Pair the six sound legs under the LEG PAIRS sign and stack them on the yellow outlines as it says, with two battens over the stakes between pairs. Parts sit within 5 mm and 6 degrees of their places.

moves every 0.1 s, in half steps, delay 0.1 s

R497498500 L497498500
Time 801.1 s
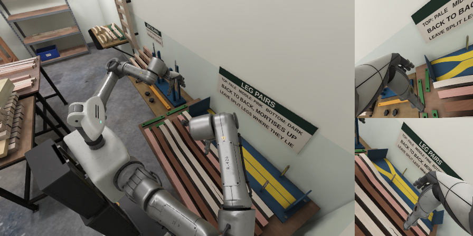C546 R530658360500600500570500572104t509490633i525612635m507613635r489613631e523634259 L488666467500600500430500428104t509510633i525388635m506387635r489387631e395637493

R497496500 L497496500
R496490499e499488501 L497490500e501494501
R496482499e500482500 L496482499e501486501
R496474499e499472499 L496476499e501478501
R496468499e497464500 L497470500e501472501
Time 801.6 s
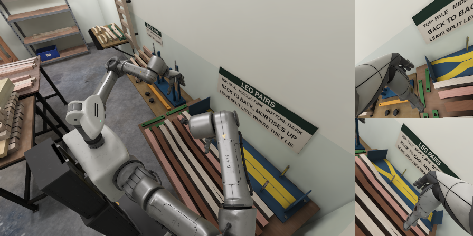C546 R530656360500600500570500572104t509490633i525612635m507613635r489613631e523632260 L488663467500600500430500428104t509510633i525388635m506387635r489387631e395635493

R497460500e497458500 L497462500e501464501
R497454500e497452500 L497454500e501460499
R499448499e494448500 L497446500e501456499
R497452497e494450500 L496450499e501458499
R496456499e496452499 L496456499e503460500
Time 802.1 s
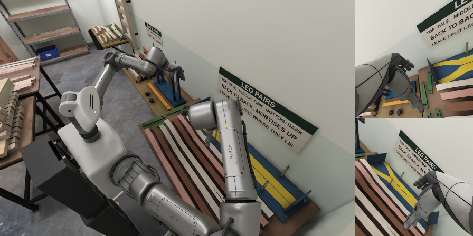C546 R530644360500600500570500572104t509490633i525612635m507613635r489613631e522621260 L488651468500600500430500428104t509510633i525388635m506387635r489387631e395625493

R496458499e499454501 L497458500e501462501
R497454500e499452501 L497456500e503458500
R497454500e497452500 L497456500e500458500
R496458499e497454500 L497458500e500462500
R496458499e497456500 L497458500e501462501
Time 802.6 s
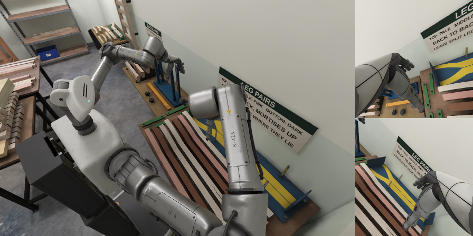C546 R530632360500600500570500572104t509490633i525612635m507613635r489613631e522609259 L488640467500600500430500428104t509510633i525388635m506387635r489387631e395613493

R496458499e499456501 L497458500e501462501
R497456500e499454501 L496456499e501462501
R497460500e497454500 L496458499e501462501
R496460499e497454500 L496460502e501462501
R496458499e499454501 L496458502e501460501
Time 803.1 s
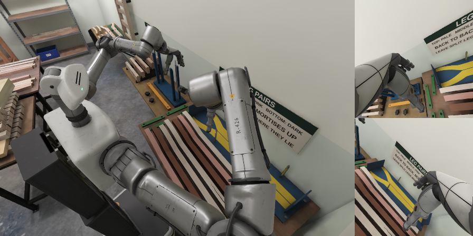C546 R530621360500600500570500572104t509490633i525612635m507613635r489613631e522598259 L488628467500600500430500428104t509510633i525388635m506387635r489387631e395602493

R496452499e499452501 L496454499e501458499
R496456499e497452500 L496456499e503460500
R496456499e497452500 L497456500e503460500
R497456500e497452500 L497456500e503460500
R497458500e499454501 L497458500e501462501
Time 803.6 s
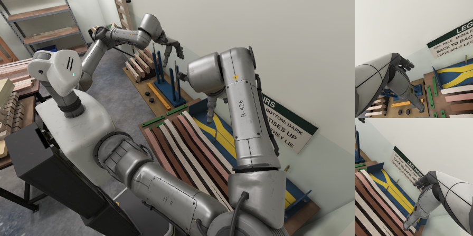C546 R530609360500600500570500572104t509490633i525612635m507613635r489613631e522586259 L488616467500600500430500428104t509510633i525388635m506387635r489387631e395590493

R496458499e499454501 L497458500e501460501
R496454499e497450500 L496454499e500458500
R496454499e497450500 L494456500e500460500
R494454500e497452500 L494456500e500460500
R494458500e497454500 L497458500e503462500
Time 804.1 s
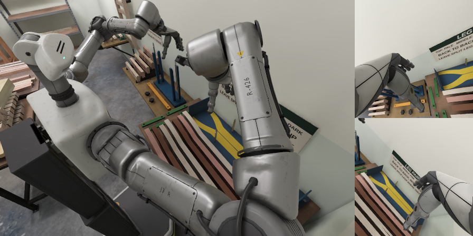C546 R530597360500600500570500572104t509490633i525612635m507613635r489613631e522574259 L488605467500600500430500428104t509510633i525388635m506387635r489387631e395578493

R497460500e497456500 L497458500e503462500
R499462499e497456500 L497460500e501464501
R496460499e497456500 L496460499e501464501
R496460499e499456501 L496460499e501462501
R496458499e499456501 L494462500e501462501
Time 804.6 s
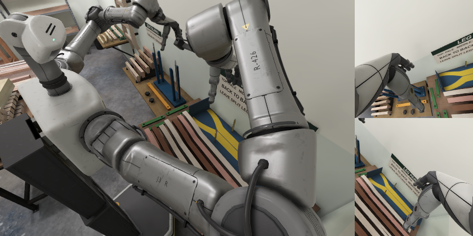C546 R530587360500600500570500572104t509490633i525612635m507613635r489613631e522563259 L488594467500600500430500428104t509510633i525388635m506387635r489387631e395567493

R496464499e500458500 L496464502e501464501
R494472500e501466501 L497472500e501472501
R496480499e500474500 L496480499e501482501
R496486499e497482500 L497488500e501492501
hold
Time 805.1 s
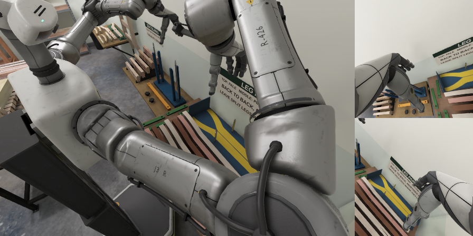C546 R530579360499600500570500572104t509490633i525612635m507613635r489613631e523555259 L488587468500600500430500428104t509510633i525388635m506387635r489387631e395559493

hold
hold
hold
B503506494
B508518484
B512526477
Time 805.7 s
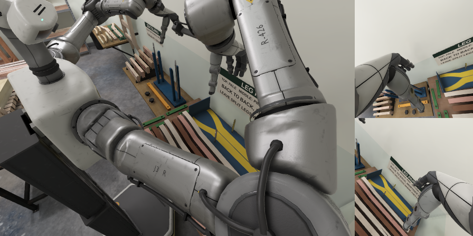C546 R530579360500600500570500571104t509490633i525612635m507613635r489613631e522554260 L489586467500600500430500429104t509510633i525388635m506387635r489387631e395558494

B511524479
R493496510 B506513489
hold
hold
L505492474
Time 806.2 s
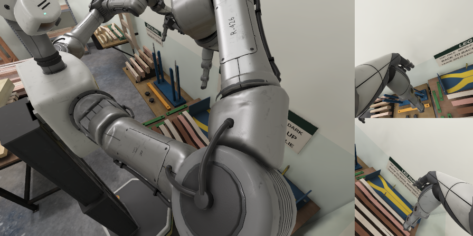C546 R526579366500600499574501567104t509490633i525612635m507613635r489613631e514555262 L491587475500600499426499433104t509510633i525388635m506387635r489387631e400558503

hold
hold
hold
hold
hold
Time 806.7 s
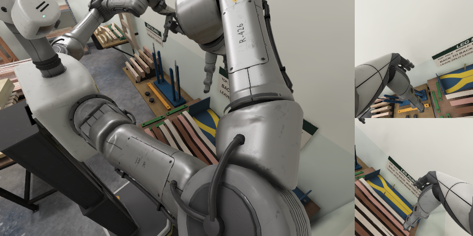C546 R527579362500600500574500567104t509490633i525612635m507613635r489613631e513553262 L492586472500600500426500433104t509510633i525388635m506387635r489387631e400558503

hold
L498498493
R496500499501500501500
R488506513507500507500 L494498503
R479514527515500517500
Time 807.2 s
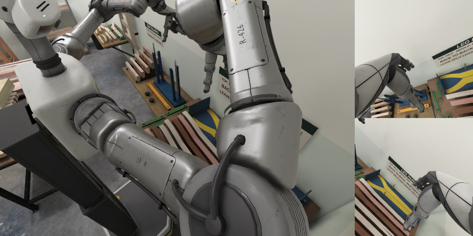C546 R527579362499600501574500567104t509490633i525612635m507613635r489613631e514555262 L492586471500600500426500433104t509510633i525388635m506387635r489387631e400558503

R473520537523502528500
R466522545533504537500
R457522553542506551500
R452514559550508564500e523578502
R449500562554512577500e518590498
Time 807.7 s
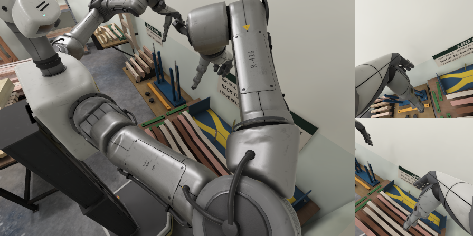C546 R518584374470592525575506566104t509490633i525612635m507613635r489613631e518565262 L492586472500600500426500433104t509510633i525388635m506387635r489387631e400558503

R450484561557516591500e516606501
R462468557559522603500e511620503
R486454547558526616500e504632507
R516448532558528630500e492640509
R553454514556530642500e478646509
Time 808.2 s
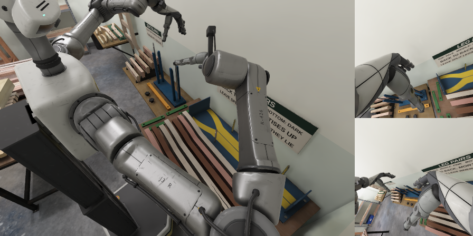C546 R507576392427516567567538564104t509490633i525612635m507613635r489613631e521594262 L492586472500600500426500433104t509510633i525388635m506387635r489387631e400558503

R588474498554530652500e464650515
R616510483553530659500
R632556471550528664500
R635610463549528666500
R619662459546528666500
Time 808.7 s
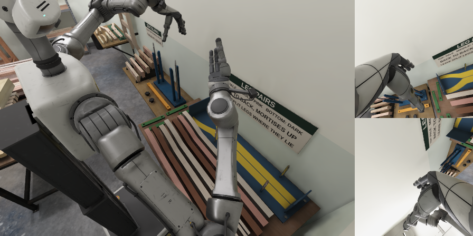C546 R537571390508420559506559580104t509490633i525612635m506613635r489613631e510632265 L492586472500600500426500433104t509510633i525388635m506387635r489387631e400558503

R590700455546530663500
R551724452545534656500e395602535
R516730443546540649500e388588534
R481722433544548639500e383576535
R449706435541550628500e385562537
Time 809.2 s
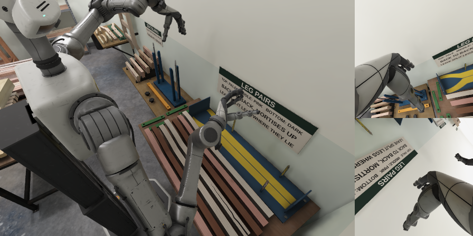C546 R562628375599498516484499599104t509490633i525612635m506613635r489613631e481662273 L492586472500600500426500433104t509510633i525388635m506387635r489387631e400558503

R421688444537550618500e391550539
R401662456532550605500e398538541
R392636466525546593500
R392608474519540582500
R399582481514536569500
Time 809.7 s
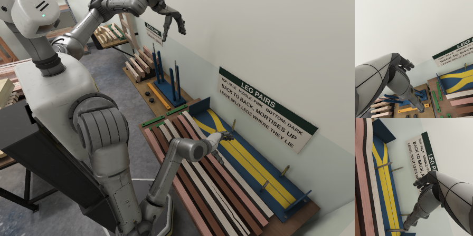C546 R540680360553585493544480587104t509490633i525612635m506613635r489613631e450674282 L492586472500600500426500433104t509510633i525388635m506387635r489387631e400558503

R415560488510530554500
R432542493508522541500e464506521
R452524495505514530500e480502512
R474510495502508516500e493502507
R491504497
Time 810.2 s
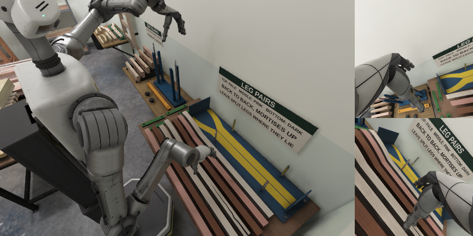C546 R517696357507600495569499572104t509490633i525612635m506613635r489613631e436677288 L491586472500600500426500433104t509510633i525388635m506387635r489387631e400558503

hold
R499498499
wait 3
R497498500
R496498499
hold
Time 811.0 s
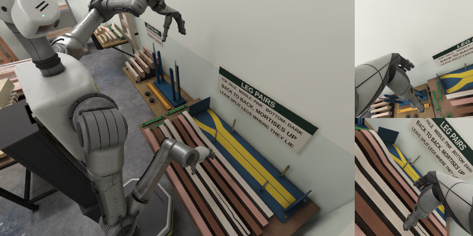C546 R516697357505600495570500571104t509490633i525612635m506613635r489613631e435677288 L492586472500600500426500433104t509510633i525388635m506387635r489387631e400558503

R499498499
hold
hold
L499502499
L501510499
L506524500500502500500
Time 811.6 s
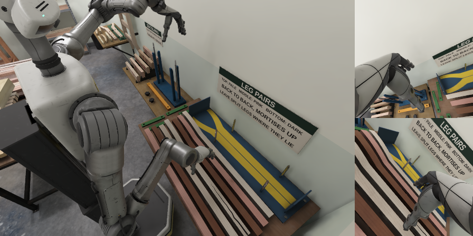C546 R516696357505600495570500571104t509490633i525612635m506613635r489613631e435677288 L492587472500600500426500433104t509510633i525388635m506387635r489387631e400558503

L510540501501504501500e511536505
L513556501500504503500e520556505
L514572500499504501500e520570505
L517586497499506501500e517582505
L515600493500508500500e517596502
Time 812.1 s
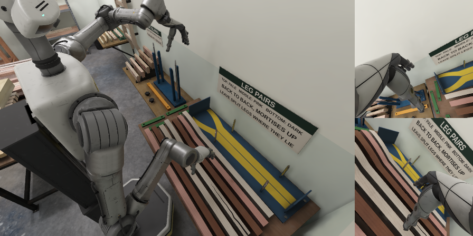C546 R516696357505600495570500571104t509490633i525612635m506613635r489613631e435677288 L496602473498600500424498435104t509510633i525388635m506387635r489387631e403570504

Re504502501 L512612484500508500500e514608497
L508622477497508500500e512618490
L504630470497510500500e505634483
L498632462496510499500e498638473
L489636451494508497500e485648464
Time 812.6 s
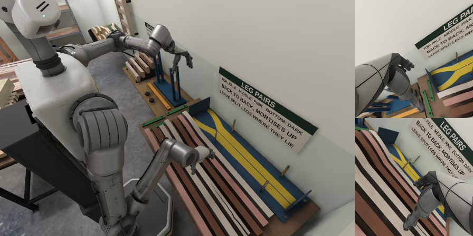C546 R516696357505600495570500571104t509490633i525612635m506613635r489613631e435677288 L499635467497600498418496442104t509510633i525388635m506387635r489387631e407600503

L482634441494506494500e478650451
L476628433493506493500e467650439
L469620426493504493500e457646426
L463610420493502493500e450640413
L458598416491500492500e443628404
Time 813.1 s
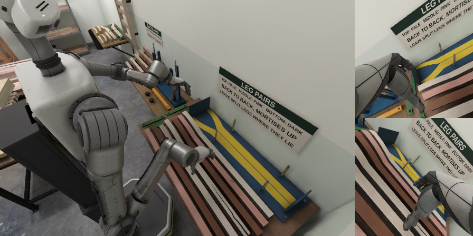C546 R516696357505600495570500571104t509490633i525612635m506613635r489613631e435677288 L493670449502600491415497447104t509510633i525388635m506387635r489387631e399640488

L454584418491498492500e437616395
L453572419491494492500e435602388
L451558420493492493500e435588383
L452546426494490494500e435574380
L453536433496490493500e438558383
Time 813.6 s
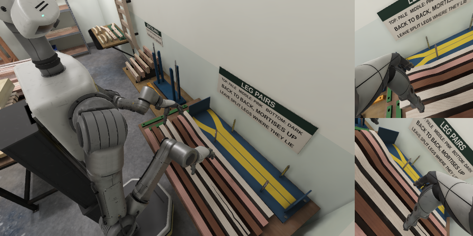C546 R516696357505600495570500571104t509490633i525612635m506613635r489613631e435677288 L481691427509598484418499443104t509510633i525388635m506387635r489387631e382671458

L455526440497488494500e441544388
L458518449497488497500e448532392
L461512457497488497500e454522401
L465508464499488499500e460514412
L470504471499490499500e467508424
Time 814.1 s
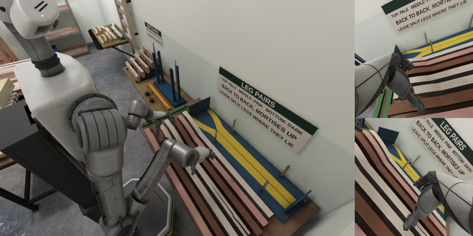C546 R516697357505600495570500571104t509490633i525612635m506613635r489613631e435677288 L470696412516597482425500434104t509510633i525388635m506387635r489387631e366682428

L474500475499492499500e473504436
R497498500 L478500482500492500500e482502449
L486498489500494500500e489500465
L491498495e494498480
hold
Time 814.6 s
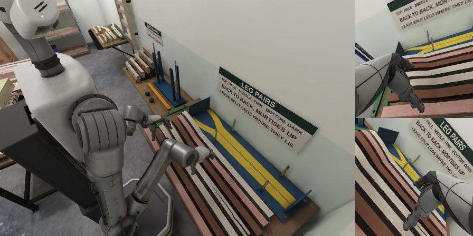C546 R516696357505600495570500571104t509490633i525612635m506613635r489613631e436677288 L465697407517597483429500429104t509510633i525388635m506387635r489387631e360684412

L497500500
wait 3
L497498500
hold
L494496500
hold
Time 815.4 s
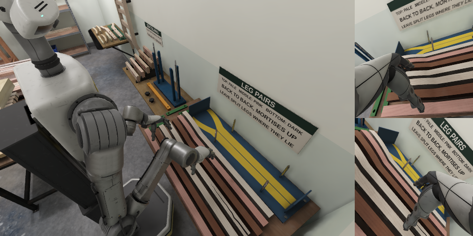C546 R516697357505600495570500571104t509490633i525612635m506613635r489613631e435677288 L465697407517597483429500429104t509510633i525388635m506387635r489387631e359683411

hold
hold
B502500497
B507499484
L499500501 B514498466
B520497451
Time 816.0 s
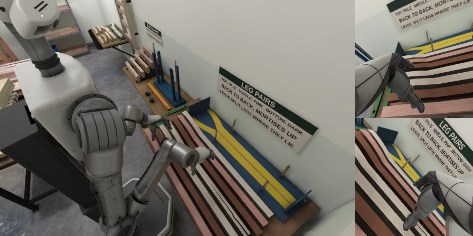C546 R516696355505600495572500570104t509490633i525612635m506613635r489613631e435677288 L466696406517597483428500431104t509510633i525388635m506387635r489387631e361683412

B523497443
B524496441
B522496447
B517497459
B510499475
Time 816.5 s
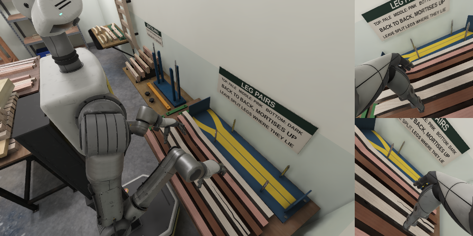C546 R525697337503600494584500554104t509490633i525612635m506613635r489613631e431677288 L486697397513597479415500447104t509510633i525388635m506387635r489387631e383683424

hold
hold
hold
hold
hold
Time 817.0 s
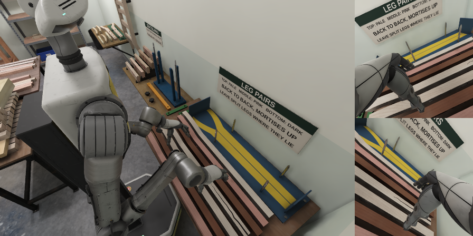C546 R525696333504600494587500550104t509490633i525612635m506613635r489613631e430677288 L489696394512597479413500450104t509510633i525388635m506387635r489387631e388683426

hold
hold
hold
hold
Li499500500m500505500r500501500
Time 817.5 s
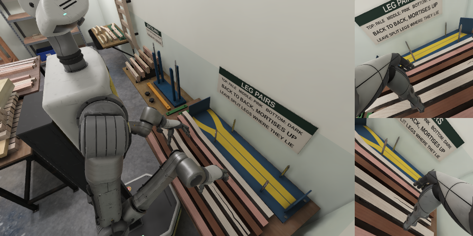C546 R526697333503600494586500550104t509490633i525612635m506613635r489613631e430677288 L489697394512597479413500450104t509510633i525388635m506387635r489387631e388683426

Li496500500m499530495r499519501
Li493500500m499557473r499551488
Li493500500m500557454r500567456
Lm501534452r501549446
Lm500511475r502520457
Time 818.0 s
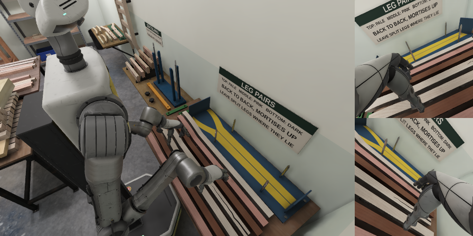C546 R526697333503600494586500550104t509490633i525612635m506613635r489613631e430677288 L489697394512597479413500450079t509510633i519388635m505442611r488438619e388683426

Lm501503492
Lm500500496r501501493
Lm501500495r500499495
hold
hold
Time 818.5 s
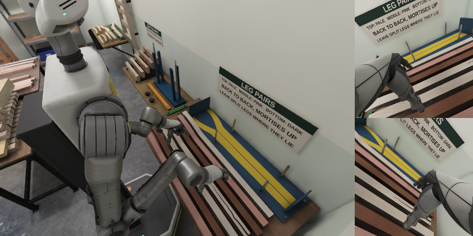C546 R525697333503600494586500550104t509490633i525612635m506613635r489613631e430677288 L489697394512597479413500450073t509510633i517388634m507453581r490458574e388683426

hold
Ri498500500m499486499r500495501
Ri495500500m498458489r499471498
Ri493500500m499440463r499437474
Ri494500499m501451449r501437447
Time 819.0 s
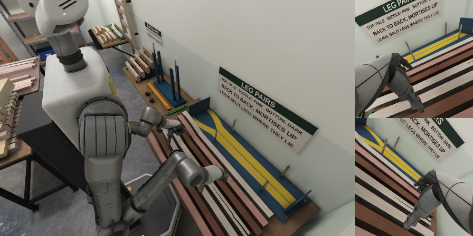C546 R525697333503600494586500550092t509490633i522612635m505584630r488595632e430677288 L489697394512597479413500450073t509510633i517388634m507453580r489457572e388683426

Rm502476458r504464446
Rm501494479r503490468
Rm501499493
Rr500500495
Rm500500499
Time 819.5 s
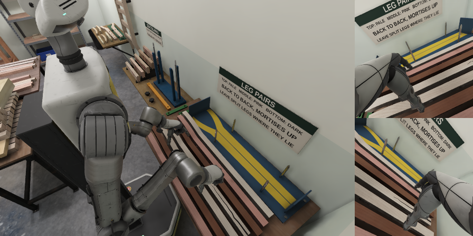C546 R525696333503600494586500550071t509490633i517608636m507547581r490542576e430677288 L489697394512597479413500450073t509510633i517388634m507453580r489457572e388683426

hold
hold
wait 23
R491508497t500505501i499500500 L491508497t501495501i500508502
R483522492t501508501i499497500 L483520495t501492501i499511502
R471538487t502511501i500493500e461478466 L469536489t502489501i500513501
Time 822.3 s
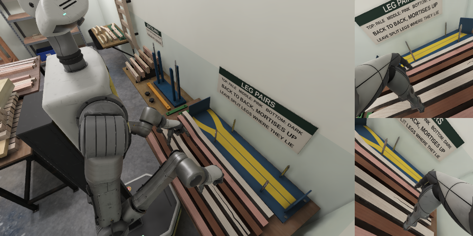C546 R525697332503600494586500550070t509491633i517607636m507547580r489544572e429676287 L489697394512597479413500450072t509509633i517389634m507453580r489457572e387683426

R461552483t502511500i500491500e448468456 L459550485t502490500i500511500
R457564478t502509499i500491499e437468473 L456558483t502491500i500509500
R457568478t502509500i500491500 L457562484t502491500i500509500
R464564482t502509500i500490500 L464560488t502490500i500510500
R473558488t502510500i500490500 L474556492t502490500i500510500e470494508
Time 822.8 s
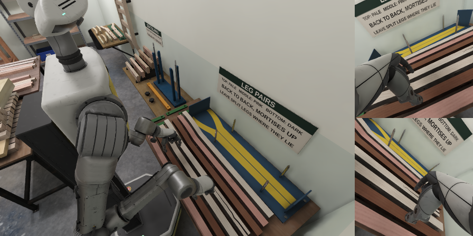C546 R516712327503600494586500550048t511507634i516595636m507547580r489544572e415669281 L479711390512597479413500450047t511494634i516407636m507453580r489457572e375681427

R483546492t502510500i500490500 L483546495t502491500i500510500e485496507
R490532496t502510500i500490500e491492492 L489532497t502491500i500510500e490498504
R496516499t501508501i500489500e500494489 L493516499t502492500i500506500e496498502
Rt501507500i500494499e500498494 Lt501492500i499506500
Rt501503500 Lt500502500i500503499
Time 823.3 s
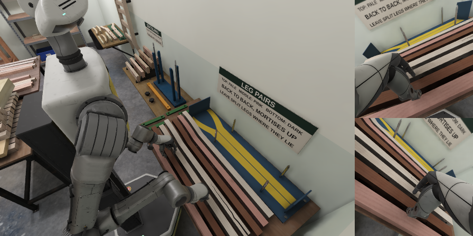C546 R511724325503600494586500550026t514521634i516579636m507547580r489544572e410667280 L475722389512597479413500450025t514479634i517422636m507453580r489457572e370680429

Rt500505498i501490498m500500499r500500499 Lt500495499i501512498m500500499r500500498
Rt500499500i499500500m500500501 Lt500500499i500501500m499500500r500500499
Rt500502500i499499500m500500501 Lt501496500
Rt500506499i500497499m500500499r500500499 L503500500t500498500i500499500
R501498501t500500501i500501500m500500499r500500501 Lt500490499i501509498m500500498r500500498
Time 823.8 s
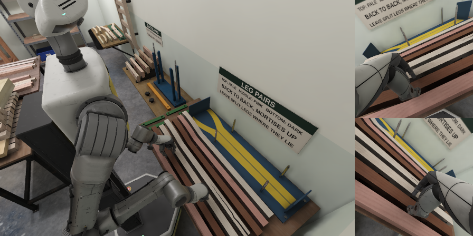C546 R511724325503600494586500550019t514525634i516574635m507547580r489544571e410667280 L475722389512597479413500450019t514475633i517428635m506453580r489457571e370680429

Rt499500500r500500501 Lt500500501i500499500m501500500r500500501
Rt500506499i501495499m500500499r500500499 Lt500500501m500500501
Rt500501500i500502501m500500501r500499500
Rt500502500i500500501r500499500
R499504501t499496501i499504501r500500501 L499504501
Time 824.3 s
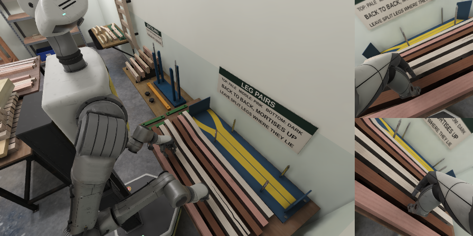C546 R512723325503600494586500550011t515531633i517570634m507547579r489544571e410667280 L475722388512597479413500450016t515473635i517427635m507453580r489457571e370680429

R497514503 L499514501
R499518504 L499518501
R499518501 L500518500
R499516501 L500518500
R500516500 L501516501
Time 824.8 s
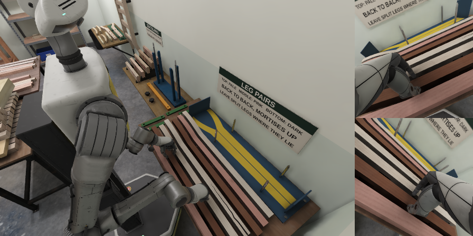C546 R512727326503600494586500550017t515528634i517574635m507547580r489543572e410667281 L475726388512597479413500450017t515473635i517427635m506453581r489457572e370680429

R501514501 L500514503
R503512503 L500512503
R501510501 L501508501t500500499i499500500
L501504501
Rt500501500 Li499499500
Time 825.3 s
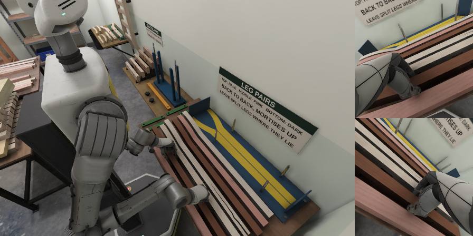C546 R512730326504600494586500550017t515527634i516573635m507547580r489543572e411668282 L475729389512597479413500450017t515473634i517427636m506453581r489457572e370680429

Ri499501501 Lt500499500
hold
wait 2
Rt500502500i500497500 Li500501500
Rt501505500i501493500 Lt500501500i500505500
Rt501506500i501492500
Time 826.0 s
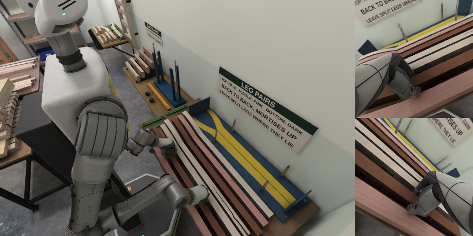C546 R512731326504600494586500550016t515528634i516574636m507547580r489543572e411668282 L476729389512597479413500450017t515473634i516426636m506453581r489457572e370680429

Rt501509498i502489497m500500499r500500499 Lt500496499i500504499
R499500501t502520494i503479493m500500497r500500497 Lt502484496i502513496m500500497r500500498
Rt503531488i505470487m500500496 Lt503473492i504523492r500500497
Rt503531489r500500497 Lt503469490i504527490m500500496r500500497
Rt504532489i506469488m500500497r500500497 Lt503470490i504527489m500500497r500500497
Rt503532489m500500497r500500497 Lt503470490m500500497r500500497
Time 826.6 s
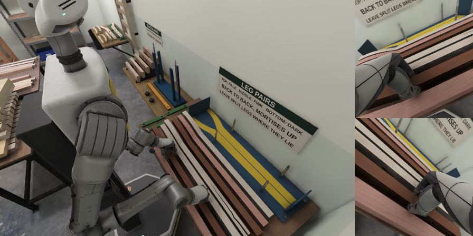C546 R512731326503600494587500550013t515529634i516571636m507547577r489543569e411668282 L476729389512597479413500450014t515471634i517429635m506453578r489457569e370680429

R499490501t504532488i506470488m500500497r500500497 L500490500t503471490m500500497r500500497
R499478501t504532488m500500497r500501497 L499480501t503471490m500500497r500500497
R500466500t504532488m500500497r500501497 L500466500t503470490m500500497r500499497e503500503
R499456501t504531489m500500497r500501497 L500456500t503470490m500500497r500499497e504500501
R499450501t503531489m500500497r500501497 L499452501t503470490m500500497r500499497e504502496
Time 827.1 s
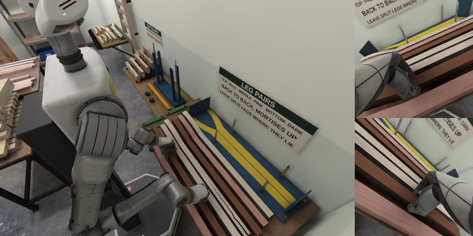C546 R512727326503600494586500550013t515530634i516571636m507547572r489544564e411668281 L476726389512597479413500450014t515471634i516430635m507453573r489456564e370680429

R499452501t503531489m500500497 L497452500t503470490m500500497e501502493
R500460500t503531489m500501498r500501498 L497458500t503470489m500499497r500499498e504500493
R500468500t503531489m500501498r500501499 L499468501t503470489
R499480501t503532489 L499482501t503470490r500498499
Rt503532488m500501499 L499492501t503470490m500499499
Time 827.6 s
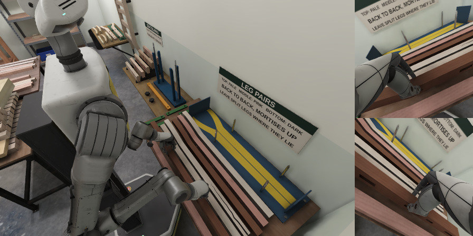C546 R512716326504600494587500550014t515529634i516571636m507548568r489546560e411667279 L476715389512597479413500450014t515471634i516430635m507452568r489455561e371680428

R499496501t503532488 Lt503470490
Rt503532489 Lt503470489
Rt503531489 Lt502470489
R499506501t503532489 L499504501t502470489
R499516501t503532488 L499514501t502470489
R499522501t503532488 L499522501t502470489
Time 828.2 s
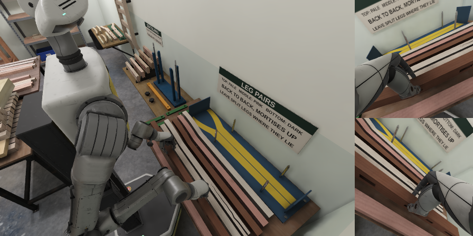C546 R512717326503600494587500550014t515529634i516571636m507549567r489546560e411667279 L476715389512597479413500450014t515471634i516429635m507451567r489453560e371680428

R499524501t503532488 L499524501t502471489
R499526501t503532488 L497526500t502471489
R497526500t503532488 L497526500t502471490
R497526500t503532488 L499524501t502471490e502500507
R499526501t503531489 L499524501t502471490e503500508
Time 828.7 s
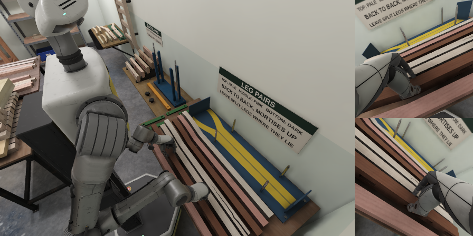C546 R512724326503600494587500550014t515530634i516571636m507549567r489546560e411667280 L476723389512597479413500450014t515471634i516429635m507451567r489453560e370680428

R499524501t503531489 L499522501t502471490e502500504
R499520501t503532488 L499520501t502471490e501500501
R497512500t503532488 L499512501t502471490e501500501
Rt503531488 Lt502471490
Rt503531488 Lt502471490
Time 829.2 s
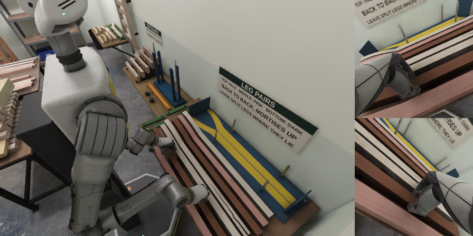C546 R512730326504600494587500550014t515529634i516571636m507549567r489546560e411668282 L476727389512597479413500450014t515471634i516430635m507451567r489453560e370680429

Rt503531488 Lt502470490
R500504500t503527491i504474491 L501504501t501475492i504523492
Rt501512497i502489497 Lt501489498i502510498
Rt500500501i500501500 Lt500500499i500499500
Rt500499500 L499504501t500501500
Ri500501500 Li500499500
Rt500500499
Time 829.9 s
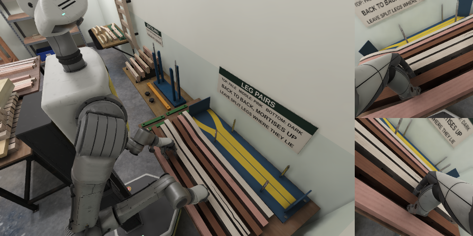C546 R512730326504600494587500550017t515527635i516573636m507549567r489546560e411668282 L476728389512597479413500450018t515474634i516428635m507451567r489453560e370680429

Rt500499500i500502500 Lt500501500i500498500
Rt499496500i500504500 Lt500502500
Rt499496500i500504500 Li500498500
Rt499498500i500502500m500499503r500499502 Lm500500501r500501501
Lt500499500m500501506r500502505
Lt500499500m500502508r500501506
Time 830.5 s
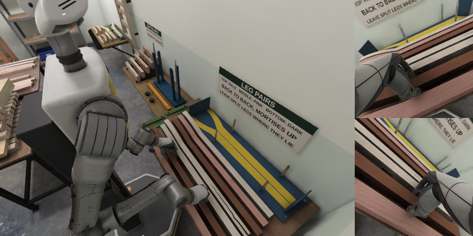C546 R512730326503600494586500550022t514524634i516576636m507549568r489546560e411668282 L476728389512597479413500450021t514476634i516426635m507451567r489453560e370680429

Li500499500m500502508r500501506
R499488501 L500490500r500501506
R499476501 L500478500m500501504
R500468500t500501500m500499503r500499504 L499470501m500500502r500501503
R500468500i500499500m500499506r500499506 L499470501m500500502
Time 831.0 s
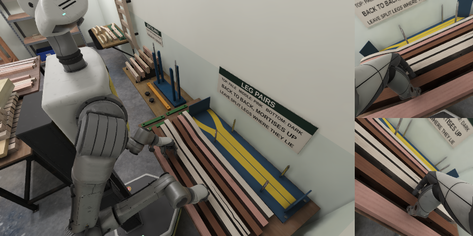C546 R512728326503600494586500550022t514524634i516576636m507548570r489545562e411668281 L476726389512597479413500450020t514475634i516424635m507454577r489456570e370680429

R499478501t500502500m500500507r500499506 L500482500m500499502
Rm499500506r500499505 Lr500500501
Rm499499503r500499504 L499498501
Rm500500502
Rm500500502 L499500501
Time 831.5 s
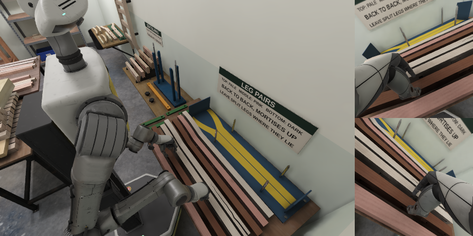C546 R512723326503600494586500550019t514526634i516576636m507547578r489543570e411667280 L476721389512597479413500450020t514475634i516424635m507453580r489456571e370680428

R500506500 L499508501
R503516500 L497518500500498500500
R503520500 L497520500e502500504
R500520500 L500518500
R499516501 L500518503
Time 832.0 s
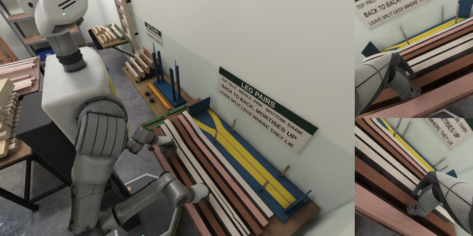C546 R512726326503600494586500550019t514526635i516576636m507546580r489543571e411668280 L475725389512597479414500450020t514475634i516424635m507453580r489456571e370680428

R499516501 L499516501
R499514501 L497514500
R499512501 L499512499
L500506500
hold
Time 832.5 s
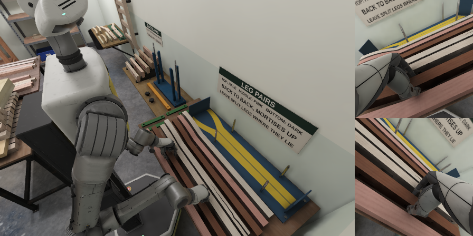C546 R512730326504600494586500550019t514525635i516575636m507546580r489543571e411668281 L475729389512597479414500450019t515474634i516424635m507453580r489456571e370680429

R500502500 L499502501
hold
Ri500501499
hold
Rt501504500i500496500 Lt501498500i500502500
Rt501506500i500497501 Lt501495500i500504500
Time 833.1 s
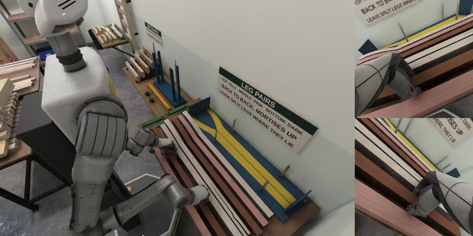C546 R512731326503600494586500550019t514525635i516575635m507547580r489543571e411668282 L475729389512597479414500450019t515474634i516424635m507453580r489456571e370680429

Rt500502500
Ri500498500 Lt500501500i500504500
Rt501510497i501489497m500500499r500501499 Lt501493498i501507498r500500499
Rt502522493i503479493m500500497r500500497 Lt501481495i502518495m500500497r500500497
Rt504532489i505470489m500500496 Lt503470490i504527490
Rt503531489r500500497 Lt503470490m500500496r500500497
Rt503530490m500500497r500500497 Lt503470489i505527490m500500497r500500497
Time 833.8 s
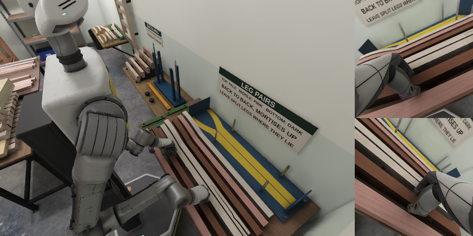C546 R512731326503600494586500550013t515530634i518572635m507547577r489543569e411668282 L475729389512597479414500450013t515471634i516429635m507453578r489456569e370680429

Rt503528490i501470488m500500497r500500497 Lt503471490m500500497r500500497
R497494503t503528490m500500497r500500497 L500494500t503471490i504527490m500500497r500500497
R497484503t503528490m500500497r500501497 L501484499t503471490m500500497r500500497
R499472501t504529490m500500497r500501497 L501472499t503471490m500500497r500499497
R497460500 L500460500t503471490m500500497r500499497
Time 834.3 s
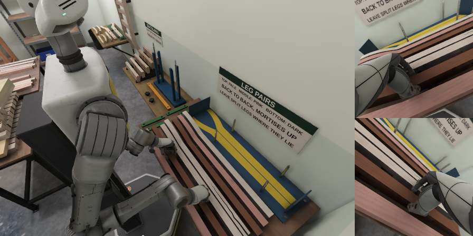C546 R512730326504600494587500549012t515530634i525572636m507547573r489544564e411668282 L475728389512597479414500449013t515470634i519428635m507453573r489456565e370680428

R496454502m500500497r500501498 L500452500t503471490m500500497e504502501
R497452503 L500450500t503471490m500499497r500499498
R497456503 L500454500t503471490
R499464501t507529489i497469487m500501499r500501499 L501462499t504471490m500499499r499499499
R499474501t507529489 L501472499t504471490m500499499r499499499
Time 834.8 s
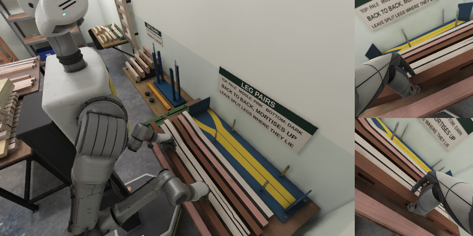C546 R512719326504600494587500549012t515531634i525572636m507547569r489545562e411667279 L475717389512597479414500449013t515470634i518428635m507452568r489455561e370680427

Rt508529489i499470487m500502499r500501499 L500484500t504472490
R499494501t508530489i505473490 Lt504472490i503528489
Rt508531489 Lt504472490
Rt508530489i503472489 Lt504472490
R502494504t508530489 L501494501t504472490
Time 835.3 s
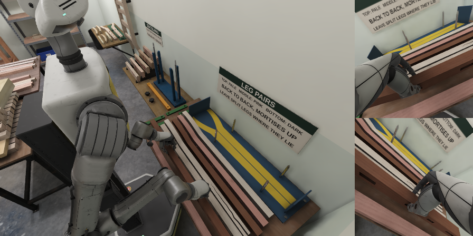C546 R512716326503600494586500550014t515530634i519571636m507549568r489546560e412667278 L475714389512597479414500449013t515469634i520428635m507451567r488454560e370680427

R513484510499500501500t508530489 L513484507499502501500t504472490
R527472518499500504500t508530489i504473490 L527470515497502503500
R544456526497500506500t509530489 L546456524497502506500e560512504
R560442533495500509500t509531489 L560442533495502509500e584514508
R570434539493500510500t508530489 L569434535493502510500e611512531
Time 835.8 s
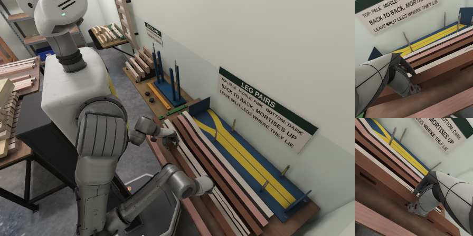C546 R518710329501600493586503551014t515529634i516571635m507549568r489546560e421671278 L481709392510597478414497449013t515469634i520428635m507451567r488454560e378682427

R573432542493502510500t508530489 L572430538496502510500e621506538
R575432544495502511500t508530489 L573430539496502510500e623498537
R575440544495502511500t508531489 L574440541493502510500e627486561
R577454546493500510500t508531489 L577454543492502512500e628470589
R580468549492500512500t508530489 L580470549493502513500e618456602
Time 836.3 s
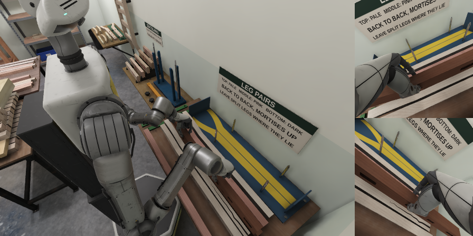C546 R537694339491599487585515550014t515530634i516571635m507549568r489546560e458678287 L501692402500596472415486450013t515469634i520428635m507451567r488454560e409682437

R583482552492502514500t508530489 L582482550492502512500e603448592
R583490552492502514500t508530489 L582490550490502513500t507472490e591444581
R582494550492500512500t508530489 L580494549490500513500t507472490e581448560
R580494549492500512500t508530489 L580494549492500512500t507472490e571454532
R580494549493502513500t508530489 L580494549492502512500t508472490i501529489e567458517
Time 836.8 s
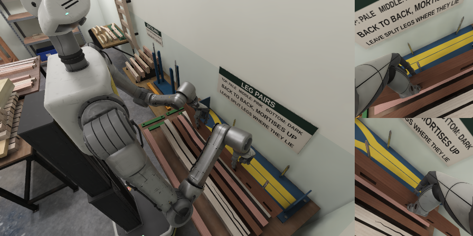C546 R560691352478595479582530549014t515530634i516571635m507549568r489546560e489675303 L524689415487593465418470451013t515469634i521428635m507451567r488454560e436669459

R583494549492502512500t508530489 L582496548492502512500t508472490e568456510
R582496550492502512500t508530489 L582498548492502512500t508472490i500529489e571450510
R582496550492500512500t508530489 L579498548492502512500t508472490e571436524
R578500549493500510500t508530489 L576502548493500510500t508472490e570430522
R565508540495502509500t507530489 L563512544495498509500t509472489i505527490e558444503
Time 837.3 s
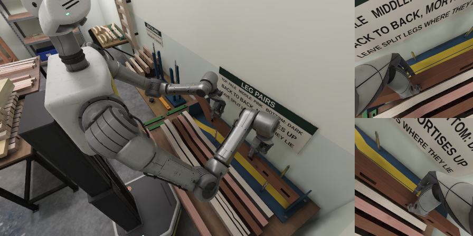C546 R582691365465589472577545546014t515530634i516571635m507549568r489546560e514662319 L546689428474587458423456455013t515469634i516428635m507451567r488454560e456655464

R536528523t507530489 L536530526496500504500t509472490e532474489
R513542510499500499500 L512544511t509472490e511498486
R499546501 L496550502t508472490e501510484
R496546499 L492552500t508472490i503528490e498510484
R494550500 L492552500t508472490e498510484
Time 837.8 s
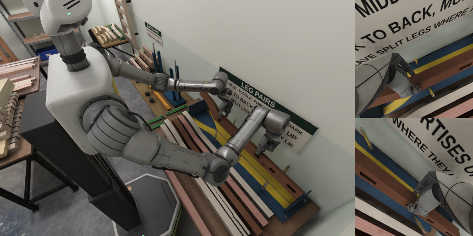C546 R592700371460586469574550544014t515530634i516571635m507549568r489546560e521655328 L556698434470584455425450457013t515469634i517427635m507451567r488454560e463649462

R497550500 L494550500t508472490e501508484
R496548499 L494552500t508472490e502508483
R496548499 L494552500t508472490e504508482
R496550499 L494552500t508472490e505506480
R496552499 L496552502t508472490e509504479
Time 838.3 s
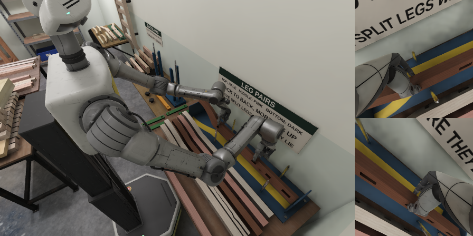C546 R592715370461587469574550544014t515530634i516571635m507549568r489546560e518657329 L556713433470584455424450457013t515469634i516427635m507451567r488454560e462652459

R497550500 L496552502t508472490
R497544500 L494546503t508472490
R497530500 L496530502t508472490
R496514499 L496516502t508472490
R497502500 Lt507472490
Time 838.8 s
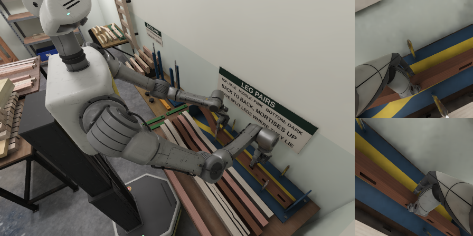C546 R592728370461587469574550544014t515530634i516571635m507549568r489546560e518658331 L556726433471584455424451457013t515469634i516427635m507451567r488454560e463654454

R496500499 L496498502501498501500t507472490
R496500499500502500500 Lt507472490i505528489
Lt507472490
R499502499t504518495i503483495 L499502501t505483495i503518495
R501506501t501503499i501497499 L502506504t501497500i500503500
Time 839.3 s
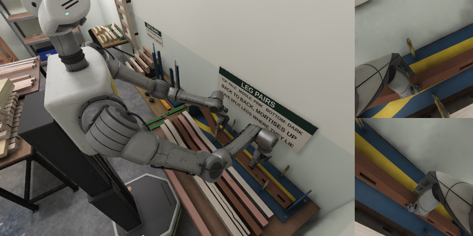C546 R592729370461587470575549544014t515530634i516571635m507549568r489546560e518657332 L556727434470584455425451456013t515469634i516428635m507451567r488454560e463653453

R503508503500500497500t500499500i500501500 L503508506503498497500t500499500i500499500
R503510503503500494500 L502508504504498496500t500499500i499498500
R501506501504500493500t500501500i499501500 L500506500503500494500t500499499i500498500
R499500501504500493500t500501500i500501500 L499506499504500493500
R494496500504502493500t500497500i500504500 L496508499504500493500t499503500i500498500
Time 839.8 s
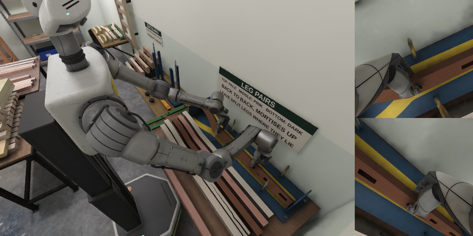C546 R593731371463588471576546545018t515527634i516573635m507549568r489546560e517658332 L557729435473586457424453455018t515472634i515424636m507451567r488454560e463654453

R493498499504500493500t499493500i501508500m500501503r500498504 L494508497503500494500t499508500i501494500m500501505r500502504
R496502499503500494500t498489499i500511499m500498508r500499506 L496506499503500494500t498513500i501489500m500501506r501503507
R497502500503500494500t498489499i501513499m500498508r500499507 L494504500503500494500t498516499i501487499m500500508r501502508
R496500502504500493500t499490500i501515499m500498508r500499506 L496502502504500493500i500486499m500500507r501503504
R493500499507500487500t499493500i501511500m500500505r500499505 L496500499508500486500t499507500i500489499m500500506r500500505
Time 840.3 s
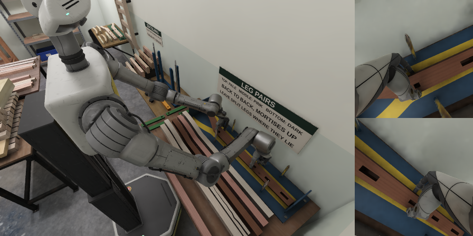C546 R593732371468591474579541546034t513517634i516587635m507547575r489545566e514661329 L557732434477589460421459454035t513484634i516412636m507452573r489456566e461656452

R491502497511500480500i499502500 L493502499511500480500i500497500m500501504
R491504497515500476500i499499501m500500502 L491504497514500474500t500500501
R493506496515500473500t500499500 L491506497515500473500i500504501
R493508496516500471500i500498500 L491508497516500471500m500500501
R493506499516500471500i500499500 L494506497516500471500
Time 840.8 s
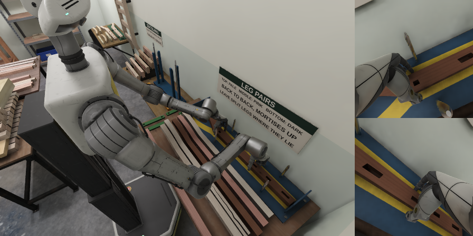C546 R593733371486598484585520549044t512510634i516593636m507547580r489544571e504668321 L557733434495595470415480450045t512490634i516406635m507453580r489456571e451663453

R502500504516500474500 L503502503514500474500i500501500
R514496511514500477500 L513498510512500476500e490508493
R527496518511500480500 L526498516511500477500
R533498520509500481500 L530498521509500481500
R532496519508500486500 L532496519508500486500
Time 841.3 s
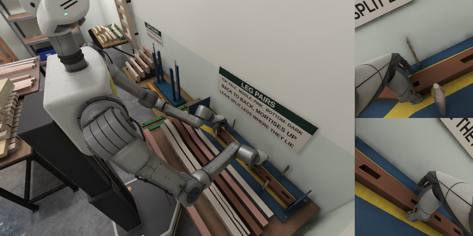C546 R597733373509600497586494550044t512510634i516592635m507547580r489544571e496673317 L560733436518597483414507450046t512492634i516408636m507453580r489456571e445668451

R526496516507500487500 L524496515505500489500
R517496511505500491500 L516496512504500493500t501498500
R509496508t500502500 L509496508503500494500
R504494504500500497500 L504496504t501497499
hold
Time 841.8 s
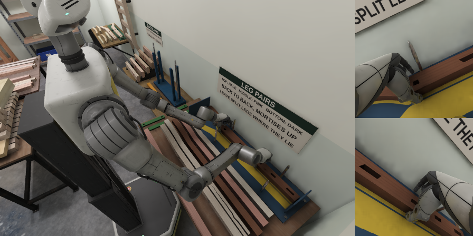C546 R604733377518598503585483550045t512509634i516592635m507547580r489544571e498672321 L567733440526596487415517451044t512491634i516408636m507453580r489456571e448667448

R497498500t500502500
Rt500501500
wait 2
R496496499 L496496499t500501501
L494496500
hold
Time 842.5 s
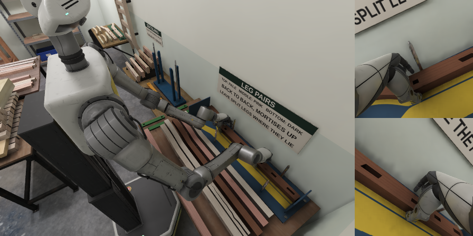C546 R604733377518598502585483550043t512510634i516592635m507547580r489544571e498672321 L568733440527596487415517451042t512489633i516408636m507453580r489456571e448667448

hold
hold
R490488496t500501500i500498500 L490488496i500502500
R483474492t501505500i500494500 L484474490t501497500i500506500
R484452493t501508500i500491500 L484452493t501493500i500509500
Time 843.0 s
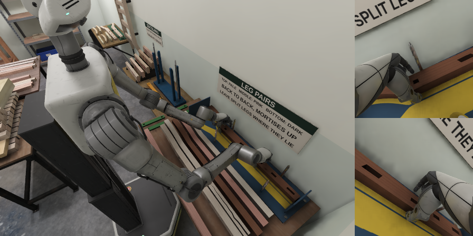C546 R603731377518598502585483550042t512511634i516591635m507547580r489544571e497672320 L566731440527596487415517451043t512490634i516409636m507453580r489456571e447667449

R486436495t501510500i500489500 L487436496t502491500i500511500e492496528
R481430491501500501500t501509500i500489500 L481432491501500501500t502492500i500511500e491494530
R471438481500500503500t501507500i500495500 L470436485503498506500t501493500i500505500
R447460466499500507500t501507500i500495500 L446458470504498510500t501493500i500505500
R425484451499500510500t499499500i500495499 L423480457509500514500t499500500i500502500
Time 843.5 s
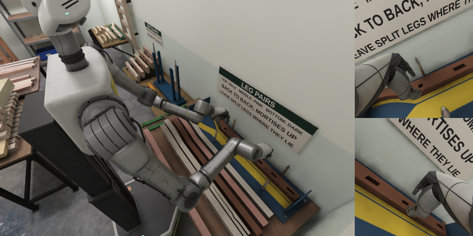C546 R597716373517598503585484550023t514523634i516578636m507547580r489544571e494674313 L560715437525596489415516450025t514479634i517422636m507453580r489456571e442668455

R415496444500500511500t500508498i502485497m500500498r500500498 L411492448510500515500t500496499i501511498m500500499r500500499e463520492
R414498443500500511500t500499500i500498500m500501500r500500501 L410494450509500517500t500500499i500502500m499500500r500501500e466518489
R415498444500498511500t500501500 L411496451509498517500t501496500r500500501e469518484
R415500447500498511500t500508499i500496499m500500499r500499500 L413496450509498517500t500496500i500502500r500500501
R417500445500500511500t500499500i500502500m500500501r500499500 L413496450509500517500t501487498i501513497m500500497r500499497
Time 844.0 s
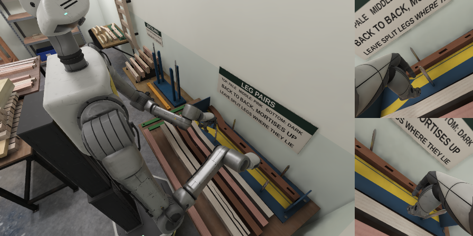C546 R574714358508600503586491550018t514526634i517573635m507548580r489544571e478677297 L536713423511599498414509450019t514475634i517427635m506453580r489457572e431673453

R415500444500500511500t500501500i500499500 L413496453509500517500t500500501i499499500m501500500r500500499
R418504447500500511500t499497501i499505501r500500501 L415502452509498517500t500501501e474516472
R425512451499500510500 L421510455507498515500m500500502r500500502e475514477
R437526459499500507500 L434526465504500510500r500500501
R450538471 L448538473503500506500
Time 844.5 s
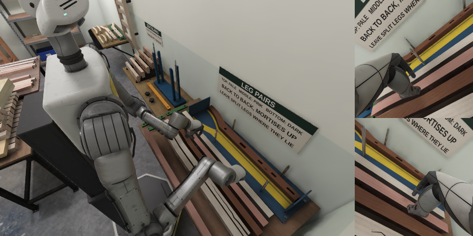C546 R553716343500600503587499550017t515527634i516573635m507547581r489543571e461676282 L514714411499600505413501450016t515472634i516427635m507453580r489456571e422678446

R466538481 L464536482
R477528486 L476530488
R487514493 L489516495
hold
hold
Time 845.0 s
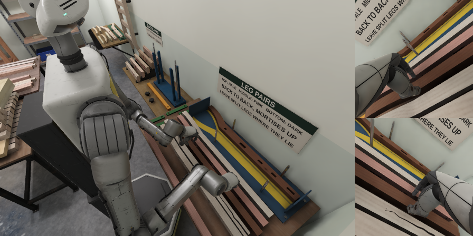C546 R546724339499600503587500550017t515527634i516573635m507547581r489543572e451676279 L507722407497600506413500450016t515472634i516426635m507453580r489457571e415681443

hold
R499506501 L499508501
R500514503 L499516501
R500518503 L497518500
R500516500 L497516500
R497514500 L499516501
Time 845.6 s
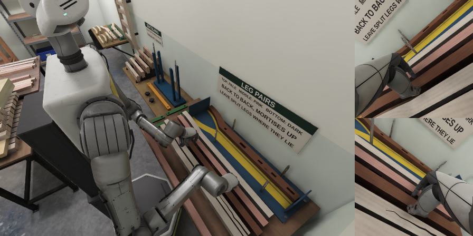C546 R546727339498600503587500550017t515527634i516573635m507547581r489543572e451676280 L507725407497600506413500450016t515472634i516426635m507453580r489457571e415681443

R497514500 L499514501
R499512501 L497512500e503498506
R499510501 L499510501
L499506501
Ri500501500 Lt500500499
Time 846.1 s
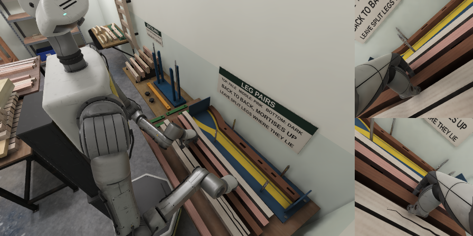C546 R547731339499600503587500550017t515527634i516573635m507547581r489543572e451676281 L507729407497600506413500450017t515473635i516426635m507453580r489457571e415680443

R497500500t500501500
Ri500501501
Rt500502500i499500500 Lt500496499i500505499
Rt501505500i500496500 Lt501484497i502516496m500500497r500500498
Ri500494500 Lt502474492i504526491r500500497
Rt500505499i501495499m500500499 Lt503471490i505528489m500500496r500500497
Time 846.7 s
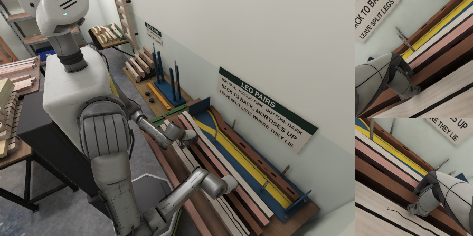C546 R546731339499600503587500550016t515528634i516574636m507547581r489543572e451676281 L507729407497600506413500450014t515471634i516428635m507453579r489456570e415681443

Rt501515495i502484495m500500497r500501497 Lt503471490i505528489m500500497r500500497
Rt502526491i504474490m500500496r500500497 Lt503472490m500500497r500500497
Rt503530489i505472489r500500497 Lt503472490m500500497r500500497
Rt503530490i505472490m500500497r500500497 Lt503472490m500500497r500500497
R499494501t503530490m500500497r500500497 Lt503472490m500500497r500499497
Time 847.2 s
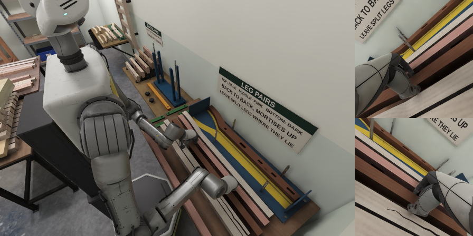C546 R547731339499600503587500550013t515530634i518571635m507547577r489543568e451676281 L507729407497600506414500450013t515470634i518428635m507453574r489456566e415681443

R497486503t503529490i503472489m500500497r500500497 L499488501t503472490m500500497r500499497
R497476503500498500500t503529490m500500497r500500497 L499476501t503472490m500500497r500499497
R497462500t503529490m500500497r500501497 L497464500t503472490m500500497r500499498
R497450500t503529489m500500497r500501497 L497452500t503472490m500499497r500499498
R497448500t503529489m500500497r500501497 L497448500t503472490r500499499
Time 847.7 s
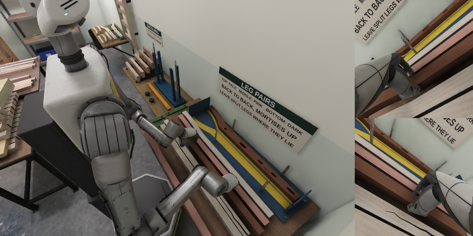C546 R547725339498600503587500550013t515530634i516572635m507548572r489544564e451676279 L507724408497600506414500449013t515470634i518428635m507453569r489455561e415681443

R499452501t503529489m500500497r500501498 L497452500t503472490m500499499r500499499
R499460501t503529490m500501497r500501498 L497462500t503472490e513496504
R499470501t503528490r500502499 L497470500t503472490
R496482502t503529490 L497482500t503472490
R497492500t503529489 Lt503472490
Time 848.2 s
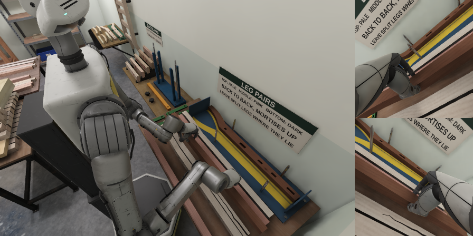C546 R547716339498600503587500550014t515530634i516572635m507549568r489546560e453675277 L507714408497600506414500450013t515470634i518428635m507452568r489454560e416680443

Rt503529489 Lt503472490
Rt503529489 Lt503472490
Rt503529489 L499498501500502500500t503472490
Rt503529490 Lt504472490
R503490506t503528490 L502490504t504472490
R510480512501500499500t503528490 L512480511501502496500t504472490
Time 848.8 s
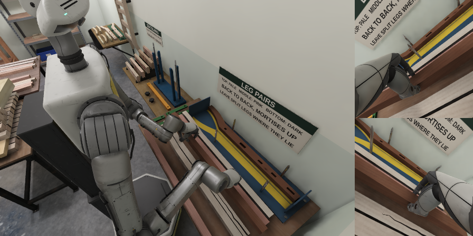C546 R547715339498600503587500550014t515530634i516572635m507549568r489547560e453675277 L507714408496600506413500450013t515470634i518428635m507452568r489454560e417680443

R526464522503500494500t503529489 L527464521503502494500t504472490
R543446536504500490500t503529489 L543448533504500493500t504472490
R555434544505500489500t503529490 L553436543507500490500t504472490e547482526
R559426548507500490500t503529490 L559428545507502487500t504472490e553478531
R562428548508500486500t503529490 L562428548508502486500t504472490e550476531
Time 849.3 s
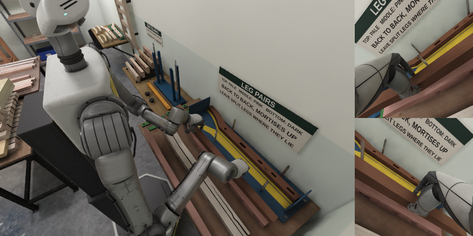C546 R558703348505600507586492550014t515530634i516572635m507549568r489547560e463676281 L519701416503599510414508450014t515470634i517428635m507452568r489454560e424677447

R563434549509500481500t503529489 L565436548508502483500t504472490e546474530
R565448548514502477500t503529489 L566450547512502478500t504472490e537474530
R568468548518500473500t503529489 L566468547516500471500e528478532
R568484545519500468500t503529489 L565484542518500467500e519482529
R566494541519500466500t503529489 L563496538519502466500e515486525
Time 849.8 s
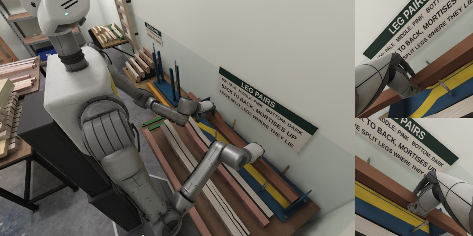C546 R578691361524595518583470547014t515530634i516572635m507549568r489547560e476677292 L538689429522595521417530452014t515470634i517428635m507452568r489454560e435671455

R552512533515500470500t503529489 L550512531516502471500e509490517
R532534522512500478500t503529489 L533534520511502480500e502496507
R514548511507500487500t502529489 L514548511507502487500e496502499
R500552503t502529489 L500554503e491506495
R494552500t502529489 L493554499e493506493
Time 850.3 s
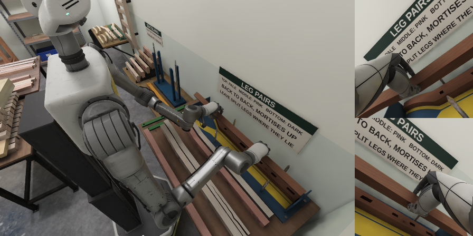C546 R590698368542587528575450543014t515530634i516572635m507549568r489547560e475679301 L550696436540586531425550457014t515470634i517428635m507452568r489454560e437669458

R493552499501502499500t502529489 L493552499e496504493
R494552500t502529489 L493552499e497504492
R494550500t502529489 L496552499e498504490
R494552500t503529489 L496554499e501504487
R496556499t502529489 L496554499e503504486
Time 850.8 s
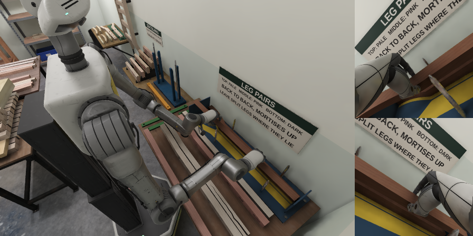C546 R590713368542586528575449543014t515530634i516571635m507549568r489547560e471681305 L549712436540586531425550457014t515470634i517428635m507452568r489454560e435671455

R496554499t502529490 L496554499e505504486
R497550500t502529490 L497552500e508502486
R500540503t502529490 L500540503e510500487
R502526504t502529489 L502524504e511498491
R502512504t502529489 L500512503e510498496
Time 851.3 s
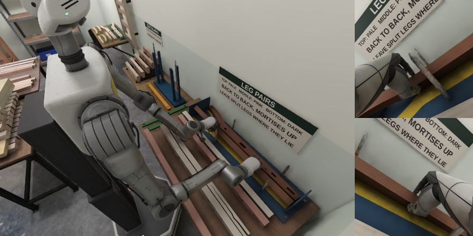C546 R590728368542586528575449542014t515530634i516571635m507549568r489547560e472681309 L550726436540586531425551457014t515470634i517428635m507452568r489454560e436672451

Rt502529489 L499502501e507498498
Rt502529490 Le504500498
Rt502529490
Rt502529490
R497502500t501515496i502485496 L497504500500500500500t503485496i501515496
R493504499499500501500t500500499i500499500 L494506497t500501500i500501500
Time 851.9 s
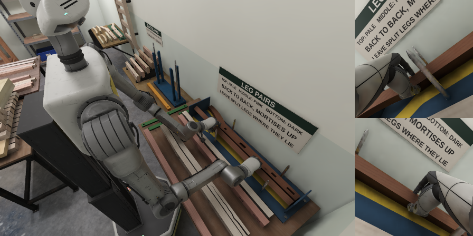C546 R590729368542586528575449542014t515530634i516572635m507549568r489547560e472681310 L550727436540586531425551457013t515470633i517428635m507452568r489454560e437672451

R490506496499500504500t500499500i500501500 L490508496497500503500i501500500
R493508496497500506500 L491508497497500506500i501500500
R496504499496500507500t500499500i501500500 L496506499496500507500t500501500
R497500500495500509500 L499508501495500509500i500499500
R499498501495500509500t499496500i500504500m500500501 L499508501495500509500t500503500i500496500m500500501r500500501
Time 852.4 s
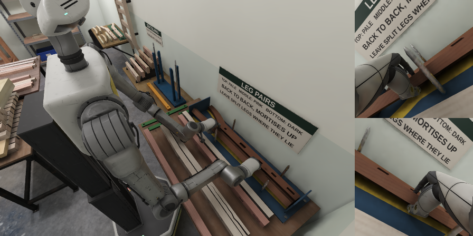C546 R589730368538589526577454544018t515527634i516574635m507549568r489547560e472681309 L549729435537588529423546456019t515473634i517425636m507452568r489454560e436672450

R499498501496500507500t499492500i500509500m500499506r500498505 L499508501496500507500t499508500i500492500m500501506r500502505
R500500500497500506500t498488500i500514500m500498508r500497507 L499506501497500506500t498512500i499489499r500501506
R501500501497500503500t498486499i500514499m500498508r500497507 L499502501499500504500t498514500i499485499m500500506r500501506
R499498501496500504500t498485499i500511500m499500506r500499506 L499500501496500504500t498514499m500500506r500501506
R497498500497500506500i500509500m499500504 L499498501496500504500t498512499i500490500m500500506r500501505
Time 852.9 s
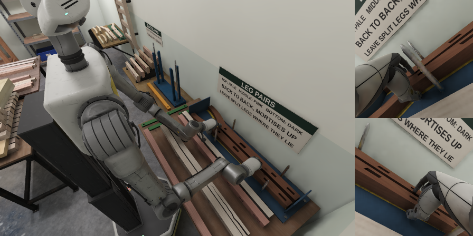C546 R589731368533591523580460545039t512512634i516589635m507546576r489544567e475680308 L549731435531591526421540454040t512487634i516409635m507452574r489455567e437672449

R499496501497500506500t499492500i500509500m500501503r500500503 L499496501497500506500t498510500i500492501
R499496501496500507500t499494500i500510500m500500502 L500496500496500507500t498512500i500491501
R503496503495500509500t499493500i500511500 L501496501495500509500t498515499i500492500
R509496505495500509500t499491501i500511500 L504498504496500507500t498515498i500490499
R512496508496500507500t498490500i500508499 L509498508496500507500t498513497i500492498
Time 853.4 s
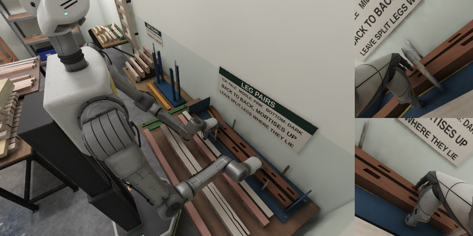C546 R590731368527594519582467546061t510499633i516605635m507547580r489543571e478680308 L549731436525594522418533453065t509506633i516395636m507453580r489456571e438672450

R514496511496500507500i500505499 L510498510496500507500t499504500
R516496512496500507500 L513496510496500507500t500499501e523488505
R517496511496500507500 L516496510496500507500
R516496510494500506500 L514496511497500506500t500497501
R513494510496500504500 L513494510497500506500
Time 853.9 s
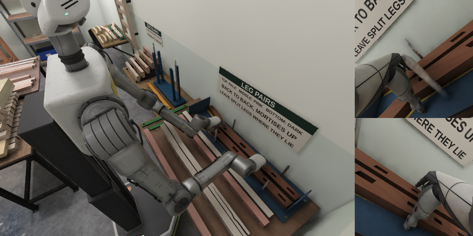C546 R594731371520597516584475548073t509490633i516612634m506547580r489543571e485677311 L553731438518597519416525452072t509511633i516393636m507453580r489456571e442669450

R509492508497500506500 L509494508496500507500
R504492504496500507500 L504492504494500506500
R504486504493498513500 L504486504492500512500
R507476507486498523500 L507478507488500522500
R512480508482500530500 L519480512484500529500
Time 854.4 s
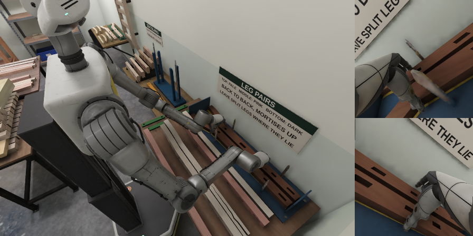C546 R596729372511599510586485549074t509489633i516612634m506547580r489543571e492675312 L555729440509599513414514451071t509510633i516393636m507453580r489456571e446667451

R513496510481500532500 L532496519482500533500
R510508507482500530500 L530508518482500530500
R503512503485500524500 L513512510485500524500i500495498
R490508496490500516500 L493510499490500516500
R476504491 L476504488
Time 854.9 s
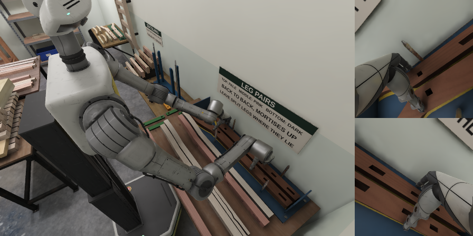C546 R598730373485599495586516549074t509490633i516612634m506547580r489543571e507667320 L561731442483598498414484451071t509510633i516392636m507453580r489456571e460658448

R474500489 L471500487i500496499
R480498492 L477500492i500497499
R490498496 L487500496i500496499e499498504
R496498499501500499500 L496498499501500499500e502496504
R499486501503500494500 L499486501504500493500
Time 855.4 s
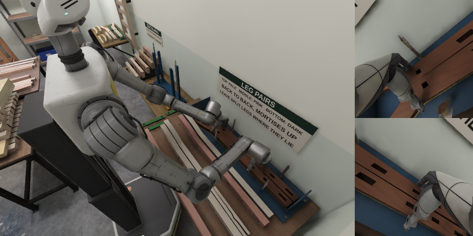C546 R594731371484599495586517549074t509490633i516613634m506547580r489543571e505668318 L556731440482598497414483451074t509510633i516387634m507453580r489456571e458659449

R501470501505500489500i500499500 L500470503507500487500i501500500
R501460501510500484500 L500462503510500484500i500501500
R497460500511500480500 L497462500511500483500
R493472499510500484500 L494472500508500486500
R494486500504500493500 L496486499
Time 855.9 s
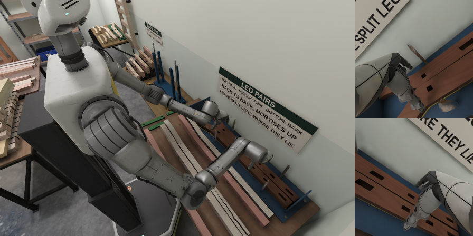C546 R595723371497600502587502550073t509490633i516612634m506547580r489543571e500671313 L557723440495600505413498450074t509510633i516388634m507453580r489456571e453662452

R499496501
hold
hold
hold
hold
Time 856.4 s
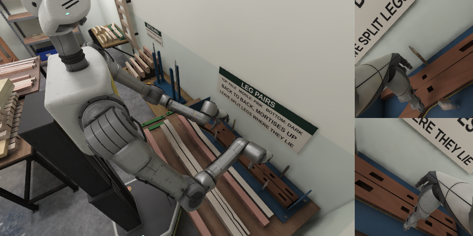C546 R595722371498600503587500550073t509490633i516612634m506547580r489543571e498672312 L557723440496600506413499450074t509510633i516388634m507453580r489456571e452662453

hold
hold
hold
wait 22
R499482501t501505501i500493502 L499482501t501495501i500508502
R499460501t501508501i500489502 L499462501501500499500t501492501i500511502
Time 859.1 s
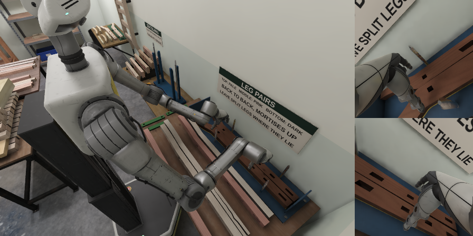C546 R595722371498600503587500550073t509490633i516612634m506547580r489543571e498672312 L557723440496600506413499450074t509510633i516388634m507453580r489456571e452662453

R497432500t502511501i500487501 L496434502t502489500i500514501e506488520
R492414503t502510500i500489500 L494414503500502500500t502489500i500512500e509484528
R475412515500494500500t502510500i500491500 L488412510500506500500t502490500i500510500e502484535
R453424529500486500500t502509500i500491500 L475424520500514500500t502490500i500510500
R430456544499478501500t502510500i500490500 L463456531499522501500t502490500i500510500
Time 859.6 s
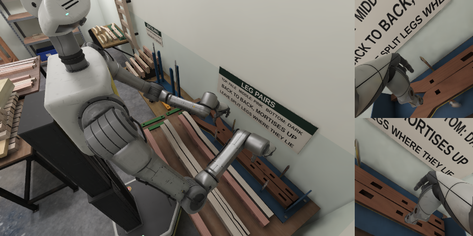C546 R593705372499600503586500551051t511504634i516595636m506547580r489543571e500671310 L556705441497600506412501452050t511496634i516406635m507453580r489456571e452660459

R412484554500474503500t502510500i500490500 L454484536499526501500t502489500i500511500
R404498560500472503500t502510500i500490500 L451496539500528500500t502489500i500511500
R404498560501470501500t502509500 L449500539500528500500t502491500i500505500
R404500557500470503500t501508500i500494500 L450500538500528500500t501492500i500505500
R405500556500472503500t501503500i500498499 L451500536500528500500t499501500i500504499
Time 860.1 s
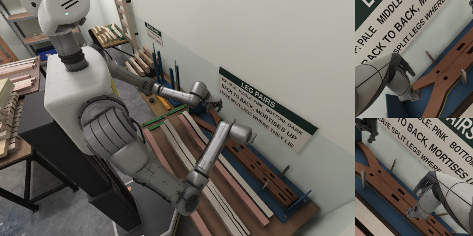C546 R570699386498600502572500570029t513519634i516581636m506547580r489543571e493674309 L545700450499600507403501474027t514480634i516421636m507453580r489456571e439659475

R404500557500472503500t500503499i501490498m500500499r500500499 L453498538500528500500t500493499i501515497m500500498r500500498e452474562
R405500559500472503500t500499500i500498500m500501500r500500501 L451498539499528501500t500501500i500501500m500500501r500500501e452470562
R405498559503472503500t500502500i499499500 L451498539499528501500t501497501e452468556
R404498557503470503500t500505500i500498500r500500501 L451500539500528500500t500494499i500502500m500500501r500500501
R405500556500470503500t501515497i501487497m500500497r500500497 L451500536500528500500t500498500i499498500
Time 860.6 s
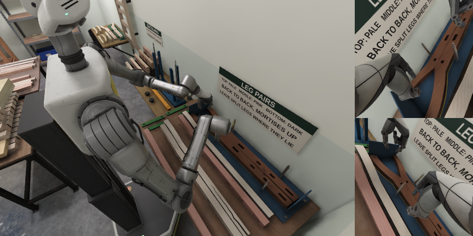C546 R545699402496600502551501586023t514523634i517576635m507547580r489543572e487677312 L532700461501600508400501501020t514476634i517426635m507453580r489456571e424653491

R406500554500472503500t500501500i500501500m500499500r500500499 L451498536499528501500
R407498557501472501500i499504501 L453498538500528500500
R408498556501472501500m500500502 L453498538500528500500
R408500556500472503500r500500501e520492519 L451498536499528501500i500499500
R406500554500472503500e532488519 L454498536499528501500
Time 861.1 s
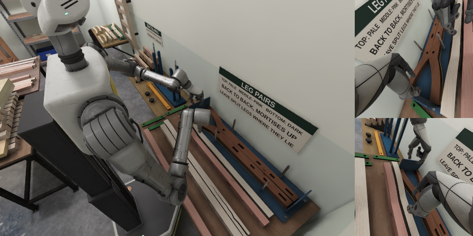C546 R519699418495600500526501597019t515526634i516575635m507547580r489543571e483679319 L519700471503600508404501528019t515474634i516425635m507453580r489456571e410642504

R408498553500472503500e537486522 L454498536500528500500
R406498554503472503500e533486532 L454498536501528501500
R409498554503472503500e538482539 L454496536501528501500
R408498556502472504500e545476546 L451498536500530500500
R406498554500472503500e539474554 L453498535499530501500
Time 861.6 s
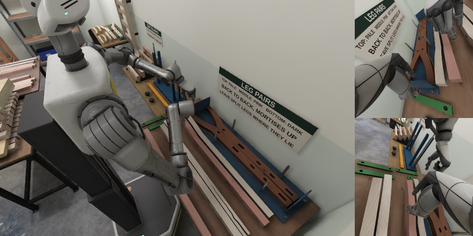C546 R494700433494600499499501600020t514525634i516576636m507547580r489543571e491675326 L506700482505600507415500553019t515474634i516424635m507453580r489456571e401625514

R408500553501472501500e516482562 L454498536499528501500
R409498554503472503500 L454498536501528501500
R408496556502472504500 L451498536501528501500
R406498554500472503500 L450498535500528503500
R408502553501474501500 L454502534500528503500
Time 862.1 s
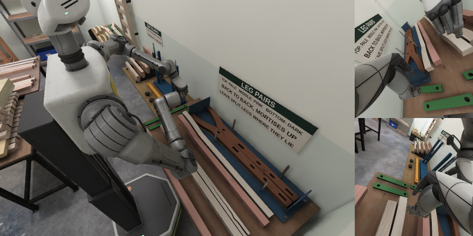C546 R468700449493600497473501596020t514525634i516576636m507547580r489543571e494670344 L493700493507600506433500574019t515474634i516424635m507453580r489456571e397610519

R418520549503476503500e489480564 L461520529499526501500
R432542540503480503500e517468555 L467542526499522501500
R459566522501488501500e536462540 L478568515501514501500
R483582509501494501500e539466526 L492582503501506501500
R497588500e526478516 L497586497
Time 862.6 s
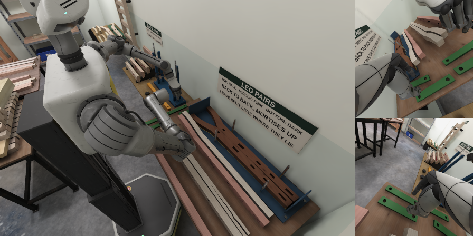C546 R448709461493600495454501589020t514525634i516576636m507547580r489543571e495664360 L483709501508600504450501586019t515474634i516424635m507453580r489456571e396613518

R503582497e516482515 L500580497
R503564497e515482517 L497564497
R503544497e510484515 L497542497
R500522497e504490510 L499518499
Re502496504 L498504496
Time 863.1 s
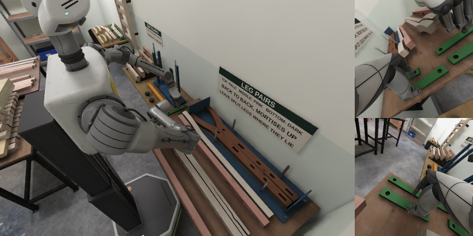C546 R448729461492600495453501588020t514525634i516576636m507547580r489543571e500659364 L483729501507600504450501587019t515474634i516424635m507453580r489456571e400626514

L498498496
hold
hold
hold
R501498496 L500498497
L501498496
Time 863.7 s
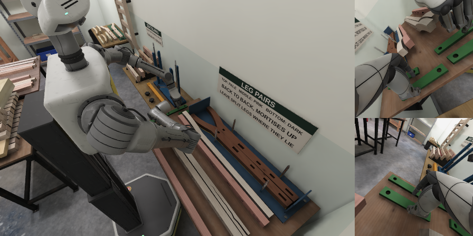C546 R448730461492600496453500588020t514525634i516576636m507547580r489543571e500658365 L483730501508600504450500587019t515474634i516424635m507453580r489456571e400626513

hold
R500498497
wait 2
R498508496 L497506494
R498516496 L497514492
R497520497 L497518492
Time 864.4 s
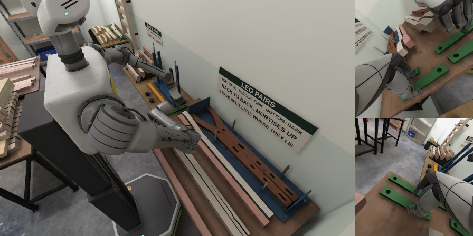C546 R448730461492600495453500588020t514525634i516576636m507547580r489543571e500658364 L483730500508600504450500587019t515474634i516424635m507453580r489456571e401627513

R498520496 L497518494
R498518496 L498518496
R500516497 L500516497
R500514497 L500514497
R500512497 L499510499
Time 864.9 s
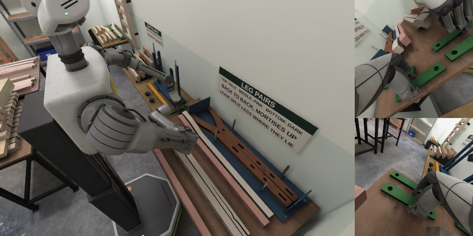C546 R448736461492600495453500588020t514525634i516576636m507547580r489543571e498660364 L483736500507600504450500587019t515474634i516424635m507453580r489456571e402631511

L500504497
hold
Ri500501500
Li500500501
Rt500502500i500499500
Rt501505500i500496500 Lt501496500i500503500
Li500505500m500500501
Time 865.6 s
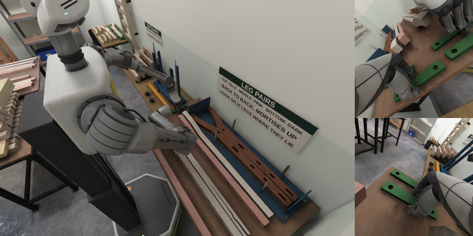C546 R448737461492600496453500588019t515526634i516575635m507547580r489543571e497660364 L483737500508600504450500587019t515474634i516425636m507453580r489456571e402632511

Rt501504500i500495500
Rt500503500i500495500 Lt501497500i500505500
Rt500499500i500499500 Lt500497501i500507500
R500502497t500505499i501493498m500500499r500500499 L497502500t500498500i501505499
Rt501512497i502486496m500500497r500500497 Lt500492498i501511497m500500498r500500498
Rt501517495i502482495m500500496 Lt501486495i503517494m500500496r500500497
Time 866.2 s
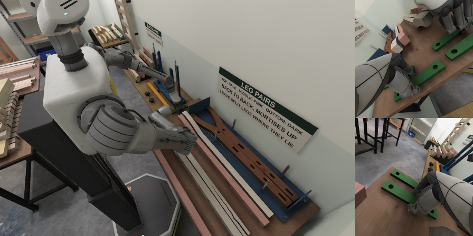C546 R448737461492600496453500588014t515530634i516572635m507547580r489543571e497660364 L483737499508600504450501587014t515470635i516427636m507453580r489456571e402632511

Rt501516495r500500497 Lt501484495i503518494r500500497
R500498497t501516495m500500497r500500497 L499500499t502483495m500500497r500500497
R500488497t501516496m500500497r500500497 L499490499t501483495m500500497r500500497
R500476497t501516496m500500497r500500497 L499476499t501483495m500500497r500500497
R500454497t501516496i503484495m500500497r500501497 L500456497t501483495m500500497r500500497
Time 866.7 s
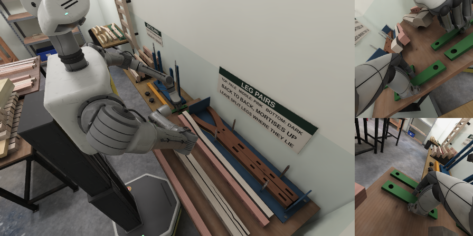C546 R448736461492600496453500588012t515531634i516571635m507547574r489544566e497660364 L483736500507600504450500587012t515470634i517430635m507453575r489456566e402632511

R500434497t501516495m500500497r500501497 L500440497t501483495i502517495m500500497r500499497
R497414497t501516495m500500497r500501497 L500422497t501483495m500500497r500499497e485448522
R497398497t501516495m500500497 L498410496t502483495m500500497r500499497e485438524
R500392497t501516496m500501497r500501498 L497408497t501483495m500500497r500499498
R500392497500502500500t501516496e539458517 L500408497t501483495m500499497
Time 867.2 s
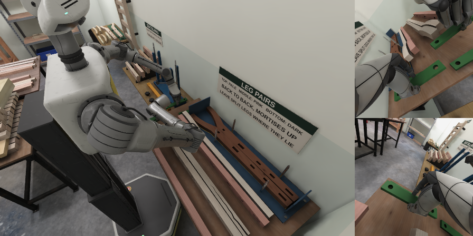C546 R448715461492600496453500588012t515531634i517571635m507547570r489545562e505655364 L483717500508600505450500587012t515470634i517429635m507453571r489455561e398619516

R507398493500506500500t501516496r500501499e537462510 L503410494t501483495r500499499
R517406485500512500500t501517495r500501499 L508418488t501483495
R531434474499522501500t501517495 L515444481t501483495
R542466465500532500500t501517495 L522470477t501483495
R547488462499536499500t501517495 L523488475t501483495
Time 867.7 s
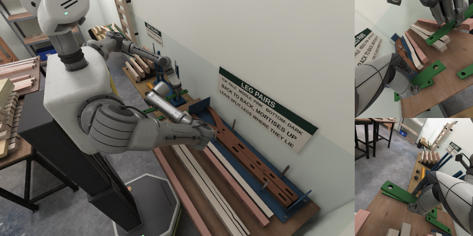C546 R453692457492600497465500594013t515531634i517571635m507548568r489546560e514649362 L485698497508600504450500587013t515470634i516429635m507452568r489454560e394606520

R549496464499538499500t501517495 L523494475t501483495
R547500462500538500500t501517495 L523498475t501483495
R546502461500536500500t501517495 L523498475t501483495
R547502462500536500500t502517495 L522498474t501483495
R547502462499538499500t502517495 L521496475t501483495
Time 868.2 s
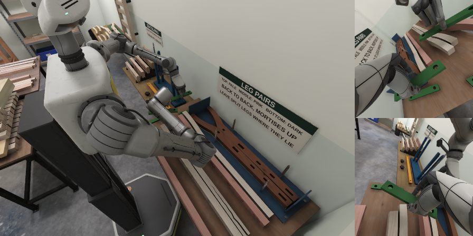C546 R466690448491600500500500600013t515531634i517571635m507548568r489546560e514657347 L492697491507600504450500587013t515470634i516429635m507452568r489454560e399609519

R549502461499538499500t502517495 L522498474t501483495
R547500462500536500500t502517496 L523498475t501483495
R547500462499536499500t502517496 L523498475t501483495e528506497
R547500462499538499500t502517495 L523498475t501483495
R547502462499538499500t502517495 L522498477t501483495
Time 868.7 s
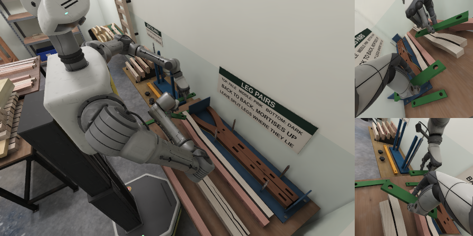C546 R480690438491600503535500594013t515531634i517571635m507548568r489546560e510663335 L499697485507600504450500587013t515470634i516429635m507452568r489454560e405611519

R547502462499536499500t502517495e489514471 L522498474t501483495
R547500462500536497500t502516495e491510472 L522496474t501483495
R547500462501538499500t502516495e488512475 L523496475t501483495
R546500464500538500500t502516495e485512478 L523498475t501483495
R547500462499536499500t502516495e485510481 L521498475t501483495
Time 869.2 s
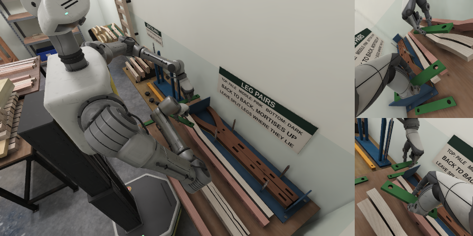C546 R494691428493600506566500576013t515531634i517571635m507548568r489546560e507667326 L505697479507600504450500587013t515470634i516429635m507452568r489454560e412614517

R547500462499536499500t502516495e487508482 L522496474t501483495
R547502462499536499500t502516496i502484496 L523498475t501483495
R547502462499538499500t502516496 L523498475t501483495
R546500464499538499500t502516496 L522498477t501483495
R546500464499536499500t502516495 L522498474t501483495
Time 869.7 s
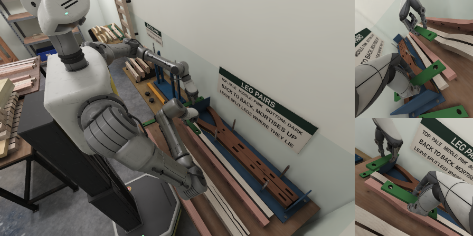C546 R507691418495600508588500548013t515531634i517571635m507548568r489546560e502670320 L512697473507600504450500587013t515470634i516429635m507452568r489454560e418616515

R546500464499536499500t502516495i502484495e493504493 L522496474t501483495
R547500462500538500500t502516495e494504494 L523496475t501483495
R547500462500538500500e491504497 L523498475t501483495
R547500462499536499500e492504500 L523498475t501483495
R547500462499536499500t502517495e494504503 L523496475t501483495
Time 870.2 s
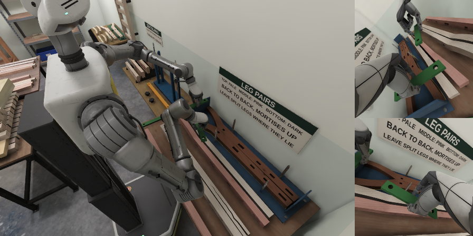C546 R521691409498600509599501515013t515531634i517571635m507548568r489546560e499671318 L519697467507600504450500587013t515470634i516429635m507452568r489454560e425619513

R553502459499536499500t502517495e499502499 L525496471t501483495
R561502453499534499500t502517495e503498491 L528498468t501483495
R572502445499532499500t502516495e509494481 L535498464t501483495
R581506439500530500500t502516495e514492477 L539498459t501483495
R583506436500530500500t502516495e515490476 L543498458t501483495
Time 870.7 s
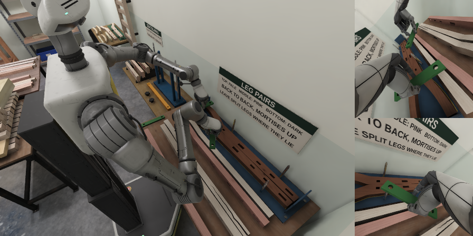C546 R538691396501600508598500483013t515531634i517571635m507548568r489546560e499672315 L527697459507600504450500587013t515470634i516429635m507452568r489454560e433622509

R586504436500532497500t502517495e517488480 L543498458t501483495
R585502437500532497500t502517495e518486484 L540496458t501483495
R585504437499530499500t502516495e521486487 L539496459t501483495
R583504439499530499500t502516495e522486491 L540498461t501483495
R585504437500530497500t502516495e525484494 L542498459t501483495
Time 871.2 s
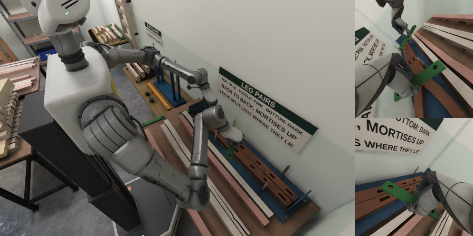C546 R562693379503600508589501455013t515531634i517571635m507548568r489546560e503668309 L539697448507600504450500587013t515470634i516429635m507452568r489454560e445624502

R585502437500530497500t502516496e525482497 L540498458t501483495
R583504439499530499500t502516496e528480502 L539496459t501483495
R583504439499532499500e533478506 L539496459t501483495
R582502437500532497500t502517495 L539498459t501483495
R583502439500530497500 L540498461t501483495
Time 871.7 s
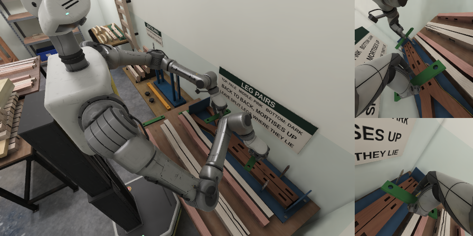C546 R586695362506600506572500430013t515530634i517571635m507548568r489546560e510664308 L551697437507600504450500587013t515470634i516429635m507452568r489454560e457626492

R583504439499530499500 L539498462t501483495
R579504443499528499500 L536496462t501483495
R570504450500526497500e540466522 L532498467t501483495i502516495
R543512469500516497500 L518512478t501483495
R517520485499506499500 L507520490t501483495
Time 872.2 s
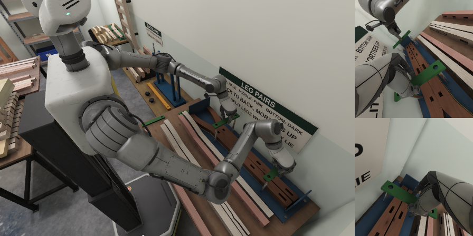C546 R608697346507600505551500414013t515531634i517571635m507548568r489546560e519656312 L562698427507600504450500587013t515470634i516429635m507452568r489454560e468626482

R501514499499502499500 L499514499t502483495
Lt502483495
Lt502483495
Lt502483495
Lt502483495
Lt502483495
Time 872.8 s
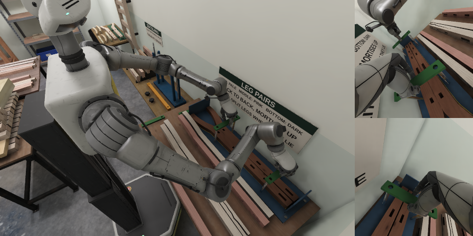C546 R609700345507600504550500413013t515531634i517571635m507548568r489546560e520656313 L562700427507600504450500587013t515470634i516429635m507452568r489454560e469628479

R496496502 L496498502t501483495
R494496503 L494498503t501483495
Lt501483495
Lt501483495
Lt501483495
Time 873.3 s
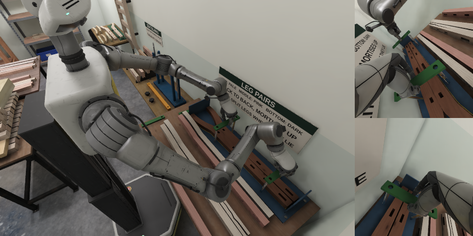C546 R609700346508600504550500413013t515531634i517571635m507548568r489546560e520656313 L562700427507600504450500587013t515470634i516429635m507452568r489454560e469628479

Lt501483495
R497500500 L496498502t501483495
R496506502501500499500 L496502504501498499500t501483495i503516496
R494512500 L497510506501498496500t501483495
R494514500 L497516503t501483495
R496516502 L497518500t501483495i502517495
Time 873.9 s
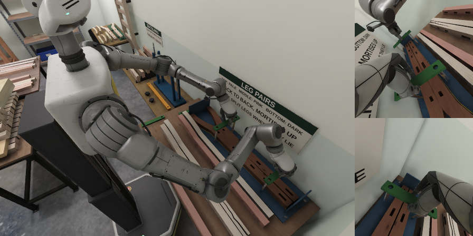C546 R609703346508600505550500413013t515531634i517571635m507548568r489546560e519656313 L562702428509599505449500586013t515469634i517429636m507452568r489454560e468629479

R499518501 L497518500t501483495
R497522500 L497520500t501483495
R497524500 L497524500t501483495
R497532500 L497534500t501483495
R497544500 L497544500t501483495
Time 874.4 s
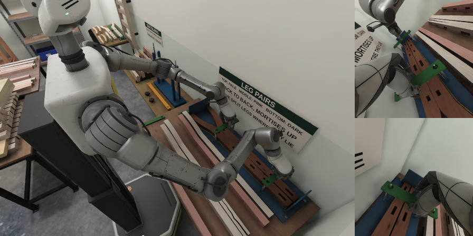C546 R609709346508600505550500413013t515531634i517571635m507548568r489546560e518658315 L562709428509599505449500586013t515469634i516429635m507452568r489454560e468632477

R497552500 L497550500t501483495e511516469
R497552500 L497552500t501483495e512518464
R497546500 L499548501t501483495e509520464
R497534500 L497538500t501483495
R497524500 L497526500t501483495
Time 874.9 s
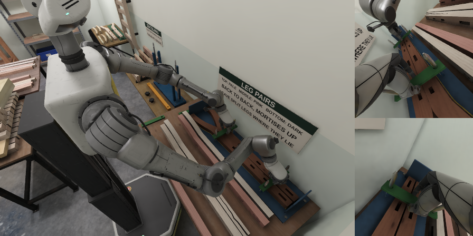C546 R609723346508600505550500413013t515531634i517571635m507548568r489546560e517659318 L562723428509600505449500586013t515469634i516429635m507452568r489454560e469638469

R497518500 L497518500t501483495
R497510500 L497510500t501483495
R497502500 Lt501483495
L497498500t501483495
Lt501483495
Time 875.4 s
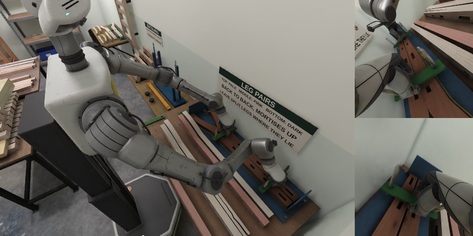C546 R609727346508600505550500413013t515531634i517571635m507548568r489546560e517659320 L562727428509599505449500586013t515469634i516429635m507452568r489454560e469640466

Lt501483495
Rt501509498i501492498 L497498500t500491498i501509498
Rt500501500i500499500 Lt500499500i500501500
Rt500499500i500501500 Lt500501500i500499500
hold
Rt500499500i500501500 Lt500501500i500499500
hold
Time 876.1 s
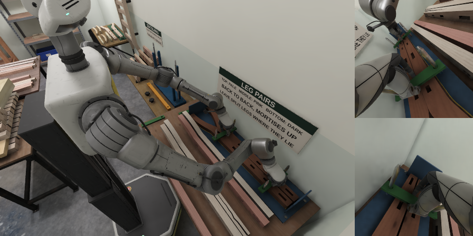C546 R609727346508600505550500413016t515529634i516573635m507548568r489546560e517659320 L562727428509599505449500586016t515471634i516427636m507452568r489454560e470640466

R496488502 L496488499
R496472502 L496472499
R497450500e511490486 L496450502
R497424500m500499504r500498504e514486480 L496426502i500499500m500501504r500502504
R497408500m500498507r500499506e514484483 L497410500m500502508r500503507
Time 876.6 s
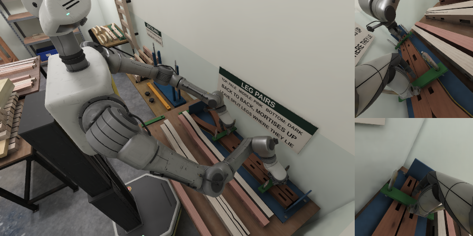C546 R609722346508600505550500413017t515528634i516573636m507548568r489546560e517659318 L562722428509599505449500586016t515472634i516427636m507452568r489454560e469638470

R496406502m500498508r500499507e517484488 L496406502m500502508r500502508
R490422502499496501500t500499500m500500508r500499506e512488487 L492422500499496501500t500501500m499500506r500501506
R480448503499486501500r500499505 L483452495496486502500m499499505r500500504
R470474502497476500500m500500502r500499504 L474476492493476502500m500500502r500500503
R462490502496468502500m500500502 L466492489492468503500m500500503
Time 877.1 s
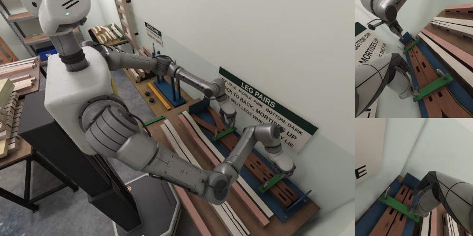C546 R607701346508600505554500416016t515527634i516574636m507547578r489544569e518657311 L561701427509600505445501584017t515472634i516425636m507453577r489457569e466629481

R455498504496464502500 L462498488492466503500
R453500502496464502500 L462500488490464502500
R455500504496464502500 L463502487490464502500
R455500504496464502500e482500449 L462502488492464503500
R455500504496464502500 L462502488493464502500
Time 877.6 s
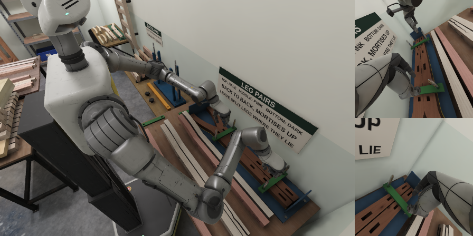C546 R596700346506600502578497438017t515527634i516574636m507546580r489544571e511660297 L552700424506600499421505562017t515473634i516425636m507453580r489457571e454640484

R455500504497462503500 L462502488492464500500
R455498504497462503500 L463502487490464502500
R455498504496464502500 L463502487492464503500
R455500504496464502500 L462502488492464503500
R455500504497464503500e486484454 L462502488493464502500
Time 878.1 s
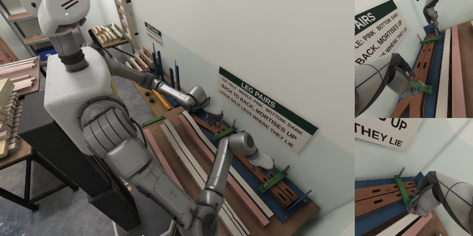C546 R584701347504600500595496469017t515527634i516574636m507546580r489544571e505659283 L542701420505600492405507531017t515473634i516425636m507453580r489457571e441655479

R455500504497464503500e489480454 L463500487493464502500
R455500504497464500500e489480456 L462500488492464503500
R453500502497464500500 L462502488492464503500
R455498504497464503500 L462502488493464502500
R455500504497462503500 L463502487493464502500
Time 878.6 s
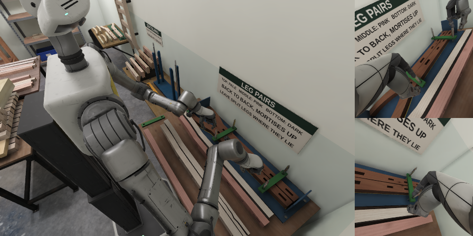C546 R572701348504600497600496503017t515527634i516574636m507546580r489544571e501654270 L532701417507599486400506495017t515473634i516425636m507453580r489457571e429668469

R455500504496462502500 L463502487492464503500
R455506504496464502500 L462508488492466503500
R455512504497464503500 L460514487492466503500e466526451
R460526504497468503500 L466528487493468502500e469522454
R466548504499474501500 L473546491496474502500
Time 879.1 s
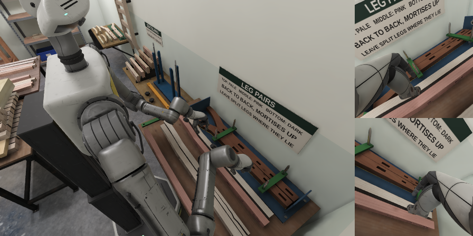C546 R560703349504600495592499538017t515527634i516574636m507546580r489544571e499648261 L522703413510597480408502462017t515473634i516425636m507453580r489457571e418677455

R477562503499484501500 L481558493497484503500
R490568502500494500500 L491564497499494501500
R497562500500498500500e486522514 L497558500
R497548500e492516512 L497546503
R497530500e495512509 L496528502
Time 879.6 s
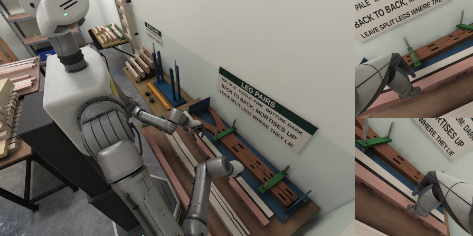C546 R555719349503600494586500550017t515527634i516574636m507546580r489544571e494652261 L519718411512597479414500450017t515473634i516425636m507453580r489457571e411680447

L497510500
hold
hold
R499498501
hold
hold
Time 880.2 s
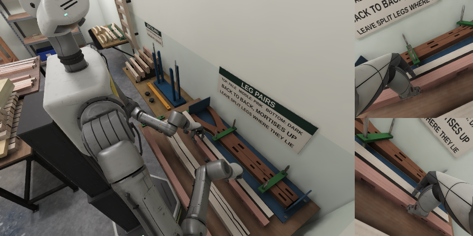C546 R555723349503600494586500550017t515527634i516574636m507546580r489544571e493653262 L519722411512597479413500450017t515473634i516425636m507453580r489457571e411680447

R499498501
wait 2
R497504500497500506500 L497506503497500506500
R496512502495500511500 L497514503492500512500
R497514500495500509500 L497516500495500509500
R496512499 L496512499
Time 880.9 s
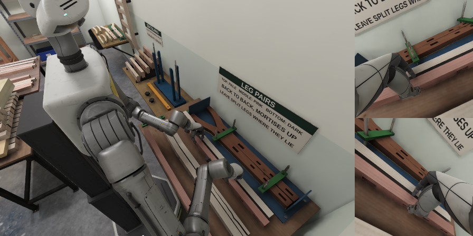C546 R555725349498600491586506550017t515527634i516574636m507546580r489544571e496653263 L519724412507597476414494450017t515473634i516425636m507453580r489457571e412680447

R490506496 L490506496
R484502493i500501500 L484502493
R483502492 L481502493
R484502493 L484502493i500501499
R486502492 L486502495e494498503
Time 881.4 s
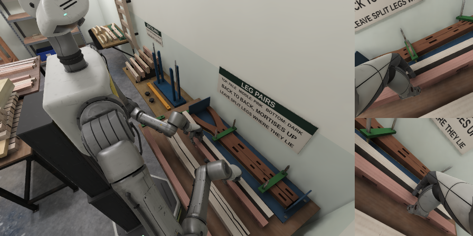C546 R553726348498600491586506550017t515527634i516575635m507547580r489544571e494653263 L516725410507597476414494450017t515473634i516426636m507453580r489457571e410681446

R487502493 L486502495
R491496497 L491494497
R497488500501500499500 L499488501500500497500i499501500
R506486506504500493500i499499500 L507486504504500493500
R509488508505500489500i500499500 L510488507507500490500i500500501
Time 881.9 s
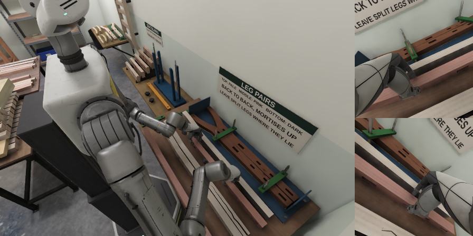C546 R552725347499600492586505550017t515527634i516574635m507547580r489544571e493653261 L515724410508597477414495450017t515473634i516426635m507453580r489457571e409681447

R506492506 L506492506
L500496503
hold
hold
R496506499 L494506500499498499500
R496512499500498500500 L491512497
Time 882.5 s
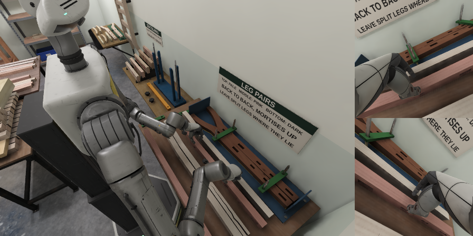C546 R553724348503600494586500550017t515527634i517574636m507547580r489544571e491654261 L517723411512597479413500450017t515473634i517426636m507453580r489457571e409681447

R496516499 L491516497
R497516500 L494516500
R497516500 L497516500
R496512502 L499514501
R497512500t500501500 L499512501
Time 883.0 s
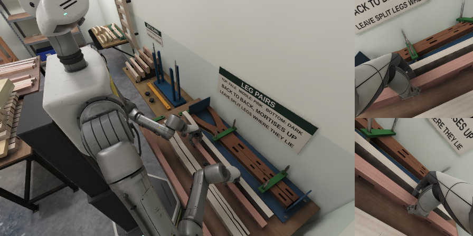C546 R553729348503600494586500551017t515527634i517574636m507547580r489544571e490655262 L515727410512597479414500449017t515473634i517426636m507453580r489457571e407681445

R497510500 L497508500
L497504500
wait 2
Rt500502500i499498500 Lt500499500i500503499
Rt501505500i500495500 Lt501496500i500506499
Rt500500501 Li500506500
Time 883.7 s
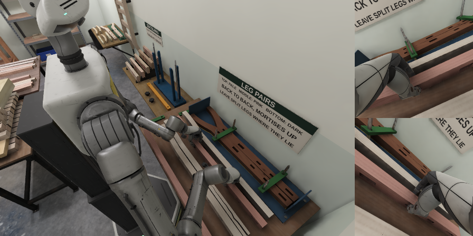C546 R553731348503600494586500551016t515527634i516574636m507547580r489544571e489656263 L516729410512597479414500449017t515473634i517427636m507453580r489457571e407681445

Rt500506499i501493499m500501499 Lt500496499i500505499
Rt502517495i503483495m500500497r500500497 Lt501485496i502515495m500500497r500500498
Rt503529490i504474490m500500496 L497500500t502474491i504525490r500500497
Rt503530489i504472489r500500497 Lt503470490i505527489m500500496r500500497
Rt503531489i504471488m500500497r500500497 Lt503470490i505527490m500500497r500500497
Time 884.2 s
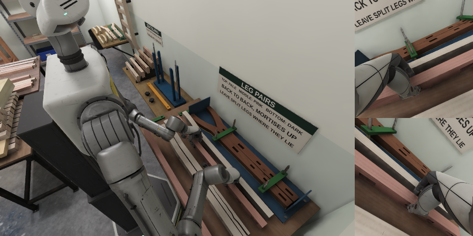C546 R553731348503600494586500551013t515529634i516571635m507547577r489544569e489656263 L515729410512597479414500449014t515471634i517429635m507453578r489456569e407681445

Rt503531489m500500497r500500497 L497496500t503471490m500500497r500500497
R497488503t503531489m500500497r500500497 L497488500t503472490m500500497r500500497
R497476503t503531489m500500497r500500497e513488493 L499476499t503472490i500529488m500500497r500500497e507498510
R499460501t503532489m500500497r500501497 L499462499t503472490m500500497r500499497e509498511
R499452501t503532489m500500497r500501497 L497452500t503472490m500500497r500499497e509498508
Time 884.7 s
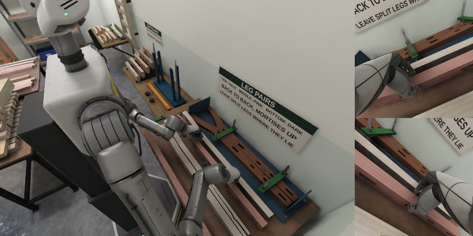C546 R553728347503600494586501551013t515529634i516570635m507547573r489544564e490655262 L515726410512597479414500448013t515470634i520429635m507453573r489456565e407681445

R497450503t503531489m500500497 L497450500t504472490i502528489m500500497r500499497e510496507
R496450502t503531489m500501497r500501498 L499450501t504472490m500500497r500499498e513496507
R499456501t503531489 L499456501500500500500t504472490m500499498r500499498e513498504
R499468501t503531489r500501499 L497468500e510498501
R499482501t503531489m499501499r500501499 Le507498501
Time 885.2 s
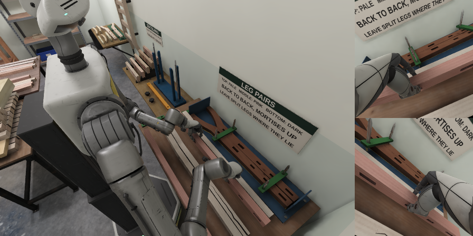C546 R553717348503600494586500551014t515529634i516571635m507548569r489545561e493650258 L515715410512597479414500448013t515470634i521429636m507453569r489455561e409681447

Rt503531489 L497492500t505472490m500499499r500499500
Rt503531489 L497496500
Rt503531489
R497494503t503531489 L497494500
R503482506499500501500t503531489 L504484504499502501500
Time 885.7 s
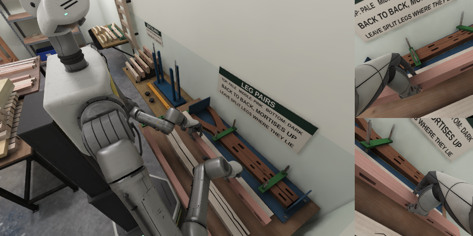C546 R553716348503600494586500551014t515529634i516571635m507549568r489546560e494649258 L515714410512597479415500448014t515470634i521429636m507451568r489454560e409681447

R512466511497500503500t503531489 L514468508499502504500
R526446519496500507500t503531489 L527446518496502507500
R539428526495500511500t503531489 L540428525493502510500t507472490e576474539
R547416531492500514500t503531489 L550416531492502514500t507472490e598460557
R552416536489500517500t503531489 L556416537489502517500t507472490e601456544
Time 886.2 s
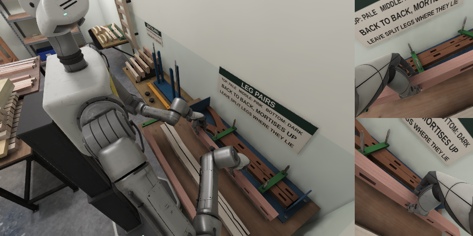C546 R560703351496599490586508550014t515529634i516571635m507549568r489546560e504644261 L523701414506597476415492448014t515470634i521429636m507451568r489454560e419678450

R563430541486500520500t503531489 L566432541488504522500t508472490i500529488e601452530
R573450545485500524500t503531489 L575452544486504523500t508472490e606434543
R580470549485500527500t503531489 L582472550484502526500t508472490e603428540
R583486552485500527500t503531489 L585488556485500527500t508471490i503527490e598428525
R582496550484500526500t503531489 L582498553485498527500t509471490e595418525
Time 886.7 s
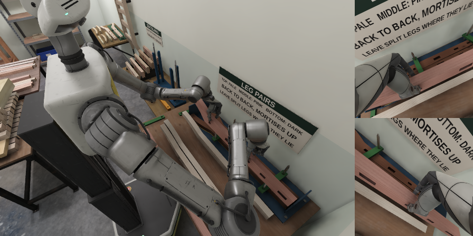C546 R579691363474594477581534548014t515529634i517571635m507549568r489546560e527634280 L542689425484591463418466453014t515471634i517429635m507451568r489454560e446663461

R573504545486500523500t503531489 L573506548485498524500t508471490e588418515
R546522530492500514500t503531489 L547522534490498516500t509471490e556450496
R516540512494500506500t503531489 L519540515497498506500t508471490e525484485
R497546500t503530489 L500548503t508471490
R493546499t502530489 L493550499501498499500t508472490
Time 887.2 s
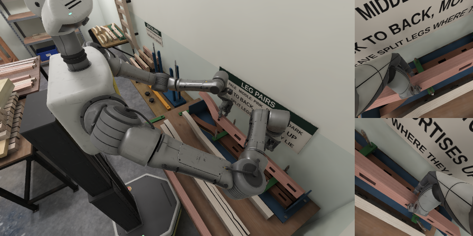C546 R592698371459585469574552543014t515530634i516571635m507549568r489546560e538631305 L556696434469584455425449457014t515470634i516429635m507451568r489454560e464648463

R493554499t502530489 L493554502t508472490
R496558499t502530489 L497558503t508471490
R496558499t502530489 L497558503t508471490
R496554499t502530489i505470488 L496550502t508471490
R496538499t502530489 L494534500t508472490
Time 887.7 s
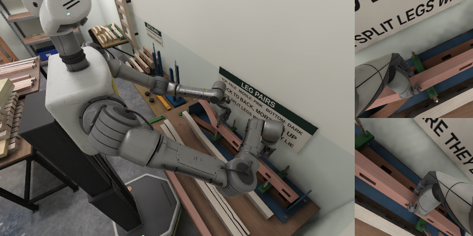C546 R592713371459586469574551543014t515530634i517571635m507549568r489546560e535637310 L556712434469584455425449457014t515470634i516429635m507451568r489454560e463652459

R496520499t502530489 L494520500t508472490
R494506500t502530489 L496508502t508472490
Rt502530489 Lt508471490
Rt502530489 Lt508471490
Rt502530489 Lt507471490
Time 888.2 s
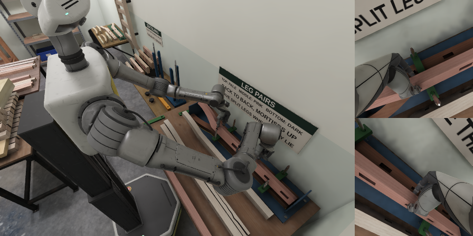C546 R591718370460586469575550543014t515530634i517571636m506549568r489546560e534639312 L555716433470584455425450457014t515470634i516429635m507451568r489454560e462653457

Rt502530489 Lt507471490
Rt503530489 Lt507471490
R497502500t502523492i503477492 L499502501t505478493i503521493
R499506501t501508498i501492498 L500506503t502492498i501507498
R502510504501498499500t500499500i500501500 L503508506501498499500t500501500i500499500
R503510503504500496500 L503508506503498497500
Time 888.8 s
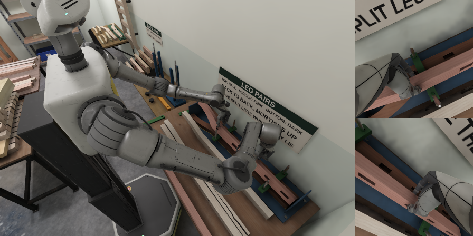C546 R592718371460586469575550543015t515528634i517571635m506549568r489546560e534639313 L556716434470584455425450457016t515472634i516429635m507451568r489454560e463652457

R503508503504500493500t500501500i500502500 L502508504503500494500i500499500
R499502501504500493500t500501500i500501500 L499508501505500491500t500500499i500500499
R493500499505500491500t500498500i500503500 L494510500507500490500t499502500i500499500
R491502497505500491500t499494500i500506500m500499504r500499503 L493510499505500491500t499505500i500495500m500501504r500501503
R494504497504500493500t499491499i500510499m500499506r500498506 L496508499503500494500t499509500i501490500m500501506r500502506
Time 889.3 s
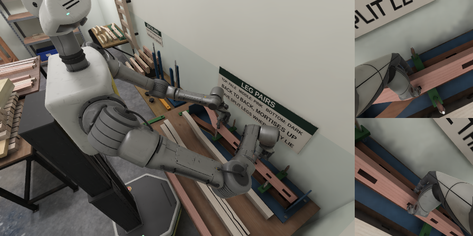C546 R593720371465590472577544546021t514525634i517576636m506549568r489546560e533641310 L557720434475588458422456454020t514475634i516425635m507451568r489454561e461654456

R497504500503500494500t498488499i499512499m500500506r500497507 L496508499501500496500t498514500i501489500m500500506r500503507
R497504500503500494500t498490499i499512499m500500507r500498507 L497506500503500494500t498514500i501489500m500500507r500502507
R494500500505500489500t498491500i499512499m500500506r500499505 L494502500507500487500t498512500i500489500m500500506r500501506
R493498499509500481500t499495500m500499505 L491500497509500481500t499507500i500492500m500501505
R490502496514500477500i500501501r500500502 L490502499512498476500t500501500i500498500
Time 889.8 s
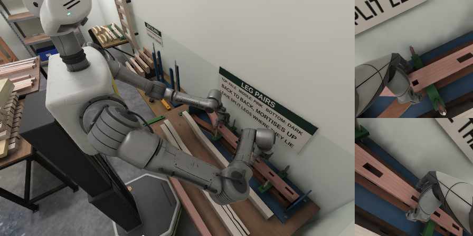C546 R593722371473593476581535547044t512511634i516595635m506548578r489543570e530643306 L557722434482591462419465453046t512492634i517408635m507453578r489457571e457657456

R491502495515500473500i500496501 L491502497515500473500t501497500e463524504
R491504497516500471500m500500501 L493504496516500471500i500503500m500500501e462524502
R493504499518500470500 L494504497516500471500
R500500503516500474500 L500502503515500473500
R509498508514500477500 L510498507512500476500
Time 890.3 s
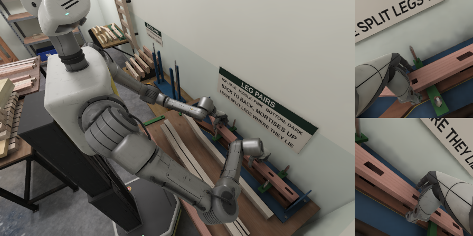C546 R593723371498600490586507550044t512509634i516592635m506547580r489543571e521650294 L557723434506597476414493450044t512491634i517408635m507453580r489457572e446665457

R523496516512500478500 L520498514511500480500
R532498519511500480500e493514521 L532496519511500480500
R533496520510500484500 L532496522508500483500
R530496518507500487500 L529496519507500487500
R520496514504500490500t500502501 L520496514504500490500t501497500
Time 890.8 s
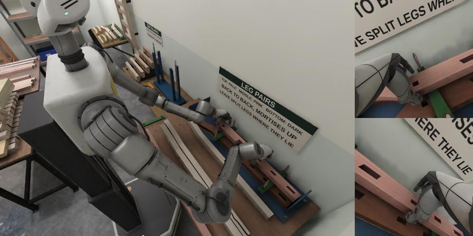C546 R601722376514599501586487550045t512508633i516592635m506547580r489543571e517655296 L565722439523596486414513450045t512492634i517408635m507453580r489457572e445666455

R513496510504500493500t500503501 L512496508503498494500
L503498506
hold
Rt500503500
Lt501497500
L499498501
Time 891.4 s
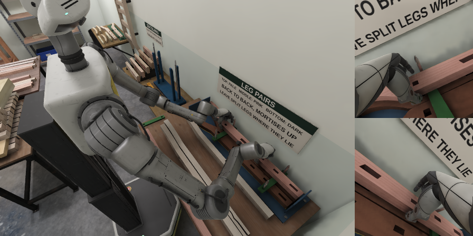C546 R604722377518598503585483550044t512510634i516592635m506547580r489543571e516656299 L568722440526596488415517450044t512491634i517408635m507453580r489457572e447666453

hold
Rt500502499
L500498503t501497501
hold
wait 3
R491486497t500500501i500496500 L490486496t500502500i500504500
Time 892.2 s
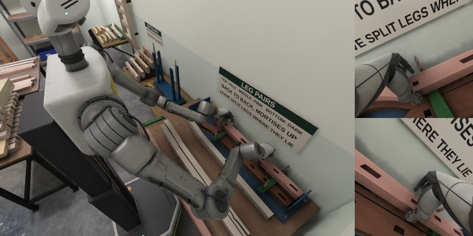C546 R604722377518598503585483550043t512510633i516592635m506547580r489543571e516656299 L568722441526596488415517450044t512491634i517408635m507453580r489457572e447665453

R483472492i500493500 L480474492t500503500i500507500
R473454485i500490500 L471456487i500510500e482504522
R461444480499500501500t500498500i500489500 L461444480501500501500t500503499i500511500
R437462468497500503500i500496500 L437460470503500506500t500501500i500501500
R416488455497500503500t500507499i501494499m500500499r500500499 L416486458504500507500t500491500i500506499m500500499r500500498
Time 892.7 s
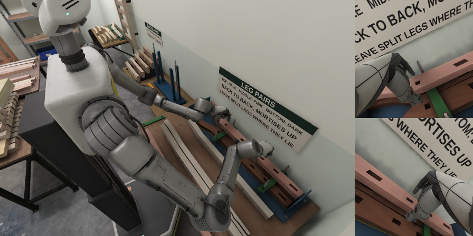C546 R597712374518598503585483550038t512509634i516581635m507547580r489543571e515655290 L561712437526596489415517450041t511494634i517419635m507453580r489457572e442667457

R404502450497500506500t500499500i500499500m501500500r500501500e456500433 L404498453506500508500t500499500i500501500m499500500r500500499e445526494
R404502450497500506500t500501500i500496500m500500501e457494434 L401500450504500510500t501497500i500504500m499500500e448522494
R406502451496500504500t500502500m500500501r500500501 L403502451504500510500t501497500i500503501m500500501r500500501e447522488
R406504451496500504500t501507500i500497500 L404502453504500510500t501492500e449522484
R406504451497500506500t502510500 L404502453506500511500t502490500e449522481
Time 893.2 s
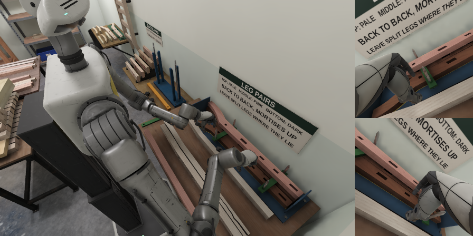C546 R572712360515599500586487550033t512512634i517577635m507547581r489544571e502654271 L535712424519598493414513450035t512489634i517422636m506453580r489457571e426674456

R405502448497500506500t502511500 L403502451506500511500t502489500e450520477
R405502448497500506500t500506499i500493499m500500499r500500499 L403500451504500510500t500498500i500504499e449518476
R405502448497500506500t501515497i502482496m500500497r500500497 L403500451504500510500t500488498i501514496m500500497r500500498e450516474
R406504451497500506500t500500501i500501500m500501500r499500500 L403502451506498511500t500499500i499500500m500499500r500499500e450514471
R406504451496500504500t500501501m500500501r500500501 L404502453506498511500t500497500r500500501e451512470
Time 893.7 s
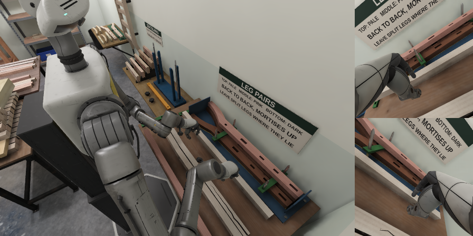C546 R546713346511599498586492550012t515528633i518565633m507547579r489543570e486651255 L509712411511599498414508450017t514476634i517432634m507453579r489457570e411680450

R406502451496500504500 L404502453504500510500t500500501m500500502r500500501e450512469
R406502451497500506500 L403502451504500510500i500497500e448510467
R406502451497500506500 L403500451506500511500e450508466
R407502450497500506500 L403502451506500511500e450506466
R410506453497498506500 L407506453504500510500e448504467
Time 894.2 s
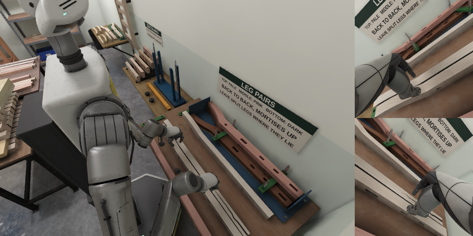C546 R521714332506600496587496550020t514525634i517576635m507547580r489543571e467645242 L483712398502600503413504450019t514474634i516424635m507453581r489456571e397682442

R417514457496500504500 L413512455503500508500e450502469
R430528463497500503500 L426526465502500507500e454498478
R444538472 L441540474e462496488
R461538483 L460540481500500503500e473496494
R476530488 L474530489
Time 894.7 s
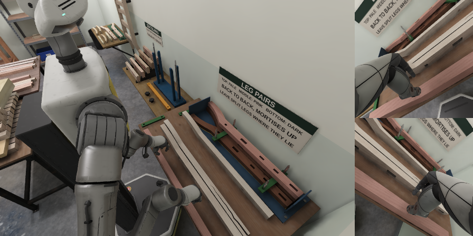C546 R501721321504600494586500550020t514525634i517576635m507547580r489543571e450638236 L463719388497600506413500450019t514474634i517424635m507453581r489456571e383682436

R489516495 L487516496
R497504500 L496506499
R499500501 L500500500
hold
R499500501 L499500501
R501506501 L499508501
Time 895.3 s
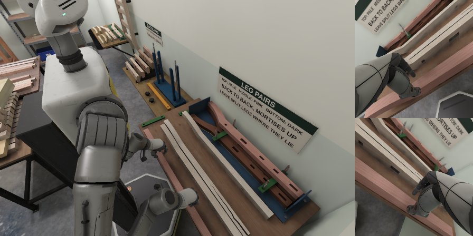C546 R499724320504600494586500550020t514525634i517576635m507547580r489543571e445638236 L461722387496600506413500450019t514474634i517424635m507453581r489456571e381682435

R503514503 L500516503
R503518503 L501518501
R501518501 L499516501
R499516501 L499516501
R499514501 L499516501
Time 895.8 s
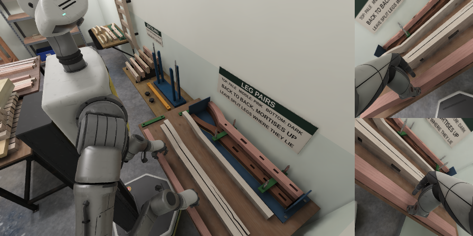C546 R500728320504600494586500550020t514525634i517576635m507547580r489543571e445641238 L461726387496600506413500450019t514474634i517424635m507453581r489456571e380682435

R499512501 L499512501
R499508501 L499510501
R497504500 L499506501
hold
R499500501
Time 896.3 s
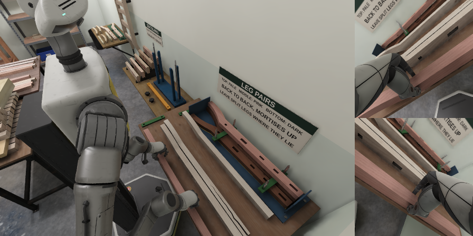C546 R500731320504600494586500550020t514525634i517576635m507547580r489543571e444642239 L461729387496600506413500450020t514475634i517424635m507453581r489456571e380682436

hold
Rt500503500i499499500 Lt501497500i500501500
Rt501506500i500496500 Lt501494500i500504500
Lt501497500
Rt500501500i500496500 Lt500500499i500505500
Rt500505499i500495499 Lt500494499i500506499m500500499
Rt501517495i502484495m500500497r500500497 Lt502482495i502516495m500500497r500500497
Rt503528490i504475491 Lt503470491i504525491m500500496
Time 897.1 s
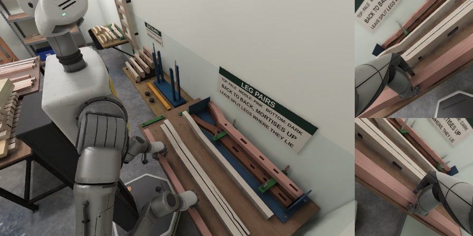C546 R500731320504600494586500550016t515528635i516573636m507547580r489543571e444642239 L461729387496600506413500450016t515473634i516427636m507453580r489456571e380682436

Rt503530489i504473490m500500496r500500497 Lt503469489i504527490r500500497
Rt503530489i504473490m500500497r500500497 Lt503469489i504527490m500500497r500500497
Rt503529490m500500497r500500497 Lt503470489m500500497r500500497
R499496501t503529490m500500497r500500497 Lt503470489m500500497r500500497
R499486501t503529489m500500497r500500497 L499488501t503470489m500500497r500499497
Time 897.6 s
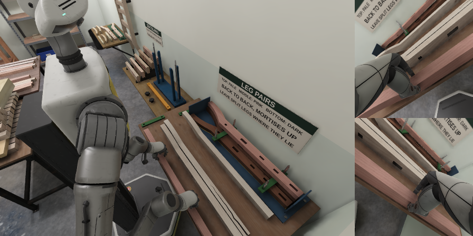C546 R500731320504600494586500550013t515531634i516572635m507547575r489543567e444642239 L461729387496600506413500450013t515470634i516428635m507453575r489456567e380682436

R499476501t503529489m500500497r500501497 L499476501t503470489m500500497r500499497e506500500
R499464501t503529489m500500497r500501497 L499464501t503470489m500500497r500499497e507502498
R499452501t503529490m500500497r500501497 L499454501t503470489m500500497r500499497e506502494
R499450501t503529490i505472490m500500497r500501498 L497450500t503470489m500500497e504502490
R499452501t502529490m500501498 L499452499t502470489i505528489m500499498r500499498e505500489
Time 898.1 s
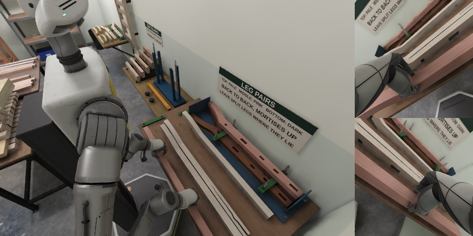C546 R500724320504600494586500551013t515531634i516572635m507547571r489544562e445639236 L461722387496600506413500450013t515470634i516428635m507453571r489455562e381682436

R499460501t502529490m500501498r500502499 L500462500t502470489m500499498r500499499
R497470503t502528489 L499472501t502470489
R497484503t502528489m500501499 L499484501t502470489m500499499
Rt502528489 Lt502470489
Rt502528490 Lt502470489
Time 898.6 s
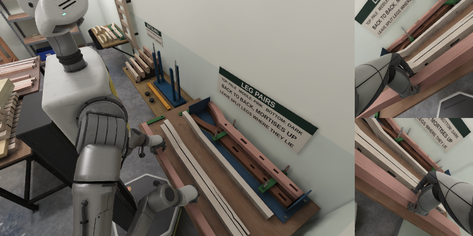C546 R500715320504600494586500550013t515531634i517573635m507548568r489547560e447635234 L461714387496600506413500450013t515470634i516428635m507452568r489454560e381682434

Rt502528490 Lt502470489
R500496503t502528490 L501496501t502470489
R507488507t502528490 L510488507501500499500t502470489
R520476514503500497500t502528490 L523478511501500496500t502470489e505502486
R540462522503500494500t502528490 L541464520504500493500t502470489e511504477
R557450530504500493500t503528490 L559450528505500491500t502470489
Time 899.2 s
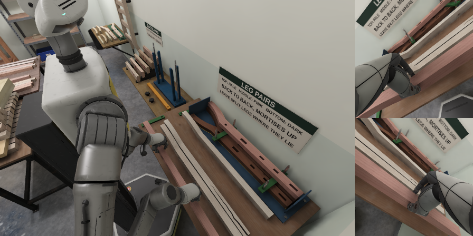C546 R503713322505600495587498550013t515531634i517573635m507549567r489547560e449635234 L464711389498600507413502450014t515470634i516428635m507451567r489454560e382682433

R569442535505500491500t503528490e560504507 L570442534505500491500t502470489
R573438537505500489500t503528490e564504508 L574438535507500490500t501470489
R573438537505500489500t503528490e564504511 L574438538505500489500t501470489
R573440539507500490500t503528490e563508516 L574440538505500489500t501470489
R574448541505500489500t503528490e560514524 L574448538507500487500t501470489
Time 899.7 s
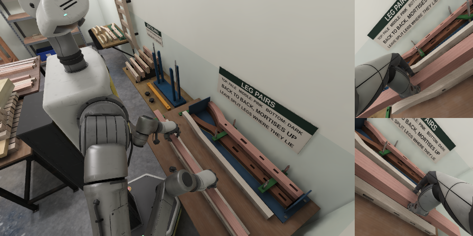C546 R523698331514599500586488549013t515531634i517573635m507549567r489547560e464637236 L485695399506599512414511451014t515470634i516428635m507451567r489454560e397684432

R576460542507500487500t503528490e556520528 L576462542508500486500t501470489
R576476545508500486500t503528490e550528534 L577476543508500486500t501470489e559490534
R576488548508500486500t503528490 L576488545508500486500t501470489e558486547
R578492549508500486500t503528490 L577494546508500486500t501470489e552482547
R578494549508500486500t503528490 L576496548508500486500t501470489e543484539
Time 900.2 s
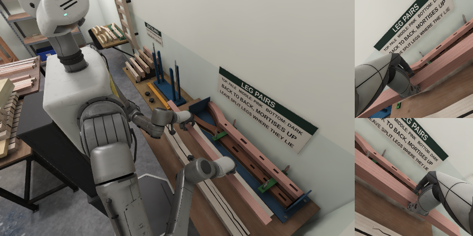C546 R546691343525597506584475548013t515531634i517573635m507549567r489547560e479643245 L507689411518597519416525452014t515470634i516428635m507451567r489454560e414681440

R576496548508500486500t503528490 L575496546507500484500t501470489e539484532
R576496548508498486500t503528490 L575496544507500484500t501470489e539482532
R576496548508498486500t503528490 L576496545507500484500t501470489e540482530
R576498548508500486500t503528490 L576498545507500484500t501470489e540480527
R576498548508500486500t503528490 L576498545507500484500t501470489e540480525
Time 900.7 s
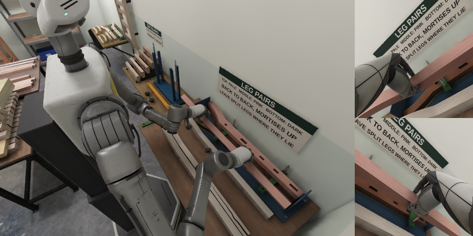C546 R569691357536592513580462546013t515531634i517572635m507549567r489547560e489652258 L530689424529592526420538454014t515470634i516429635m507451567r489454560e425676450

R575498546508500486500t503528490 L573498545508500486500t501470489e540478522
R569504544507500487500t503528490 L567504542507500487500t500470489e537480519
R560514538505498489500t503528490 L559514537507500487500t500470489e531484513
R536530523505498491500t503528490 L534530522t500470489e514492505
R509544508t503528490 L509544508501500496500t500470489e500500497
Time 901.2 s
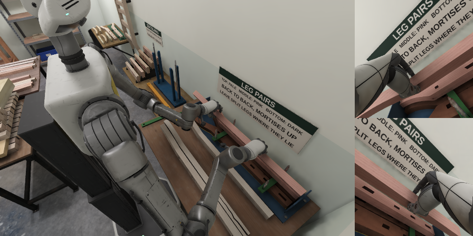C546 R589693368546587519576451543013t515531634i517572635m507549567r489547560e497660274 L549692435539587532424549457014t515470634i516428635m507451567r489454560e435671455

R493550499t503528490 L493548499t500470489e493504493
R490552499t503528490 L490548496t500470489e493506493
R493554499t503528490 L494552497t500470489e496506490
R496556502t503528490 L497556500t500470489e498504490
R499552501t503528490 L499552501t500470489
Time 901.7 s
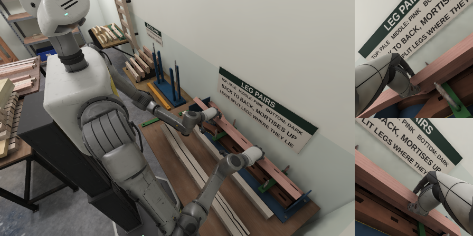C546 R589708368547586520575449542013t515531634i518572635m507549567r489547560e490667281 L549706435540586532425550457014t515470634i516429635m507451567r489454560e434672453

R499546501t503528490 L499544501t500470489
R499532501t503528490 L499530501t500470489
R500518503t504528490 L500516503t500470489
R500506503t504528490 L501504501t500470489
Rt504528490 Lt500470489
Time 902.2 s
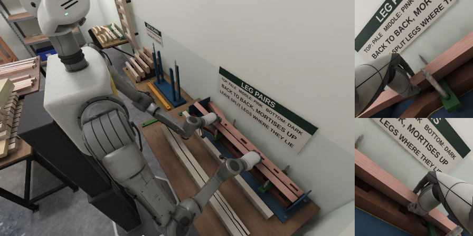C546 R590718369547586520575449542013t515531634i518572635m507549567r489547560e485673289 L550716436540586532425550457014t515470634i516428635m507451567r489454560e434673451

Rt504528490 Lt500470489
Rt504528490 L500500503t499470489
R499504501t503521493i502478493 L500502503t499477493i504522493
R494506500499500501500t501507498i501492498 L497504500t499492498i501508498
R491508497t500499500i501500500 L493506499499500501500t500501500i499500500
R491510497496500504500i501500500 L491508497497500503500i499500500
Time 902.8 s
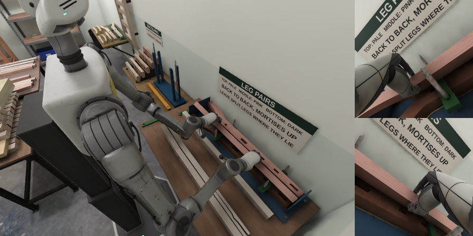C546 R590718369547586520575449543014t515531634i517573635m507549567r489547560e485673289 L550716436540586532425550457014t515470634i517428635m507451567r489454560e434673451

R491508497494500506500t500498500i501499500 L493510499497500506500t500501500i501500500
R496502499496500507500t500499500i500499500 L497510500496500507500t500500499
R497500500495500509500t500497500i500502500 L499512501495500509500t500501500i500498500
R499502501495500509500t499491500i500507500m500499504r500499503 L499512501495500509500t499506500i500494500m500501504r500501503
R499504501496500507500t498487500i499512500m500498507r500499506 L499510501496500507500t498510500i500490499m500502507r500502506
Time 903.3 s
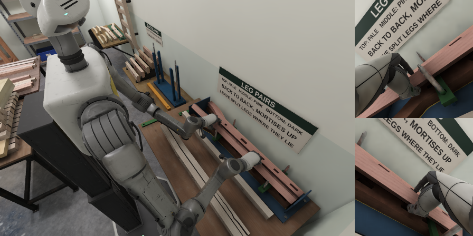C546 R588720368542589517578455544018t515528634i518575636m507549567r489547560e489670286 L549719435535589529422545456019t515473634i516424636m507451567r489454560e434673450

R499502501497500506500t498484499i499515499m500499509r500499506 L499506501496500504500t498512499i500486499m500502508r500503507
R499498501496500504500t498483499i499513500m500499508r500499506 L499500501497500503500t498512499i500485499m500501508r500502507
R499496501496500504500t497483499i499512500r500498505 L496496502497500506500t498513499i500489500r500501505
R499496501497500506500t498487499i499513500m500500503r500498504 L499496501497500506500t498512499i500488500m500499504
R499498501496500507500t499494500i500510500 L500496503496500507500t498509500i500491500r500500502
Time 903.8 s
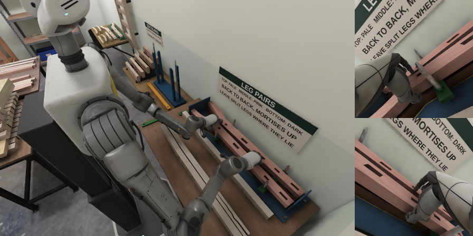C546 R589721368537592513580461546049t511505633i516594636m507547578r489545569e494667285 L549721435530592526420539454044t512491633i516406635m507454578r489457569e435673449

R501494501496500507500t499497501i500509500r500500501 L500496503496500507500t499507500i500491500
R504494504495500509500t499496501i500508500m500500501 L503496503496500507500t499507501i500492501
R509494508495500509500t499494501i500508499 L506494506496500507500t499508501i501491500
R516492512496500507500t499493499e543476510 L512494508495500509500t499508500e521488507
R519492512496500507500 L514494511495500509500t499505499i500497499e526486508
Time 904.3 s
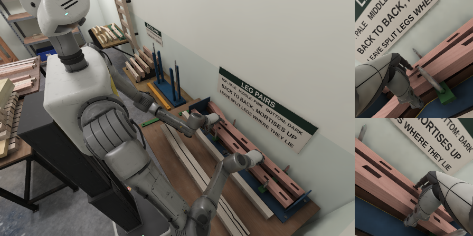C546 R590721369530595510582469547068t509495634i516610635m507547580r489544571e501663284 L550721435524595522417532453067t509505634i516391635m507453580r489457571e437672449

R519494512496500507500 L516494512496500507500
R516494510496500507500 L514494511496500504500
R513494510496500507500 L513494510497500506500
R512494508496500504500 L510496510497500506500
R507492507496500504500 L507494507497500506500
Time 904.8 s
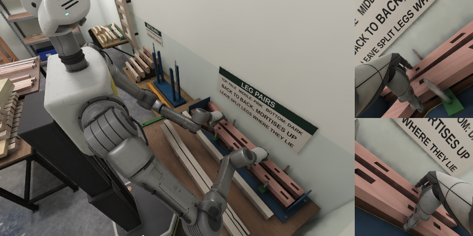C546 R595720372524597506584476548074t509489632i516611635m507547580r489544571e510658287 L555720438517597518416524452073t509510633i516388634m507453580r489457571e442669451

R503490506495500509500t500502501 L504490504495500509500
R506480506491500519500 L506482506489500517500
R510476507485500527500t500503501 L510476507484500526500
R509488508481500532500 L522488515482500530500
R507502507481500532500 L530504521482500533500
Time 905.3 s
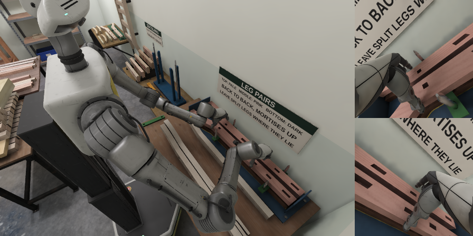C546 R597717373511599499587491549074t509489633i516611635m507547580r489544571e520650290 L557717439504599510413508451074t509511633i516388634m507453580r489457571e449666451

R503510506484500529500t500499500 L520510514485500527500
R496510502488500522500 L501510501488500519500
R486504495492500512500 L484508493493500510500
R477500489 L476502491
R478502488 L479498491
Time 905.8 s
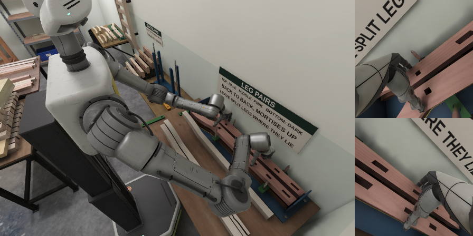C546 R597720373489598486586517549073t509490633i516612634m507547580r489544571e529643298 L559720441482598497414483452074t509510633i516388634m507453580r489457571e459659449

R487502493 L486500495
R493500499501500499500 L494498497501500499500
R497494500503500497500 L497494500503500497500e503496506
R499480501505500491500i501500500 L500480503505500491500i501502501
R500466503508500486500e497496480 L502464504508500486500
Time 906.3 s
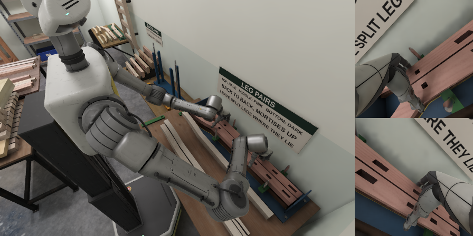C546 R594720371490599486586516549073t509490633i516612634m507547580r489544571e527643295 L557720439483598499414484451074t509510633i516387634m507453580r489457571e457660449

R497460500509500481500i500501500 L496460502509500481500
R496462499509500481500 L493466499509500481500i499500500
R494478500507500490500 L496480499i499499500
R499492501 L497494500503500497500
hold
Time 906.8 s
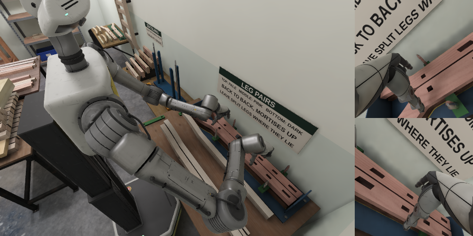C546 R594711371503600494587500549073t509490633i516612634m507547580r489544571e524644288 L557711440496600506413500451073t509510633i516388634m507453580r489457571e452663452

L499500501
hold
hold
hold
hold
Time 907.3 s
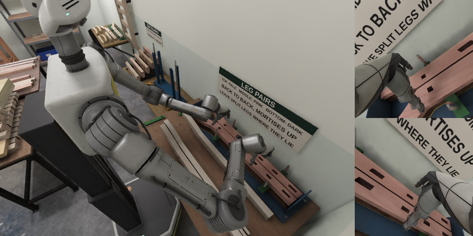C546 R595712372503600494587500549073t509490633i516612634m507547580r489544571e524644288 L557712440496600507413500451072t509510633i516390635m507453580r489457571e452663452

hold
hold
hold
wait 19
R497482500t501503501i500495501 L499482501t500496501i500501500
R494464503t501506501i500492501 L497464503t501493501i500504501
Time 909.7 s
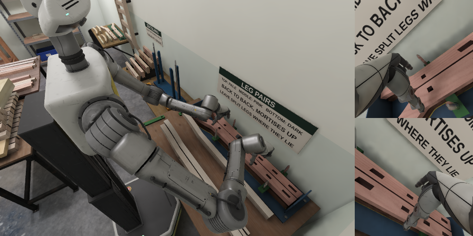C546 R595711372503600494587500549073t509490633i516612634m507547580r489544571e524644288 L557711440496600507413500451072t509510633i516390635m507453580r489457571e452663452

R480446512500496500500t502510501i500490501 L492448506500504500500t502490501i500507500
R464438523500490500500t502511500i500490500 L485440513500510500500t502489500i500507499
R440456540500482500500t502510500i500490500 L476458522500518500500t502490500i500506499e484490546
R419482553500478503500t502509500i500489500 L470484529500526500500t502490500i500506499
R409496557502476504500t502509500i500489500 L468496533500528500500t502490500i500508500
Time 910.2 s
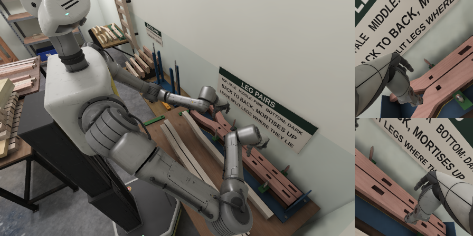C546 R585700378504600495582500558051t511504634i516596635m507547580r489544571e526640285 L554700443497600507408500460052t511495634i516401635m507453580r489457571e450661459

R409500557502474504500t502510500i500489500e502508516 L468498533500528500500t502489500i500510500
R409500557500474503500t502510500i500489500 L468498530500528500500t502490500i500511500
R411498559500476503500t502510500i500489500 L468500530499528501500t502490500i500511500
R409498557502476504500t502509500i500495500 L468498530499528501500t501491500i500511500
R409498557502474504500t501507500i500496500 L468498533499528499500t500501500i500501500
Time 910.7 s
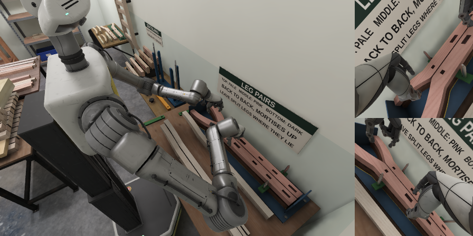C546 R561700394502600496566502575028t513519634i516579636m507547580r489544571e525643289 L546700452499600508401500486029t514480634i516417635m507453580r489457571e440660473

R411500556502474504500t499499499i500496499 L468498533499528499500t500496499i501507499m500500499r500499499
R412498557500476503500t500508498i501486497m500500498r500500498e505512541 L468498530500528500500t500503500i500501500m499500500r500499500
R411498559500476503500t500501500i500499500m499500500r500500501 L468498530500528500500t500498500i500504500
R412498557502474504500t500503501r500500501 L470498532499528501500t500497501i499502501r500500501
R411498556502474504500t500504500i500499500m499500500r500500501 L470498532499528501500t500492499i500508499r500501500
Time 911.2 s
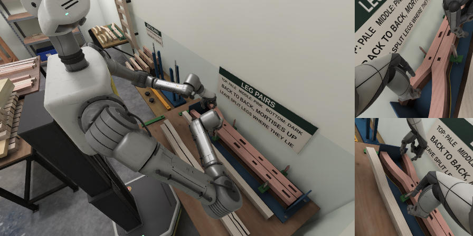C546 R536700410500600497546503589017t515526633i517571635m507547579r489544571e525648299 L538700460502600508401501513025t514478634i517422635m506453580r489456571e429655486

R411500556502476504500t500501500i499503500m500500501 L468498530500528500500t501481496i502518495m500500497r500500497
R411498556502476504500 L468498530500526500500t500499500i500500499m500500501r500501500
R411498556500474503500e500508561 L468498530500526500500t499504501i499494501r500500501
R412498554500476503500e500506564 L470498529500528500500m500500502
R412498554502476504500 L470498529499528501500
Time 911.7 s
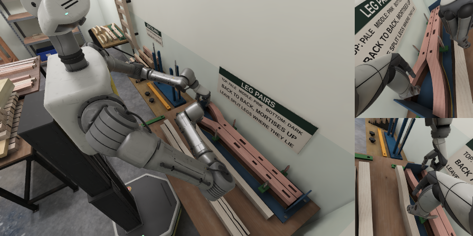C546 R512700426499600497524503597019t515526634i516576635m507547581r489544571e523653314 L530700469504600508408500538017t515472634i517426635m506453580r489457571e421646498

R411500556502474504500 L471498530499528501500
R412498554502474504500 L471496530499528499500
R412498554502476504500 L470498529500528500500
R412498554503476503500 L468498528500528503500
R409498554503476503500 L470496529499528501500
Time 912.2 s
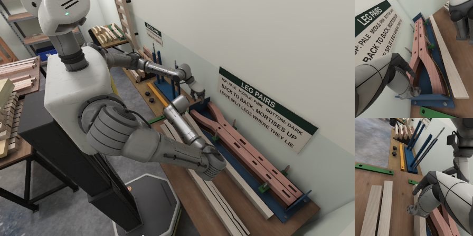C546 R488700441496600497500503600019t515526634i516576635m507547581r489544571e520655333 L522700478506600507421500562019t514474634i516424635m506453580r489457571e416634508

R412496554502476504500 L470498529500528500500
R412496554502474504500e481488578 L470498529500528500500
R414498553503474503500e478486578 L470498529501528501500
R414498553503476503500 L471498528501528501500
R412498554502476504500 L471498528499528501500
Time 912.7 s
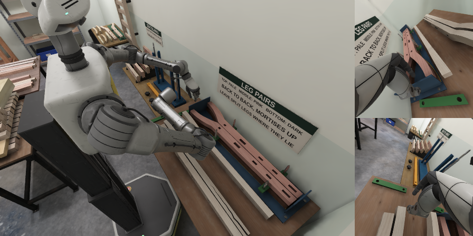C546 R463700457494600496476502597019t515526634i516576635m507547581r489544571e514654354 L514700486508600505440500580019t514474634i516424635m506453580r489457571e414625513

R412498554502476504500e462478580 L471498528499528501500
R415504554503476503500e475454587 L471504528501528501500
R426526546503480503500e485440585 L475524523501524501500
R443548534501484501500e477458567 L481548517500518500500
R468568519501490501500e467496535 L489568509500512500500
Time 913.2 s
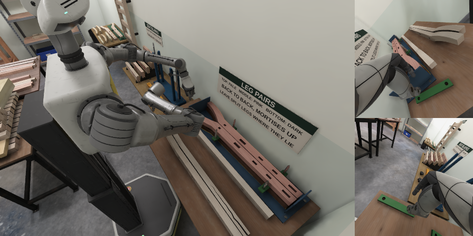C546 R441704472493600495456501590019t515526634i516576635m507547581r489544571e506645377 L506704494508600503462501592019t514474634i516424635m506453580r489457571e414623514

R486580506e463522509 L493580502
R497582497e463530495 L497582497
R501578496 L498578496
R501562496 L498560496
R500542497 L497540497
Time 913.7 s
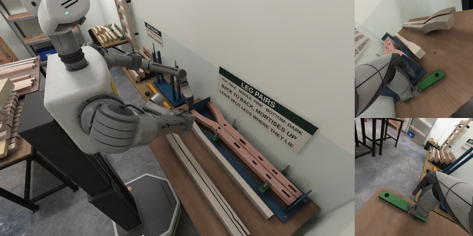C546 R438726474493600495453501588019t515526634i516576635m507547581r489544571e496648381 L505726495508600502465501594019t514474634i516424635m506453580r489457571e419635507

R500520497 L499518499
hold
hold
hold
hold
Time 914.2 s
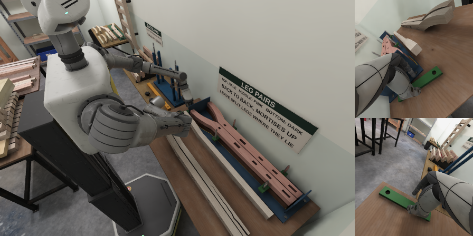C546 R438730474493600496453500588019t515526634i516576635m507547581r489544571e493651380 L505730495508600503465501594019t514474634i516424635m506453580r489457571e420638505

hold
R498498496 L498496496
R498498493 L500496494
hold
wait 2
R498506496 L498506496
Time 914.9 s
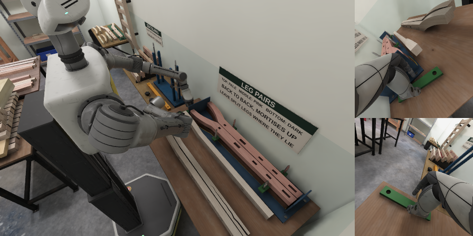C546 R438730473493600496453500589019t515526634i516576635m507547581r489544571e493651380 L505730495508600503465500594019t514474634i516424635m506453580r489457571e420638505

R498514496 L498516493e514506494
R498518496 L498520493
R498518496 L500518494
R499518499 L497518494
R499516499 L497516497
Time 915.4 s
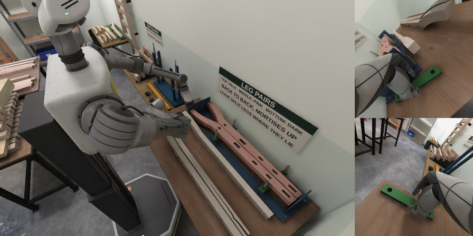C546 R438734473492600496453500589019t515526634i516576635m507547581r489544571e491652380 L505734494508600502465501594019t514474634i516424635m506453580r489457571e422639503

R497512497 L499514499
R498512496 L500512497
hold
L497502497
hold
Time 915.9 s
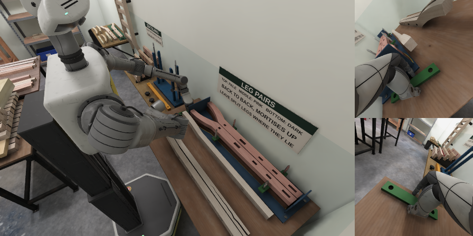C546 R438737473492600496453500588019t515526634i516576635m507547581r489544571e489653380 L505737494508600503465500594020t514475634i516424635m506453580r489457571e423641501

hold
Rt500502500i500498500 Lt501496500i500502500
Rt501504500i500496500 Lt501494500i500504500
hold
Ri500496500 Lt501494500i500504500
Rt500503500i500495500 Lt501494500i500505500
Lt501494500
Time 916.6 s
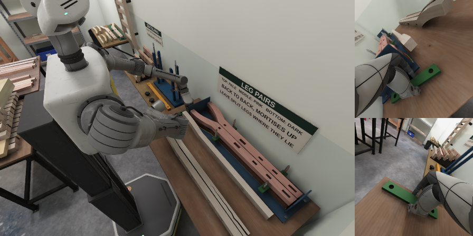C546 R438737473492600496453500588015t515529634i516574635m507547581r489544571e489653380 L505737494508600503465500594016t515473635i516427635m506453580r489457571e423641502

Rt500498500i500497500 Lt501493499i500505500
Rt500504499i501493498m500500499 Li500504499
Rt501511497i502487496m500500497r500500497 Lt501487496i501510497m500500498r500500498
Rt501517496i502483495m500500496 Lt502481495i503516495m500500496r500500497
R500494497t501516496i502485496r500500497 L498498496t502480494i503517495r500500497
R500482497t501516496m500500497r500500497 L498486496t502480495m500500497r500500497
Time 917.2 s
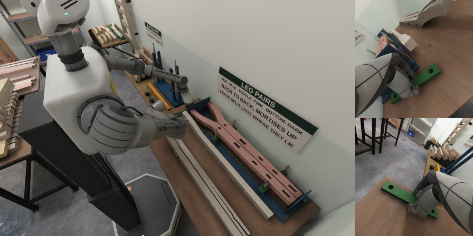C546 R438738473492600496453500589013t515530634i517571635m507547578r489544569e489653380 L505737494508600503465500594013t515471634i516430635m507453578r489457570e423641502

R499464499t501516496m500500497r500500497 L498468496t502481495m500500497r500500497
R497444497t501516496i502485496m500500497r500500497 L500448497t502482495m500500497r500500497
R497424497t501515496m500500497r500500497 L499432499t502482495m500500497r500500497
R499406499t501515496m500500497r500501497e543460510 L497418497500502500500t502482495m500500497r500499497
R497398497t501515496m500500497r500501497 L500410497t502482495m500500497r500499497
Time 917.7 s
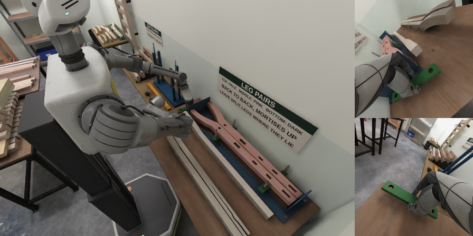C546 R438726473493600496454500589012t515531634i516572635m507547573r489544565e495651379 L505727494508600503465500594012t515470634i517429635m507453573r489457565e419636506

R500394497t501515496m500500497 L500406497t502482495m500500497r500499497e487450529
R503394494499502501500t501515496m500501497r500501498e547442517 L501408496t502482495m500500497e491450527
R510398490499506501500t501515496e554428519 L503412494t502482495m500499498r500499498
R522418480500516500500t501515496m500501498r499501499e555436506 L507430487500498500500t502482495m500499498
R537448467500526500500t501515496m500501499r499501499e549470480 L512454481t502482495r500498499
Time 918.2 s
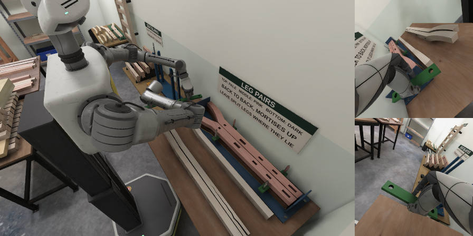C546 R439698472492600496456500590012t515531634i516572635m507548569r489545561e508636382 L505703494508600503466500594012t515470634i517429635m507453569r489455561e414623514

R547476459500534500500t501515496e536508457 L514478477499498501500t502482495
R551492458499536501500t501515496 L515490476t502482495
R550498459500536500500t501515496 L515496476500498500500t502482495
R550502459499536499500t501515496 L514498477t502482495
R550502459499538499500t501515496 L514498477t502482495
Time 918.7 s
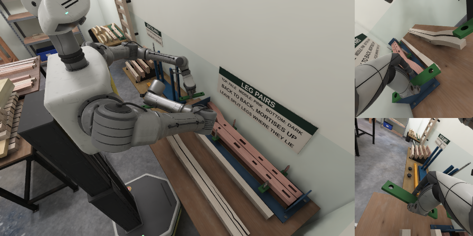C546 R452690463491600499485499599013t515531634i516572635m507549568r488546560e518638371 L510697489508600503464500593013t515470634i517429635m507452568r489453560e416621514

R550502459499538499500t501515496 L514498477500498500500t502482495
R549502458500536500500t501515496 L515498476t502482495
R550500456500536500500t501515496e507522455 L515498476501498499500t502482495
R551500458499536499500t501515496 L515498476500498497500t502482495
R550502459499536499500t501515496 L514498477499496499500t502482495
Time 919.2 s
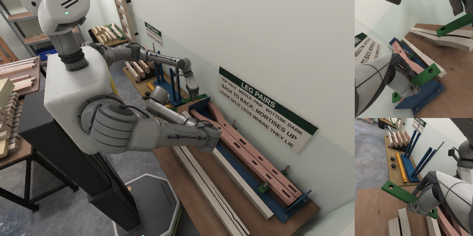C546 R466690452491600502520500598013t515531634i516572635m507549568r488546560e520646356 L514697483508600503463500593013t515470634i517429635m507452568r489453560e420622513

R547502459499536499500t501515496 L514496477t502482495
R549502458499538499500t501515496 L514496477t502482495
R551500458499538499500t501515496e499516463 L515498476501498499500
R550500459499536499500t501515496e501512465 L515498476
R550502459499536499500t501515496e496514466 L515498478500498500500
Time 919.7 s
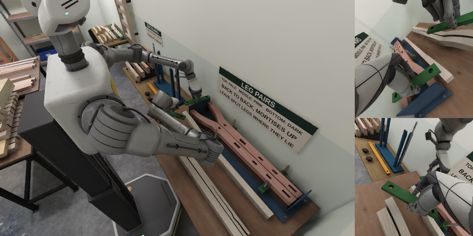C546 R480690442492600505552500585013t515531634i516572635m507549568r488546560e520652344 L518697477508600503460500592013t515470634i517429635m507452568r489453560e423624511

R550502459499536499500t501515496e495514468 L515498478
R549502458499536499500t501515496e495514468 L515498476500498500500
R549500458499536499500t501515496e494514469 L515496476
R549500458499538499500t501515496e494512472 L514496477501498499500
R550502459499538499500t501515496e494512475 L514498477
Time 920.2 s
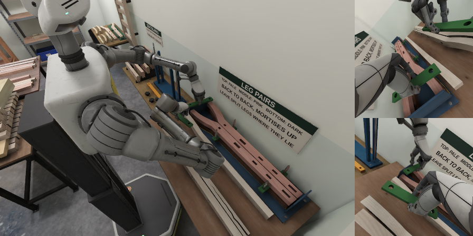C546 R494690431494600507578500563013t515531634i516572635m507549568r488546560e519656335 L523697472508600503459500591013t515470634i517429635m507452568r489453560e428626509

R550502459499536499500t501515496e492512476 L514498477500498500500
R550502459499536499500t501516496e492510476 L514498477
R550500459499536499500t501516496e492508479 L515498476500498500500
R550500459499538499500t501516495e491508480 L515498476
R547500459499538499500t501515495e493508482 L514496477501498499500
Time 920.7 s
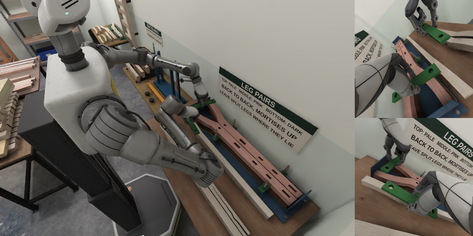C546 R508690421497600508595500532013t515531634i516572635m507549568r488546560e517659327 L527697466508600503457500590013t515470634i517429635m507452568r489453560e432627507

R547500459499536499500t501515495 L514496477501496499500
R551502458500536500500t500515496 L515498476
R556500456500536500500t500515496 L516498474500498500500
R561502450499534499500t500515496e502500474 L519498471
R572504445500530497500t500515496e512492464 L522498468500498500500
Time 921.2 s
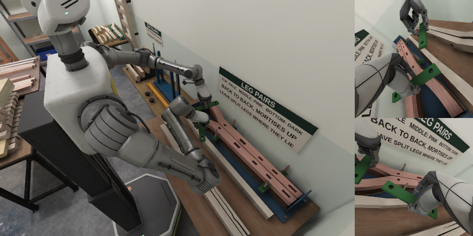C546 R523691410499600509600501498013t515531634i516572635m507549568r488546560e514661321 L531697460508600504455500589013t515470634i517429635m507452568r489453560e436629504

R582504437500528497500t500515496e512488456 L525498465
R582504434499528499500t500515496e509488456 L525496463
R582504434500528500500t500516496e510486460 L525496463500498500500
R582504434500528500500t500516496e510486463 L523498464
R581504436499528499500t500516496e511486469 L525498465500498497500
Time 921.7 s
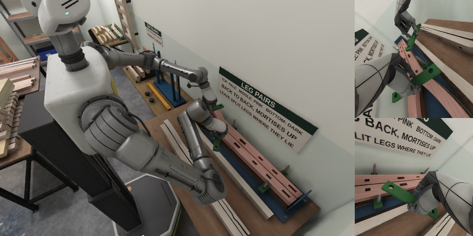C546 R545692393502600509595501470013t515531634i516572635m507549568r488546560e517659310 L538697451507600504454500589013t515470634i517429635m507452568r489453560e444631499

R582502437500528497500t500515495e511484474 L525498465500498497500
R582502437500528497500t500515495e511484477 L523498464
R582504437499528499500t500516495e512484481 L523498464500498500500
R582504437499528499500t500515496e515484487 L523498464
R582502437499528499500t500515496e515482490 L525496465
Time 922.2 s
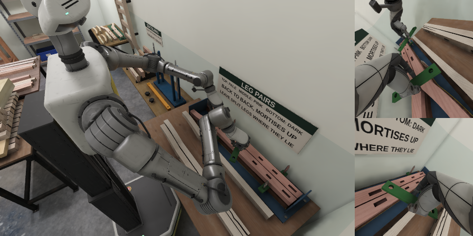C546 R568694376504600507584500446013t515531634i516572635m507549568r488546560e519655302 L546697441508600504452500588013t515470634i517429635m507452568r489453560e451632493

R579502437501528499500t500515496e515482495 L525496465501498499500
R581502436500528497500t500516496e517482500 L522498466
R581502436499528499500t500516496e520480505 L522498466
R581502439499528499500t500516496e523478514 L523496467500498500500
R578502442500528497500t500516495e524478518 L523498467
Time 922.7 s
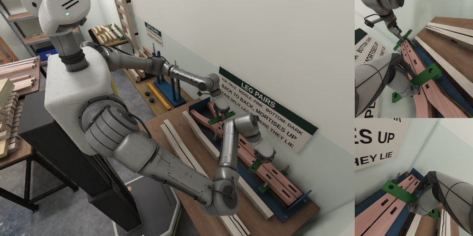C546 R592696358506600506567500425013t515531634i516572635m507549568r488546560e523650299 L553697432508600505451500587013t515470634i517429635m507452568r489453560e459633486

R574504443500526497500t500516495 L521500470
R557508458500520497500t500516495 L515506476500498497500
R526518478499510499500t500515495 L505516486
R506516494t500515495 L497518497
Rt500515496
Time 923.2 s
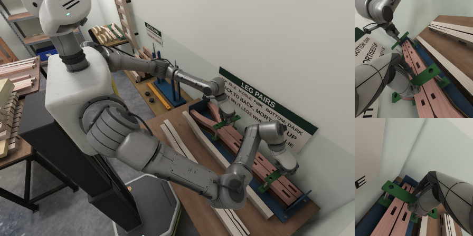C546 R609699345507600505550501413013t515531634i516572635m507549568r488546560e528646303 L559699425508600505450500587013t515470634i517429635m507452568r489453560e464634479

Rt500515496 L497500500500500500500
Rt500515496 L497498500
R499500501t500516496
Rt500516496
R496496502t500516496
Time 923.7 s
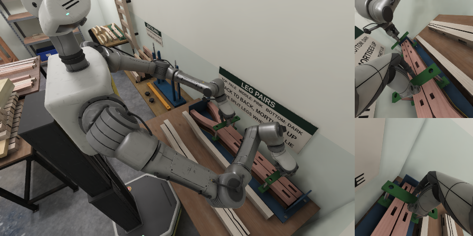C546 R609700345507600504550500414013t515531634i516572635m507549568r488546560e528646304 L559701425508600505450500587013t515470634i517429635m507452568r489453560e464635479

Rt500516495
Rt500516495
Rt500515495 L494498503
Rt500515495 L494498503
Rt500515495
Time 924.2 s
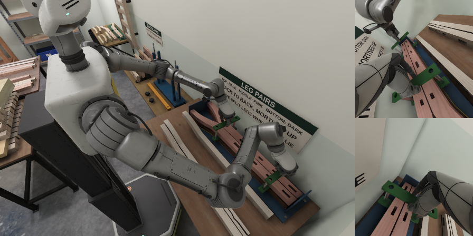C546 R609700345507600504550500414013t515531634i516572635m507549568r488546560e528646304 L559701425508600505450500587013t515470634i517429635m507452568r489453560e464635479

Rt500515496
Rt500515496
Rt500515496
Rt500516496e488520524
R497496503t500516496e473540543
Rt500516496e467546555
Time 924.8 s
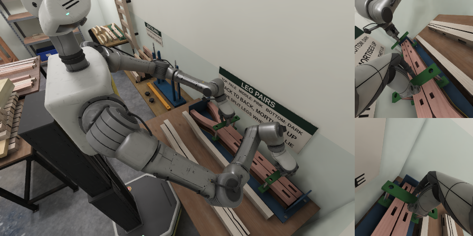C546 R609700345507600504550500414013t515531634i516572635m507549568r488546560e526648305 L558701425508600505450500587013t515470634i517429635m507452568r489453560e464635479

Rt500516495e466544559
Rt500516495e468538563
Rt500516495e468530566
R497498500t500515495e470524569
Rt500515495e473518571
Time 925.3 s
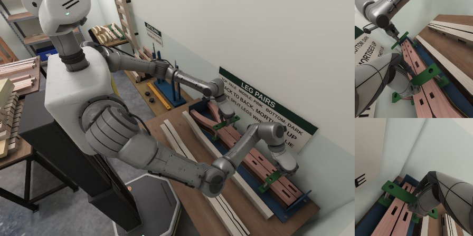C546 R609700345507600505550501414013t515531634i516572635m507549568r488546560e517659319 L558701425508600505450500587013t515470634i517429635m507452568r489453560e464635479

Rt500515496e479512563
R496498502t500515496
Rt500515496
Rt500516496
Rt500516496
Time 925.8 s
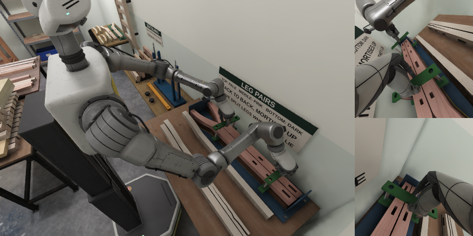C546 R609700345507600504550500414013t515531634i516572635m507549568r488546560e512663330 L558701425508600504450500587013t515470634i517429635m507452568r489453560e464635479

Rt500516496
R497500503t500516495 L497500500
R496506504501502499500t500516495 L499504501501498499500
R496512504t500516495 L500510503501496496500
R496516502t500515495 L497516503
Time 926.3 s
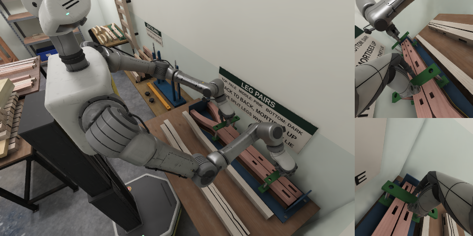C546 R609702346508600505550500413013t515531634i516572635m507549568r488546560e511663330 L559701425508600505449500586013t515470634i517429635m507452568r489453560e464635479

R496518502t499515495 L496520502
R497520500t499515495 L497520500
R497522500t499516496 L497522500
R497528500t499516496 L497528500
R497532500t499516496 L497532500
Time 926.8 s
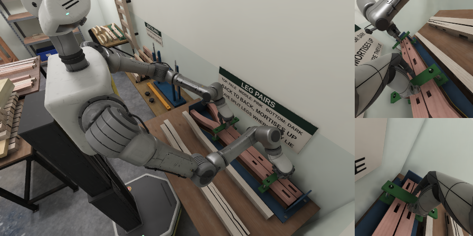C546 R609708346508600505550500413013t515531634i516572635m507549568r488546560e511663331 L559708426509599505448500586013t515470634i517429635m507452568r489453560e463638477

R497532500t499516495 L499532499
R497528500t499516495 L497528500
R497520500t499516495 L497522500
R497512500t499515495 L497514500
Rt499515495 L497504500
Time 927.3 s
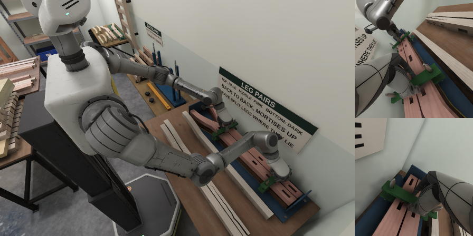C546 R609716346508600505549500413013t515531634i516572635m507549568r488546560e510664332 L559716426509599505448500586013t515470634i517429635m507452568r489453560e463641473

Rt499516496
Rt499516496
Rt499516496
Rt499516495
Rt499516495
R496496502t499516495 L499498499
Rt499516495
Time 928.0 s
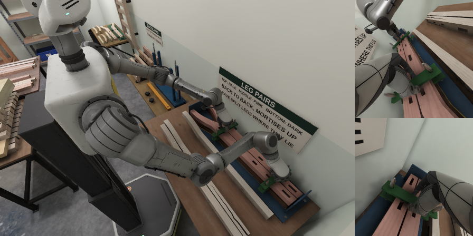C546 R609716346508600505550500413013t515531634i516572635m507549568r488546560e510664332 L559716426509599505448500586013t515470634i517429635m507452568r489453560e463642473

Rt499515495
Rt499515495
Rt499516495
Rt499512497i502488497 Lt503487497i501513496
Rt500504499i501496499 Lt501495499i500505499
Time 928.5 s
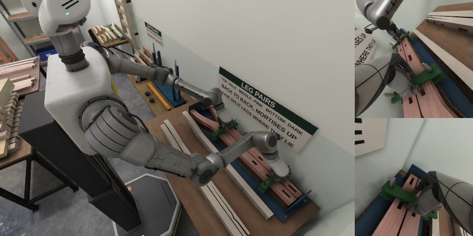C546 R609716346508600505550500413013t515531633i516572635m507549568r488546560e510664332 L559716425509599505448500586013t515470634i517430635m507452568r489453560e463642473

Rt500499500i500501500 Lt500501500i500499500
hold
Rt500499500i500501500 Li501499500
Lt500500499i500499500
Lt500501500i500498500
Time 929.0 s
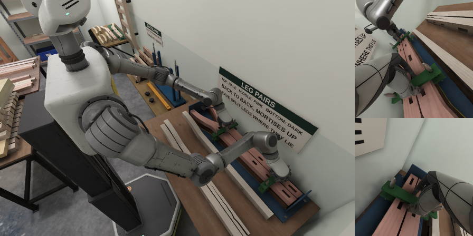C546 R609716346508600505550500413016t515529634i516574635m507549568r488546560e510664332 L559716425509599505448500586016t515472635i517428635m507452568r489453560e463642473

Li500497500
R496496502 L497496500t500501500
R496482502 L497482500i500499500e509486505
R497462500 L497464500i500501500m500501504r500502504
R497436500m500500501r500499501 L497440500t500499500i499501500m500502507r500503507
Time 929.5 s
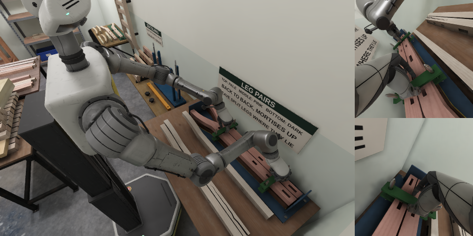C546 R609714346508600505550500413016t515529634i516574635m507549568r488546560e510664332 L559714425509599505448500586019t515474634i517425635m507452568r489453560e464641473

R494422500500498500500t500499500m500499506r500498505 L493426499500498500500m500502508r500503507
R476438496497488500500r501499506 L479440493499488501500m500500507r500501506
R456466491496478502500m500500506r501499506 L463466484494478503500m500500502r500500504
R440486487496470502500t500499501m500501504r500499506 L449488476492472503500m500500502r500500503
R433494486496466502500m500501504r500499505 L443498473490466502500m500500502r500500502
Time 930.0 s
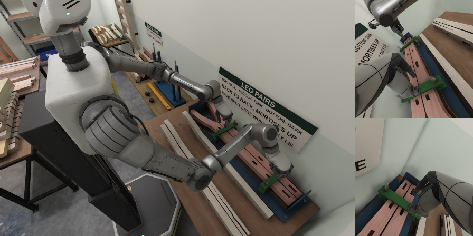C546 R603700345507600504559499419016t515528634i517574635m507548574r489544567e506667328 L554701423508600504439502579017t515473634i516426636m507454576r489456570e460638481

R432500485496464502500 L440500470490464502500
R432502485496462502500m500500502r500500502e443528438 L441502472492464503500m500500502
R430502486496462502500m500500502e445522436 L441504472492464503500m500499502
R432500487497462503500e445518439 L441502472490464502500
R432500485497464503500m500499502e446512440 L441502472490464502500
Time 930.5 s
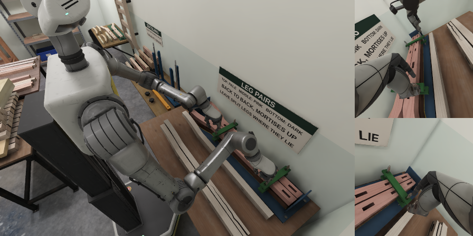C546 R584700341505600502584496445017t515528635i517574635m507548578r489544571e489676311 L538701415505600497416506554017t515473634i516426636m507454579r489456571e443654479

R430500486496464502500e445508439 L441502472492464503500
R432500485496464502500e448504436 L440502473493464502500
R432502487497462503500e449498435 L441502472493464502500
R432500485497464503500e449494435 L441502472492464503500
R432500485497464503500e450488433 L441502472492464503500
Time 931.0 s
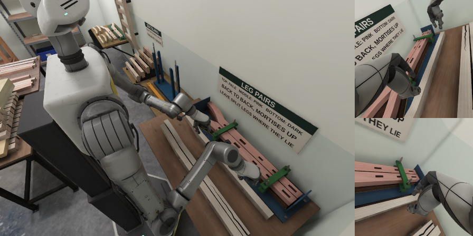C546 R565700337504600499597496478017t515528635i517574635m507547580r489544571e473678294 L523701407506599490403508521017t515473634i516426636m507453580r489456571e425669468

R432500485496464502500e452484432 L440502473492464503500
R430500486496464502500e453478430 L440502470492464503500
R432500487497462503500 L440504470493464504500
R433500486497462503500 L441502472493466504500
R432502485497464503500 L441502472493466502500
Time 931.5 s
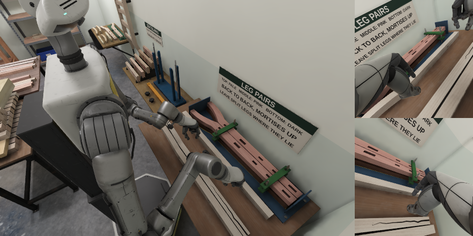C546 R547701333503600496599497513017t515528635i517574635m507547580r489544571e459673274 L507701400508598484401505486017t515473634i516426636m507453580r489456571e408680450

R430502486496464502500 L440504470493464502500
R430508486497464500500 L440510470492464503500e440510429
R435518487499466501500 L441520472492468503500
R449538490497472503500 L454540478494474503500
R466560495499482501500 L470558485497482503500
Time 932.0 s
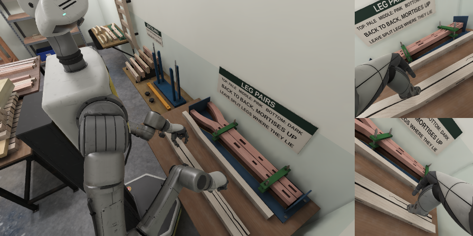C546 R529704329504600494589499545017t515528635i517574635m507547580r489544571e447662257 L492704392512597479411501455017t515473634i516426636m507453580r489456571e390683431

R483570498500492500500 L486564495499492501500
R494568500 L494564500e486498509
R499556501 L497554503e495498514
R499540501500500500500 L499538501
R497520500 L499518501
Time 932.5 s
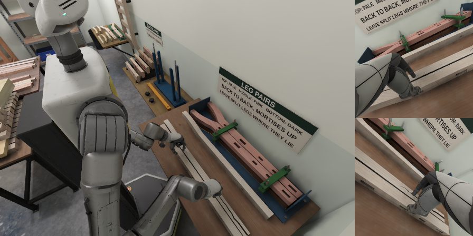C546 R526721328504600494587500550017t515528635i517574635m507547580r489544571e441662257 L489721391512597479414500449017t515473634i516426636m507453580r489456571e383683428

R497504500500500500500 L497504500
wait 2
R499498501
hold
L499500501
R500500503
hold
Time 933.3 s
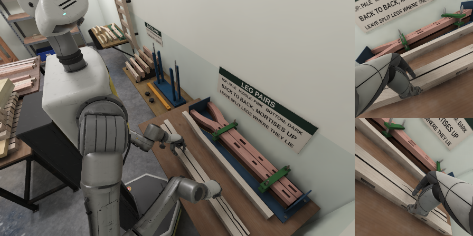C546 R526723328504600494586500550017t515528635i517574635m507547580r489544571e440662258 L489722390512597479414500450017t515473634i516426636m507453580r489456571e383683428

R499498501
L497498503
hold
R499502501497500503500 L497504503497500503500
R499510501493500510500 L500510503493500510500
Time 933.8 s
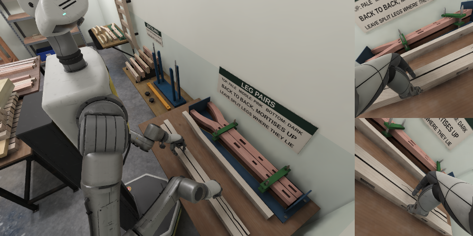C546 R526723328503600494586500550017t515528635i517574635m507547580r489544571e441662258 L489722391512597479414500450017t515473634i516426636m507453580r489456571e383683428

R497514500495500511500 L500512503495500511500
R494514500497500506500 L497512500497500506500
R491510497 L491510497
R486504495 L486504495
R481502493 L483504492
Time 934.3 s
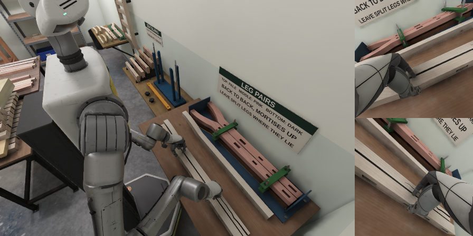C546 R525726328498600491586507550017t515528635i517574635m507547580r489544571e444663258 L489725390507597476414493450017t515473634i516426635m507453580r489456571e384683428

R483502492 L483504492
R483504492 L483504492
R483502492 L483504492
R486500495 L486500495
R491494497i499499500e501492490 L491494497
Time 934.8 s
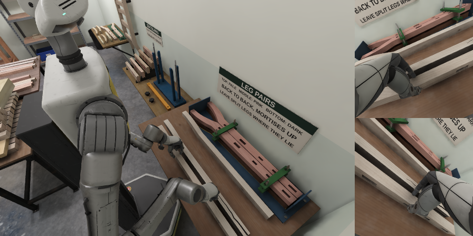C546 R521726326498600491586506550017t515528635i516574635m507547580r489544571e440661257 L485725388507597476414494450017t515473634i516426635m507453580r489456571e381682427

R501488501503500497500 L500490503503500497500
R510486507505500491500 L510488507505500491500
R510488510505500489500 L512490508505500489500e503502511
Ri501500500
hold
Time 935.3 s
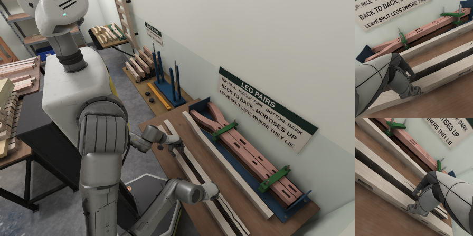C546 R523724327504600494586500550016t515528635i516574635m507547580r489544571e438661257 L487723389512597479414500450017t515473634i516426636m507453580r489456571e381683427

hold
hold
hold
R497508500 L493506502
R494516500 L490512502
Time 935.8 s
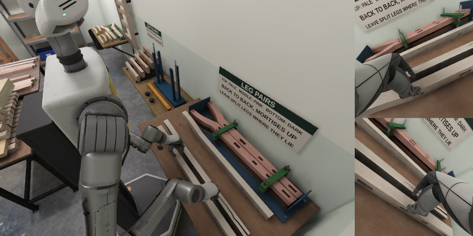C546 R523724327504600494586500550017t515528635i517574635m507547580r489544571e438661257 L487723389512597479414500450017t515473634i516426636m507453580r489456571e381683428

R496516502 L493516502
R497516500 L497516500
R497514500 L499514501
R499514501 L499514501
R499512501 L499514501
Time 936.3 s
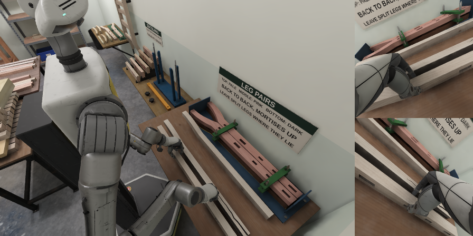C546 R522729326504600494586500550017t515527635i517574635m507547580r489544571e436662258 L486727389512597479414500450017t515473634i516426636m507453580r489456571e379682428

R499510501t500500499 L499510501
L497504500
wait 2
L499500501
Rt500505499i500495499m500500499r500500499
Rt500507499i500493498m500500496r500500497
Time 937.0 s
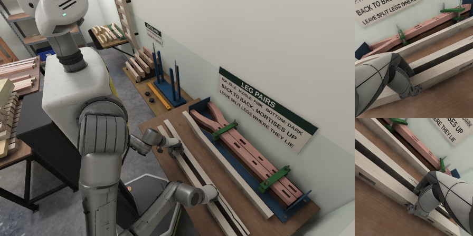C546 R523731326504600494586500550017t515527634i517574635m507547580r489544571e436663259 L486729389512597479414500450017t515473634i516426636m507453580r489456571e379682428

Rt501514497i501486496 Lt501496500i500504500
Rt502523494i503478493m500500497r500500497 Lt501494500i500505500
Rt502528491i504473491m500500497r500500497 Lt500499500i500503500
Rt502527491m500500497r500500497 Lt501489497i502511497m500500499r500500499
Rt503528490i505473490m500500497r500500497 Lt502478493i503522493m500500497r500500497
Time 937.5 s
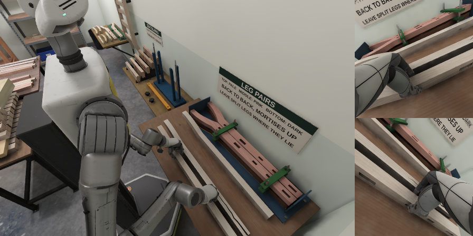C546 R523731326504600494586500550014t515529634i516571635m507547575r489544567e436663259 L486729389512597479414500450016t515472635i516427636m507453580r489456571e379682428

Rt503529490i505473490m500500497r500501497 Lt503469489i505529488m500500496
Rt502529490m500500497r500501497 Lt503470489r500500497
Rt502528490m500500497r500501497 Lt503470489i504529488m500500497r500500497
R497494503t502528490m500500497r500501497 L499492501t503470489m500500497r500500497
R497484503t502528490m500501498 L499482501t503470489m500500497r500500497
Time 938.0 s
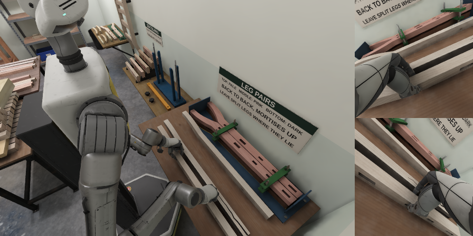C546 R523731326504600494587500550013t515530634i518571635m507547570r489545562e436663259 L486729389512597479414500449013t515470634i516429635m507453575r489456567e379682428

R497470500t502528490m500501498r500501499 L499468501t503470489i505529489m500500497r500499497
R497458500t502528490r500501499 L497458500t503470489m500500497r500499497e506500500
R496450502500498500500t502528490 L497452500t503470489m500500497r500499497e506500500
R497448500t502528490 L499450501t503470489m500500497e506500494
R499456501t502528490 L499454501t503470489m500499497r500499498e507500493
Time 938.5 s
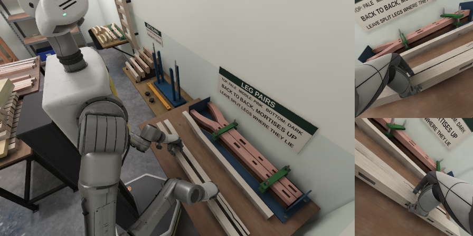C546 R522722326504600494586500550014t515530634i518572635m507548568r489546560e437661256 L485720389512597479414500450013t515470634i516429635m507453570r489455562e380682428

R499466501t502528490 L499464501t503470489e506502494
R499476501t502528490 L499478501t503470489m500499499r500498499e504502496
Rt502528490 Lt503470489e503500497
Rt502528490 L497496500t503470489
Rt502528490 Lt503470489
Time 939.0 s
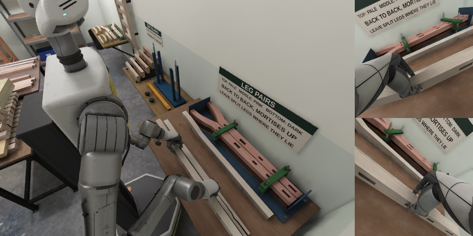C546 R523716326504600494586500550014t515530634i518572635m507548568r489546560e439659254 L485714389512597479414500450014t515470634i516429635m507452568r489453560e380683427

Rt502528490 Lt502470489
R502490504499498501500t502528490 L503492506t502470489
R512480511t502528490 L514482514499500501500t502470489
R527466523497500506500t502528490 L532466525497500506500t502470489
R548450537496500507500t502528490 L548448537496500507500t502470489e573506528
R559436545495500509500t503528490 L562436545495500509500t502470489e608500570
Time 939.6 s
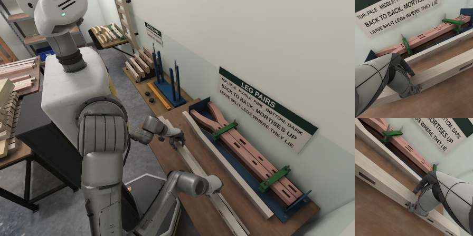C546 R527711330501600493586503550014t515530634i518572635m507548568r489546560e445660255 L490709393509597478413497450014t515470634i516429635m507452568r489453560e385683427

R565430551493500510500t503528490 L568432551495500509500t502470489e630488596
R566430552492500512500t503528490 L571432554493500510500t502470489e634474603
R569434552493500513500t503528490 L572436555495500511500t502470489e624464585
R572446552493500513500t503528490 L576446553493500513500t502470489e606464551
R576464551492500514500t503528490 L580462552492500514500t502470489e597460546
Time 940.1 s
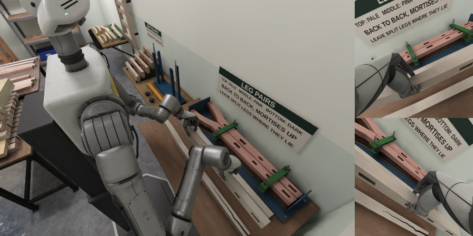C546 R546694343491599486586515549014t515530634i518572635m507548568r489546560e478663265 L510692406500596472414486451013t515470634i516429635m507452568r489453560e416679450

R580478552492498514500t503528490 L583478552492500514500t502470489e592452552
R585488553490498516500t503528490 L586488555490500516500t502470489e584454539
R585494553490500516500t503528490 L586494555490500516500t502470489e577456521
R585494553490500516500t503527490 L586496552490498516500t502470489e575456511
R583494552490498516500t503527490 L585496550490498513500t502470489e578448514
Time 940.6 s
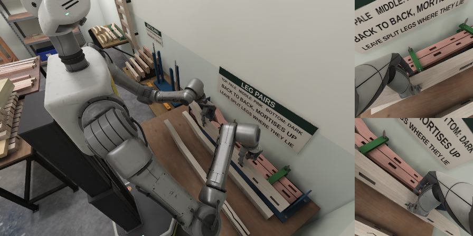C546 R569691357475594477582533546014t515530634i518572635m507548568r489546560e507659286 L533689420484592463418467454013t515470634i516428635m507452568r489453560e441667459

R583496552492498514500t503527490 L585496550490500513500t502470489e580432529
R579502551492500514500t503527490 L580500549492500514500t502470489e577428524
R570514545493500513500t503527491 L572510546493498513500t502470489e569438503
R550528531496500507500t503527491 L549526533496498507500t502470489
R519542512499498501500t503527491 L519540512499498501500t502471489
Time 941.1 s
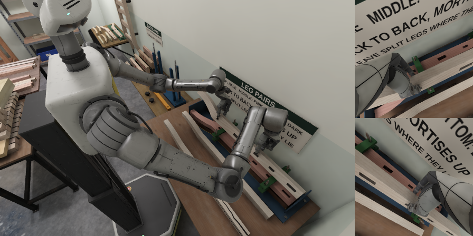C546 R591693369461587469576549543013t515530634i518572635m507548568r489546560e527648310 L555691433471584455424451457013t515470634i516428635m507452568r489453560e461650464

R497550500t503527490 L497548500t502471489
R490550496t503527491 L491548497t502471489
R491544497t503527491i504471489 L493540499t502471489
R494534500500500500500t503527491 L496530502t502471489i505530488
R497520503t503527491 L497518503t502471489
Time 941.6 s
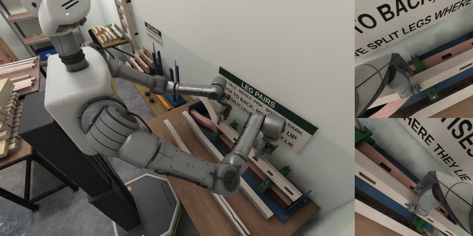C546 R591705370461587469575550543013t515531634i520572636m507548568r489546560e527649315 L556704433471584455425450457013t515470634i517428635m507452568r489453560e462651460

Rt503526490 Lt501471490
Rt503527490 Lt502471490
Rt504527490i499471488 Lt502471490
Lt502471490
Lt502471490
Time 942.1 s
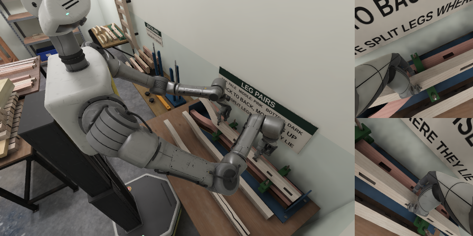C546 R592707370461587469576550543013t515530634i518572635m507548568r489546560e527649316 L556705434471584455425451456013t515470634i519428636m507452568r489453560e462652460

R499504499501500499500t502515496i503486496 L497504500t501485496i501516495
R501506501t500501500i502500501 L501506501t500499500i499500500
R503506503501502496500i502502501 L503508503501502496500t500500499i500499500
R504508504503500494500t500501500i501502501 L504510504503502494500t500500499i501498500
R501508501503500494500i501502500 L500508503503500494500
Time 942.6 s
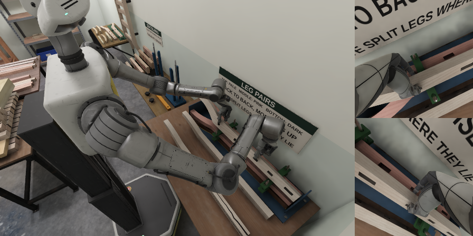C546 R592708371462588470576548544017t515527634i518573636m507548568r489546560e526649316 L557707434472585456424452456017t515472634i518426636m507452568r489453560e462651459

R496506499503500494500t500501500i501501500 L497508500504500493500t500501500i501500500
R493504499504500493500t500496499i502504499m500500501r500500501 L494508497504500493500t499504501i500498500m500500501
R493506499504500493500t498490499i500509499m500499506r500498505 L493508499503500494500t499509501i499493500m500501506r500502505
R494508497503500494500t498486499i499513499m500498508r500497507 L496508502503500494500t498513500i498489499
R497506500503500494500t498486500i498513500m500498508r500497507 L499506501503500494500t498516499i498488499m500500506r500501506
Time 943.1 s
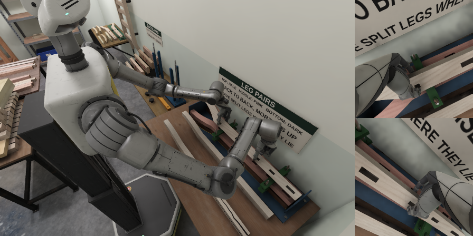C546 R593710371467590473579542545026t514522633i520581635m507547571r489545563e524652314 L557710434477588458421458455026t514478634i518419636m507453571r489454562e460654459

R497502500505500491500t498490501i497513500m499500506r500499506 L496504502505500491500t498514499i498487499m500500506r500500505
R493500499508500486500i497509500m499501505r500500504 L493502499508500486500t498510499i498490499m500500506r500501506
R490500496511500480500i498503500 L491500497511500480500t500502500i499496500r500502504
R490502496514502474500i500497500r500500502 L491500497514500474500t500497501i500502501
R491504497516500471500t500501500 L491504497516500471500r500501501
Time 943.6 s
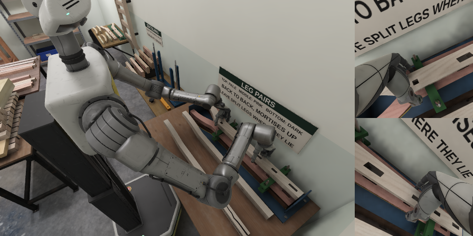C546 R593711370480596480583528548046t512509634i516596635m506547580r489543570e519656308 L557711434488593465417472452049t511494633i516404635m507453580r489456571e455658460

R491504497516500471500i500497500 L491504497516500471500i500503500
R497500500515500473500 L497502500515500473500t500499500e466520501
R506498506515500476500 L506500506514500474500i500501500
R517498514514500477500 L514498511512500476500
R529498519512500478500 L524496515511500480500
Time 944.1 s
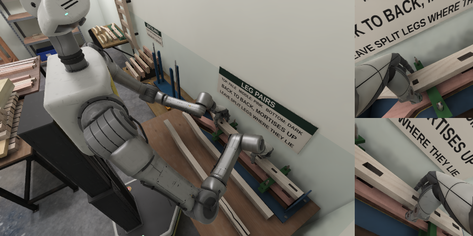C546 R594712371504600494587500549044t512510634i516592635m506547580r489543572e509663299 L558712435513597480413501451044t512490634i516408635m507453580r489457571e445664460

R534496522509500481500 L530496518508500483500
R533496520508500486500 L530496521507500484500
R526496516507500490500 L523498516505500489500t500497500
R516496512504500493500 L516498512504500493500
R507496507 L509496508
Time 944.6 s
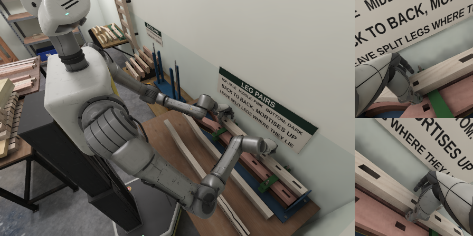C546 R603711377517599502586484549045t512509634i516592635m506547580r489543572e508665304 L567711439525596486414516451045t512492634i516408636m507453580r489457571e446665458

Lt500496500
R499496501501500499500t500502499
hold
L497498500501500499500
Rt500502500
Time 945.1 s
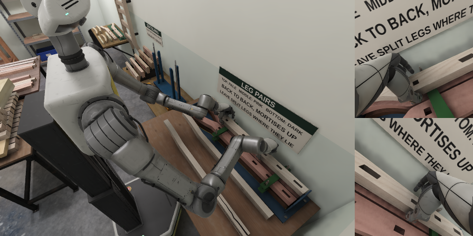C546 R604711377518598503586483549044t512509633i516592635m506547580r489543572e508665305 L568711440526596487414517452043t512490634i516408636m507453580r489457571e446664458

hold
hold
R490488496t500501500i500498500 L490488496t500501500
R481474491t500500501i500495500 L481474491i500504500
R473460485499500501500i500492500 L473458488501498501500t499502500i500508500e493498516
R463454481499500504500t500499500i500490500 L461454485504498507500i500510500
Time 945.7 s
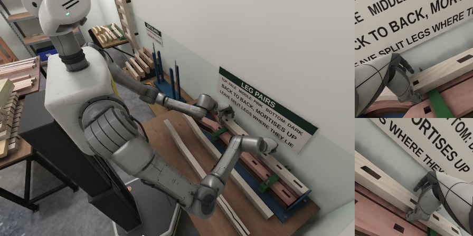C546 R603709376518598503586483549043t512510634i516591635m506547580r489543572e507665302 L566709439527596487414517452043t512490634i516409636m507453580r489457571e445665458

R443482473500500508500t499498500i500489500e485498458 L440480479507498515500t500502500i500511500
R426518462500498514500t500502500i501497500 L419514469512498522500t500498500i500503500
R417534457500498517500t501514499i502489498m500500498r500500498 L410528467516498527500t501486499i501511498m500500498r500499498
R414538457500500520500t500501500i500498500m500500501r501500500 L409532465516498527500t500499500i500503500m499500500r500499500
R420540459500500517500t500501500i499497500m500500501r501500500 L413536467513498524500t500498500i500503500e480516483
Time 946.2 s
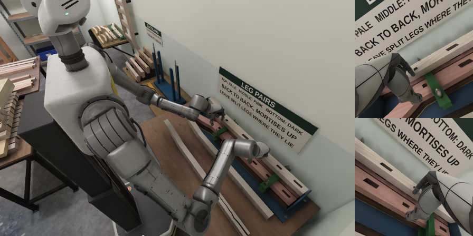C546 R586708368510600503586490550035t512512634i517579635m506547580r489543571e499666289 L548707433513599497413509451035t512488634i516421635m507453580r489457571e439668458

R427542463500498514500t500500501r500500501 L420540471512498522500t500500501r500500501e478514485
R437546470499498510500t501507500 L433544477507498515500t501493500m500500501e476516485
R449548476500500506500t502510500 L446546481503500508500t502490500
R463540484t500504499i500497499 L460542487502500504500t500496499i500504499
R476528491t501513498i502485497m500500498r500500498 L473530491t501487498i502514497m500500498r500500498
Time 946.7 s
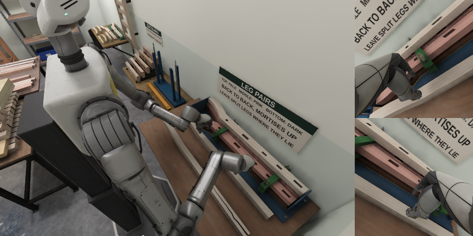C546 R568720358499600503587500550026t513519634i516577635m506547580r489543571e486669280 L529718426497600505413500450026t513481634i516424635m507453580r489456571e431673455

R486514495t500501500i500499500m501500500r500501500 L487516496t500499500i499500500m500500501r500501500
R494504497t500503500m500500501r500500501 L494504500t500497501i499496501m500500501
Rm500500501r500500501 Lt500501501
hold
hold
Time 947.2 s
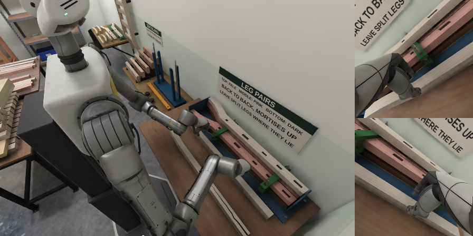C546 R565724357498600503587500550019t514525634i517574635m507547580r489543572e482670279 L525722425497600506414500450020t514475634i516425635m507453580r489457571e428674454

hold
hold
R497496500
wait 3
R499506501 L499508501
R499514501 L499516501
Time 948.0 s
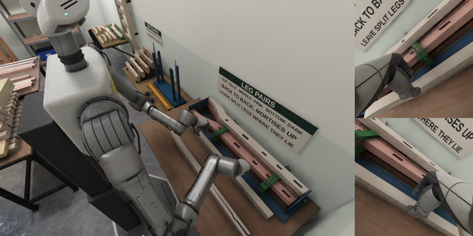C546 R564724357498600503587500550019t514525634i517575635m507547580r489543571e482670279 L525722425497600506414500450019t514474634i516424636m507453580r489457571e428674454

R497516503 L497518503
R497516503 L499516501
R497516500 L497516500
R497512500 L497514500
R497510500 L497512500
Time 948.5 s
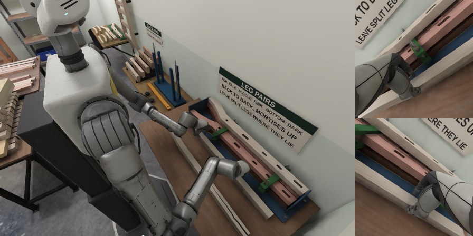C546 R565729357498600503587500550019t514525634i517575635m507547580r489543571e482671280 L525727425496600506414500450019t514474634i516424636m507453580r489457571e427675453

R497510500 L497510500
hold
hold
hold
Rt501503500i500498500 Lt501496500i500504500
Rt501504500i500496500 Lt501495500i500506500
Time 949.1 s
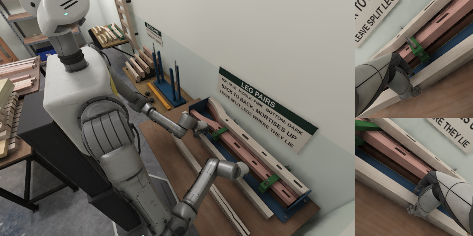C546 R564731357498600503587500550019t514525634i517575635m507547580r489543571e481671281 L525729425497600506414500450019t514474634i516424636m507453580r489457571e427675452

Lt501495500
Rt500499500i500496500 Lt500499500i500502500
Rt501509498i501491498m500500499r500500499 Lt501488497i502512496m500500498r500499499
Rt502520495i503481494m500500497r500500497 Lt502477493i504523492m500500496r500500497
Rt503530490i504473490m500500496 Lt503470489i505529488
Rt503529490r500500497 Lt503471489i504528489m500500497r500500497
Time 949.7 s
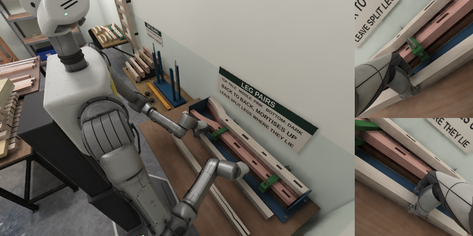C546 R565731357498600503587500550014t515529634i517571635m507547578r489543570e481671281 L525729425497600506414500450014t515471634i517429635m507453578r489457569e427675452

Rt503529490i504473490m500500497r500500497 Lt503471490i504529489m500500497r500500497
Rt503529490m500500497r500500497 Lt503471490m500500497r500500497
R497492503t503529490m500500497r500500497 L499492501t503471490m500500497r500500497
R497482503t503528490m500500497r500501497 L497482500t503471490m500500497r500499497
R497468503t503528490i502472489m500500497r500501497 L499468499500502500500t503472490m500500497r500499497e509494511
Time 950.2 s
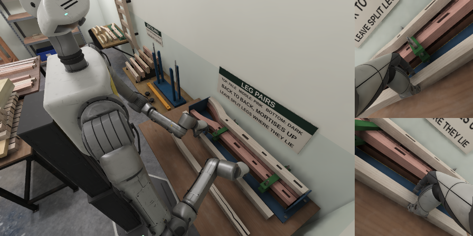C546 R564731357498600503587500549013t515530634i519572635m507547573r489544565e481671281 L525729425496600506414500449013t515470634i520428636m507453573r489457565e427675452

R497456503t503528491m500500497r500501497 L499458499t503472490m500500497r500499497e510492512
R496452502t503528491m500500497r500501497 L499452499t503472490m500500497e510492510
R496450502t503528490m500501497 L496450499t504472490m500499497r500499498e509494508
R499454501t503528490r500501499 L496454499t504472490
R499462501t503528490m500501499r500502499 L499464499t504472490m500499499r500498499
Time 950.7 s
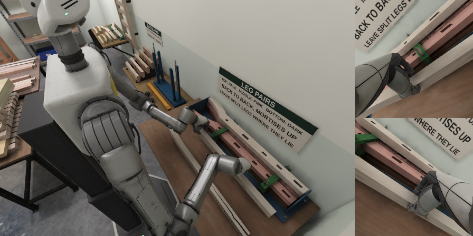C546 R564720357498600503587500550013t515530634i517571635m507548569r489545561e483669278 L525718425497600506414500449013t515470634i520428636m507452568r489455561e428674454

R499474501t503528490 L499476499t504472490
Rt503528490
Rt503528490 L497494500
Rt503528490
Rt503528490
R499488501t503528490 L499488499501502499500
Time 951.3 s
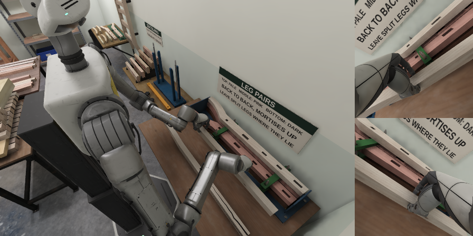C546 R564716357498600503587500550014t515530634i517571635m507548568r489547560e484668277 L525714425496600506414500449013t515470634i520428636m507452568r489453560e429674455

R501474501501500496500t503528490 L501476499501502496500
R507452501504500493500t503528490 L506454497504502493500
R510430501508500488500t503528490 L510430498507502490500e521490507
R517416502510500484500t503528490 L517414500510500484500e529486511
R527412506512500478500t503528490 L526410502511500480500e531484511
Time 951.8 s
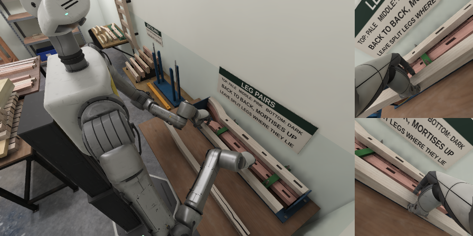C546 R567705357505600507586492550014t515530634i517571635m507548568r489547560e485666275 L528703425503599510414508449013t515470634i520428636m507452568r489453560e431673455

R539424515514500474500t503528490 L536424512512502476500t507472490e529482513
R549448524516500471500t503528490 L546450522516502471500e523482519
R555472533518500470500t503528490 L553474528518502470500t507472490
R559488537519500468500t503528490 L555490533518502470500t507472490
R550506534516500471500t502528490 L549508530516502471500t507472490
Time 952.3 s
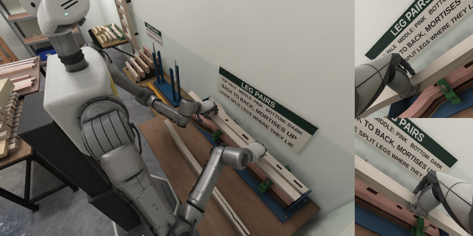C546 R581690363528594521581465547014t515530634i517571635m507548568r489547560e486668278 L541689431527593524420535452013t515470634i520428636m507452568r489453560e438669459

R539526526512500476500t502528490 L537528525514502477500t508472490
R520540517509500481500t502529490 L520540514510502484500t508471490e500496506
R503546506t502529490 L504546504t508471490e497500503
R496546502t502529490 L497544500t508471490
R496542502t502528490 L496542499t508472490
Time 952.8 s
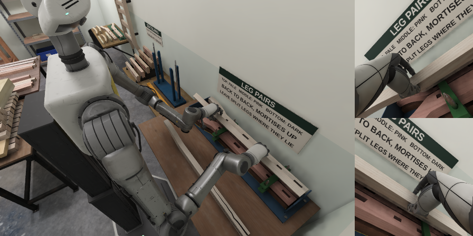C546 R590700368542586528574449544014t515530634i517571635m507548568r489547560e481674289 L549698435540586532426551456013t515470634i520428636m507452568r489453560e438668460

R497532503t502528490 L499532501t509471489
R502522504t502529490 L500522503t509471489
R502510504t502529490 L500512503t509471489
R499500504t502529490 Lt509472490
Rt502528490 L497498500t509472490
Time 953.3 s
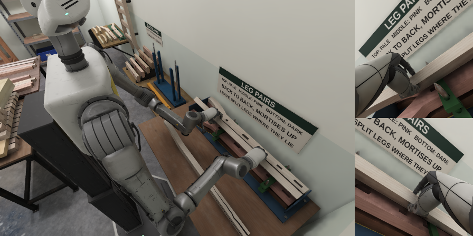C546 R590707368542586529574449544014t515530634i517571635m507548568r489547560e479676293 L550705436540586532426551456013t515469634i520428636m507452568r489453560e437669458

Rt502528490 Lt510472490
Rt502528490 Lt510472490
R496502502t501515496i502485496 L497500500t505485496i500517495
R493506499t500501500i500500501 L494502497t500501500i500501500
R489508497499500504500t500499500i500501500 L490504496499502504500i500499500
R490510496497500506500 L490506496497502506500t500501500i501500500
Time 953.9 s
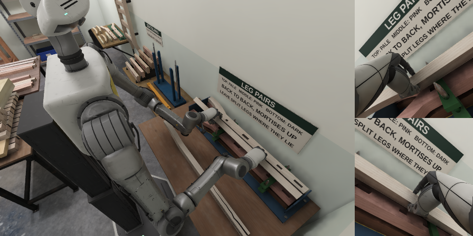C546 R590707368542586529574449544015t515529634i516574636m507548568r489547560e478676293 L549706435540586532426551456015t515470634i519426636m507452568r489453560e437669458

R494506497496500507500t500499500i501499499 L494508500496500507500i501500500
R497504500495500509500t500499500i500499500 L499512501495500509500t500500499i501500500
R499502501495500509500t499495500i500504500m500500501r500500501 L500512503495500509500t500503499i501496500m500500501
R499504501495500509500t499491500i500509500m500499506r500498505 L500510503496500507500t499508499i499492499m500501506r500502505
R499506501496500507500t498488500i500514500m500498508r500497507 L499510501496500507500t498512500i498489499r500503507
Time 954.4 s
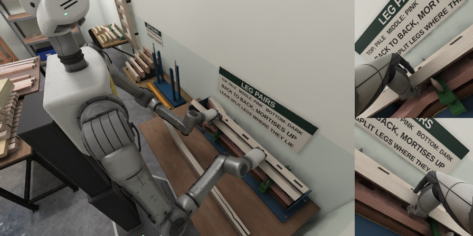C546 R589709368536590525578456546021t514525634i516576636m507548569r489547560e481675291 L549709435534590528422543454021t515474633i520421636m507452568r489453560e437669457

R501502501497500506500t498488499i500516499m500499508r500497507 Lt498512500i497485498m500500506r500502508
R500498500496500504500t498488499i500512500m500500506r500499506 L497498500497500503500t498513500i497488499m500500506r500501506
R499494501496500504500t498487499i500512500m500501504r500499504 L497496500497500506500t498513500i498491500m500500506r500500504e510492507
R497494503497500506500t498487499i500513500r500500503 L499496501496500507500t498514499i499490500e511492505
R497498503496500507500t499491500i500510500 L500496503496500507500t498509500i499491501
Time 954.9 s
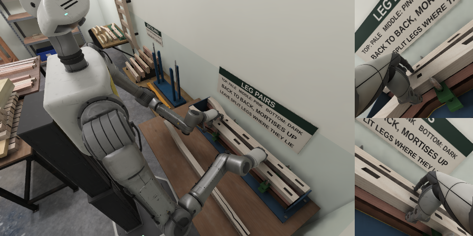C546 R589710368531592522580462547050t511505633i516596635m507547579r489544570e485673290 L549710435529592526420538453050t511495634i517404635m507453579r489456570e438669457

R500496503495500509500t499493501i500509500m500500501r500500501 L502496504496500507500t499507500i500491500
R507492504495500509500t499494501i500508500 L506494506495500509500t499506501i500493501
R512492508496500507500t499493500i500507499 L510492507495500509500t499508500i500492499
R514494511496500507500t499494499 L513492510496500507500
R519494512496500507500 L514494511496500507500
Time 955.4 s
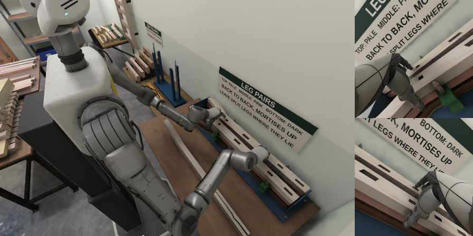C546 R591709369524595518582470548071t509492634i516611635m507547580r489543571e491671290 L550709436522595521418530452071t509509633i516390635m507453580r489456571e441667458

R517494511496500507500i500501500 L516496512496500507500
R514494511496500504500 L514496511496500504500
R513494510496500504500 L512496508496500504500
R507494507496500507500t500501500 L509494508497500506500
R503490506496500507500 L504492507496500507500
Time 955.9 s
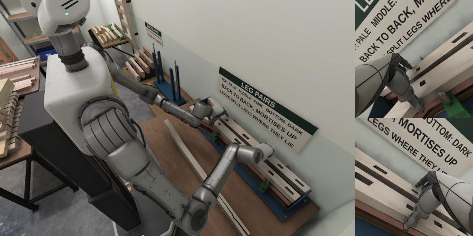C546 R596709371518597514584477549074t509489633i516611635m507547580r489543571e499668293 L555709438516597517416523451075t509511633i516388634m507453580r489456571e445665458

R504486504493500513500t500502501e540476505 L504486507493500513500
R507478507486500523500e562462510 L507478507488500522500t500498501
R510482507482500530500e571456524 L517482511484500529500
R512496508481500532500e567458537 L530496518481500532500
R507506507484500529500 L526508516482500530500
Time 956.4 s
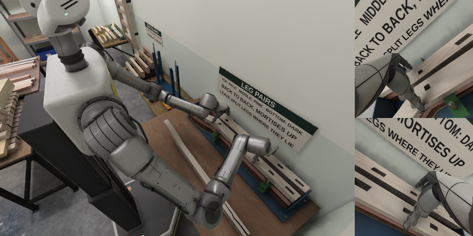C546 R597706372499600504586499550073t509490633i516611635m507547580r489543571e511660295 L558706440497600507414501450074t509510633i516388634m507453580r489456571e453660458

R500510503485500524500 L509512508485500524500
R489508497490500516500t500499500 L491508497490500516500t500501500
R477504492496500507500 L480502492
R477502489 L476502491
R483500492 L483500492e496502504
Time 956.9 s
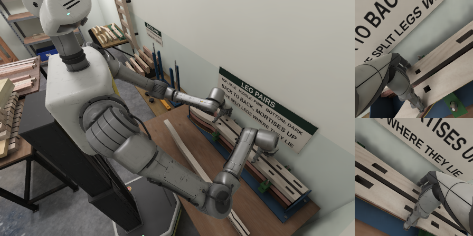C546 R595709371483598495585517549073t509490633i516612634m507547580r489543571e518655300 L558709440481598497415482450074t509510633i516387634m507453580r489456571e460655456

R490498496 L490500496
R496496499501500499500 L496496499501500499500i500502501
R499488501504500493500 L499486501504500493500
R500472503507500487500 L500472503507500487500
R499460501508500483500 L499462501508500483500
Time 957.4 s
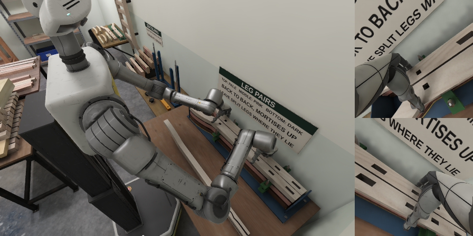C546 R594707371487599497586513550073t509490633i516611635m507547580r489543571e516657298 L557707440485599500414487450073t509510633i516389635m507453580r489456571e458656457

R497460500509500481500 L494462500509500481500i500499500
R496470499508500486500 L494472500508500486500i500498499
hold
R497496503501500499500 L499498501501500499500
hold
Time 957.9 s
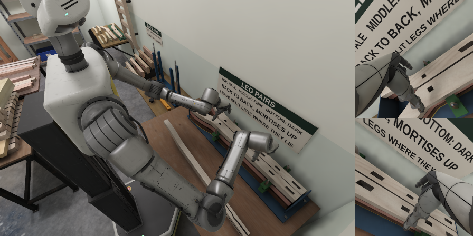C546 R595700371498600503586500550073t509490633i516611635m507547580r489543571e512658293 L557701440496600506414500450073t509510633i516388634m507453580r489456571e455658459

hold
hold
hold
R497498500 L494496500
hold
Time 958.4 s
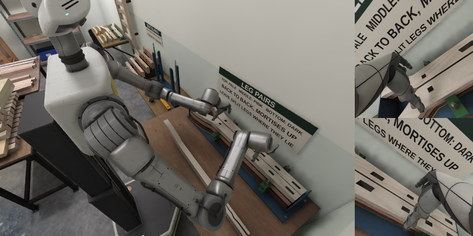C546 R595700371498600503586500550073t509490633i516611635m507547580r489543571e512658293 L557701440496600506414500450074t509510633i516388634m507453580r489456571e455658459

hold
hold
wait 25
R496484499 L496484499
R491468497 L491468497
R477452489 L477452489
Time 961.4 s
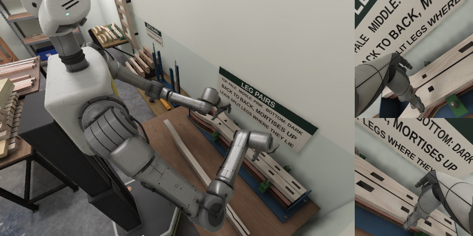C546 R594699371498600503586500550073t509490633i516611635m507547580r489543571e512658293 L557698439496600506414500450074t509510633i516388634m507453580r489456571e455658459

R457442478 L457446478e493500510
R440448467 L440450467
R427460461 L427460461
R423468457 L421468458
R423470457 L421470455
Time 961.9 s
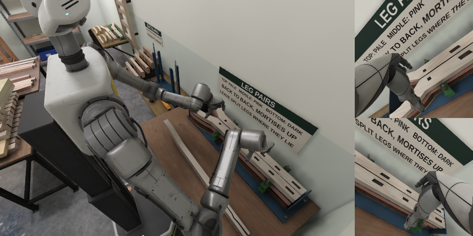C546 R580686363499600503587499550073t509490633i516611635m507547580r489543571e507657282 L543686432497600506414501450074t509510633i516388634m507453580r489456571e450661461

R426470459 L424472458e480516489
R430472463 L431474462e484512490
R446480473 L447478472
R464486482 L463486481
R481492491 L480494492
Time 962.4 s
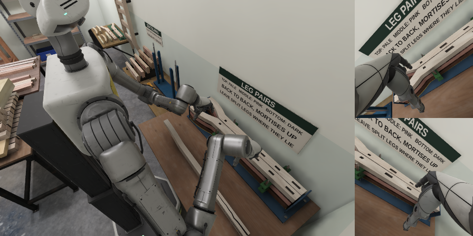C546 R563680353499600503587500550073t509490633i516611635m507547580r489543571e497656269 L526680422497600506414501450074t509510633i516388634m507453580r489456571e444666458

hold
hold
L499498501
hold
hold
hold
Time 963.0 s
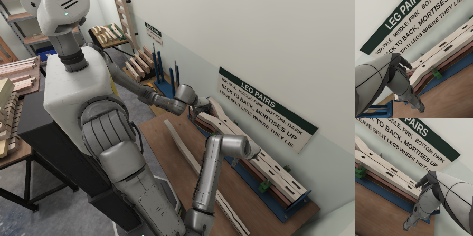C546 R562679352498600503586500550073t509490633i516611635m507547580r489543571e496656267 L524679421496600506414500450074t509510633i516388634m507453580r489456571e443666457

hold
hold
hold
hold
hold
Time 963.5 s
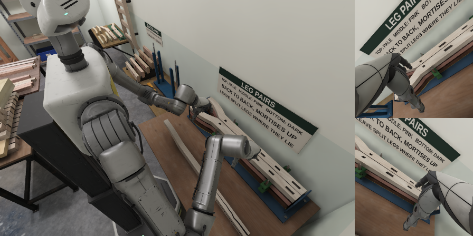C546 R562679352498600503586500550073t509490633i516611635m507547580r489543571e496656267 L524679421496600506414500450074t509510633i516388634m507453580r489456571e443666457

hold
hold
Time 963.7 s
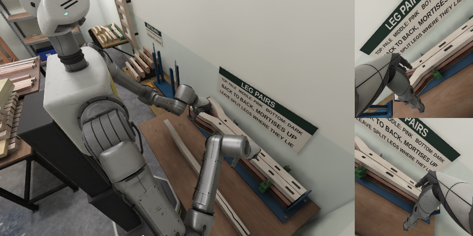C546 R562679352498600503586500550073t509490633i516611635m507547580r489543571e496656267 L524679421496600506414500450074t509510633i516388634m507453580r489456571e443666457

hold
hold
hold
hold
hold
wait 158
done
